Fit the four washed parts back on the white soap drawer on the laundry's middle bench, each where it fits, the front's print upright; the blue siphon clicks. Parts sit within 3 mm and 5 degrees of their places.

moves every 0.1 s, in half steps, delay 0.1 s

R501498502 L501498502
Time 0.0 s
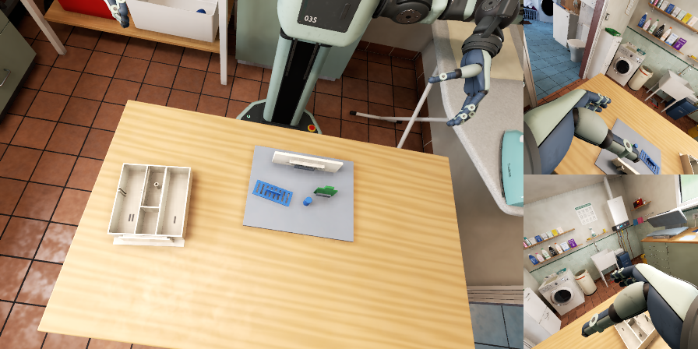C567 R470574350556531423419500441081t513490603i518589604m503590605r489590602e438597446 L607607342418535454444469576081t513510603i518411604m503411605r489410602e684601413

B500499505
B502498519
B504496537
R501500502 L501500502 B505494552
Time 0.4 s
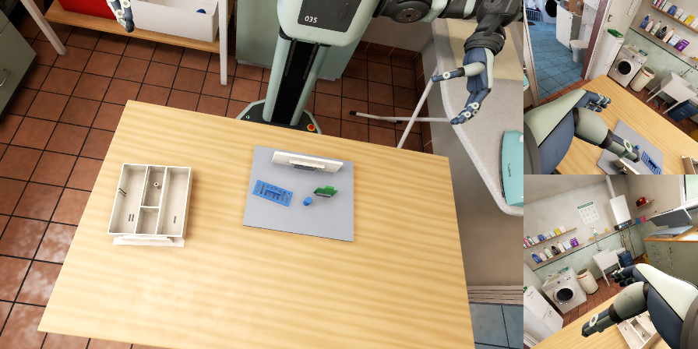C567 R473573347559531425421500438081t513490603i518589604m503590605r489590602e438597443 L611607344420535451441469574081t513510603i518411604m503411605r489410602e684601415

B506493562
B507493567
B507493565
B505493557
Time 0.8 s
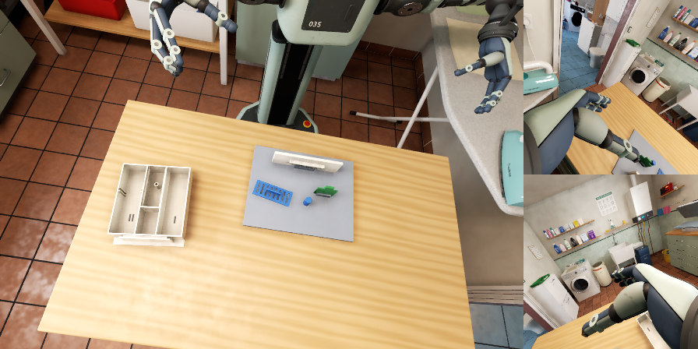C567 R494574327573531439435500424081t513490603i518589604m503590605r489590602e440597413 L629607352432536436427469561081t513510603i518411604m503411605r489410602e687601440

B504495544
B502497528
hold
hold
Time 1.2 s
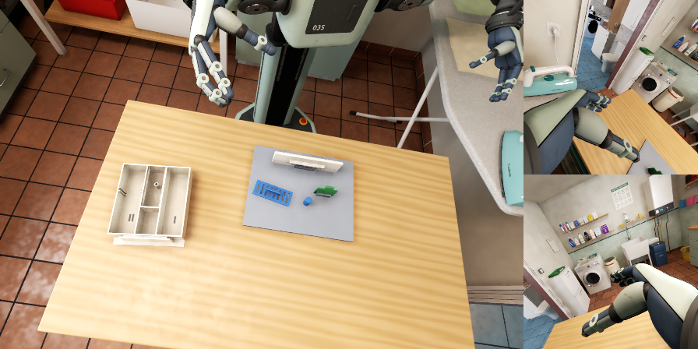C567 R505574321578531445443500418081t513490603i518589604m503590605r489590602e443597402 L637607358438535430422469554081t513510603i518411604m503411605r489410602e687601449

hold
hold
hold
hold
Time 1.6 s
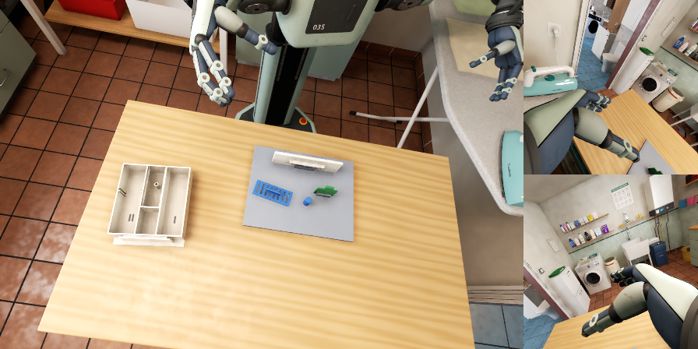C567 R504574321578531445442500418081t513490603i518589604m503590605r489590602e443597402 L637607358438535430422469554081t513510603i518411604m503411605r489410602e686601450

Rr500496501
Ri501500500m501500500r500476499
Ri502500500r501449481
Rm502500500r502451459
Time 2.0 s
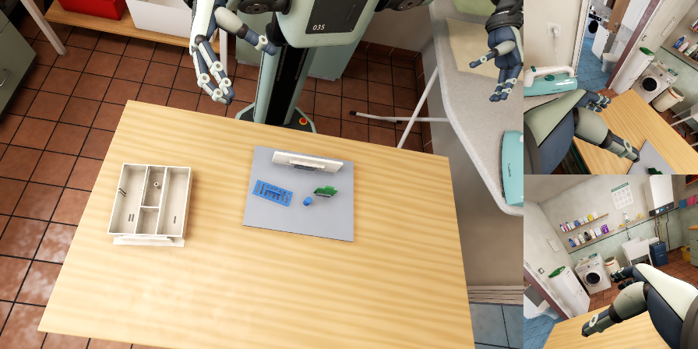C567 R504574321578531445442500418081t513490603i519589604m504590605r488562600e443597402 L637607358438536430422469554081t513510603i518411604m503411605r489410602e686601450

Rr504472459
Rr502493472
hold
Rr500500495
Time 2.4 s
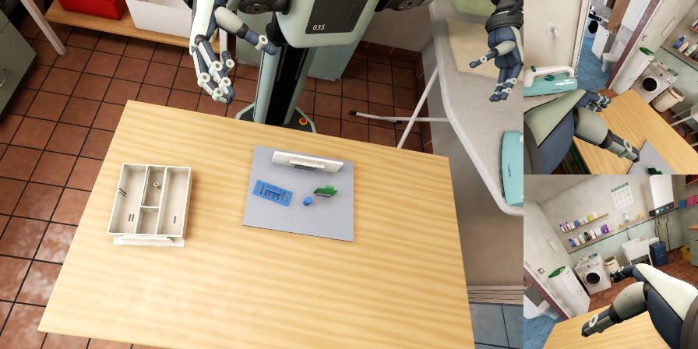C567 R504574321578531445442500418081t513489603i520589604m505590605r492534557e443597402 L637607358438536430422469554081t513510603i518411604m503411605r489410602e686601450

R505504503t500503501i500495501m500497500
R514516502t500506501i500491501m500494500
R528534499501498504500t500509501i500489501m500491500
R542550499503494508500t500510500i500489500m500490500
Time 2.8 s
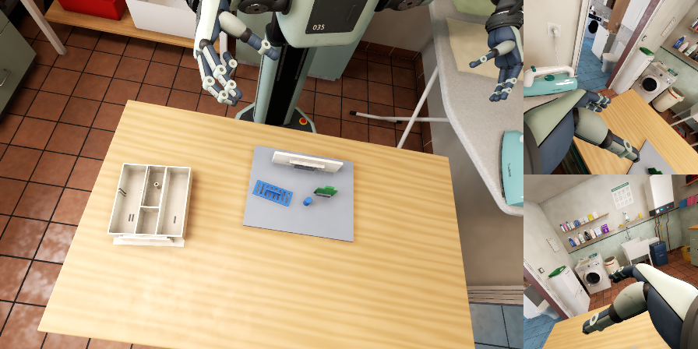C567 R506576321578531445442500418077t513494604i520582605m505585605r492534555e443597402 L637607358438536430422469554081t513510603i518411604m503411605r489410602e686601450

R554562497504490511500t500510500i500490500m500489500
R562574495507486515500t500511500i500489500m500489500
R568582496507484519500t500511500i500489500m500489500
R570584496508484521500t500512500i500489500m500489500
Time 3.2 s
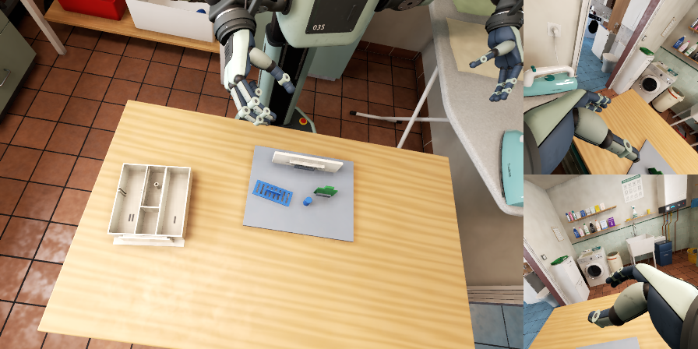C567 R518591320578541453449498414051t513506605i520568606m505572605r492534555e444597399 L637607358438536430422469554081t513510603i518411604m503411605r489410602e686601450

R572584496508484521500t500511500i500495500m500489500
R572584496508482521500t500509500i500495500m500495500
R572584496508482521500t500503500m500495500
R570584494508484521500t500503500i500497500m500496500
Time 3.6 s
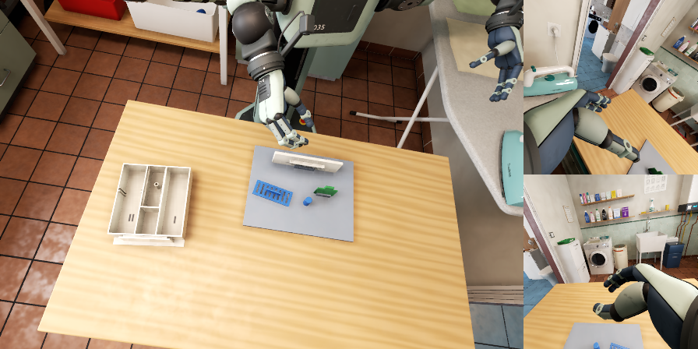C567 R535611319575557467462496408029t513519605i520559606m505561605r492534555e451593389 L637607358438536430422469554081t513510603i518411604m503411605r489410602e686601450

R570584494510484521500t500505499i500496499m500496499e549490441
R568584494510484521500t499500500i500499500m500499500e552496438
R566588495507484519500t500501500
R560592496507484519500
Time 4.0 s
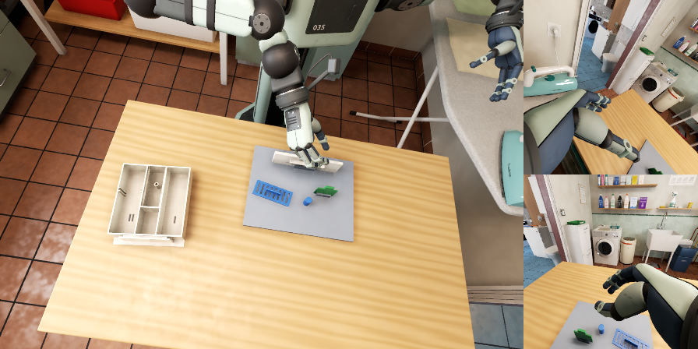C567 R548628317570568478472497404024t512521604i520557605m505558605r492534555e459592380 L637607358438535430422469554081t513510603i518411604m503411605r489410602e686601450

R550596497507484519500
R540600497507484519500
R528598499507486517500
R514582502504492511500
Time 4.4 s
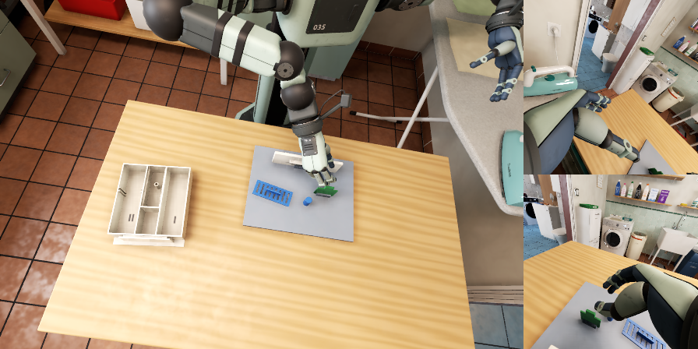C567 R558649317561578489484499401024t513521604i520557606m505558605r492534555e470594369 L637607358438535430422469554081t513510603i518411604m503411605r489410602e686601450

R504560501501496504500e509534484
R500536502e501528492
R498520502500500500500e503518493
hold
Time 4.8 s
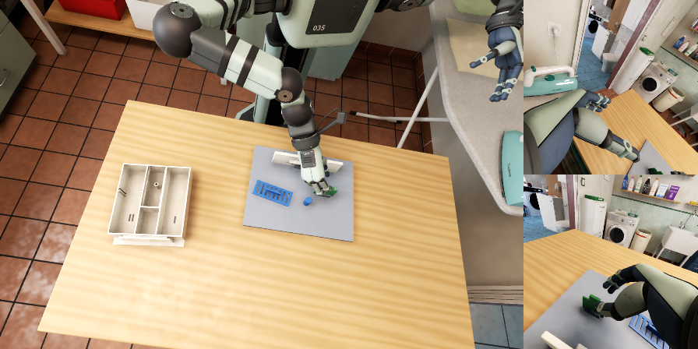C567 R560661316558581492486500401024t513521604i520557606m505558605r492534555e473600365 L637607358438535430422469554081t513510603i518411604m503411605r489410602e686601450

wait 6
R498498502
hold
hold
R498498502
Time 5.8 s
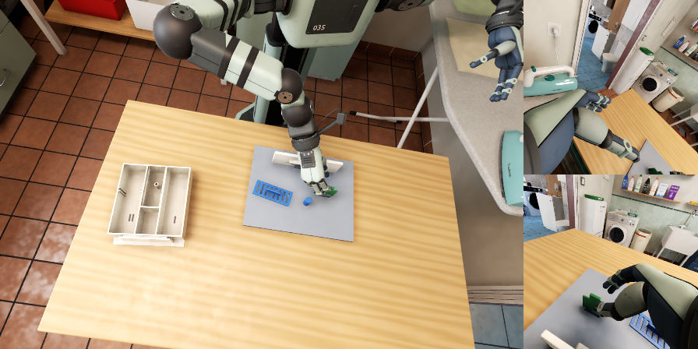C567 R560661317558581492486500401024t513521604i520557606m505558605r492534555e473600365 L637607358438535430422469554081t513510603i518411604m503411605r489410602e686601450

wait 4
R500508498
R503516495
R507524493
R511526494t500501500i500497500m500498500
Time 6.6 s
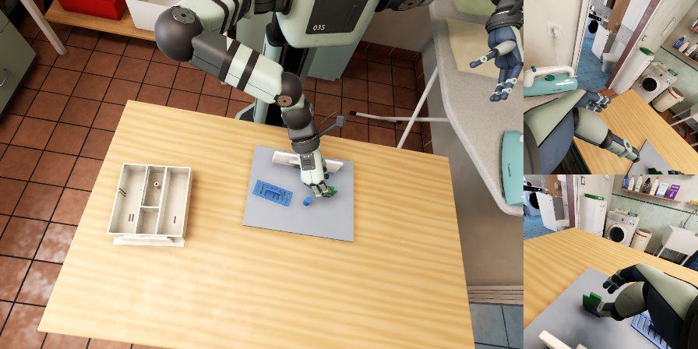C567 R560664316558581492486500401024t513521604i520557606m505558605r492534555e473601364 L637607358438535430422469554081t513510603i518411604m503411605r489410602e686601450

R513524496t500505500i500494500m500495500
R512520500m500495500
R508512501t500504500i500494500m500495500
R504506501t500504500i500494500m500495500
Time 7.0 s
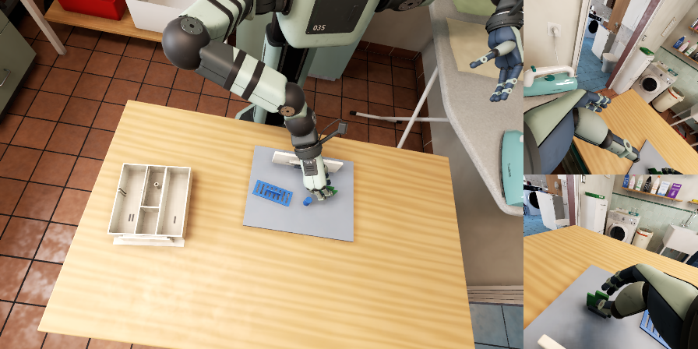C567 R563669315558581492486500401015t513525604i520552606m505553605r492534555e476604362 L637607358438535430422469554081t513510603i518411604m503411605r489410602e686601450

Rt500504500i500494500m500495500
Rt500504500i500493500m500495500
Rt500504500i500494500m500494500
Rt500505500m500494500
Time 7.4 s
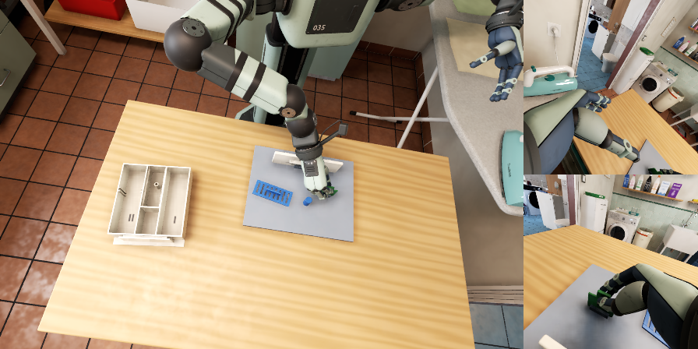C567 R563669314558581492486500401004t513529605i520545606m505547606r492534555e477604361 L637607358438535430422469554081t513510603i518411604m503411605r489410602e686601450

Rt500502499m500499499
R498500502t500507497i499495498m500499498r500500499
Rt501510496i498493497m500497497r500500497
Ri498494498
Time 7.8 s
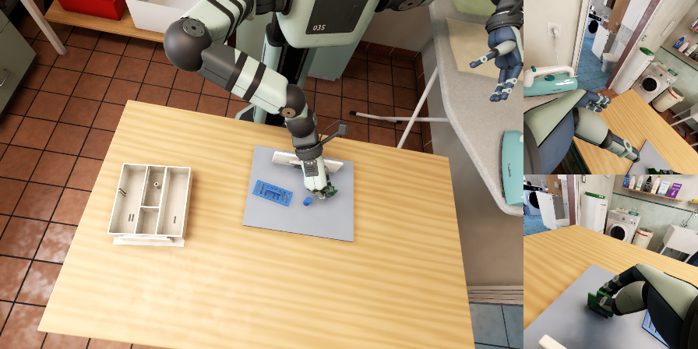C567 R563669314558581492486500401002t513530604i520544606m506545605r492534554e477604361 L637607358438535430422469554081t513510603i518411604m503411605r489410602e686601450

hold
R498498502m499498499r500500498
Rr500500498
hold
Rr500500498
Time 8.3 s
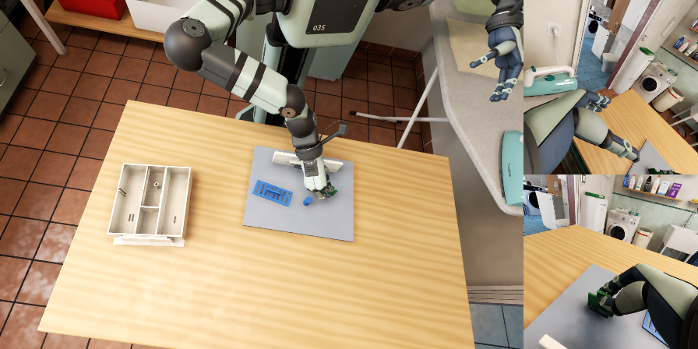C567 R563669315558581492486500401002t513530604i520544606m505545605r492534551e477604361 L637607358438535430422469554081t513510603i518411604m503411605r489410602e686601450

R498488502
R496476503
R484456501r500501498
R464444500
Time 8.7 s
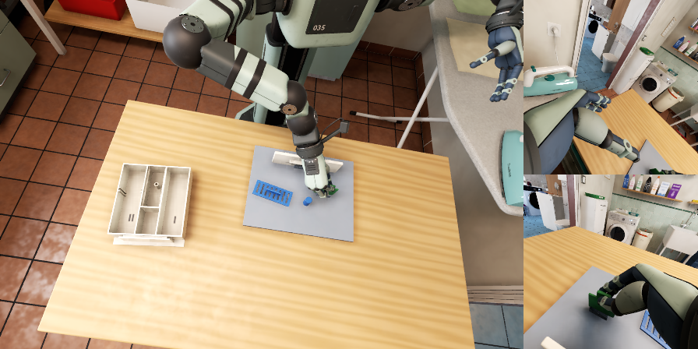C567 R562665315558581492486500401002t512530604i520544606m505546605r492534549e476602363 L637607358438535430422469554081t513510603i518411604m503411605r489410602e686601450

R431446500500498500500
R404462498
R390478497500498500500r499501499e410522566
R388488497500496498500
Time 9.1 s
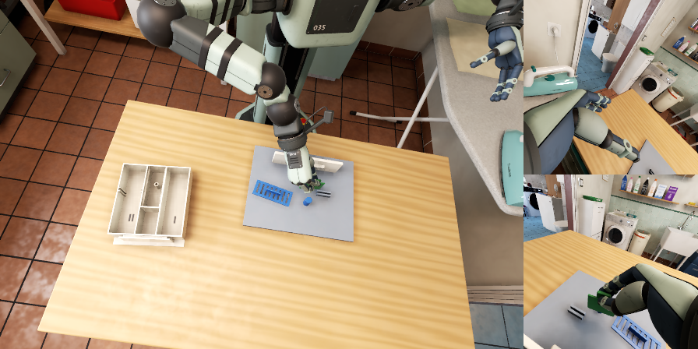C567 R548656314558581492487500401002t512530604i520544606m505546605r492535548e465600370 L637607358437535430422469554081t513510603i518411604m503411605r489410602e686601450

R388492497
R390494497500498500500
R392494498500498500500
R392494498500496500500
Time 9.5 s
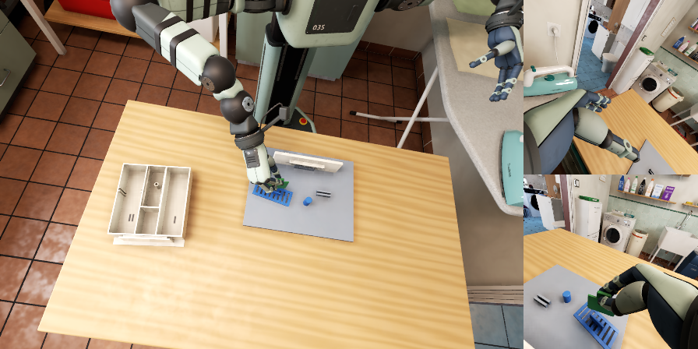C567 R524655313559580493489500401002t512530604i520544606m505546605r491536547e449606386 L637607358438535430422469554081t513510603i518411604m503411605r489410602e686601450

R388494497
R388494497500498500500
R390494497500498500500
R392494496
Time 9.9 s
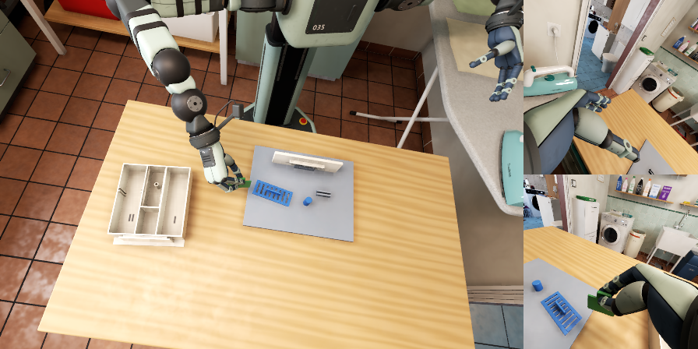C567 R501654312559580494491500400002t512530604i520544606m505546605r491536547e441612399 L637607358438536430422469554081t513510603i518411604m503411605r489410602e686601450

R392494496500498500500
R390494499502496500500
R390494499
R390494497500498500500
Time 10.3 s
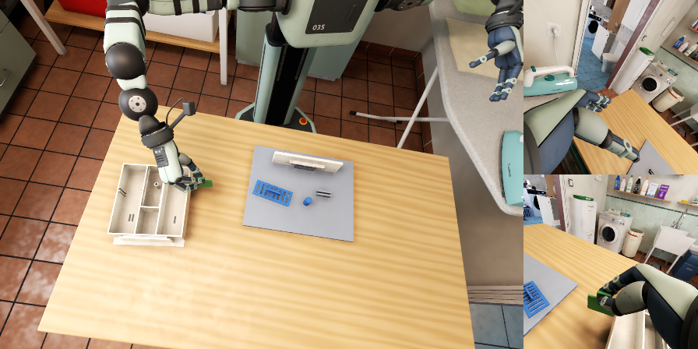C567 R475653311560580496493500400002t512530604i520544606m505546605r491536547e438616406 L637607358438536430422469554081t513510603i518411604m503411605r489410602e686601450

R390494497500498500500
R390494497500496500500
R392496496
R396502498
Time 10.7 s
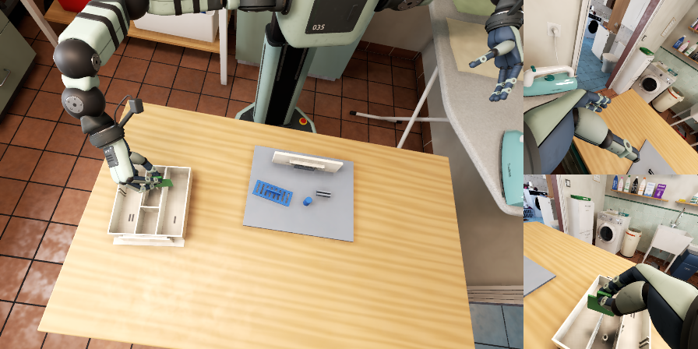C567 R454652310560580497496500400002t512530604i520544606m505546605r491536547e439614404 L636607358438536430422469554081t513510603i518411604m503411605r489410602e686601450

R413508499
R435512499
R462514501
R484514503e511506480
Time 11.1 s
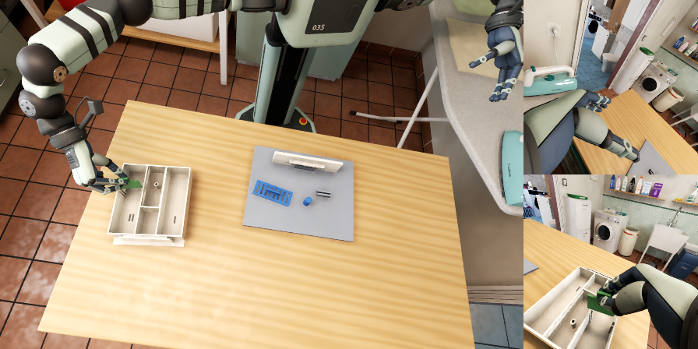C567 R437654310560580498496500400002t512530604i520544606m505546605r491536547e444609394 L636607358438536430422469554081t513510603i518411604m503411605r489410602e686601450

Re506508487
hold
R502498502
hold
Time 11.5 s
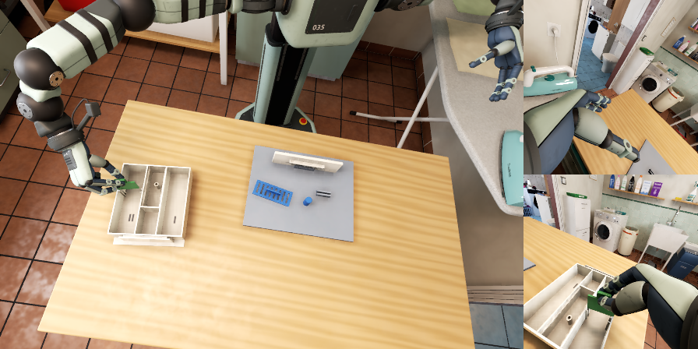C567 R436656310560580497495500400002t512530604i520544606m505546605r491536547e445610391 L636607358438536430422469554081t513510603i518411604m503411605r489410602e686601450

R502498502500498500500
hold
hold
R501498504
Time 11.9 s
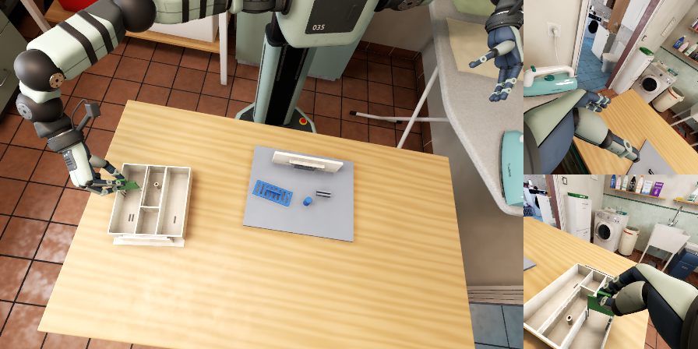C567 R437656310560580498496500400002t512530604i520544606m505546605r491536547e446610390 L637607358438536430422469554081t513510603i518411604m503411605r489410602e686601450

Rt503509497i499493497m500498499
hold
hold
R505496503
hold
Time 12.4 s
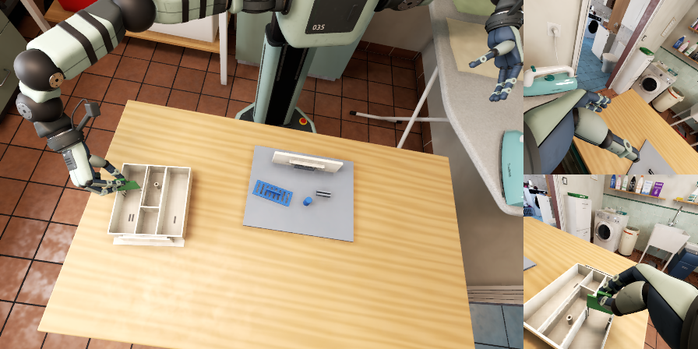C567 R436656310560580498496500400002t513530604i521543606m505546605r491536547e446610390 L636607358438536430422469554081t513510603i518411604m503411605r489410602e686601450

hold
hold
hold
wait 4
R503500504500508502500
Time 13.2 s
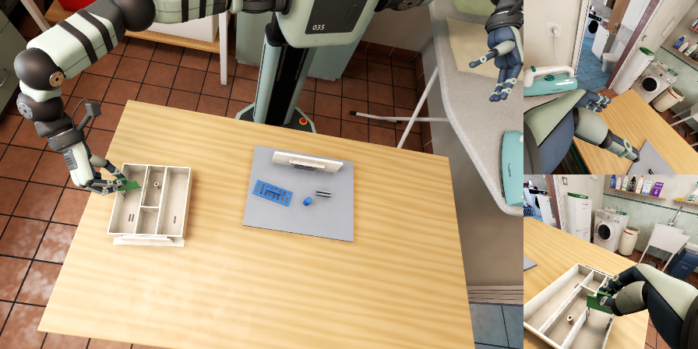C567 R437656310560580498496500400002t513530604i521543606m505546605r491536547e445610391 L636607358438536430422469554081t513510603i518411604m503411605r489410602e686601450

R503500504503516504500
R501500506503520504500
R501498506503520506500
R501502506503518504500
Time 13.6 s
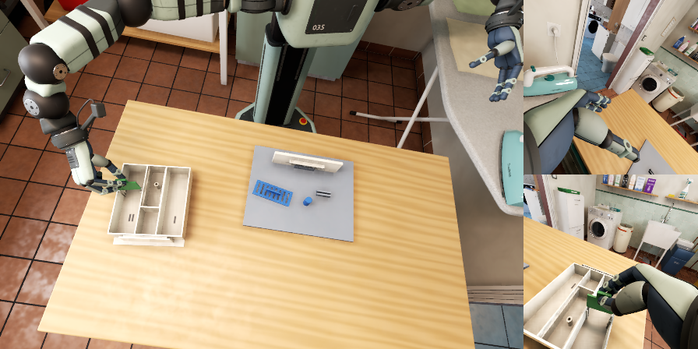C567 R437656310558581494487502401002t513530604i521543606m505546605r491536547e442612397 L636607358438536430422469554081t513510603i518411604m503411605r489410602e686601450

R503504504500512502500
R502508502500506502500
R502510502
R500512502
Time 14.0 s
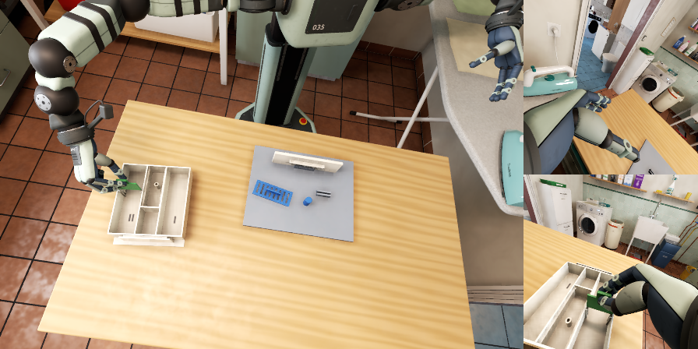C567 R437658310556582490478502402002t513530604i521543606m505546605r491536547e440614402 L637607358438536430422469554081t513510603i518411604m503411605r489410602e686601450

R501516504
R503524504
R503532504
R500536502
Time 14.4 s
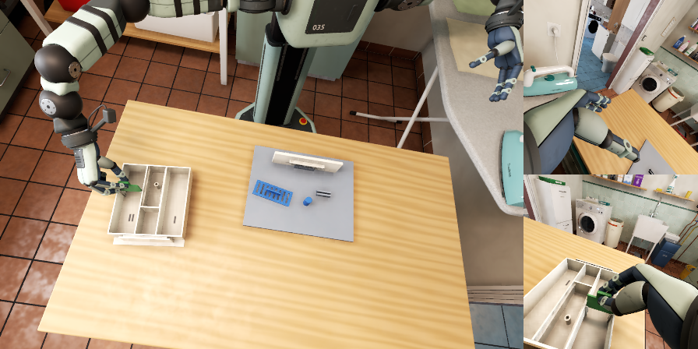C567 R437663310555583490478503402002t513530604i521543606m505546605r491536547e439616403 L636607358438536430422469554081t513510603i518411604m503411605r489410602e686601450

R500536502
R502528502
R503518504
R501508504
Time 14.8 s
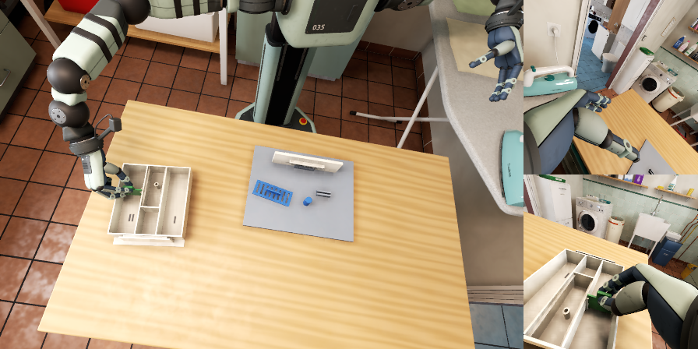C567 R437670310555583490478503402002t513530604i521543606m505546605r491536547e439617403 L636607358438536430422469554081t513510603i518411604m503411605r489410602e686601450

hold
hold
hold
Rt504509497i497493497m500497499
hold
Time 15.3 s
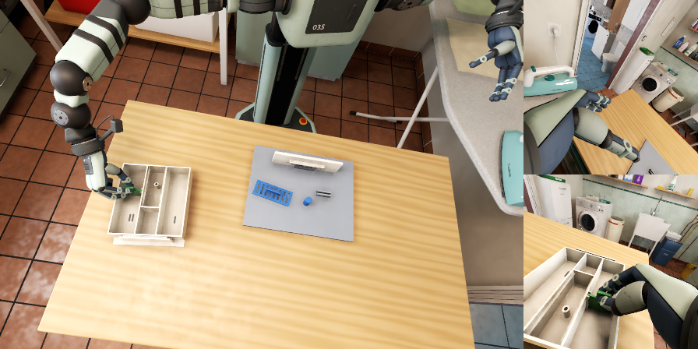C567 R437670310555583490478503402002t513530604i520543606m505547605r491536547e439617403 L637607358438536430422469554081t513510603i518411604m503411605r489410602e686601450

hold
Rt501504499i499496499m500498500
R500498502t499500500i501500500m499500500
Rt500499500m500501500
Ri500501500
Rt500499500m500501500
R503496504t500499500i500502500m500502500
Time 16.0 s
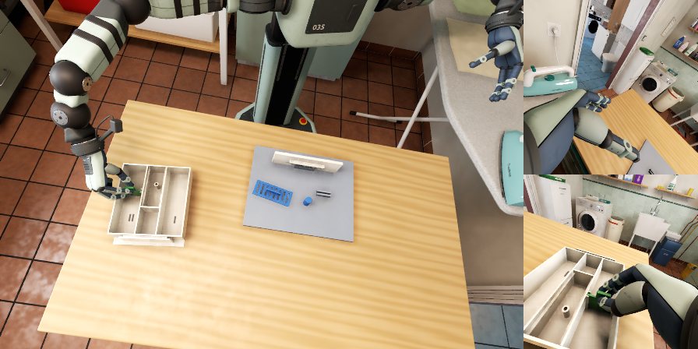C567 R437670310555583490478503403005t513529604i521545606m505548605r491536547e439617403 L637607358438536430422469554081t513510603i518411604m503411605r489410602e686601450

Rt500495500i500505500m500505500
Rt500494500i500509499m500506499r500499504
R500498502i499509499
Rt500498500i499506500m500503500r500499504
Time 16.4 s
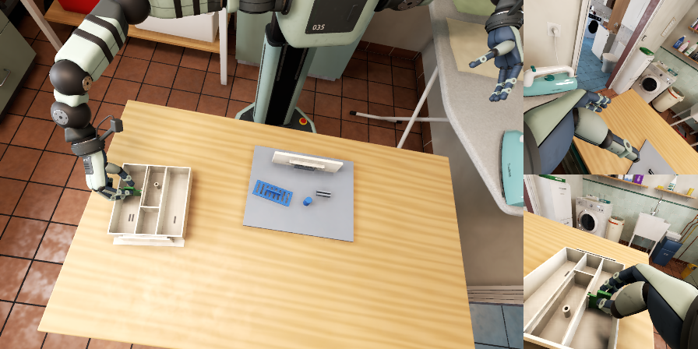C567 R437670311555583490478503402013t513525604i521549606m505552605r491536548e439617403 L636607358438536430422469554081t513510603i518411604m503411605r489410602e686601450

R500496502t500501500r501499504
R502478502r501499504
R505458503
R515438506501500504500r500500502
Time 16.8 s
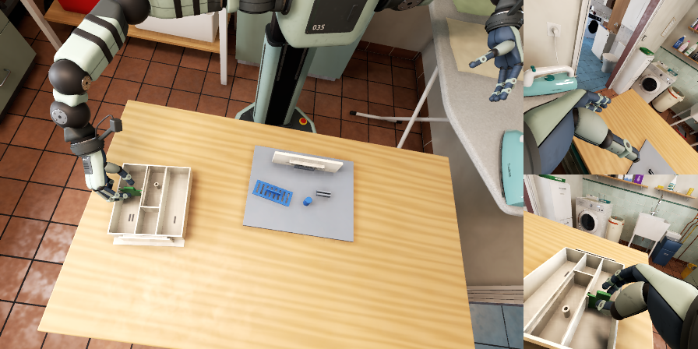C567 R437668310555583490478503402019t513524604i520555606m505555605r492534554e439616403 L636607358438536430422469554081t513510603i518411604m503411605r489410602e686601450

R532428509501498506500t500498500i500502500m500502500
R561430514500498510500t500496500i500504500m500504500
R589444519500498514500
R606466524503496518500
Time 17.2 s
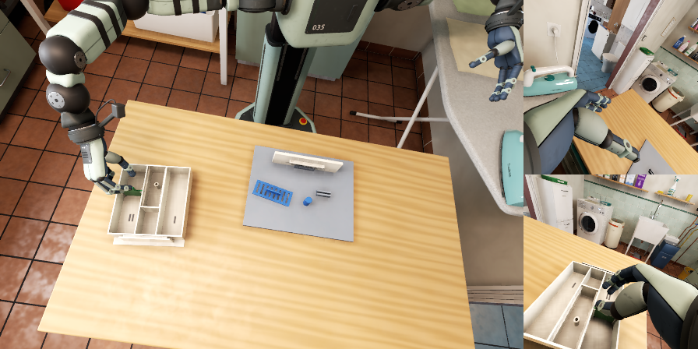C567 R446654312551585490478502402023t513522604i520558606m505557605r492534555e438616408 L636607358438536430422469554081t513510603i518411604m503411605r489410602e686601450

R614486527503496518500
R616498527503496518500
R616502525501498518500
R616504527503496516500
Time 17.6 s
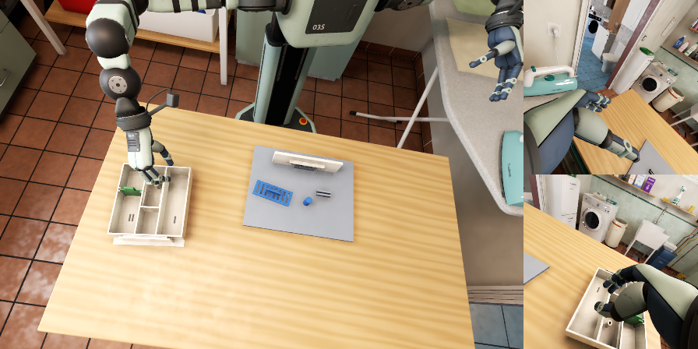C567 R466652317541591493480501402026t513520604i520559606m505559605r492534555e438617409 L637607358438536430422469554081t513510603i518411604m503411605r489410602e686601450

R616504527503496516500
R614504527503496518500
R616504525501496518500
R616504525503498516500
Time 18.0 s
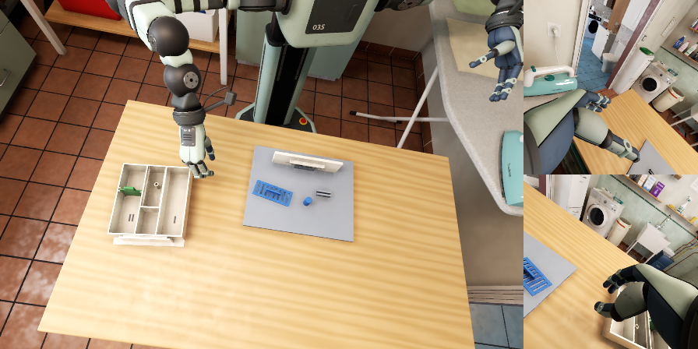C567 R493653322528596495482500402026t513520604i520559606m505559605r492534555e442608397 L637607358438536430422469554081t513510603i518411604m503411605r489410602e686601450

R616504527503498516500e566422412
R616504527503496516500e588406412
R614504527503496516500e616390419
R614504527503498516500e642384431
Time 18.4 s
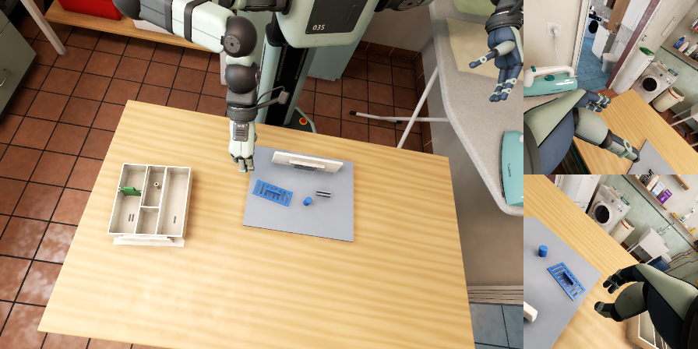C567 R517655327516599497485500401026t513520604i520559606m505559605r492534555e460589379 L637607358438536430422469554081t513510603i518411604m503411605r489410602e686601450

R614504527503498518500e666390449
R614506525503498516500e677408468
R610512524500498514500e665444478
R589518521500498510500
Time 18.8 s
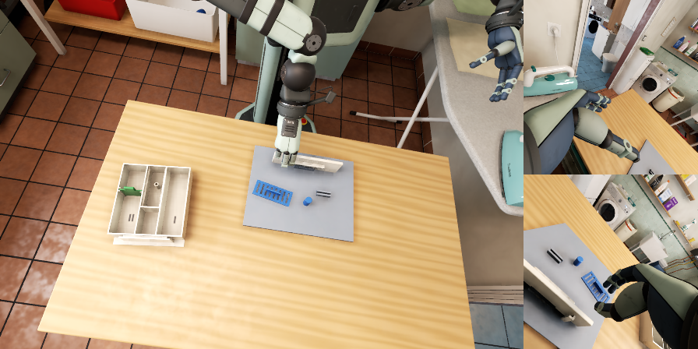C567 R540656332504600499486500401026t513520604i520559606m505559605r492534555e495570371 L637607358438535430422469554081t513510603i518411604m503411605r489410602e686601450

R564522517
R530522509
R509518505
R498510502
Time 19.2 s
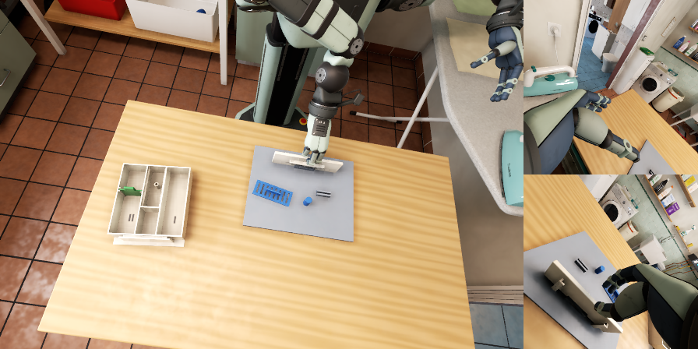C567 R552660335500600499487499401026t513520604i520559606m505559605r492534555e507571369 L637607358438535430422469554081t513510603i518411604m503411605r489410602e686601450

hold
hold
hold
R498500502
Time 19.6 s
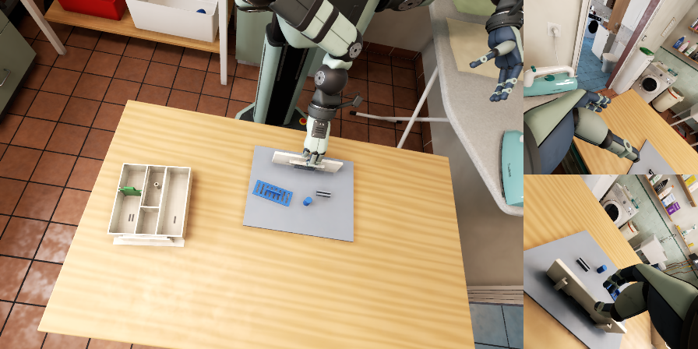C567 R552662335500600499487499401026t513520604i520559606m505559605r492534555e507572369 L637607358438535430422469554081t513510603i518411604m503411605r489410602e686601450

hold
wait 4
R496500501
R494500501
hold
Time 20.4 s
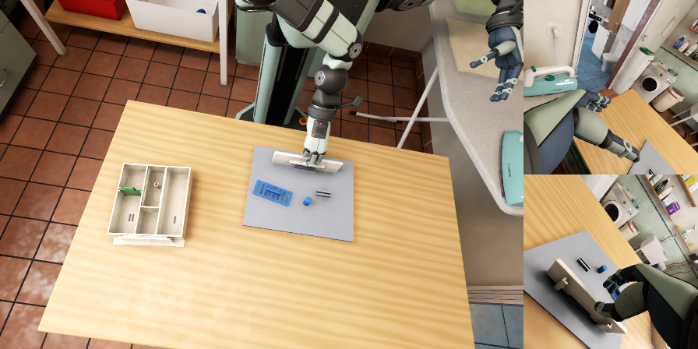C567 R552662335500600499487499401026t513520604i520559606m505559605r492534555e507572368 L637607358438535430422469554081t513510603i518411604m503411605r489410602e686601450

hold
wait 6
R498506502
R498512502502500500500
R498520502
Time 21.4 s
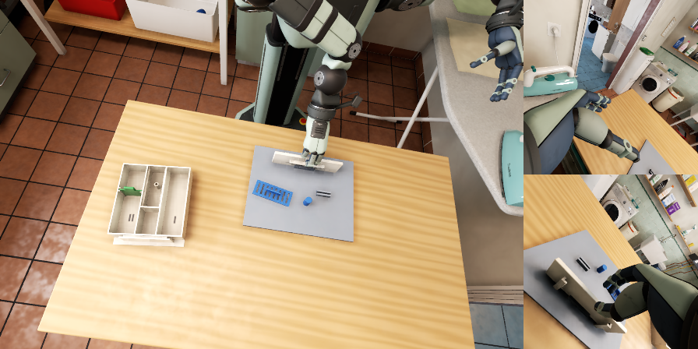C567 R552663335500600499487499401026t513520604i520559606m505559605r492534555e507573368 L637607358438535430422469554081t513510603i518411604m503411605r489410602e686601450

R496524503t500501500i500497500m500498500
R496522503t500505500i500494500m500495500
R498518502i500494500
R498512502t500504500i500493499m500495500
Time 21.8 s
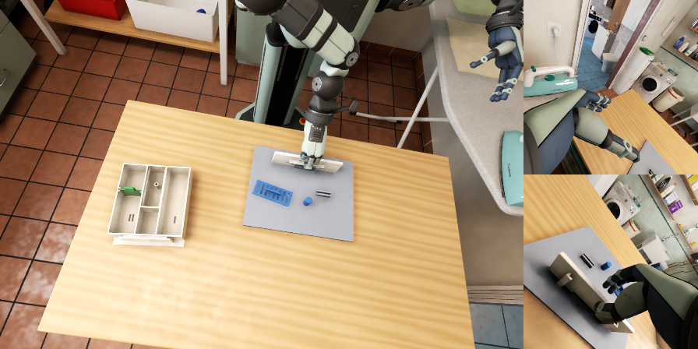C567 R552667335501600500487500401020t513523604i520555606m505556605r492534555e509575366 L637607358438535430422469554081t513510603i518411604m503411605r489410602e686601450

R496506501t500503500i500493499m500495500
Rt500503500i500494500m500495500
Rt500504500i500496500m500495500
Rt500504500i500495500m500495500
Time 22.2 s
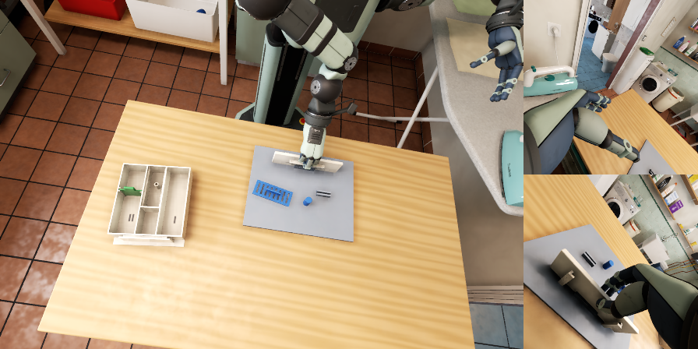C567 R552669335500600500487500401010t513527604i520548605m505550605r492534555e509576366 L637607358438535430422469554081t513510603i518411604m503411605r489410602e686601450

Rt500504500i500495500m500495500
Rt500499500i499500500m500495500
Rt500503499i499498499m500499499
R498500502t501508497i499496498m500498498r500500499
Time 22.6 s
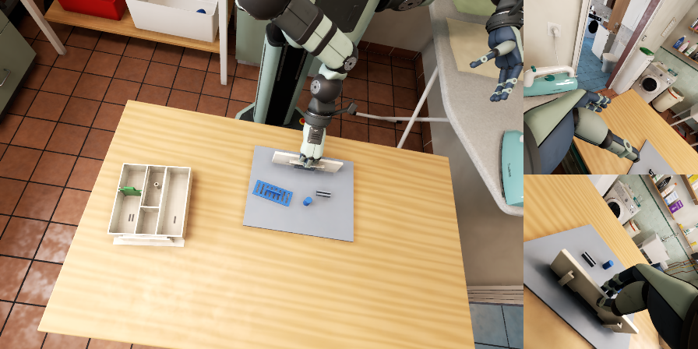C567 R552669335501600500487500401006t513527605i521545606m505546606r492534555e509576366 L637607358438535430422469554081t513510603i518411604m503411605r489410602e686601450

Rt501511497r500500497
Rm500497498
Ri499495498
Rr500500498
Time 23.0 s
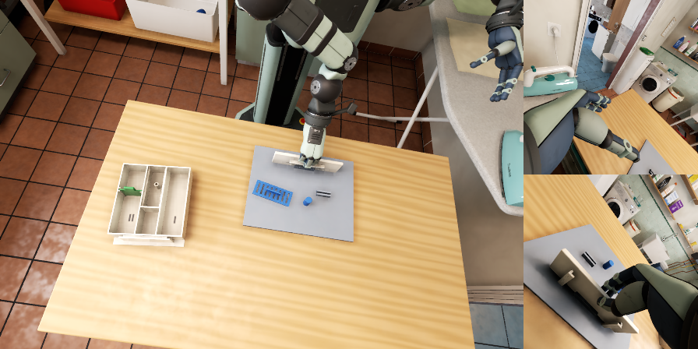C567 R552669335501600500487500401004t513529604i521545606m506546605r492534553e509576366 L637607358438535430422469554081t513510603i518411604m503411605r489410602e686601450

Rr500500498
R498498502
R498488502r500500498
R496476501
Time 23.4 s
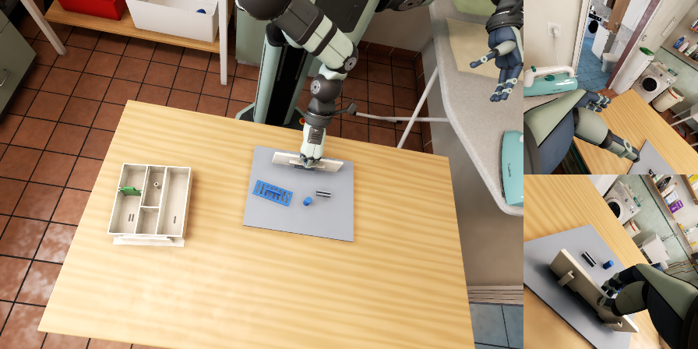C567 R552669335500600500487500401004t513529604i521545605m506546605r492534551e509575366 L637607358438535430422469554081t513510603i518411604m503411605r489410602e686601450

R485456494
R469440485r500501498
R444444469500498502500
R420458457e408502518
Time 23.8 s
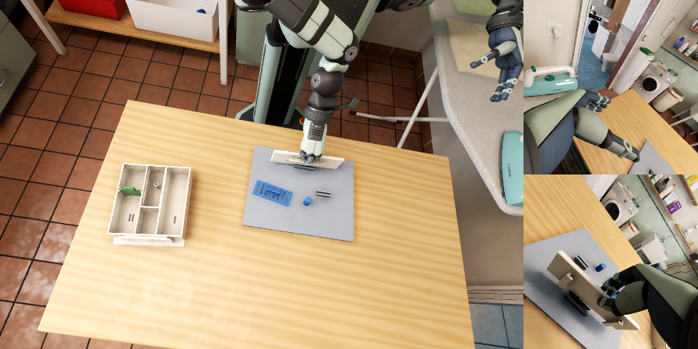C567 R548659333500600500487500401004t513529604i521545605m506546605r492535549e499570371 L637607358437535430422469554081t513510603i518411604m503411605r489410602e686601450

R406476449500498502500
R403486446498496502500r500501499
R405490445498496502500
R406492449500496502500
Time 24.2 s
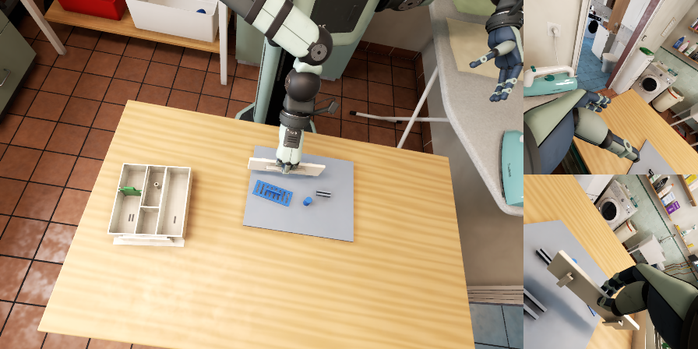C567 R531655323499600500489500401004t513529604i521545605m506546605r492535548e484573373 L637607358438536430422469554081t513510603i518411604m503411605r489410602e686601450

R404492450501496504500
R404492448499496504500
R405494445e448534517
R406494447498498502500
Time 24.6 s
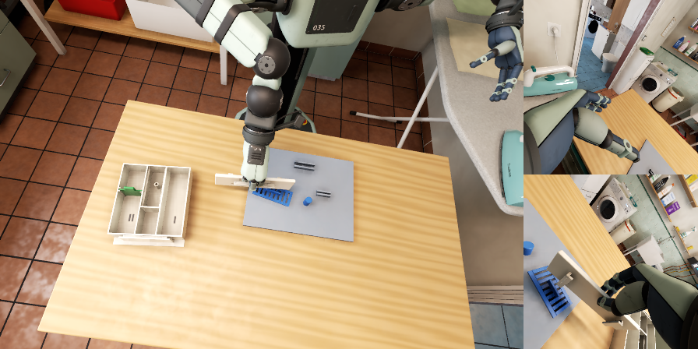C567 R511653312496600500492500400004t513529604i521545605m506546605r492536547e469578378 L637607358438535430422469554081t513510603i518411604m503411605r489410602e686601450

R404494448499496504500
R406492447
R406492447500496502500
R406492447500496502500
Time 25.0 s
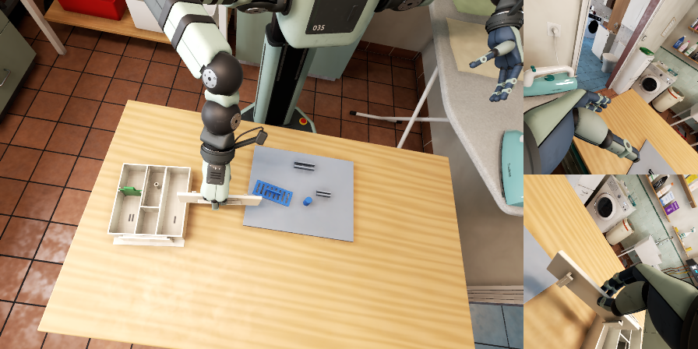C567 R491652300495600499494499400004t513529604i521545605m506546605r492536547e462584381 L637607358438536430422469554081t513510603i518411604m503411605r489410602e686601450

R408492447499496504500
R406494447
R406496447498498502500
R410500449498498502500
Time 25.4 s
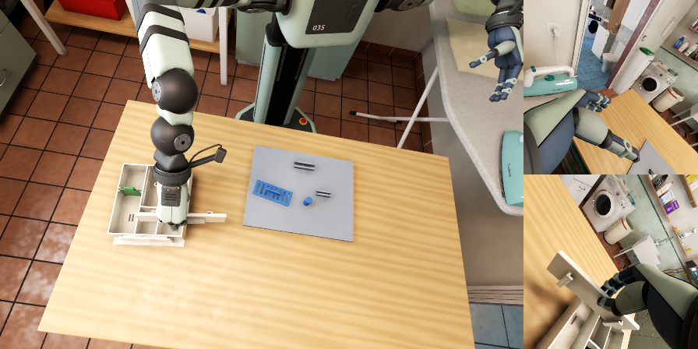C567 R468651287493600500496499400004t513529604i521545605m506546605r492536547e463588378 L637607358438535430422469554081t513510603i518411604m503411605r489410602e686601450

R424506458498498502500
R444510469
R467514483
R487512496
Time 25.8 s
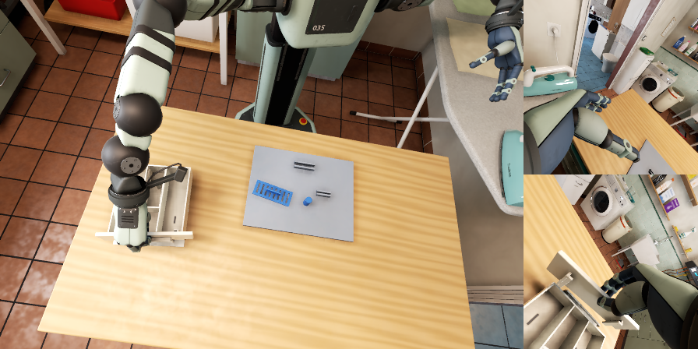C567 R454653278491600499498499400004t513529604i521545605m506546605r492536547e467593371 L637607358438536430422469554081t513510603i518411604m503411605r489410602e686601450

R498506502
R501500504
hold
hold
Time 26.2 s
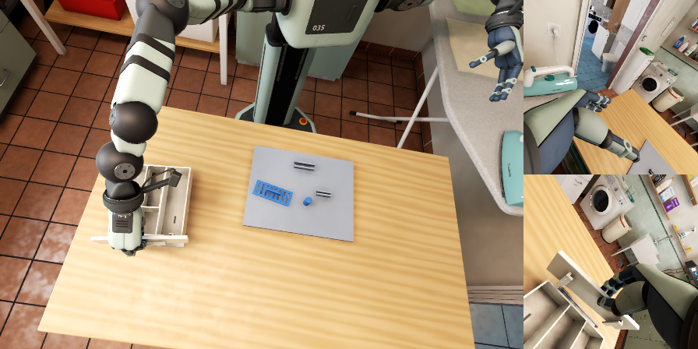C567 R453655278491600499498499400004t513529604i521545605m506546605r492536547e467594371 L637607358438536430422469554081t513510603i518411604m503411605r489410602e686601450

R500498502
Rt502509498
hold
hold
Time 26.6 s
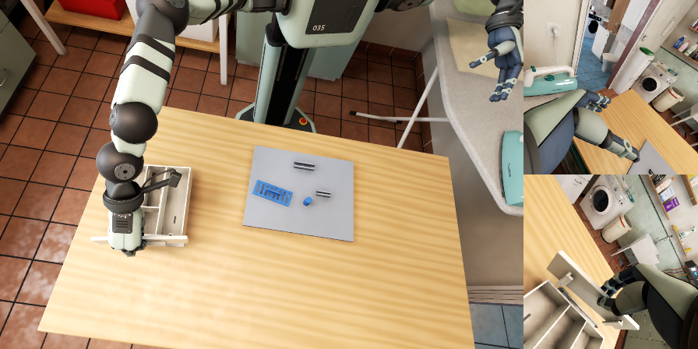C567 R453655278491600499498499400004t513529605i521545605m506546605r492536547e467594371 L637607358438536430422469554081t513510603i518411604m503411605r489410602e686601450

hold
hold
R503496504
hold
hold
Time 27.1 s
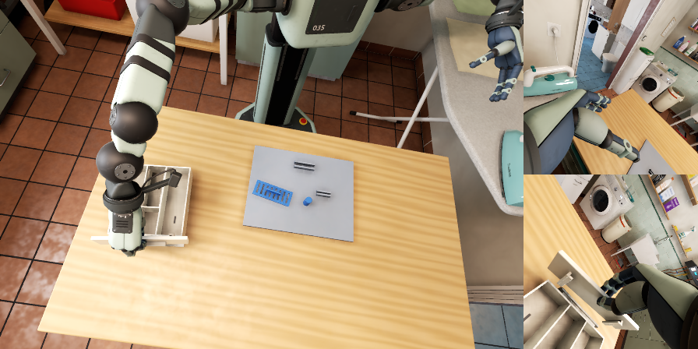C567 R453655278491600499498499400004t513529605i521545605m506546605r492536547e467594371 L637607358438536430422469554081t513510603i518411604m503411605r489410602e686601450

hold
hold
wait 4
R501500504502504500500
R500504502504510499500
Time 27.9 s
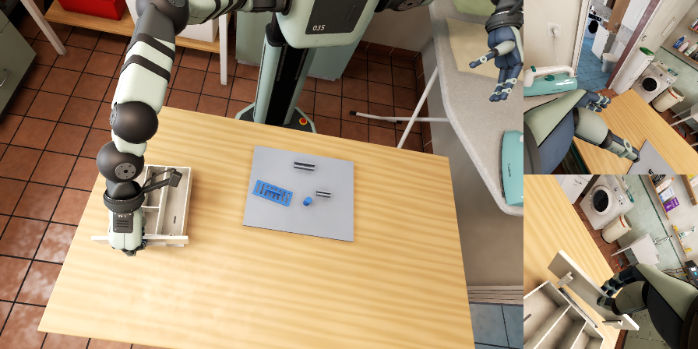C567 R453655278491600499498499400004t513529605i521545605m506546605r492536547e467594371 L637607358438536430422469554081t513510603i518411604m503411605r489410602e686601450

R502506502
R502508502502504500500
R501512504500502500500
R501512504
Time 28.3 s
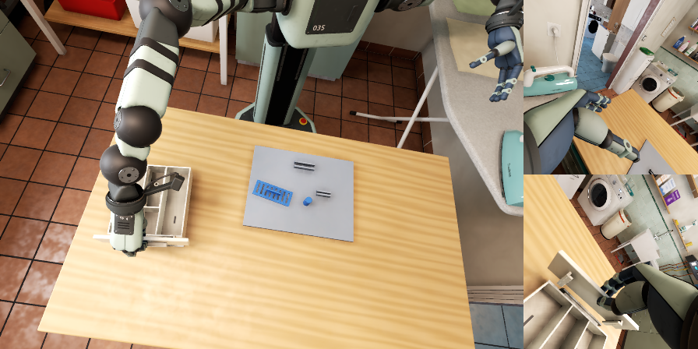C567 R453657278492600502493501400004t513529605i521545605m506546605r492536547e468595370 L637607358438536430422469554081t513510603i518411604m503411605r489410602e686601450

R499508506
R499502508
R500498510
R498498511
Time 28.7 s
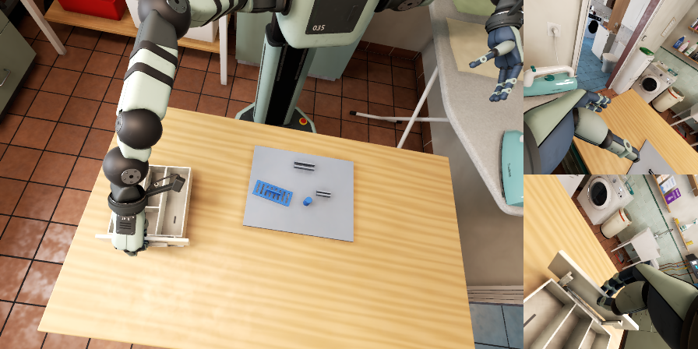C567 R453659279492600501492501400004t513529605i521545605m506546605r492536547e467595371 L637607358438536430422469554081t513510603i518411604m503411605r489410602e686601450

R493498509
R489500506500500498500
R488500502501500494500
R488502502500500490500
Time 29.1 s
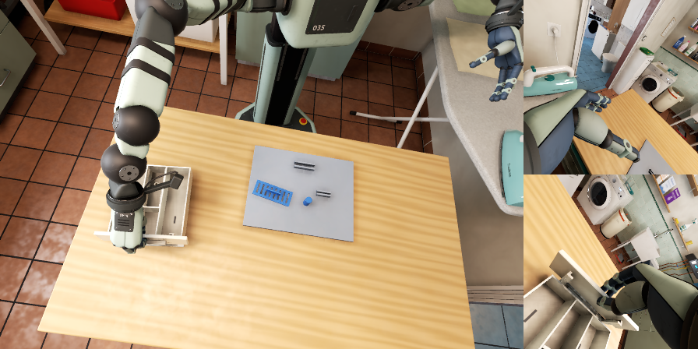C567 R452659280492600501493501400004t513529605i521545605m506546605r492536547e466595371 L637607358438536430422469554081t513510603i518411604m503411605r489410602e686601450

R492506501500500490500t502510497i498496499m499497499
R494508501498500490500
R496506501
R498500502500502498500
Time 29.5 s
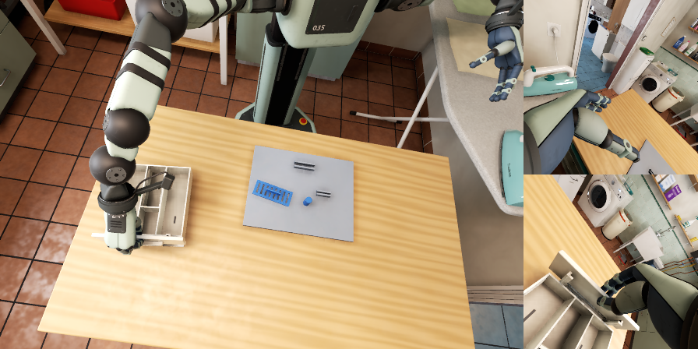C567 R450660279499600501493501400004t513529605i520546606m505547605r492536547e465598371 L637607358438536430422469554081t513510603i518411604m503411605r489410602e686601450

hold
hold
hold
hold
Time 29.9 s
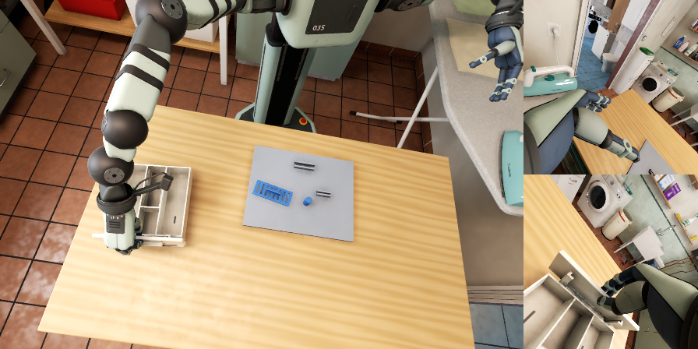C567 R450661279500600501492501400004t513530605i520546606m505547605r492536547e465598371 L637607358438536430422469554081t513510603i518411604m503411605r489410602e686601450

R502506502502498500500
R502514502
R502524502502498500500
R500526502
R501526504
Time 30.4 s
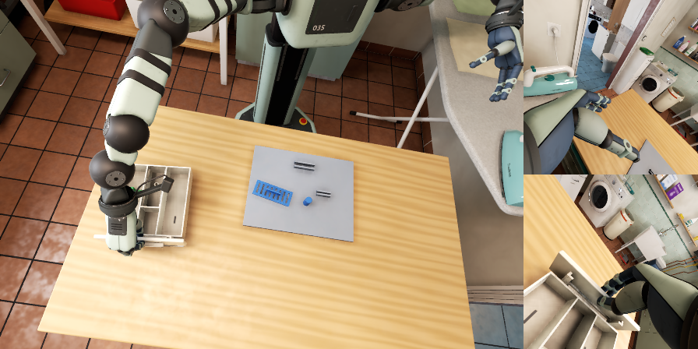C567 R450665279500600503493503400004t513530605i520546606m505547605r492536547e466601369 L637607358438536430422469554081t513510603i518411604m503411605r489410602e686601450

R501520504
R501514504
R501508504
hold
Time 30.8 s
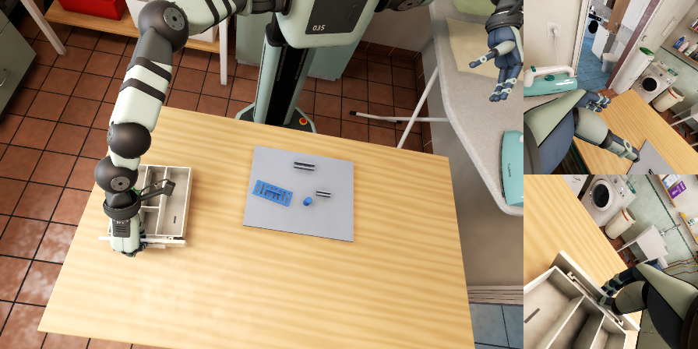C567 R450669279500600503493503400004t513530605i520546606m505547605r492536547e466602369 L637607358438536430422469554081t513510603i518411604m503411605r489410602e686601450

Rt501509497
hold
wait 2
Rt501504499i500497499m500498499
R500496502t501500500i500499500m500499500
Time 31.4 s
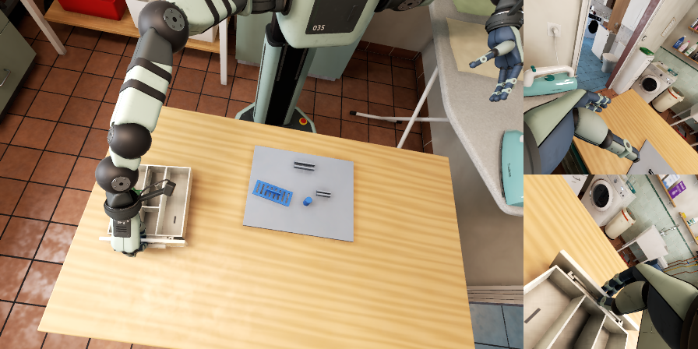C567 R450669279500600503493503400004t513530605i520546606m505547605r492536547e465602369 L637607358438535430422469554081t513510603i518411604m503411605r489410602e686601450

Rt500499500i500501500m500501500
hold
Rt500500499i500502500m500502500
Rt500499500m500502500
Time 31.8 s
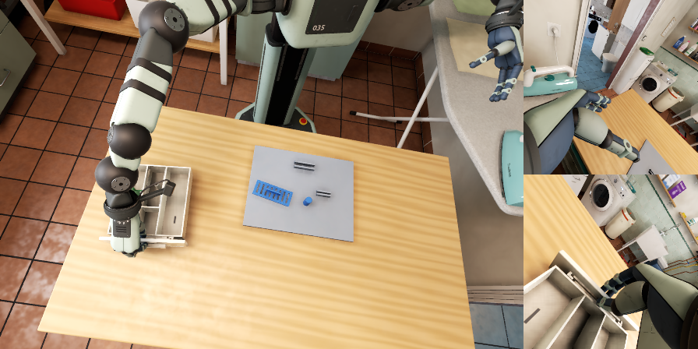C567 R450669279500600503493503400007t513528605i520547606m505548606r492536547e466602369 L637607358438536430422469554081t513510603i518411604m503411605r489410602e686601450

Rt500495500i499505500m500505500
Rt500494500i499509499m500507500r500499504
Ri500507499
Rt500498500r500499504
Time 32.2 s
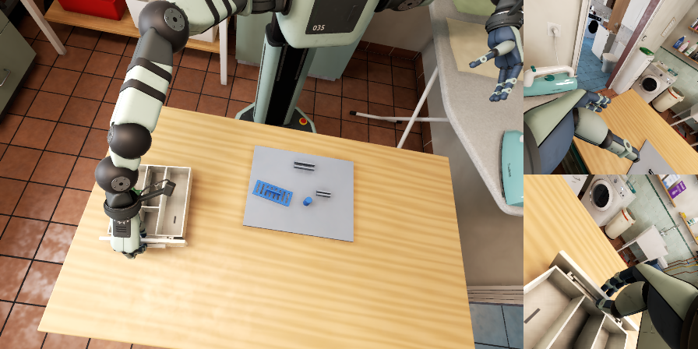C567 R450669279500600503493503400018t513523605i519553606m505554606r492535549e466602369 L637607358438536430422469554081t513510603i518411604m503411605r489410602e686601450

R503496504t500501500r500499504
R505482505t500501500r500499504
R511466506
R535464512500498500500r500500502e492480514
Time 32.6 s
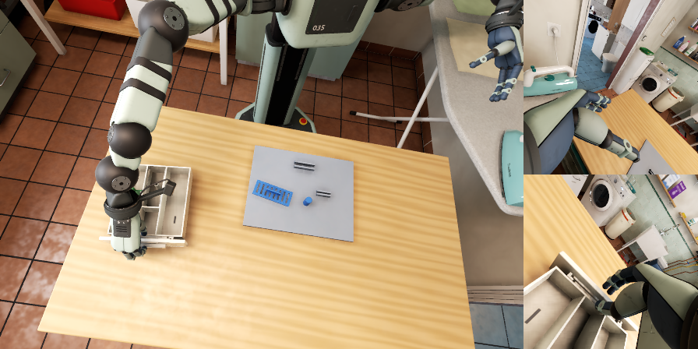C567 R451667279500600503493503400020t513523604i520556605m505556606r492534554e465600370 L637607358438536430422469554081t513510603i518411604m503411605r489410602e686601450

R562470520500494500500t500498500i500502500m500502500e487474520
R586480528500490500500t500495500i500505500m500505500e486472523
R599488534498488500500t500494500i500506500m500506500
R605496535498486500500i500504500
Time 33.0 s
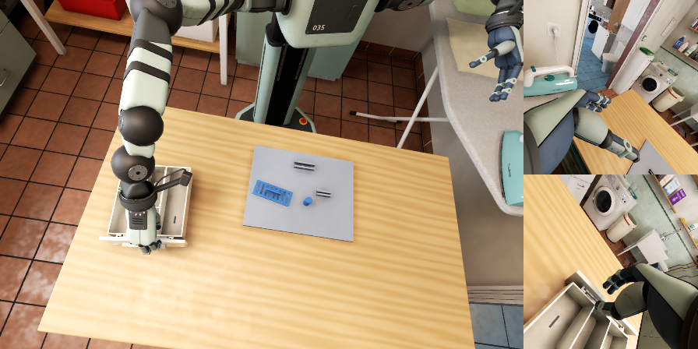C567 R462662282500600502497502400024t513521605i520558605m505558606r492534555e463596374 L637607358438536430422469554081t513510603i518411604m503411605r489410602e686601450

R607500532500486500500
R605502533500486500500
R605502533500486500500
R605502535500484500500
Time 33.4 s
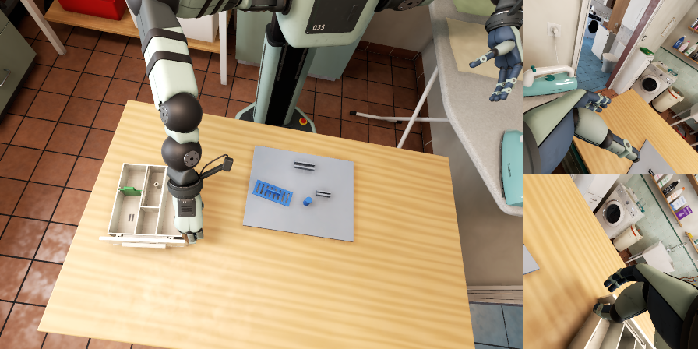C567 R484662289500600501507501400032t513517604i520562605m505562606r492534555e462592376 L637607358438536430422469554081t513510603i518411604m503411605r489410602e686601450

R605500533498484498500e520492486
R605500533498486498500e524494484
R603502533500486500500e533492478
R605504533500486500500
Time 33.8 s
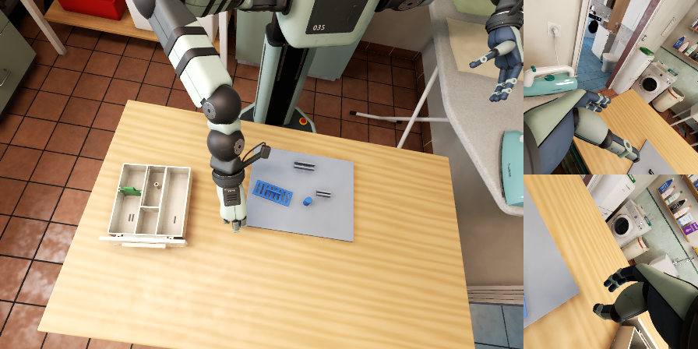C567 R506663295500600500517500402032t513517604i520562605m505562606r492534555e466590374 L637607358438536430422469554081t513510603i518411604m503411605r489410602e686601450

R605504533500486500500
R605502533498486498500
R603502533498486498500
R603508533500486500500
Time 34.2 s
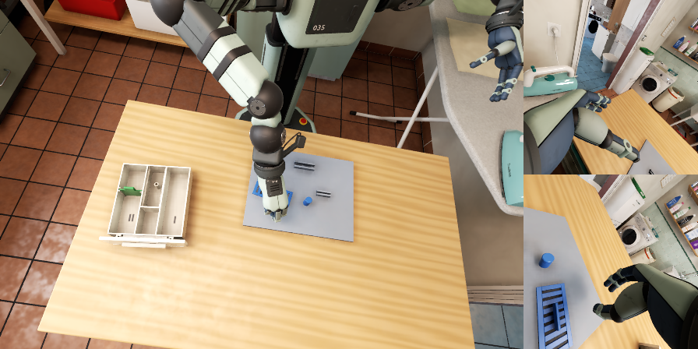C567 R528663302499600500527500404032t513517604i520562605m505562606r492534555e475587369 L637607358438535430422469554081t513510603i518411604m503411605r489410602e686601450

R597514532500486500500
R579520525e552510475
R554526519500496500500
R526524510
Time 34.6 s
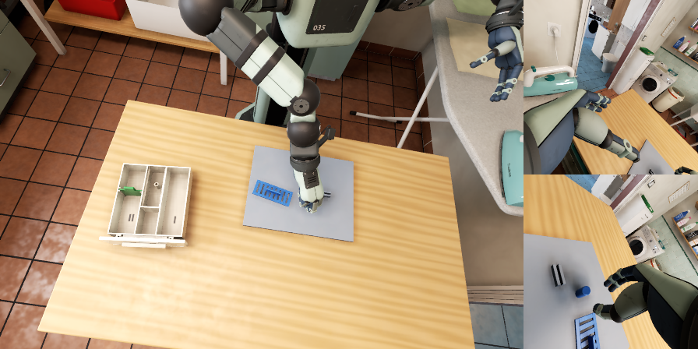C567 R550667308499600499536500407032t513517604i520562605m505562606r492534555e490587363 L637607358438535430422469554081t513510603i518411604m503411605r489410602e686601450

R507518505
R498510502
R496504503
hold
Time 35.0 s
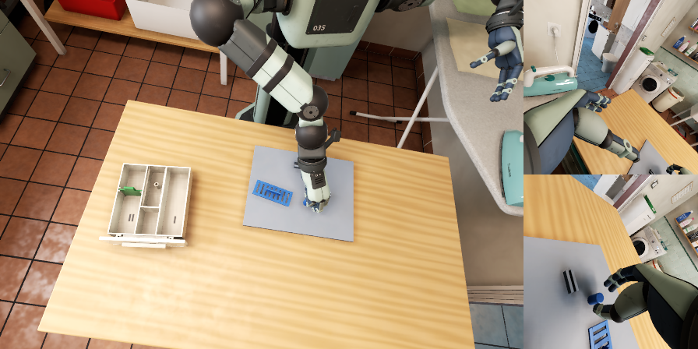C567 R553671309499600500536500407032t513517604i520562605m505562606r492534555e491588362 L637607358438535430422469554081t513510603i518411604m503411605r489410602e686601450

hold
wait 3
R496498501
hold
R496498501
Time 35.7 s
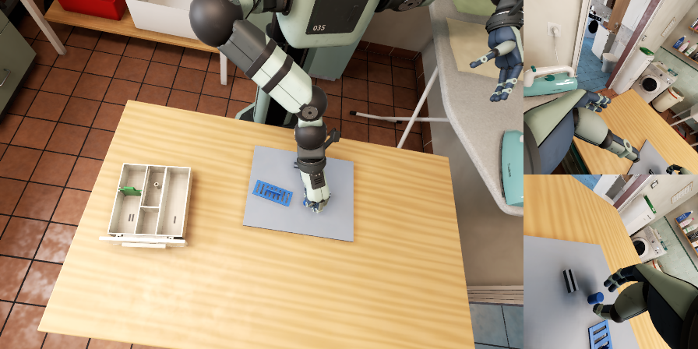C567 R552671309499600500536500407032t513517604i520562605m505562606r492534555e491588362 L637607358438535430422469554081t513510603i518411604m503411605r489410602e686601450

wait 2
R498506498498500498500
R495514497
R495520497500500498500
R496522499t500502500i500499500m500497499
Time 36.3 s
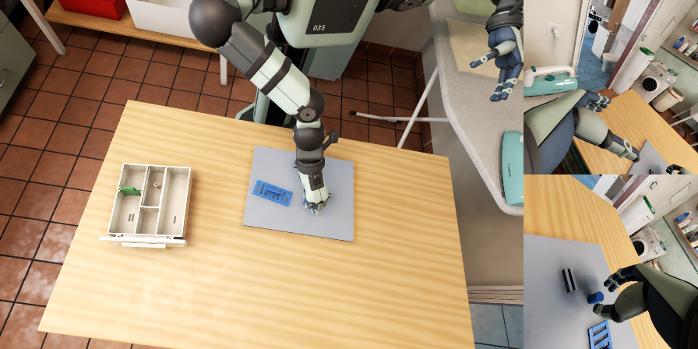C567 R552672308500600499536499407032t513517604i520562605m505562606r492534555e490589361 L637607358438535430422469554081t513510603i518411604m503411605r489410602e686601450

R498522500t500506500i500495500m500494499
R498518502
R498510502t500505500i500495500m500495500
R498506502t500504500i500495500m500496500
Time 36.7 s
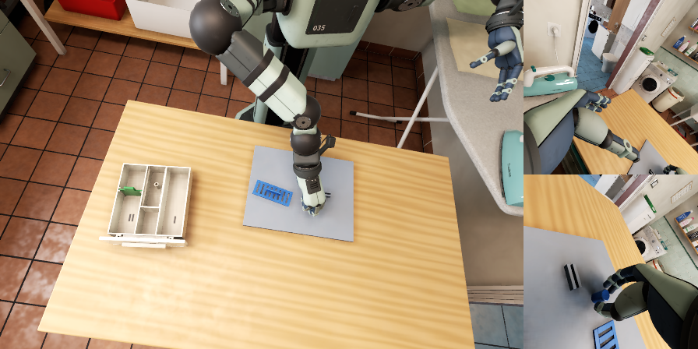C567 R552677308500600499536499407022t513522604i520557605m505557605r492534555e490592360 L637607358438535430422469554081t513510603i518411604m503411605r489410602e686601450

Rt500504500i500495500m500496500
Rt500504500i500495500m500496500
Rt500504500i500495500m500496500
Rt500499500i499500500m500496500
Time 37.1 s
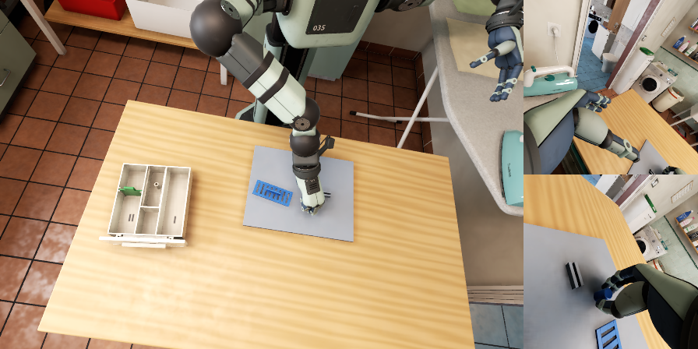C567 R552678308500600499536499407014t513526605i520552606m505552605r492534555e491592360 L637607358438535430422469554081t513510603i518411604m503411605r489410602e686601450

Rt500499500i500501500m500496501
Rm500495500
Rt500506498i500496499m500500499
Rt500509498m500500499r500500498
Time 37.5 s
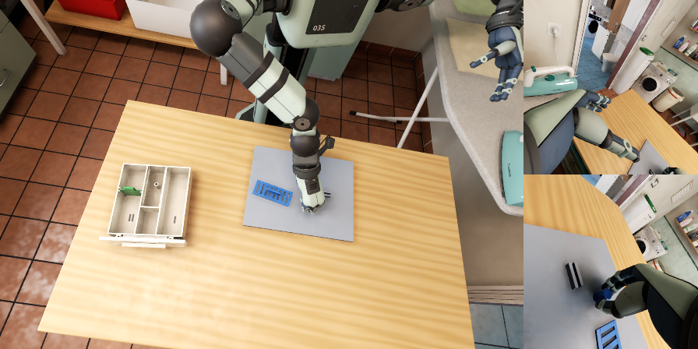C567 R552678308500600499536499407014t513524605i520553606m505548606r492534555e491592360 L637607358438535430422469554081t513510603i518411604m503411605r489410602e686601450

Rt500507498m500501499
Rm500499499r500500497
Rt502505499i499496499m500498499
Rt502506499r500500498
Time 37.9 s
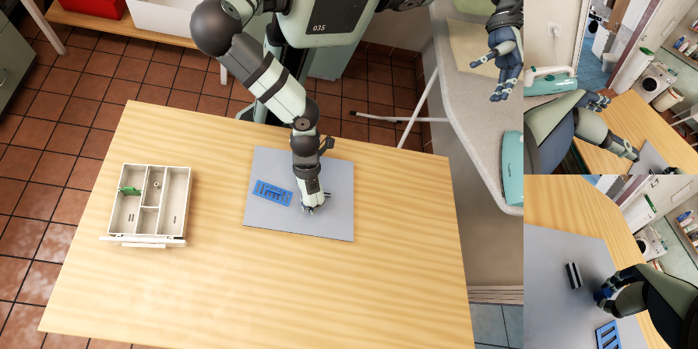C567 R552678308500600499536499407011t512527604i520552606m505549605r492534553e491592360 L637607358438535430422469554081t513510603i518411604m503411605r489410602e686601450

R498496502r500500498
R498488502i499495499r500500498
R494476501
R476458504
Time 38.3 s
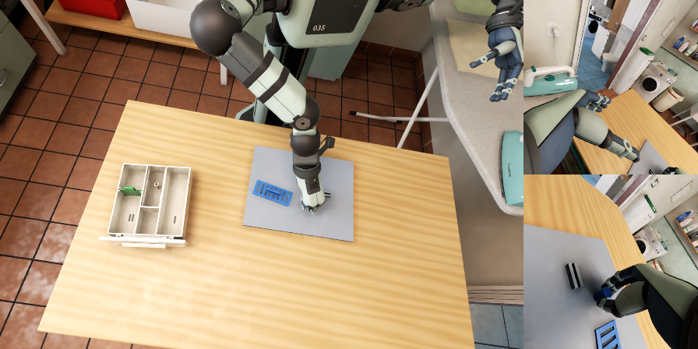C567 R552676308500600499536499407011t513527604i520552606m506549605r492534550e490591361 L637607358438535430422469554081t513510603i518411604m503411605r489410602e686601450

R452448506500504500500r500501499
R424452509500508498500
R402464511498512498500e420494540
R390478511498514500500
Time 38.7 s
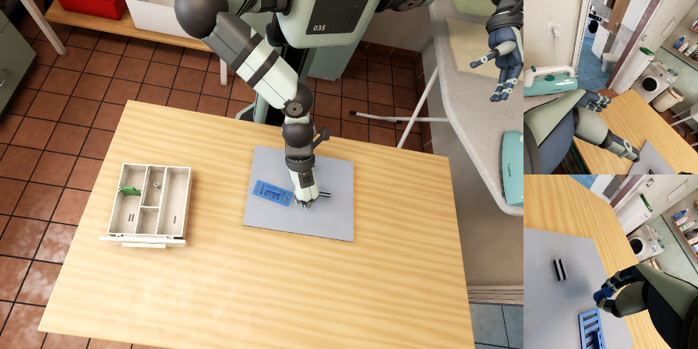C567 R543668308501600499534498406011t513527604i520552606m506549605r492535550e482586365 L637607358437535430422469554081t513510603i518411604m503411605r489410602e686601450

R388488511500514500500
R388492511500512500500
R390492511498512500500
R390492511498514500500
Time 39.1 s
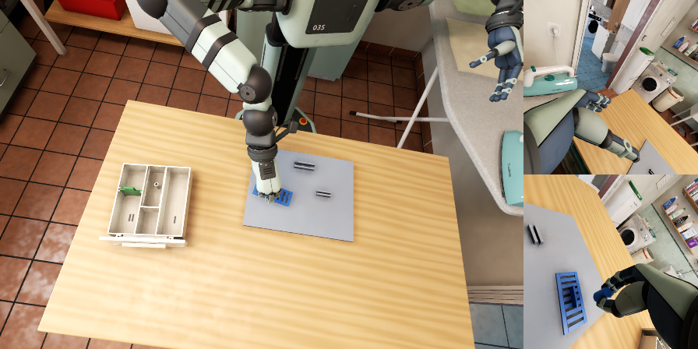C567 R520664310501600498524497403011t513527604i520552606m506549605r492535549e464588376 L637607358437535430422469554081t513510603i518411604m503411605r489410602e686601450

R389492513500514500500e431538561
R388492511500514498500
R390492511498514500500
R390492511498514500500
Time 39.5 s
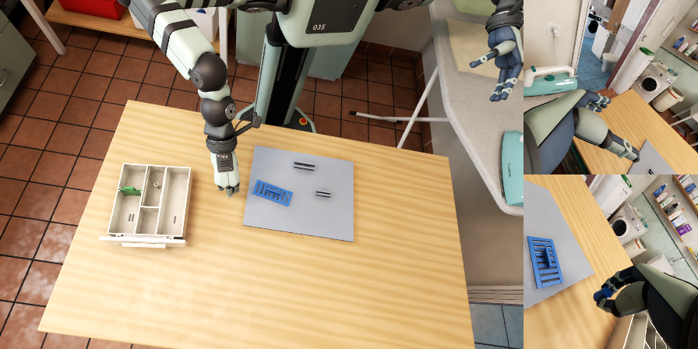C567 R496663313502600497515496401011t513527604i520552606m506549605r492535549e449596389 L637607358437535430422469554081t513510603i518411604m503411605r489410602e687601450

R390492511498514500500
R390492511498514500500t501507498i499494498r500500499
R390494511500512500500t501508498m500498499
R392498510500512500500r500501498
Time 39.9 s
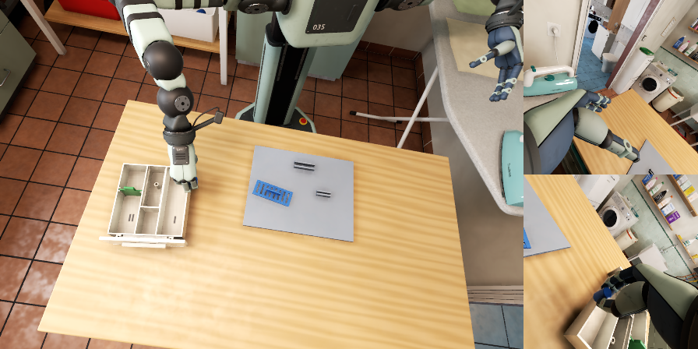C567 R473662314502600495505495400011t512527604i520552606m506549605r492535549e441608402 L637607358438535430422469554081t513510603i518411604m503411605r489410602e687601450

R396504512500510500500
R424520509
R457534507498504502500
R483532505
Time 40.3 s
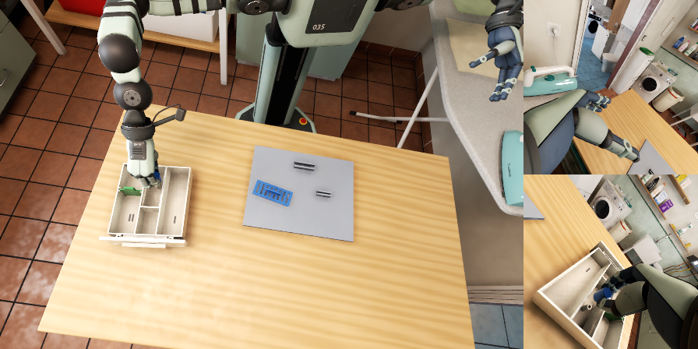C567 R452664316502600495498495400011t512527604i520552606m506549604r492536547e438621409 L636607358438536430422469554081t513510603i518411604m503411605r489410602e686601450

R496520503t501505499i499495499m499499500
R500508502500500500500r500500501
R502502502
Rt502506498r500499501
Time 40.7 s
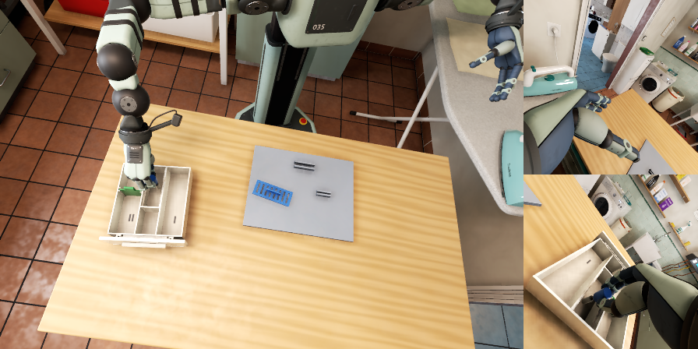C567 R450669317501600495497495400011t512527605i520552606m505549605r492536547e438622409 L637607358438536430422469554081t513510603i518411604m503411605r489410602e686601450

hold
hold
hold
hold
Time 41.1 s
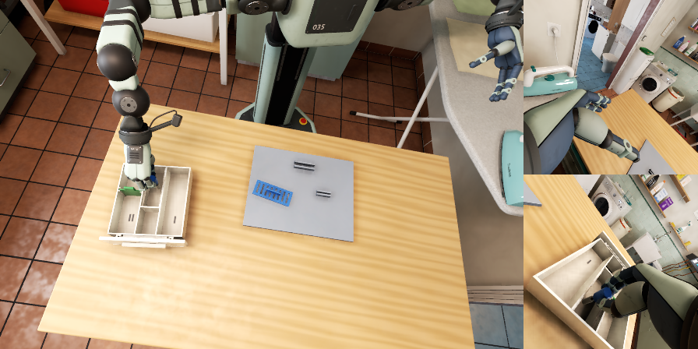C567 R450669316501600495497495400011t512527604i520552606m505548605r492535548e438622409 L637607358438536430422469554081t513510603i518411604m503411605r489410602e686601450

R503498504
hold
R502498502
hold
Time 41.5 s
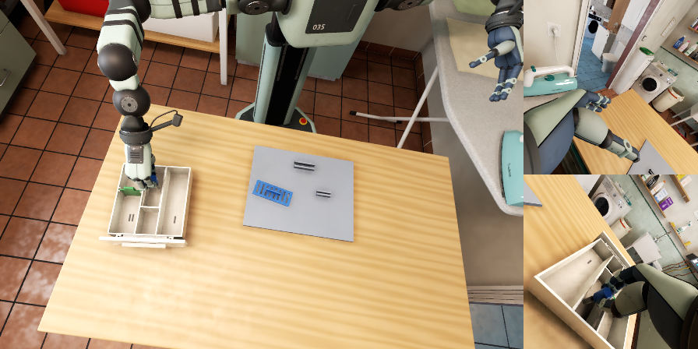C567 R451669317501600495497495400011t513527604i520552606m505548605r492535548e438622409 L637607358438536430422469554081t513510603i518411604m503411605r489410602e686601450

hold
hold
Rt500505499r500500501
hold
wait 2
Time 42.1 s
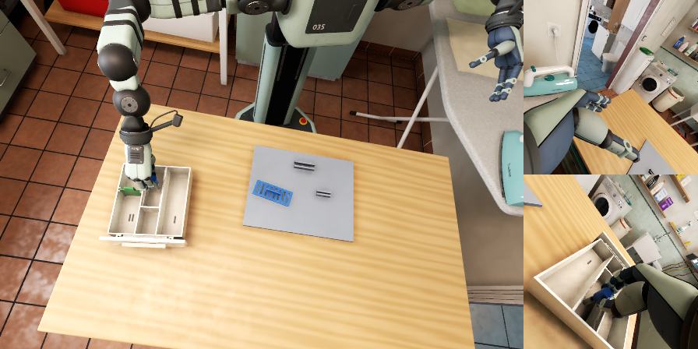C567 R451669316501600495497495400011t512526604i520551606m505548605r492535549e438622409 L637607358438536430422469554081t513510603i518411604m503411605r489410602e686601450

R499502504497500496500
R499506504496500490500e498510511
R499508504496500490500
R498510502
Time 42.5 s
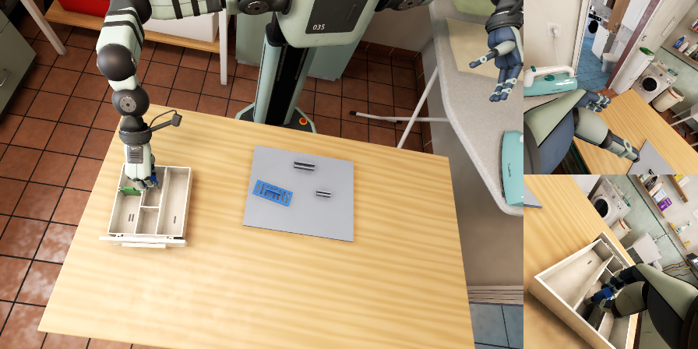C567 R450670317505600493497493400011t512526604i520551606m505548605r492535549e437624411 L637607358438536430422469554081t513510603i518411604m503411605r489410602e686601450

R500510502498500498500
R500510502
R500510502
R500512502
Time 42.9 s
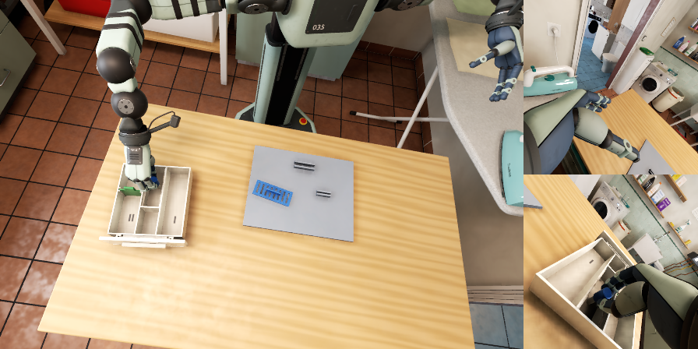C567 R450672317507599492497492400011t512526604i520551606m505548605r492535549e437625412 L637607358438536430422469554081t513510603i518411604m503411605r489410602e686601450

R503516504
R501518504
R500518502
R500516502
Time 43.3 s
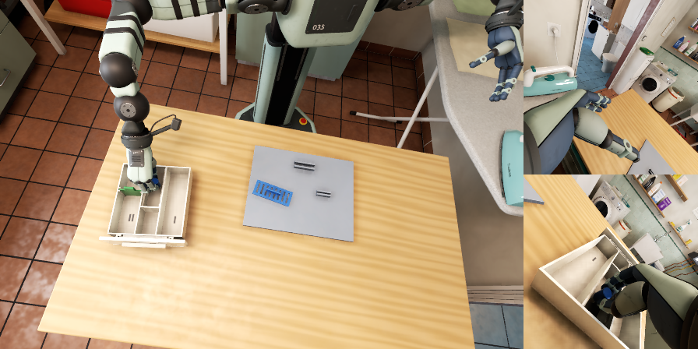C567 R450676317507599492497492400011t512526604i520551606m505548605r492535549e437626412 L637607358438536430422469554081t513510603i518411604m503411605r489410602e686601450

hold
Rt502506499m501500500
hold
hold
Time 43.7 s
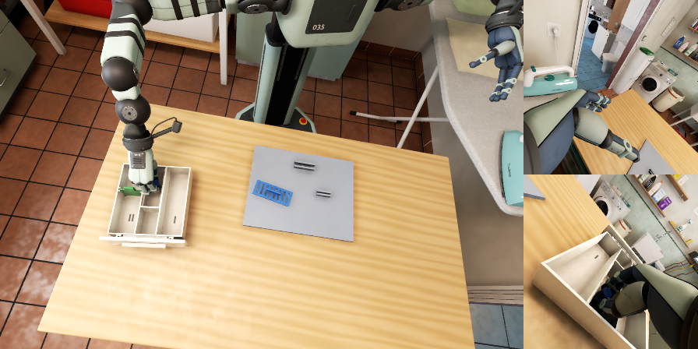C567 R450678317507599492497492400011t512527604i520551606m505549605r492535549e437626412 L637607358438536430422469554081t513510603i518411604m503411605r489410602e686601450

hold
Rt501503499i500498499
R500496502t499500500i500499500
R500494502t500499500i500501500m500501500
R502492502t500499500
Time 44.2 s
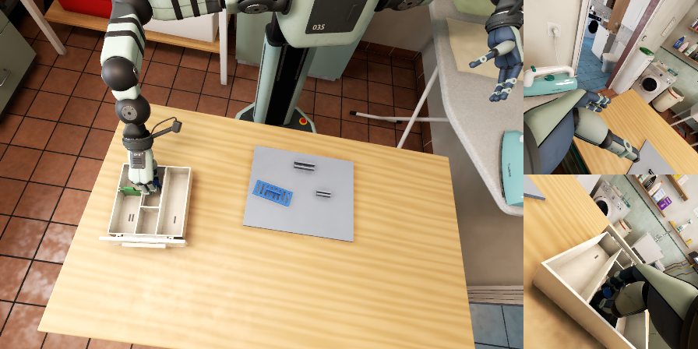C567 R450677317507599492497492400013t512526605i520552606m506549605r492535549e437626412 L637607358438536430422469554081t513510603i518411604m503411605r489410602e686601450

R502486502502500502500t500499500i500501500m500502500
R502480500505500505500t501502500i500497499m500498500r500499506
R504478499508500509500m500495500
R504480499510500508500r500499505
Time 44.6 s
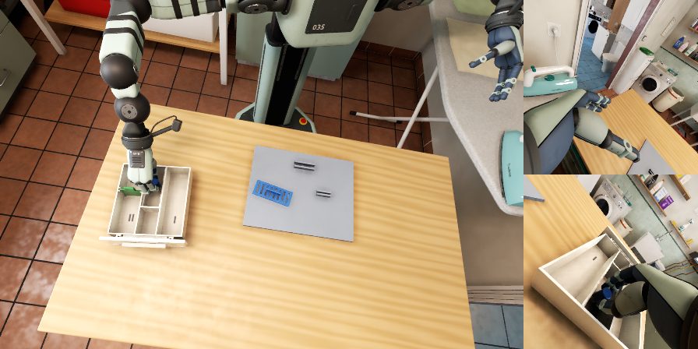C567 R450674316504600494497494400013t512525605i520552606m506549605r492534552e438624411 L637607358438536430422469554081t513510603i518411604m503411605r489410602e686601450

R504488501507500507500m500499500
R502494502505500505500t501508498i499496499m499499499
R502498502t501513496i499495498m499498498r500500498
Rt501515496i499493498m499496498
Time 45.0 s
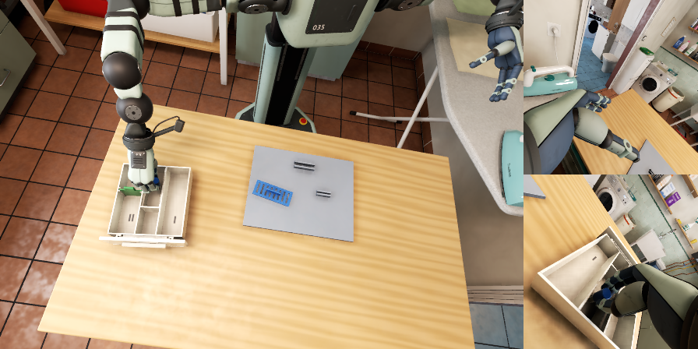C567 R451673316500600499497499400010t512527605i520551606m505547605r492534555e438618407 L637607358438536430422469554081t513510603i518411604m503411605r489410602e686601450

R500500502t502513496m500495498r500500497
R500502502
R500506502t502511497i498492497r500500498
R501510504m500496498r500500498
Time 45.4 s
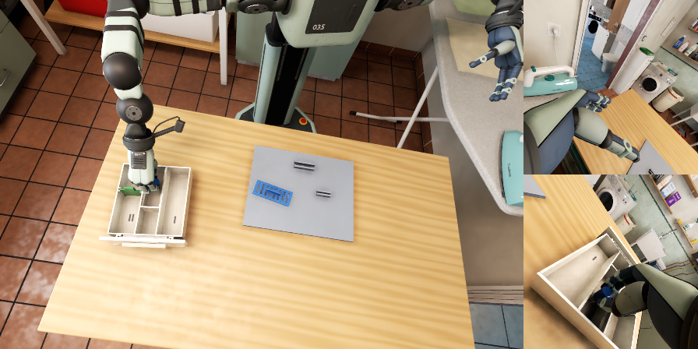C567 R451673316500600499497499400009t512528604i521552606m505547605r492534552e438618407 L637607358438536430422469554081t513510603i518411604m503411605r489410602e686601450

R501514504
R500516502r500500498
R502512502
R502510502t502512496r500500498
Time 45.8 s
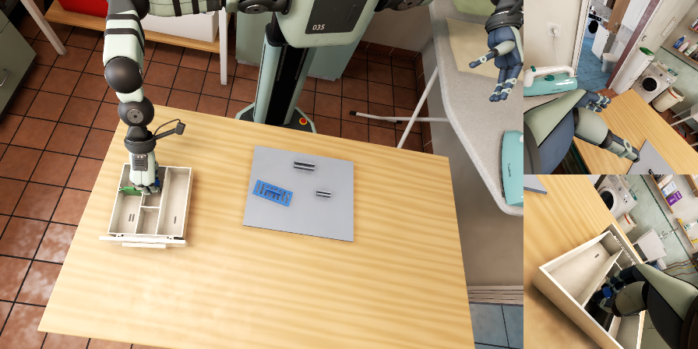C567 R451676316500600500497500400009t511527605i520551605m505547605r492534550e438618407 L636607358438536430422469554081t513510603i518411604m503411605r489410602e686601450

R502506502
Rt502509498i499494499m500497499
R500492502t501503500i500498500m500499500
R500484502t500499500i500500499m500501500r500500501
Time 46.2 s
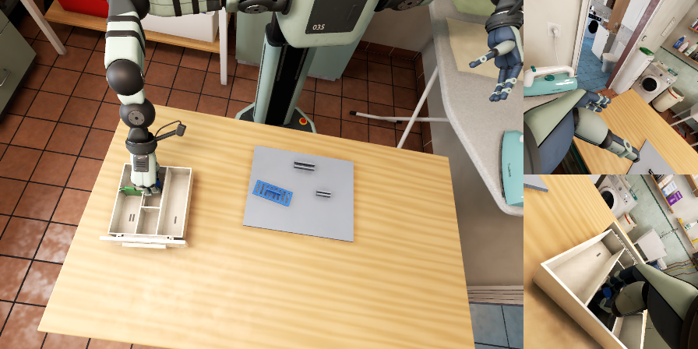C567 R451677316500600499497499400010t512527605i520552606m505547605r492534549e438618407 L637607358438536430422469554081t513510603i518411604m503411605r489410602e686601450

R500478502i500501500
R500478502t500499500i500501500m500501500
R501484504i500501500m500502500
Rt500497500i499503500m500504500
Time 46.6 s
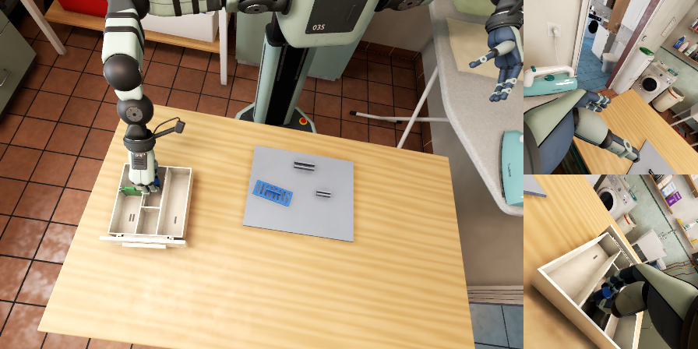C567 R451673316500600499497499400013t511525605i521553606m505548605r492534549e438618407 L637607358438536430422469554081t513510603i518411604m503411605r489410602e686601450

Rt500496500i499505500m500508500r500500502
Rt501497500r500500504
R500502502i500501499r500500504
R500506502t501505499i500496499m500498500r500500504
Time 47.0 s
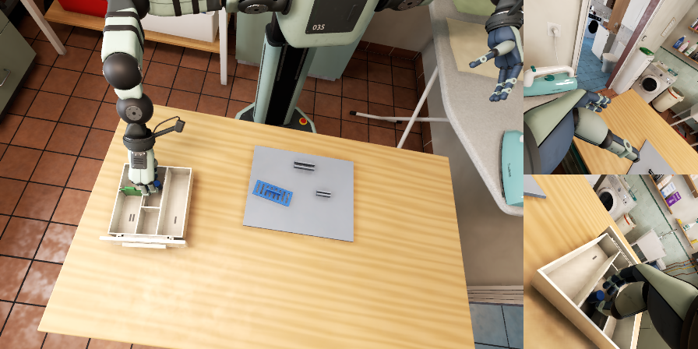C567 R451673316500600499497499400022t512522605i520557606m505556605r492534552e438618407 L637607358438536430422469554081t513510603i518411604m503411605r489410602e686601450

R500512502t501508499i500494500m500495500
R500516502i500496500
R500518502t500502500i500496500m500495500
R500516502t500499500i500501500m500495500
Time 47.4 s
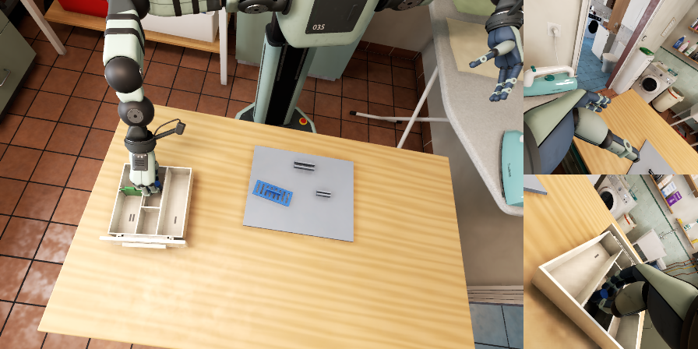C567 R451676316500600499497499400013t512527605i520553605m505551605r492534555e438618407 L637607358438535430422469554081t513510603i518411604m503411605r489410602e686601450

R500510502m500495500
Rm500495500
Rt501502500i500499500m500499500
Rt501506499i500496499m500499499r500500499
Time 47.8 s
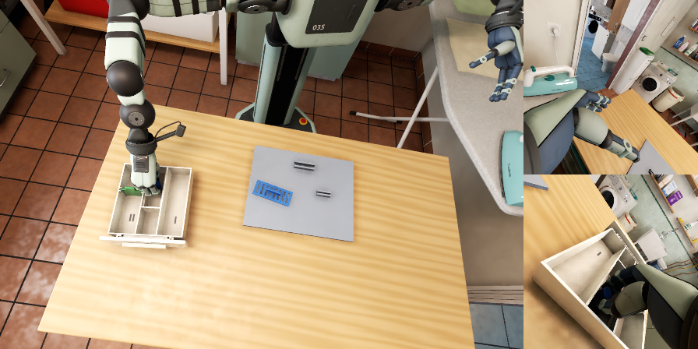C567 R451678316500600499497499400013t512525605i520554606m505546606r492534555e438619407 L637607358438536430422469554081t513510603i518411604m503411605r489410602e686601450

R502496502t501507498r500500498
R502494502m500498498r500500497
R502492502t500506498i499497499m500497498
R500490502t501507498i499496499r500500498
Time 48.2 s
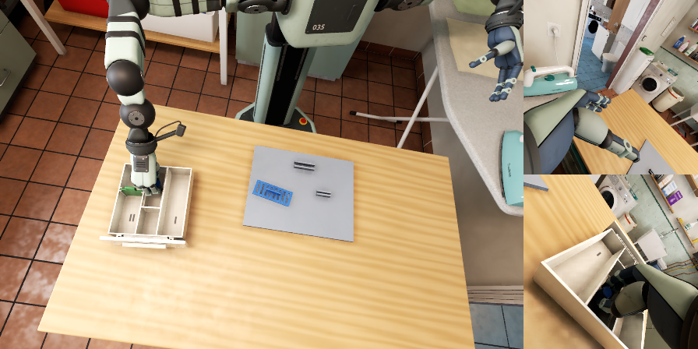C567 R451677316500600499497499400010t512527604i520552605m506546604r492534553e438618407 L637607358438536430422469554081t513510603i518411604m503411605r489410602e686601450

Rr500500498
Rr500500498
Rr500500498
hold
Rr500501498
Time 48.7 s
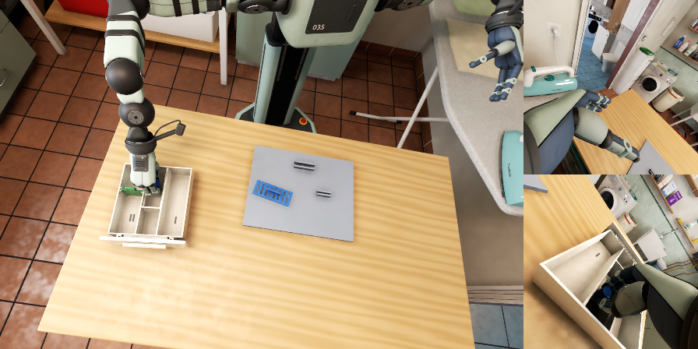C567 R451676316500600499497499400010t512527604i520552605m506546604r492534549e438618407 L637607358438536430422469554081t513510603i518411604m503411605r489410602e686601450

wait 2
R502490502
R502482502r499501499
R500474502
R501472504
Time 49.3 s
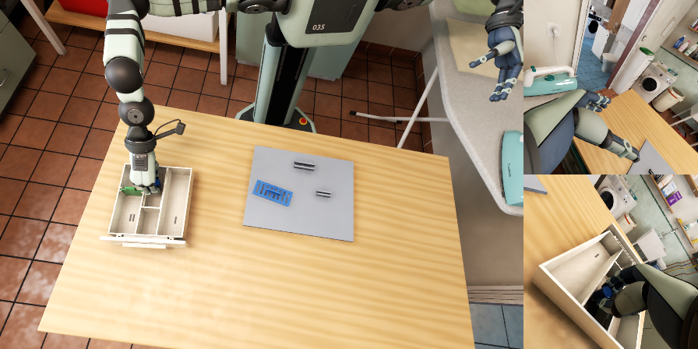C567 R451675316500600499497499400010t512527604i520552605m506546604r492535548e438618407 L637607358438536430422469554081t513510603i518411604m503411605r489410602e686601450

R500476502
R500482502
R500490502
hold
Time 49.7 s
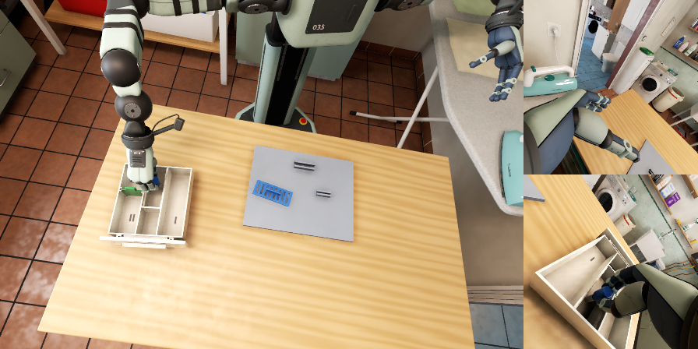C567 R451670316500600499497499400010t512527604i520552605m506546604r491536547e438617407 L637607358438536430422469554081t513510603i518411604m503411605r489410602e686601450

hold
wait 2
R498500502499502496500
R498502502497502492500t500507498m499498500
R499504504497502492500
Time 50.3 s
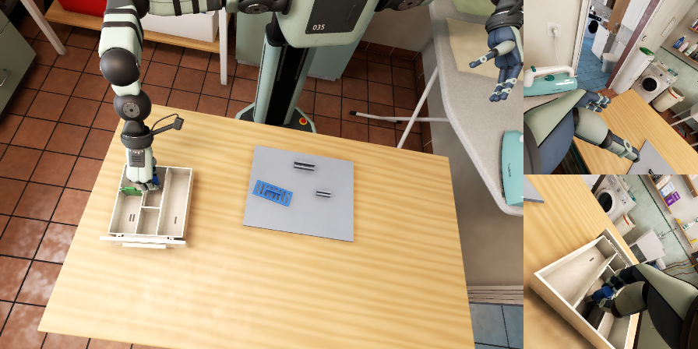C567 R451670316501600499496499400010t512527604i520552605m506546604r491536547e438618407 L637607358438536430422469554081t513510603i518411604m503411605r489410602e686601450

R499506504497502494500
R500506502
R500510502
R502510502
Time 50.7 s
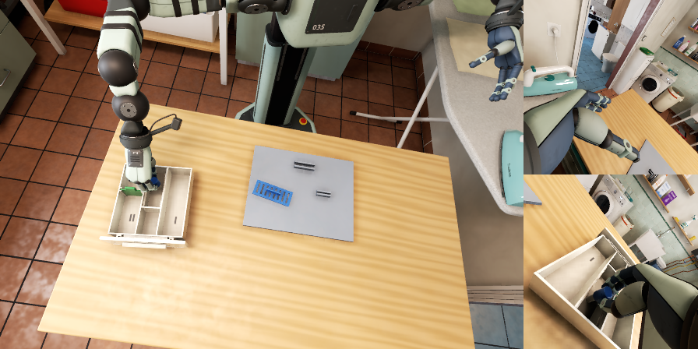C567 R451672316505600497495497400009t511528604i520553605m505546605r491536547e438620408 L637607358438536430422469554081t513510603i518411604m503411605r489410602e686601450

R501512504
R501516504
R500518502
R500518502
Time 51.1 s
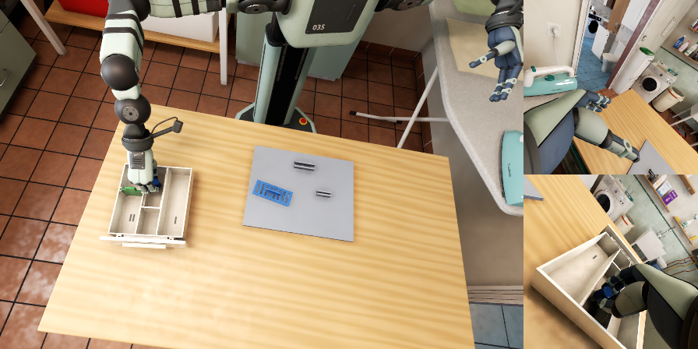C567 R451676316505600497495498400009t511528604i520553605m505546605r491536547e438621409 L637607358438536430422469554081t513510603i518411604m503411605r489410602e686601450

R500514502i499495498
R500510502
R500502502
hold
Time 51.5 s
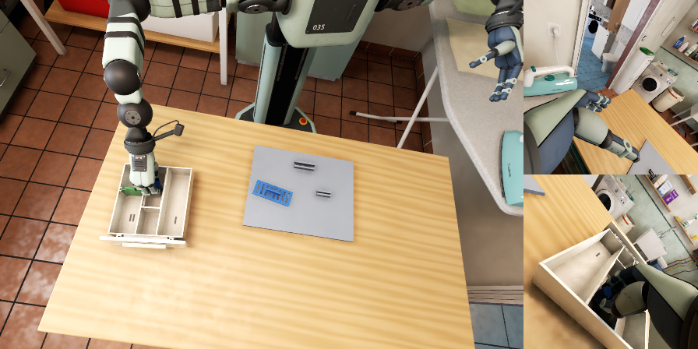C567 R451678316505600497495497400009t511528604i520552605m505546605r491536547e438621409 L637607358438536430422469554081t513510603i518411604m503411605r489410602e686601450

hold
hold
Rt501503500i500497500m500499500
R500496502t500501500i500500501m500499500
Rt500499500i500501500m500501500
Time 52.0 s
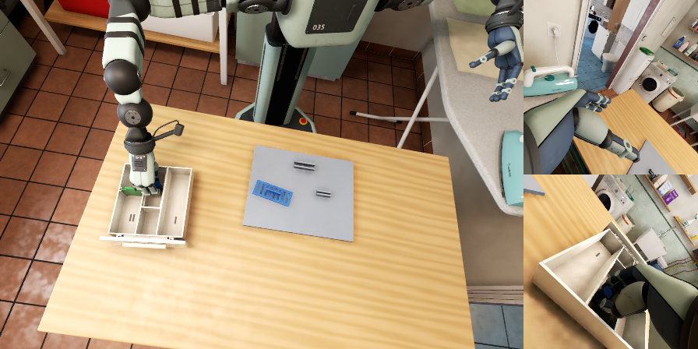C567 R451678316505600497495497400009t511527604i520553605m505546605r491536547e438621409 L637607358438536430422469554081t513510603i518411604m503411605r489410602e686601450

R500494502
R500486502500500502500t500499499i500501499m500502499
R502478502501500504500t501500500i500498500m501499500r501498508
R506476501503500506500i500496500m501496500
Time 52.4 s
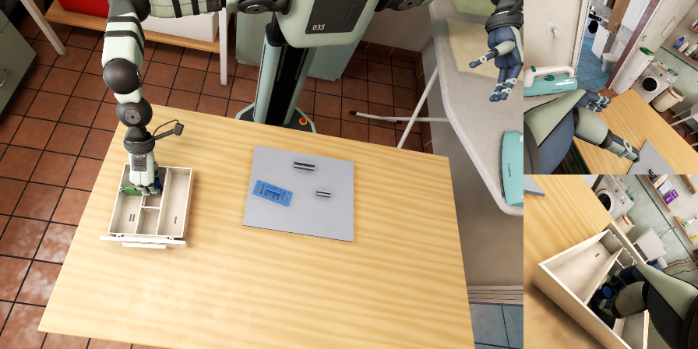C567 R451676316504600498495498400012t511526604i520554605m505547605r491536548e438620408 L637607358438536430422469554081t513510603i518411604m503411605r489410602e686601450

R508480501503500508500t501499501
R506486501503500506500t501501500i500499500m499500500
Rt502517495i499494498m499495497r500500499
Rt504532485i497487494m499488492r500500497
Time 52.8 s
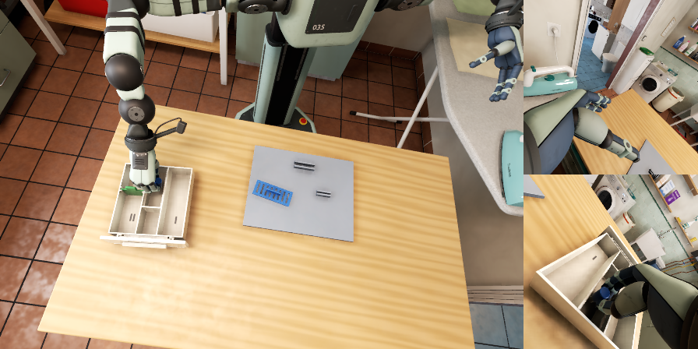C567 R452673316500600499495499400011t512524605i520551605m506545605r492534555e438617407 L637607358438536430422469554081t513510603i518411604m503411605r489410602e686601450

Rt504531484i497484493m499487491
Rt504522490i497484494m500494497r500500498
R498500502t504509497i498486496m501499500r500500498
R496502503t502500501i499490498m501502503r500500498
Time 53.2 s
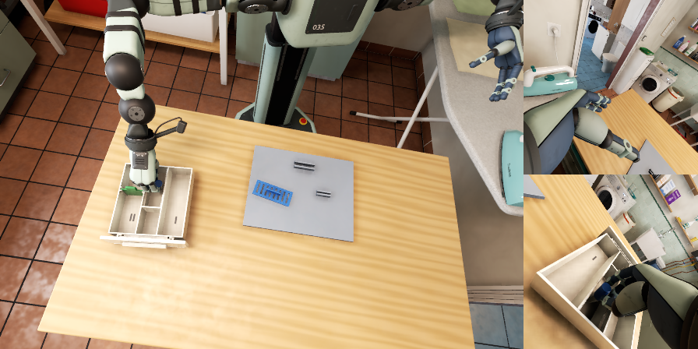C567 R452673316500600500495500400000t511534602i520555606m504538601r492534552e438617406 L637607358438536430422469554081t513510603i518411604m503411605r489410602e686601450

R496504503t502500501i499492498m501503502r500500498
R496506503t501500501r500500498
R499512504t501502500i498492498r500500498
R499516504t502504499i499493498r500501498
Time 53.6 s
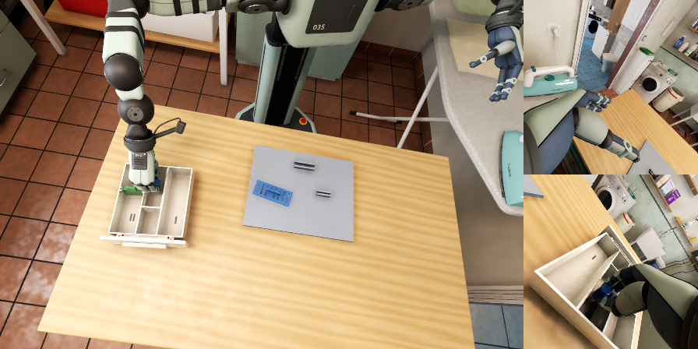C567 R451673316500600499495499400005t512529604i520553606m505541603r492534550e438617407 L637607358438535430422469554081t513510603i518411604m503411605r489410602e686601450

R500514502
R500510502t502505499m500500501r499501500
R502508502
Rt503506498m500499500
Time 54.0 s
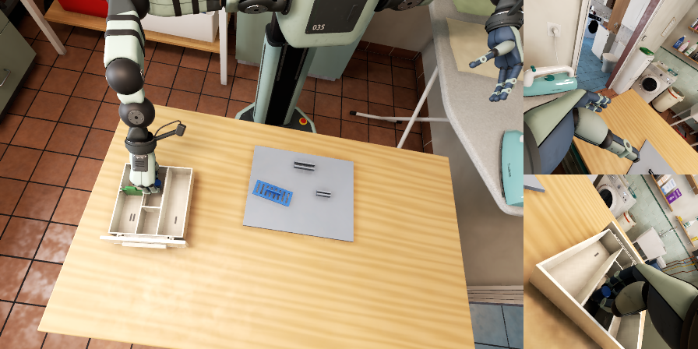C567 R451676316500600500495500400006t511528604i520551605m505541604r492535548e438618407 L637607358438536430422469554081t513510603i518411604m503411605r489410602e686601450

R500502502t503507498
hold
hold
hold
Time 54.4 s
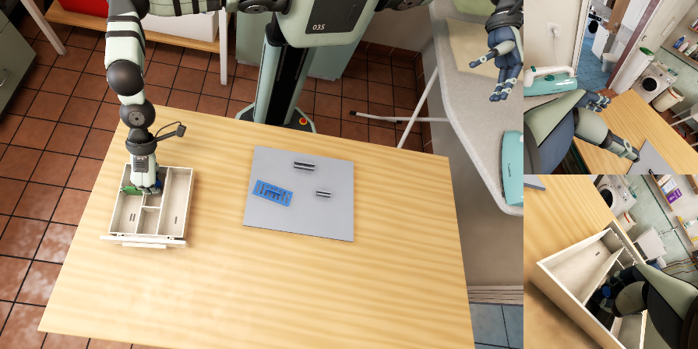C567 R451677316500600500496500400005t511528604i520551605m505541604r491535549e438618407 L637607358438536430422469554081t513510603i518411604m503411605r489410602e686601450

R501502504t504508498i499494498
R501504504t503506499i499496499
Rt501502500i500498500
Rt500499500i499500500m500501500
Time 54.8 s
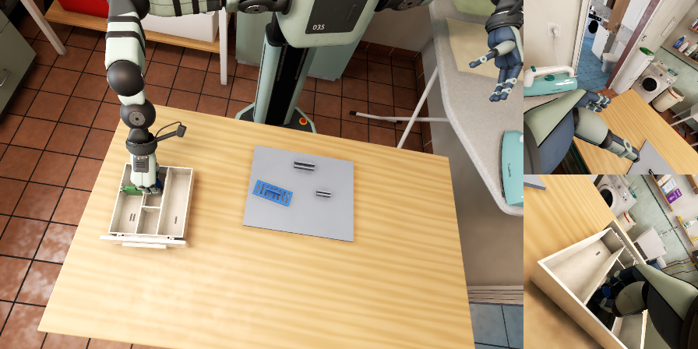C567 R451678316500600500496500400005t511528604i520551606m505541604r491535549e438618407 L637607358438536430422469554081t513510603i518411604m503411605r489410602e686601450

R502500502t500499500i500500499
Rt500499500i500501500m500502500
Rt500499500i500501500
Rt501496500i500503500m500504501
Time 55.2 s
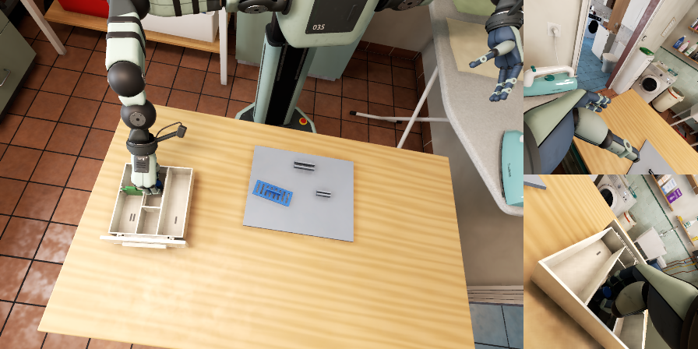C567 R451678316500600500495500400008t510527604i520553606m505542603r491535549e438618407 L637607358438536430422469554081t513510603i518411604m503411605r489410602e686601450

R500498502t501493500i500506500m500512501r500500502
Rt502491500i500509500m500521501r500499504
Rm500522500r500500503
Rt501497500i500503500m500518499r501500503
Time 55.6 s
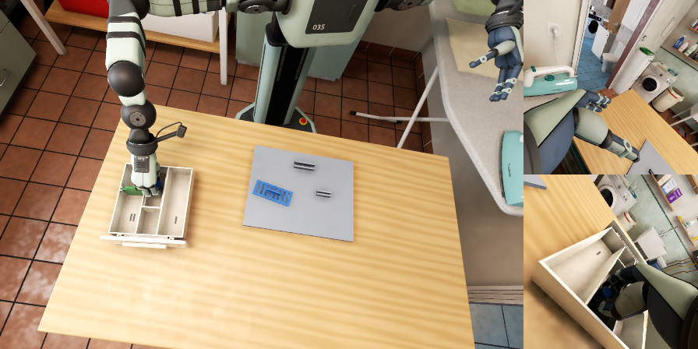C567 R451678316500600500495500400027t512519605i520560606m505557605r491534551e438618407 L637607358438535430422469554081t513510603i518411604m503411605r489410602e686601450

Rm500511499r501500504
Rm500505500
Rm500501501r500500505
R500498502m500498501r500500504
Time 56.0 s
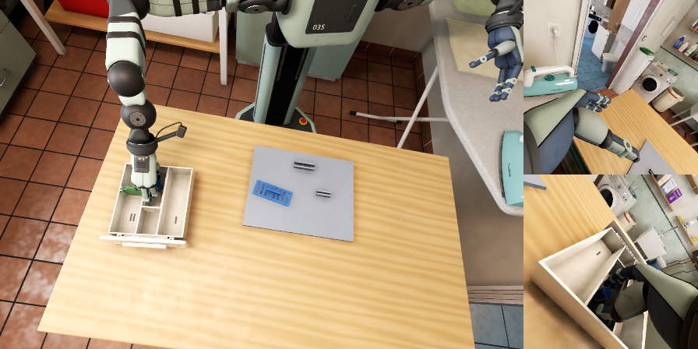C567 R451678316500600500496500400036t512517605i520562606m505570604r492534555e438618407 L637607358438536430422469554081t513510603i518411604m503411605r489410602e686601450

R502488502m500496501
R505478503m500494501
R507474503m500494501r500500498
R507476503m500495500
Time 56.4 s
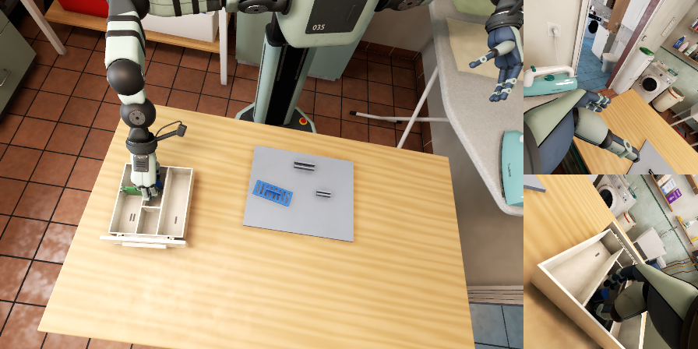C567 R452675316500600500495500400034t512518605i520561606m505566605r492534559e438618407 L637607358438536430422469554081t513510603i518411604m503411605r489410602e686601450

R502484502m500496500r500500497
hold
R500498502m500499500
Rt501502500i500497500m500498500
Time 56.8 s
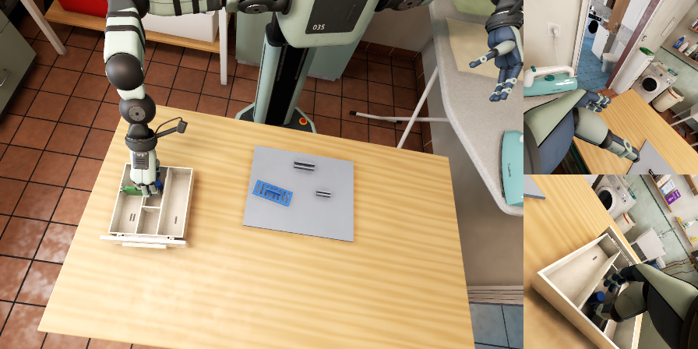C567 R452673316500600500495500400031t512517605i520561606m505561605r492534555e438617407 L637607358438536430422469554081t513510603i518411604m503411605r489410602e686601450

Rt501505500i500494500m500495500
Ri500494500m500495500
Rt500505500i500493500m500495500
Rt500504500i500493500m500494500
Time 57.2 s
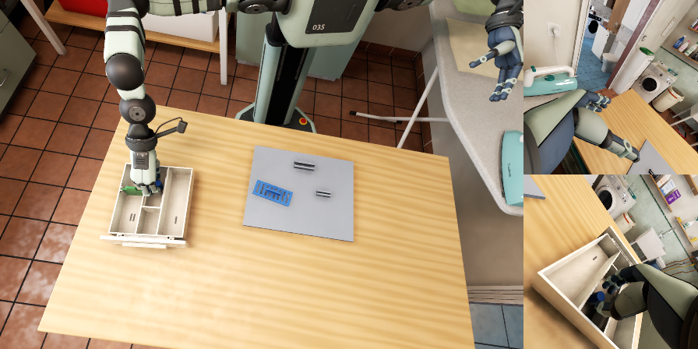C567 R452673316500600500495500400021t513522605i520555606m505556605r492534555e438617407 L637607358438536430422469554081t513510603i518411604m503411605r489410602e686601450

Rt500504500i500493500m500494500
Rt500504500i499493500m500494500
Rt500505500i499493500m500494500
Rt500505500i500493499m500494500
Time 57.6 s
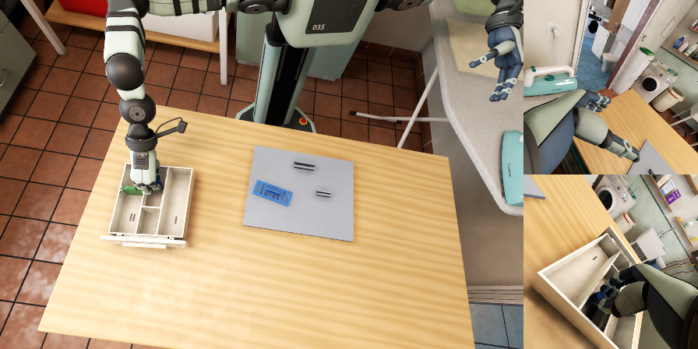C567 R452673316500600500495500400008t513527605i520547606m505549606r492534555e438617407 L637607358438536430422469554081t513510603i518411604m503411605r489410602e686601450

Rt500505500i500498499m500494500
Rt500505500i500499499m500499499
Rt499505500
Rt499502499i500499500m500497498
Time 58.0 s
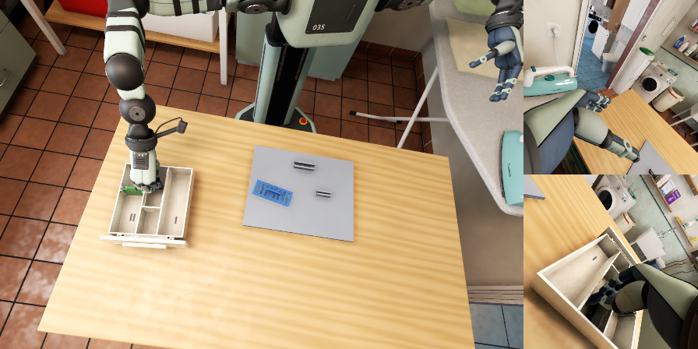C567 R452673316500600500495500400002t513532605i520544605m505547606r492534555e438617407 L637607358438536430422469554081t513510603i518411604m503411605r489410602e686601450

Rt500505498i499497499m500494498
Rt501507497i499496499m499493498r500500498
hold
Rr500500497
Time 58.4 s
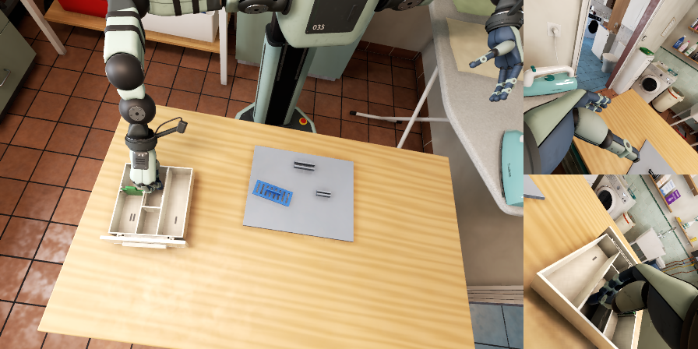C567 R452673316500600500495500400000t513533604i520542605m505545606r492534554e438617406 L637607358438536430422469554081t513510603i518411604m503411605r489410602e686601450

Rm500496498
Rt501505498i499497499m500496498r500500498
Rt501506498m500495498r500500498
Rt501507497i499496498m500495497r500500498
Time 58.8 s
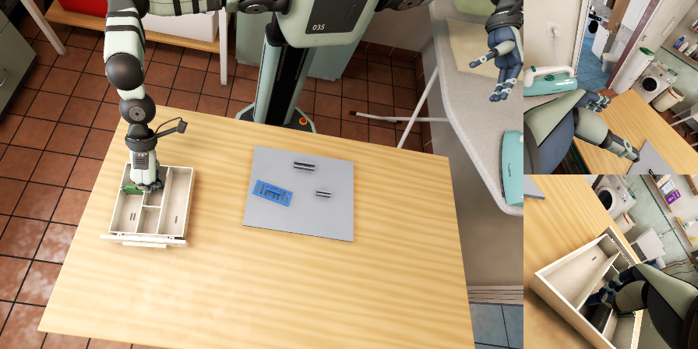C567 R452673316500600500495500400000t513536603i520542605m505543605r492534551e438617406 L637607358438536430422469554081t513510603i518411604m503411605r489410602e686601450

Rr500500498
Rr499500498
Rt500503499i499497499m500498499
R503502504i499498499r500501499
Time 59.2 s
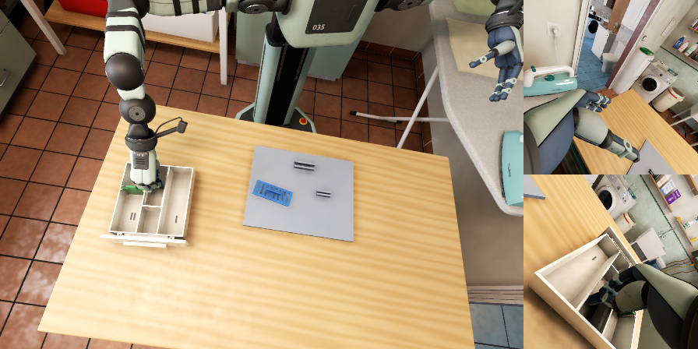C567 R452673316500600500495500400000t513536603i520542605m505542604r492534549e438617407 L637607358438536430422469554081t513510603i518411604m503411605r489410602e686601450

R503506506500502500500t500502500m500499500
R503512506t500501500r500501500
R501520504t501502499
R501526504t501503499i499497499m500498499
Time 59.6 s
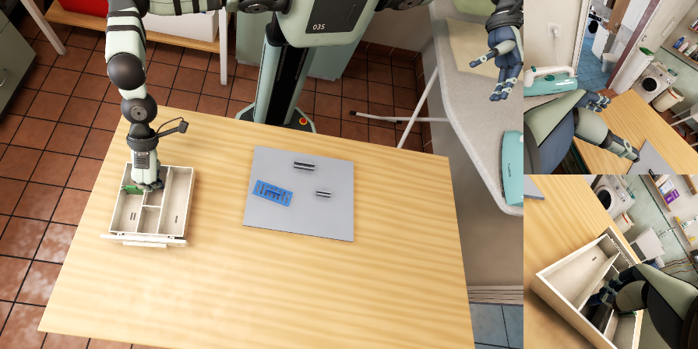C567 R453673316500600499495499400000t513536603i520543605m505542604r491535549e438617407 L637607358438535430422469554081t513510603i518411604m503411605r489410602e686601450

R499530506t501505499i499496499m500497499r500501499
R497530507t501506499
Rt501506498
Rt501502500i500497499m499498500
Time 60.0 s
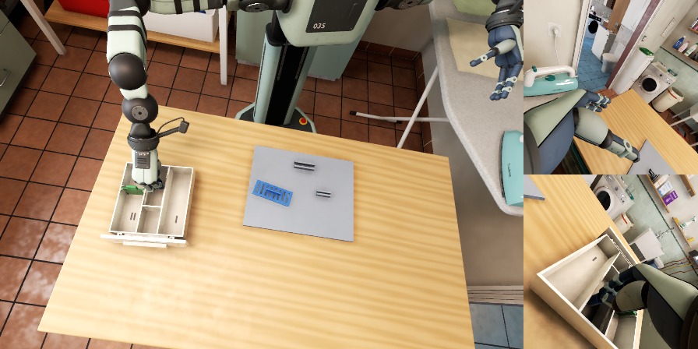C567 R453673316500600498495498400000t512537603i520542605m505542604r491536548e438617407 L637607359437535430422469554081t513510603i518411604m503411605r489410602e686601450

Rt501502499r500499501
Rt501503499
Rt502504499i499497499m500497499
Rt502506498i499496498
R497522507
R497512507t502507497m500496498r500501499
R497504505t501503499i499498499m500498499
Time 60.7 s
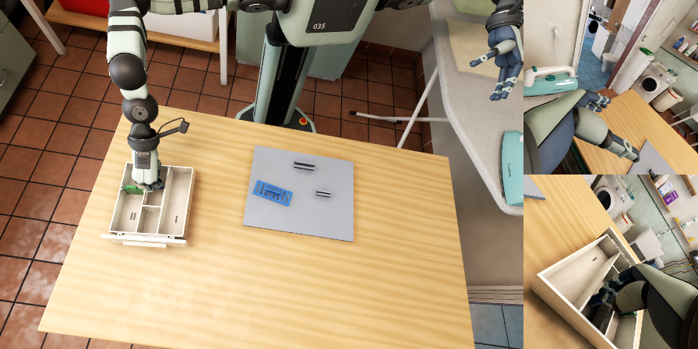C567 R453673316500600499495499400000t512537603i520542605m505541604r491535548e438617406 L637607358438535430422469554081t513510603i518411604m503411605r489410602e686601450

R499496504m500498500r500501500
R499494506t500498500i500502500m500502500r500499502
Rt500491502i500508501m500510501r500498505
Rt500486502i500513501m501514501r500498506
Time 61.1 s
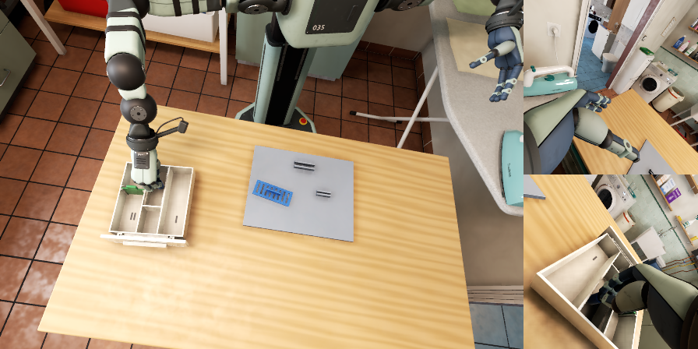C567 R452673317500600500495500400000t513534603i520545605m505544604r492535550e438618407 L637607358438536430422469554081t513510603i518411604m503411605r489410602e686601450

Ri500512501m500513501r500499505
Ri500508500
Rt500497500
Rr500500501
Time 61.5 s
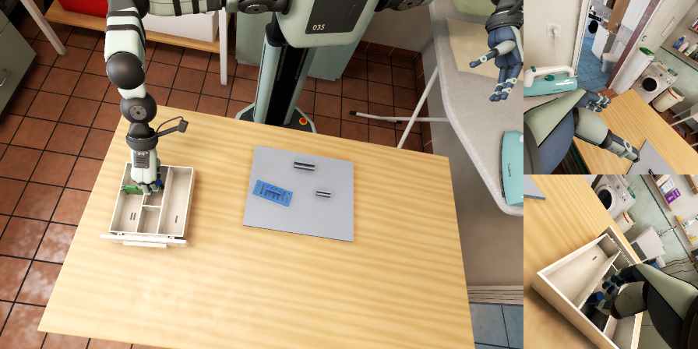C567 R452673317500600500495500400022t513523605i520556606m506557605r492534555e438618407 L637607358438536430422469554081t513510603i518411604m503411605r489410602e686601450

hold
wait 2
R500506502
R500516502
R500522502
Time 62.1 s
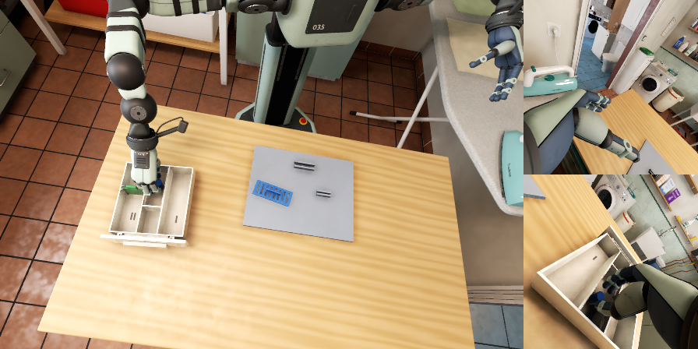C567 R452674317500600500495500400023t513522605i520557606m505557605r492534556e438618407 L637607358438536430422469554081t513510603i518411604m503411605r489410602e686601450

R500522502
R500514502
hold
hold
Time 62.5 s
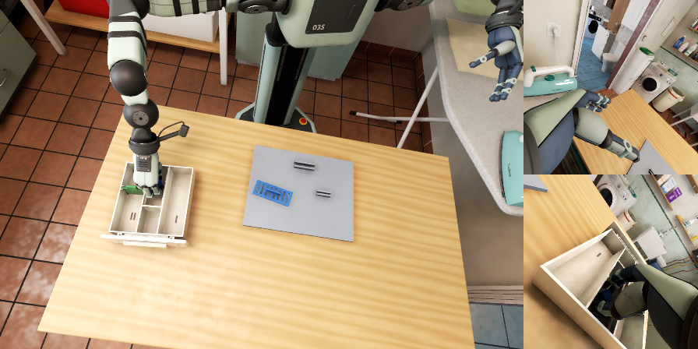C567 R452678317500600500495500400023t513522605i520557606m505557605r492534556e438618407 L637607358438536430422469554081t513510603i518411604m503411605r489410602e686601450

Rt500503500i500497500m500498500
Rt500506500i500494500m500495500
Rm500495500
Rt500501500i500494500m500494500
Ri500494500m500494500
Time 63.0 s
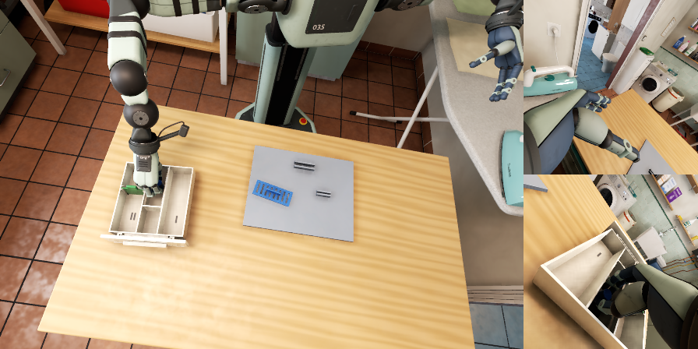C567 R452678317500600500495500400015t513525605i520552606m505553606r492534556e438618407 L637607358438536430422469554081t513510603i518411604m503411605r489410602e686601450

Ri499499500m500494500
Ri499500499m500494499
Rt500505499i499496499m500499499
Rt501510497i499493498m500498498r500500498
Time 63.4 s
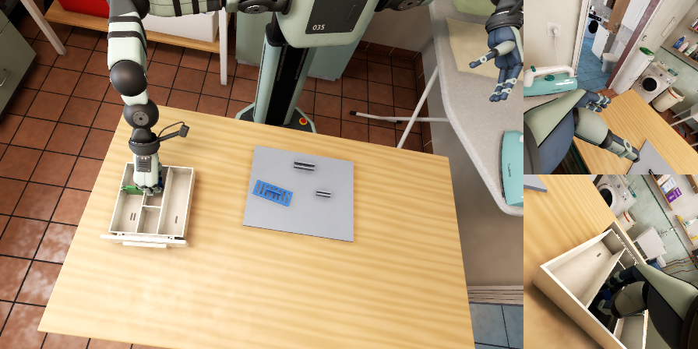C567 R452678316500600500495500400013t513523605i520551606m506548606r492534556e438618407 L637607358438536430422469554081t513510603i518411604m503411605r489410602e686601450

Rt500508498
Rt500508498r500500497
R503496504t501509498i499493498m499496499
R503494504r500500498
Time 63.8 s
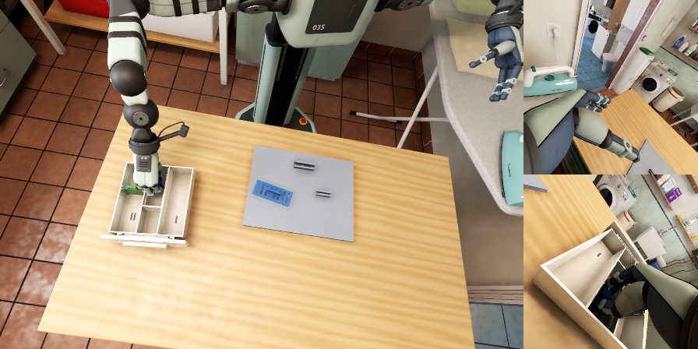C567 R452678317500600500495500400011t512525605i520550606m506548605r492534553e438618407 L637607358438536430422469554081t513510603i518411604m503411605r489410602e686601450

R500492502r500500498
R500490502m500497498r500500498
hold
Rt501510497r500500498
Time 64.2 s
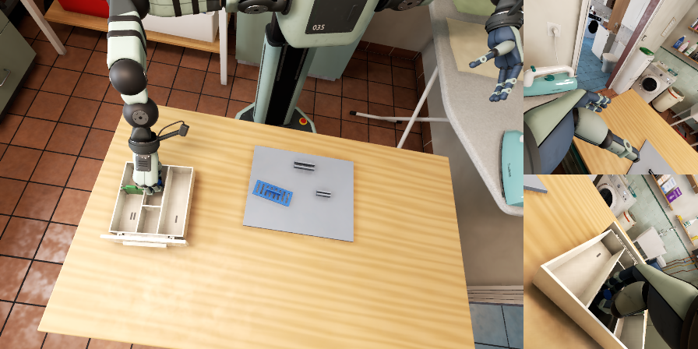C567 R452677317500600500495500400011t512525605i521549606m505548605r492534550e438618407 L637607358438536430422469554081t513510603i518411604m503411605r489410602e686601450

Rm500496498r500501498
Rt501512496i498492497r500501498
Rm500495498r500501498
Rt502512497
Rr500501499
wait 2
R500500502
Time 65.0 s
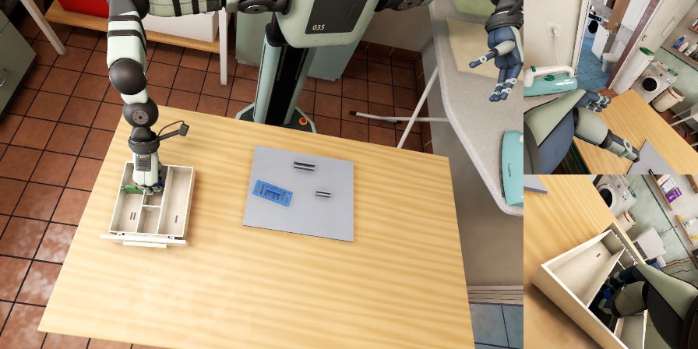C567 R452677317500600500495500400010t512525605i520549606m506547605r492536547e438618407 L636607358438536430422469554081t513510603i518411604m503411605r489410602e686601450

R500504502t501510497i499494498m500497498
Rt500503499i500498499m500499499
Rt500499500i500501500m500501500
hold
Ri500501500m500501500
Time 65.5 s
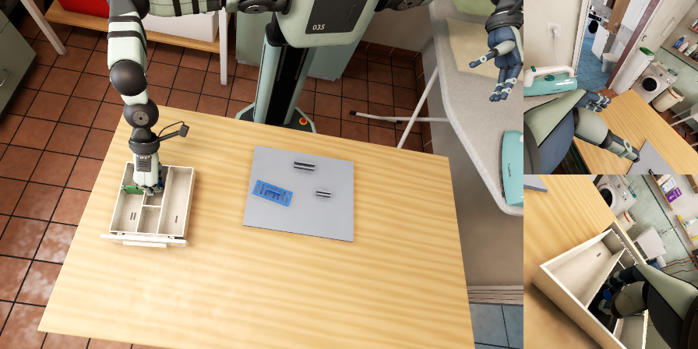C567 R452677317500600500495500400013t512524605i521550606m506548605r492536547e438618407 L637607358438536430422469554081t513510603i518411604m503411605r489410602e686601450

Rt500499500i500501500m500501500
Rt500497500i500503500m500504500
Rt500494500i499508500m500509500r500499502
Ri499508499m500509500r500498505
Rt500498499r500498505
Rr500499505
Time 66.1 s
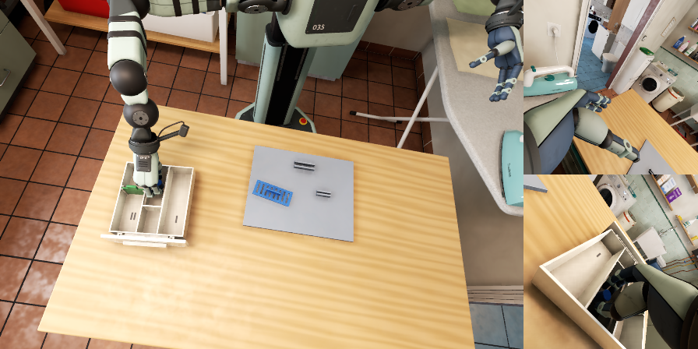C567 R452677317500600500495500400027t512518605i520558605m506557605r492534550e438618407 L637607358438536430422469554081t513510603i518411604m503411605r489410602e686601450

Rt501501500r500500504
hold
hold
R500482502t500501500
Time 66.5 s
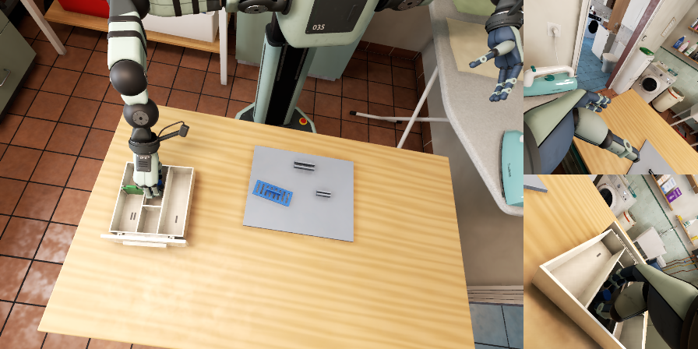C567 R452677317500600500495500400028t513519605i520560605m506559605r492534555e438618407 L637607358438536430422469554081t513510603i518411604m503411605r489410602e686601450

R502464502
R514448502500500498500
R531442503499502496500t500502500m500498500
R559452502498506490500t500501500i500499500m499500500
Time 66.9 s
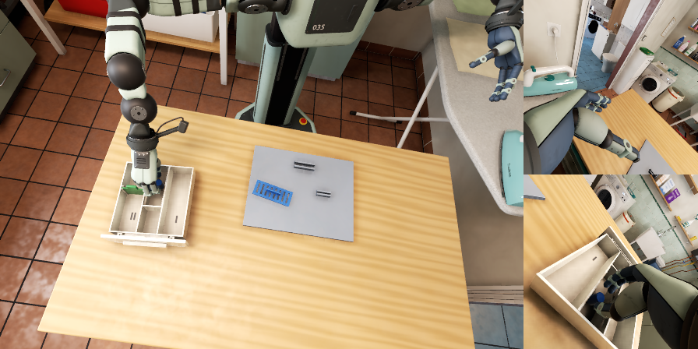C567 R454670317501600500494500400027t513519605i520560605m506559605r492534555e438616406 L636607358438536430422469554081t513510603i518411604m503411605r489410602e686601450

R585472500497510482500t500505499m500498499
R597488500496512478500t500501500i500500501m500499500
R600498501494512479500t500501500i500498500
R600504501494512477500t500503500i500499500m500499500
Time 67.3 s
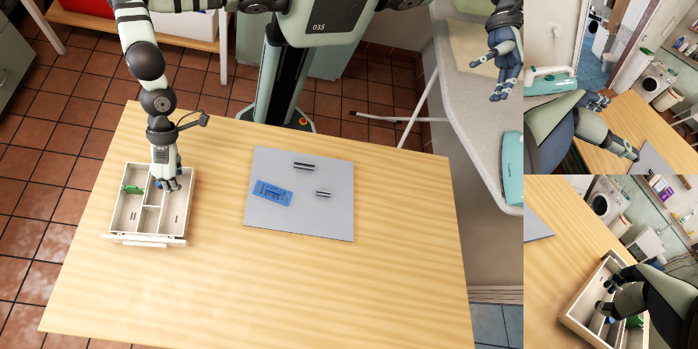C567 R469665316511599497488499401023t513522604i520559605m505557605r492534555e439612403 L637607358438536430422469554081t513510603i518411604m503411605r489410602e686601450

R602504501496512476500t499500500i500498500
R600504501496512476500t500499500
R600506503494512477500
R600506501494512477500t500499500m500500501
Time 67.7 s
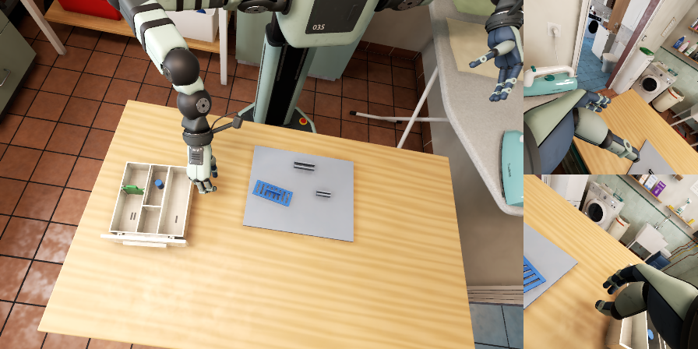C567 R491666316526596492479498402022t512523604i520557605m505556605r492534555e443605397 L637607358438536430422469554081t513510603i518411604m503411605r489410602e686601450

R600506501496512476500
R600510501496512476500
R596514502494510479500
R579518501495508485500
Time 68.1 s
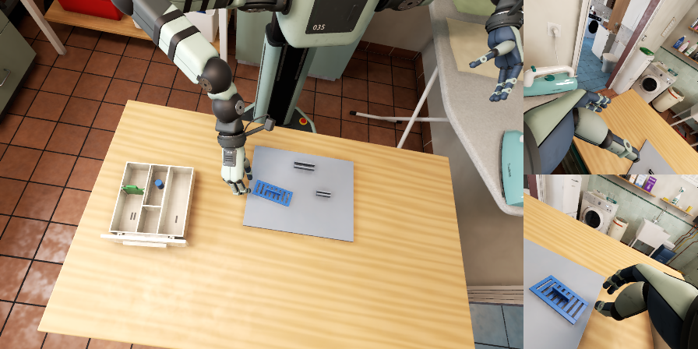C567 R515668315542589485470499405022t513522604i520557605m505556606r492534555e453597383 L637607358438536430422469554081t513510603i518411604m503411605r489410602e686601450

R555522501498504490500
R529520501
R509516503
R498508502
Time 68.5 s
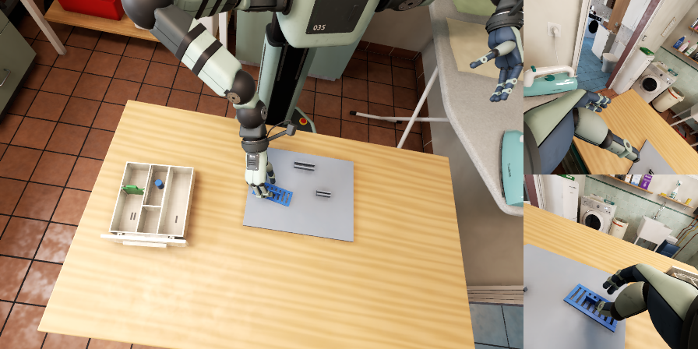C567 R526672315547587483467500406022t513522604i520557605m505556606r492534555e458596377 L637607358438535430422469554081t513510603i518411604m503411605r489410602e686601450

hold
hold
hold
hold
hold
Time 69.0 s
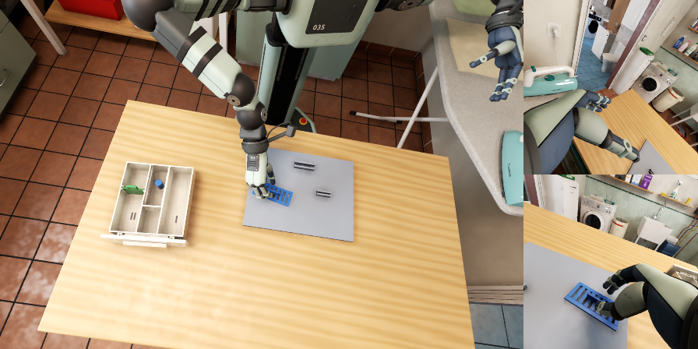C567 R525673315547586483467500405022t513522604i520557605m505556606r492534555e459597377 L637607358438535430422469554081t513510603i518411604m503411605r489410602e686601450

hold
R496500503
hold
hold
hold
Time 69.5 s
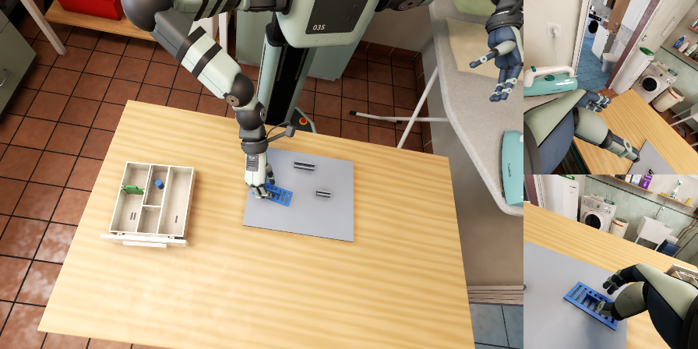C567 R525673315547586483467500406022t513522604i520557605m505556606r492534555e458597377 L637607358438535430422469554081t513510603i518411604m503411605r489410602e686601450

R500506500
R502512500e505512491
R504518499e506514489
R506520499t500501500i500498500m500497500e510512486
R508520499t500505500i500495500m500494500e512508486
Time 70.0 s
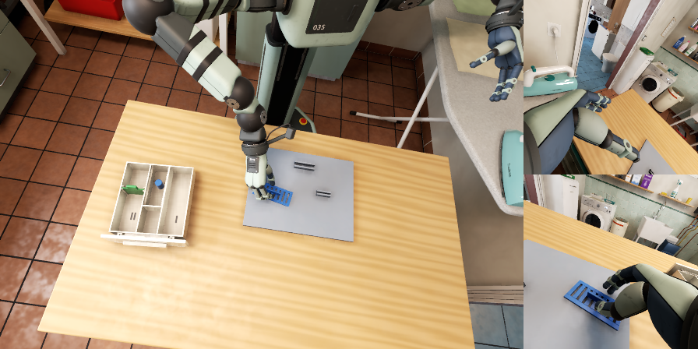C567 R526676315547586483467500406022t513522604i520557605m505556606r492534555e459599376 L637607358438535430422469554081t513510603i518411604m503411605r489410602e686601450

R508516501i500495500
R504508501t500504500i500494500m500494500
R503508504t500504500i500494500m500495500
Rt500499500i500494500m500501500
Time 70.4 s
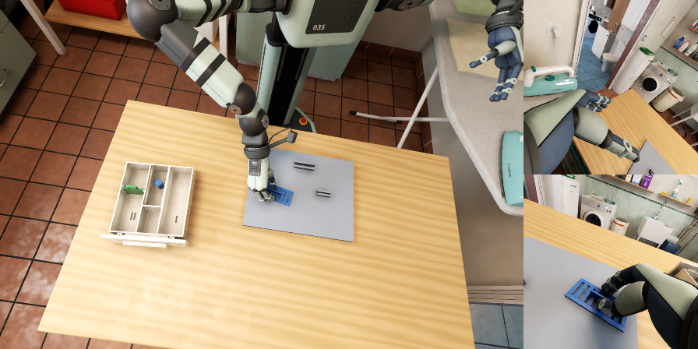C567 R527678314547586482467499406012t513526605i520551606m506550605r492534555e461600374 L637607358438535430422469554081t513510603i518411604m503411605r489410602e686601450

Ri500494500m500501500
Ri500494500
Rt500505499i500498499m499498500
Rt501510498i499498498m499497500r500500498
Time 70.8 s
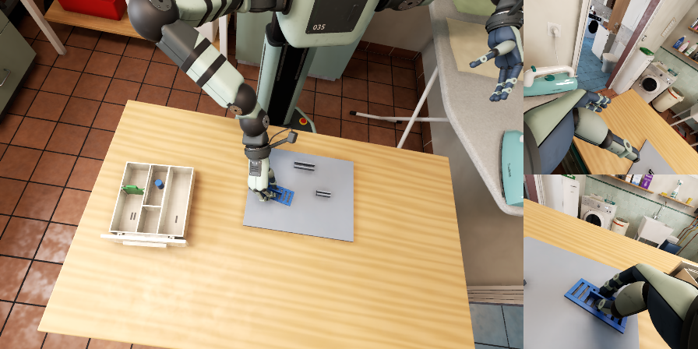C567 R527679314547586482467499406010t513525605i520544606m506549604r492534555e461600374 L637607358438535430422469554081t513510603i518411604m503411605r489410602e686601450

Rt501511497m499496499
Ri500499498r500500498
Rr500500498
Rr500500498
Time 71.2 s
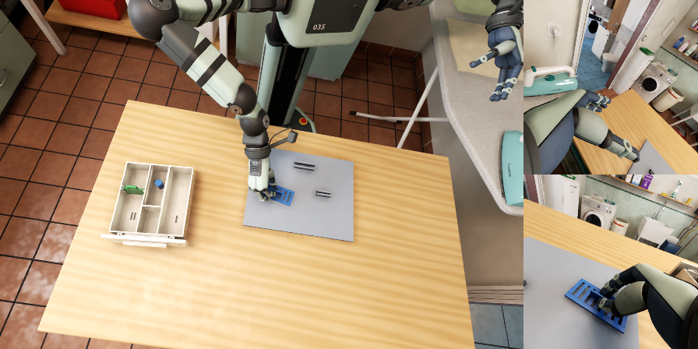C567 R528678314547586482467499405006t513527604i519542604m505550605r492534553e461600374 L637607358438535430422469554081t513510603i518411604m503411605r489410602e686601450

Rr500500498
hold
Rr500500498
R496506503
R496496503
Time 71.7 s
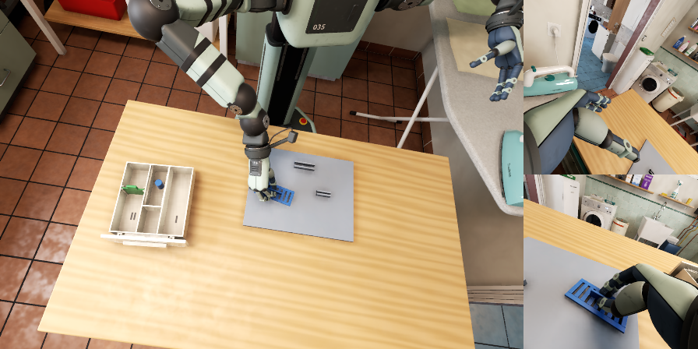C567 R527678314547586482467499405006t513528604i519542604m505550605r492534550e461600374 L637607358438535430422469554081t513510603i518411604m503411605r489410602e686601450

R494484503500504502500r500501498
R480462503500510500500
R464444504500518500500t500501500i499498499m500500501
R446448505502528500500i499497499r500501500
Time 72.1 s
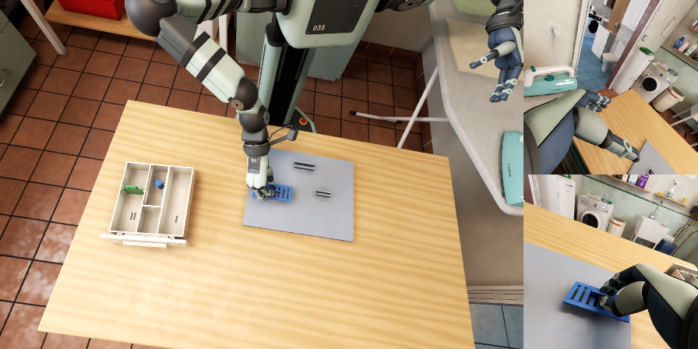C567 R525673314546586480463499407002t513531603i520544604m505547604r492535548e460598375 L637607358438536430422469554081t513510603i518411604m503411605r489410602e686601450

R434460505502536502500t500502500
R428474504502540502500t501504499m500499499
R425482503502540502500t501505499
R425488503502540502500i499497499m500498499r500500499e495494509
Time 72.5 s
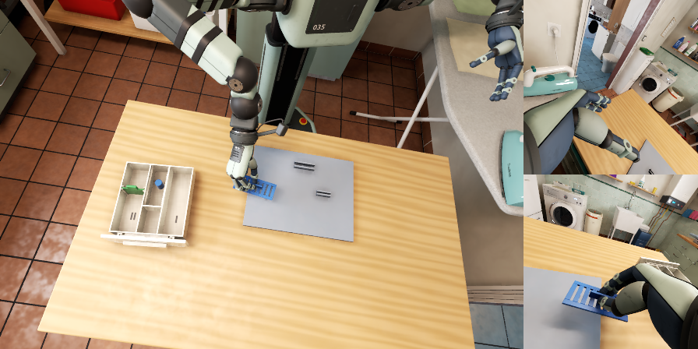C567 R511666314540587471441500420002t512530604i519543604m505547605r492536548e458593380 L637607358438535430422469554081t513510603i518411604m503411605r489410602e686601450

R425490503502540502500t501506499i499496499
R426492505502540502500
R426492505500538502500t501505499
R426492505500538502500t501503499m500499500
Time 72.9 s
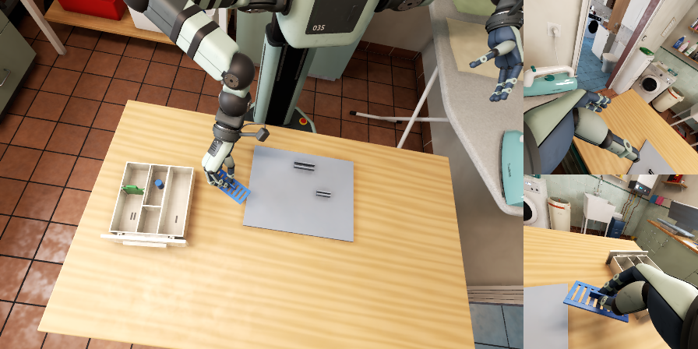C567 R493664315528588461418501442001t512531604i519543605m505546604r492536547e457591382 L637607358438535430422469554081t513510603i518411604m503411605r489410602e686601450

R425492503502540502500r500500501e510478500
R425492503502540502500e520464499
R425492503502538502500t501505499m500498500e524458500
R426492505502538502500e528460497
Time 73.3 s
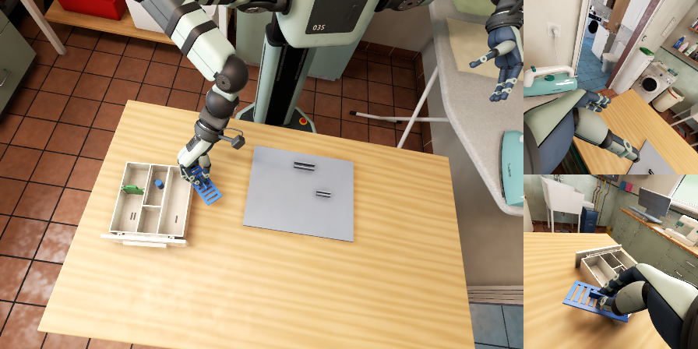C567 R477663315516588456405501468002t512530604i519542605m505546605r492536548e459585383 L637607358438536430422469554081t513510603i518411604m503411605r489410602e686601450

R426492505502540502500e532464495
R423496503502540502500e533468490
R423498503502538502500e525482490
R431502502500528502500
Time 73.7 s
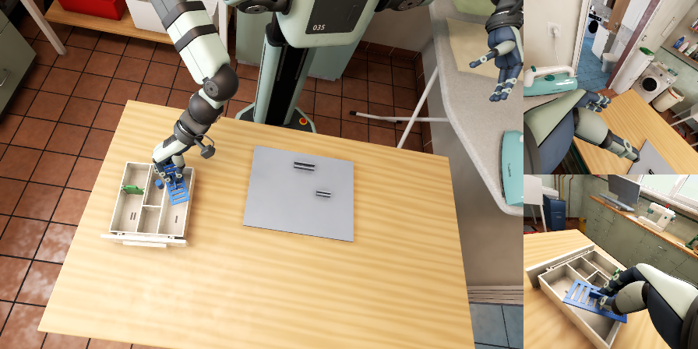C567 R460661315503589455400501495001t512530604i519542605m505546605r492536548e465579382 L637607358438535430422469554081t513510603i518411604m503411605r489410602e686601450

R442510504500518500500
R462516504500510500500
R482516503
hold
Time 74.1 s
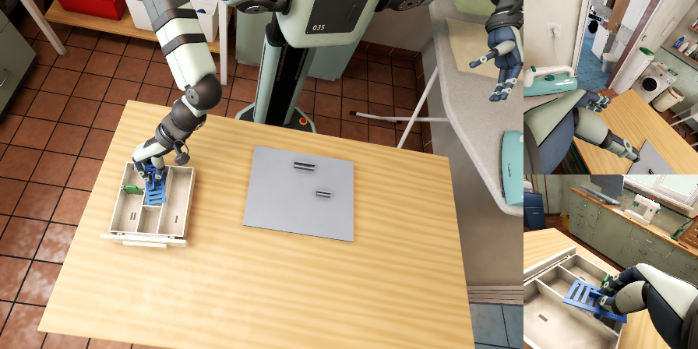C567 R452664315499589455400501504001t512530604i519542605m505546605r492536548e463581382 L636607358438536430422469554081t513510603i518411604m503411605r489410602e686601450

hold
hold
hold
hold
R501500504504512497500
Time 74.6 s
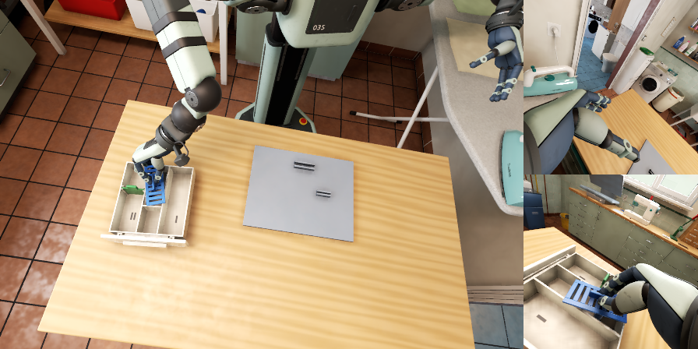C567 R452665315499589455400501504001t512530604i519542605m505546605r492536548e463581382 L637607358438535430422469554081t513510603i518411604m503411605r489410602e686601450

R503502504507522493500
R505502503509526490500e536496472
R505500503509526492500e540490473
R503502506507522493500e536492475
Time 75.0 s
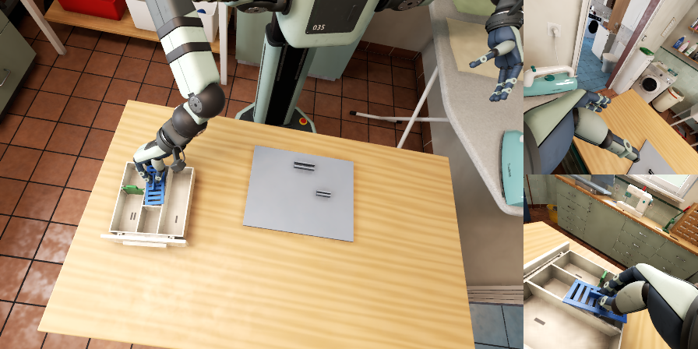C567 R452665315497591458401505517001t512530604i519542605m505546605r492536548e467581378 L637607358438536430422469554081t513510603i518411604m503411605r489410602e686601450

R503504506505516495500t502505498i499495498r500500501
R501506504502510498500e520500486
R498508502
R496506501
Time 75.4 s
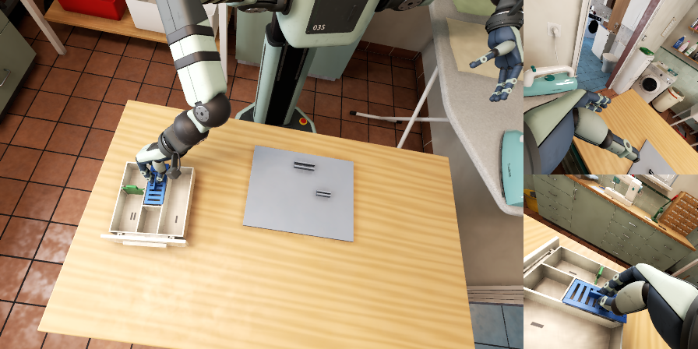C567 R453667316495592462405507529001t512530604i519542604m505546605r492536549e473580374 L637607358438536430422469554081t513510603i518411604m503411605r489410602e686601450

R496504499
R495502497496500503500
R496502499495500505500
R500504500493498507500
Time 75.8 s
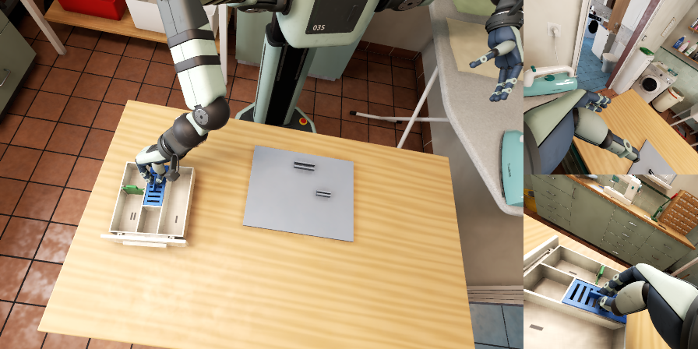C567 R452668315495592461405507529001t512530604i519541604m505545605r492536549e473581374 L637607358438535430422469554081t513510603i518411604m503411605r489410602e686601450

R502506502493498509500
R503510504495500509500
R503512504499500508500
hold
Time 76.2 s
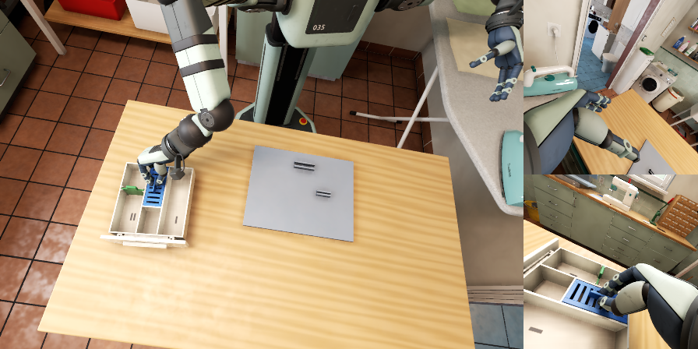C567 R452669315489590458404502529001t513530604i519541604m505545605r492536549e475582371 L637607358438535430422469554081t513510603i518411604m503411605r489410602e686601450

R500502502500500502500
Rt502507499
Rt502508498r500500499
Ri499495498
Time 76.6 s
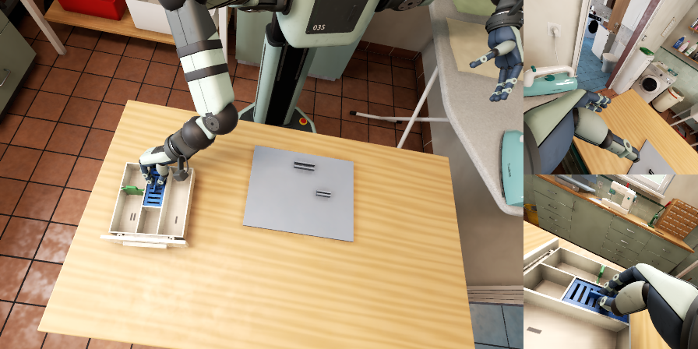C567 R452670315487590458404500528001t513530604i519541604m505545605r492536549e476582371 L637607358438535430422469554081t513510603i518411604m503411605r489410602e686601450

Rm500498499r500500498
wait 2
R500500502t501504499i499497499m500499500
R500498502t499500500i499500500m500500501r500500501
Rt500499500i500501500m500501500
Rt500499500
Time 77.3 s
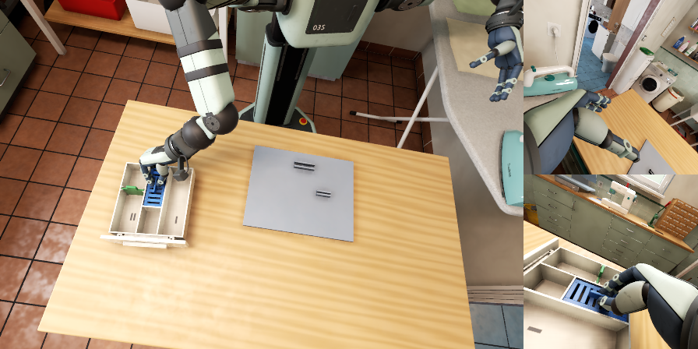C567 R453669315487590458404500528002t512529605i519542605m505546605r492536548e476582371 L637607358438535430422469554081t513510603i518411604m503411605r489410602e686601450

Rt500499500i500501500m500502500
Rt500499500i500501500m500502500
Rt500495500i500505500m500506500
Ri500509500m500506500r500499503
Rt500497500i500509500m500505500r500499504
Rt501500500r500499505
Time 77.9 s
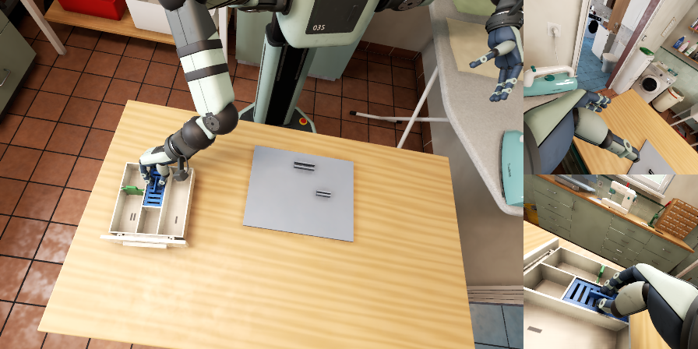C567 R453670315488590458404500528012t512525605i520547605m505551605r492535549e476582371 L637607358438536430422469554081t513510603i518411604m503411605r489410602e686601450

R498496502i500503501r500499504
R498482502t500501500r500499503
R501466504
R503446508498500502500r500500501e517464515
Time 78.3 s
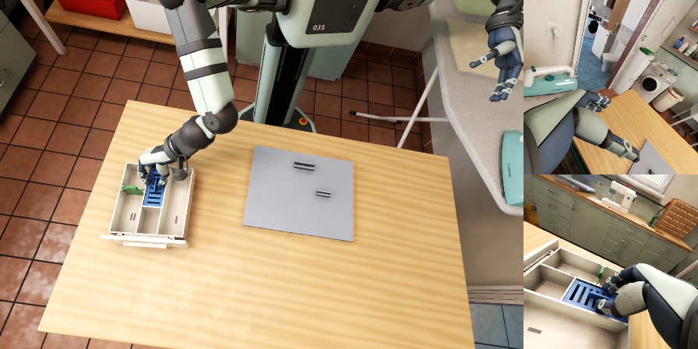C567 R452667315488590458404500529016t513525605i520554606m505553605r492534555e476580373 L637607358438536430422469554081t513510603i518411604m503411605r489410602e686601450

R506432513497502507500t500499500i500501500m500502500e530450521
R515422526493502509500t500495500i500505500m500505500e542438529
R524420543493504509500t500492500i500508500m500508500e555428537
R533428559493504509500t500489500i500510500m500510500e558430543
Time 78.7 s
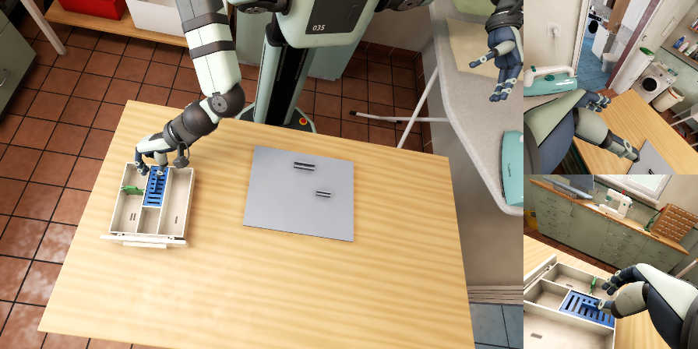C567 R454653319483588455405497530022t512522605i520556606m505557605r492534555e484567379 L637607358438536430422469554081t513510603i518411604m503411605r489410602e686601450

R537440573492504512500t500489500i500511500m500511501e559438547
R540454580492504512500t500488500i500511500m500511501e559448547
R540462580493504509500i500509500m500508500e550456544
R536470567495504507500
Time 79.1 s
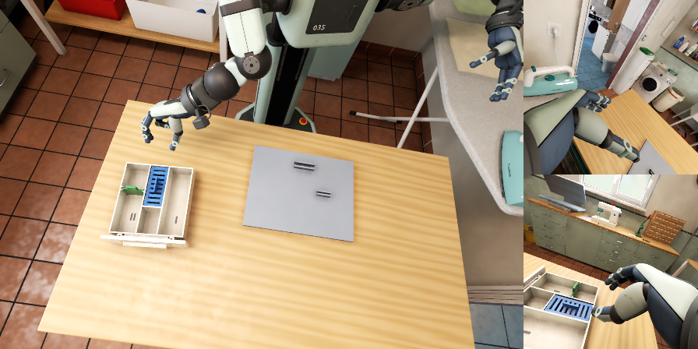C567 R462641334475584451406491533048t512509605i520570606m505570606r492534555e495555390 L637607358438535430422469554081t513510603i518411604m503411605r489410602e686601450

R525478552497502505500
R516488534m500501500
R507492519e521492515
R502496510
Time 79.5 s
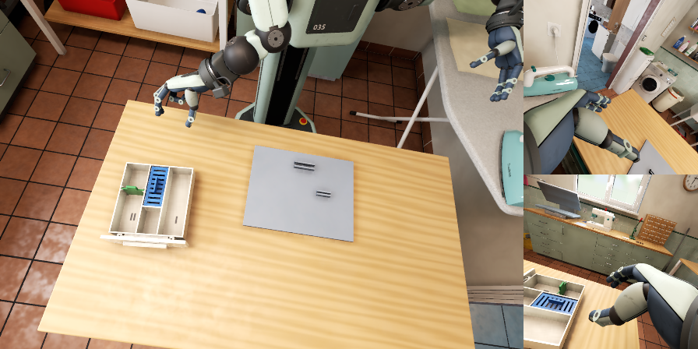C567 R468637343472582449407489534055t512506605i520573606m505573605r492534555e499551395 L637607358438535430422469554081t513510603i518411604m503411605r489410602e686601450

R501498504500502500500
hold
hold
hold
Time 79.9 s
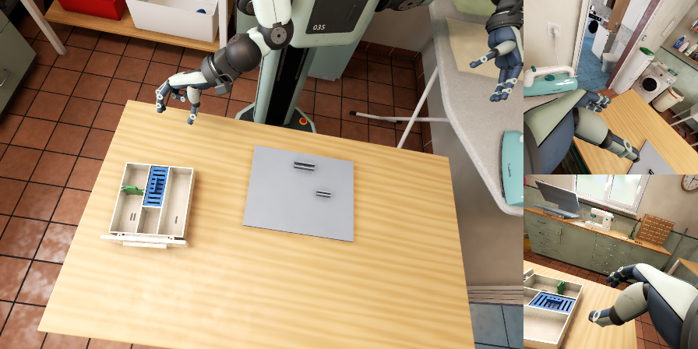C567 R468637344472582450407489535055t512506605i520573606m505573605r492534555e501551395 L637607358438535430422469554081t513510603i518411604m503411605r489410602e686601450

hold
hold
hold
hold
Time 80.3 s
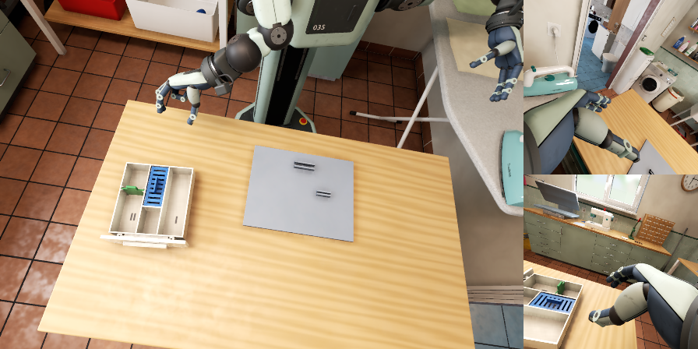C567 R468637344472582450407489535055t512506605i520573606m505573605r492534555e501551395 L637607358438535430422469554081t513510603i518411604m503411605r489410602e686601450

hold
hold
hold
hold
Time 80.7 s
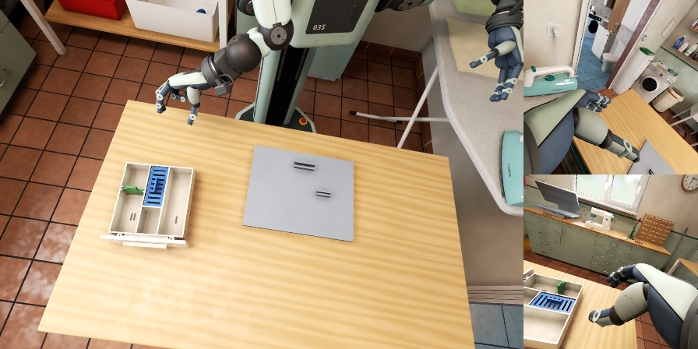C567 R468637344472582450407489535055t512506605i520573606m505573605r492534555e501551395 L637607358438535430422469554081t513510603i518411604m503411605r489410602e686601450

done
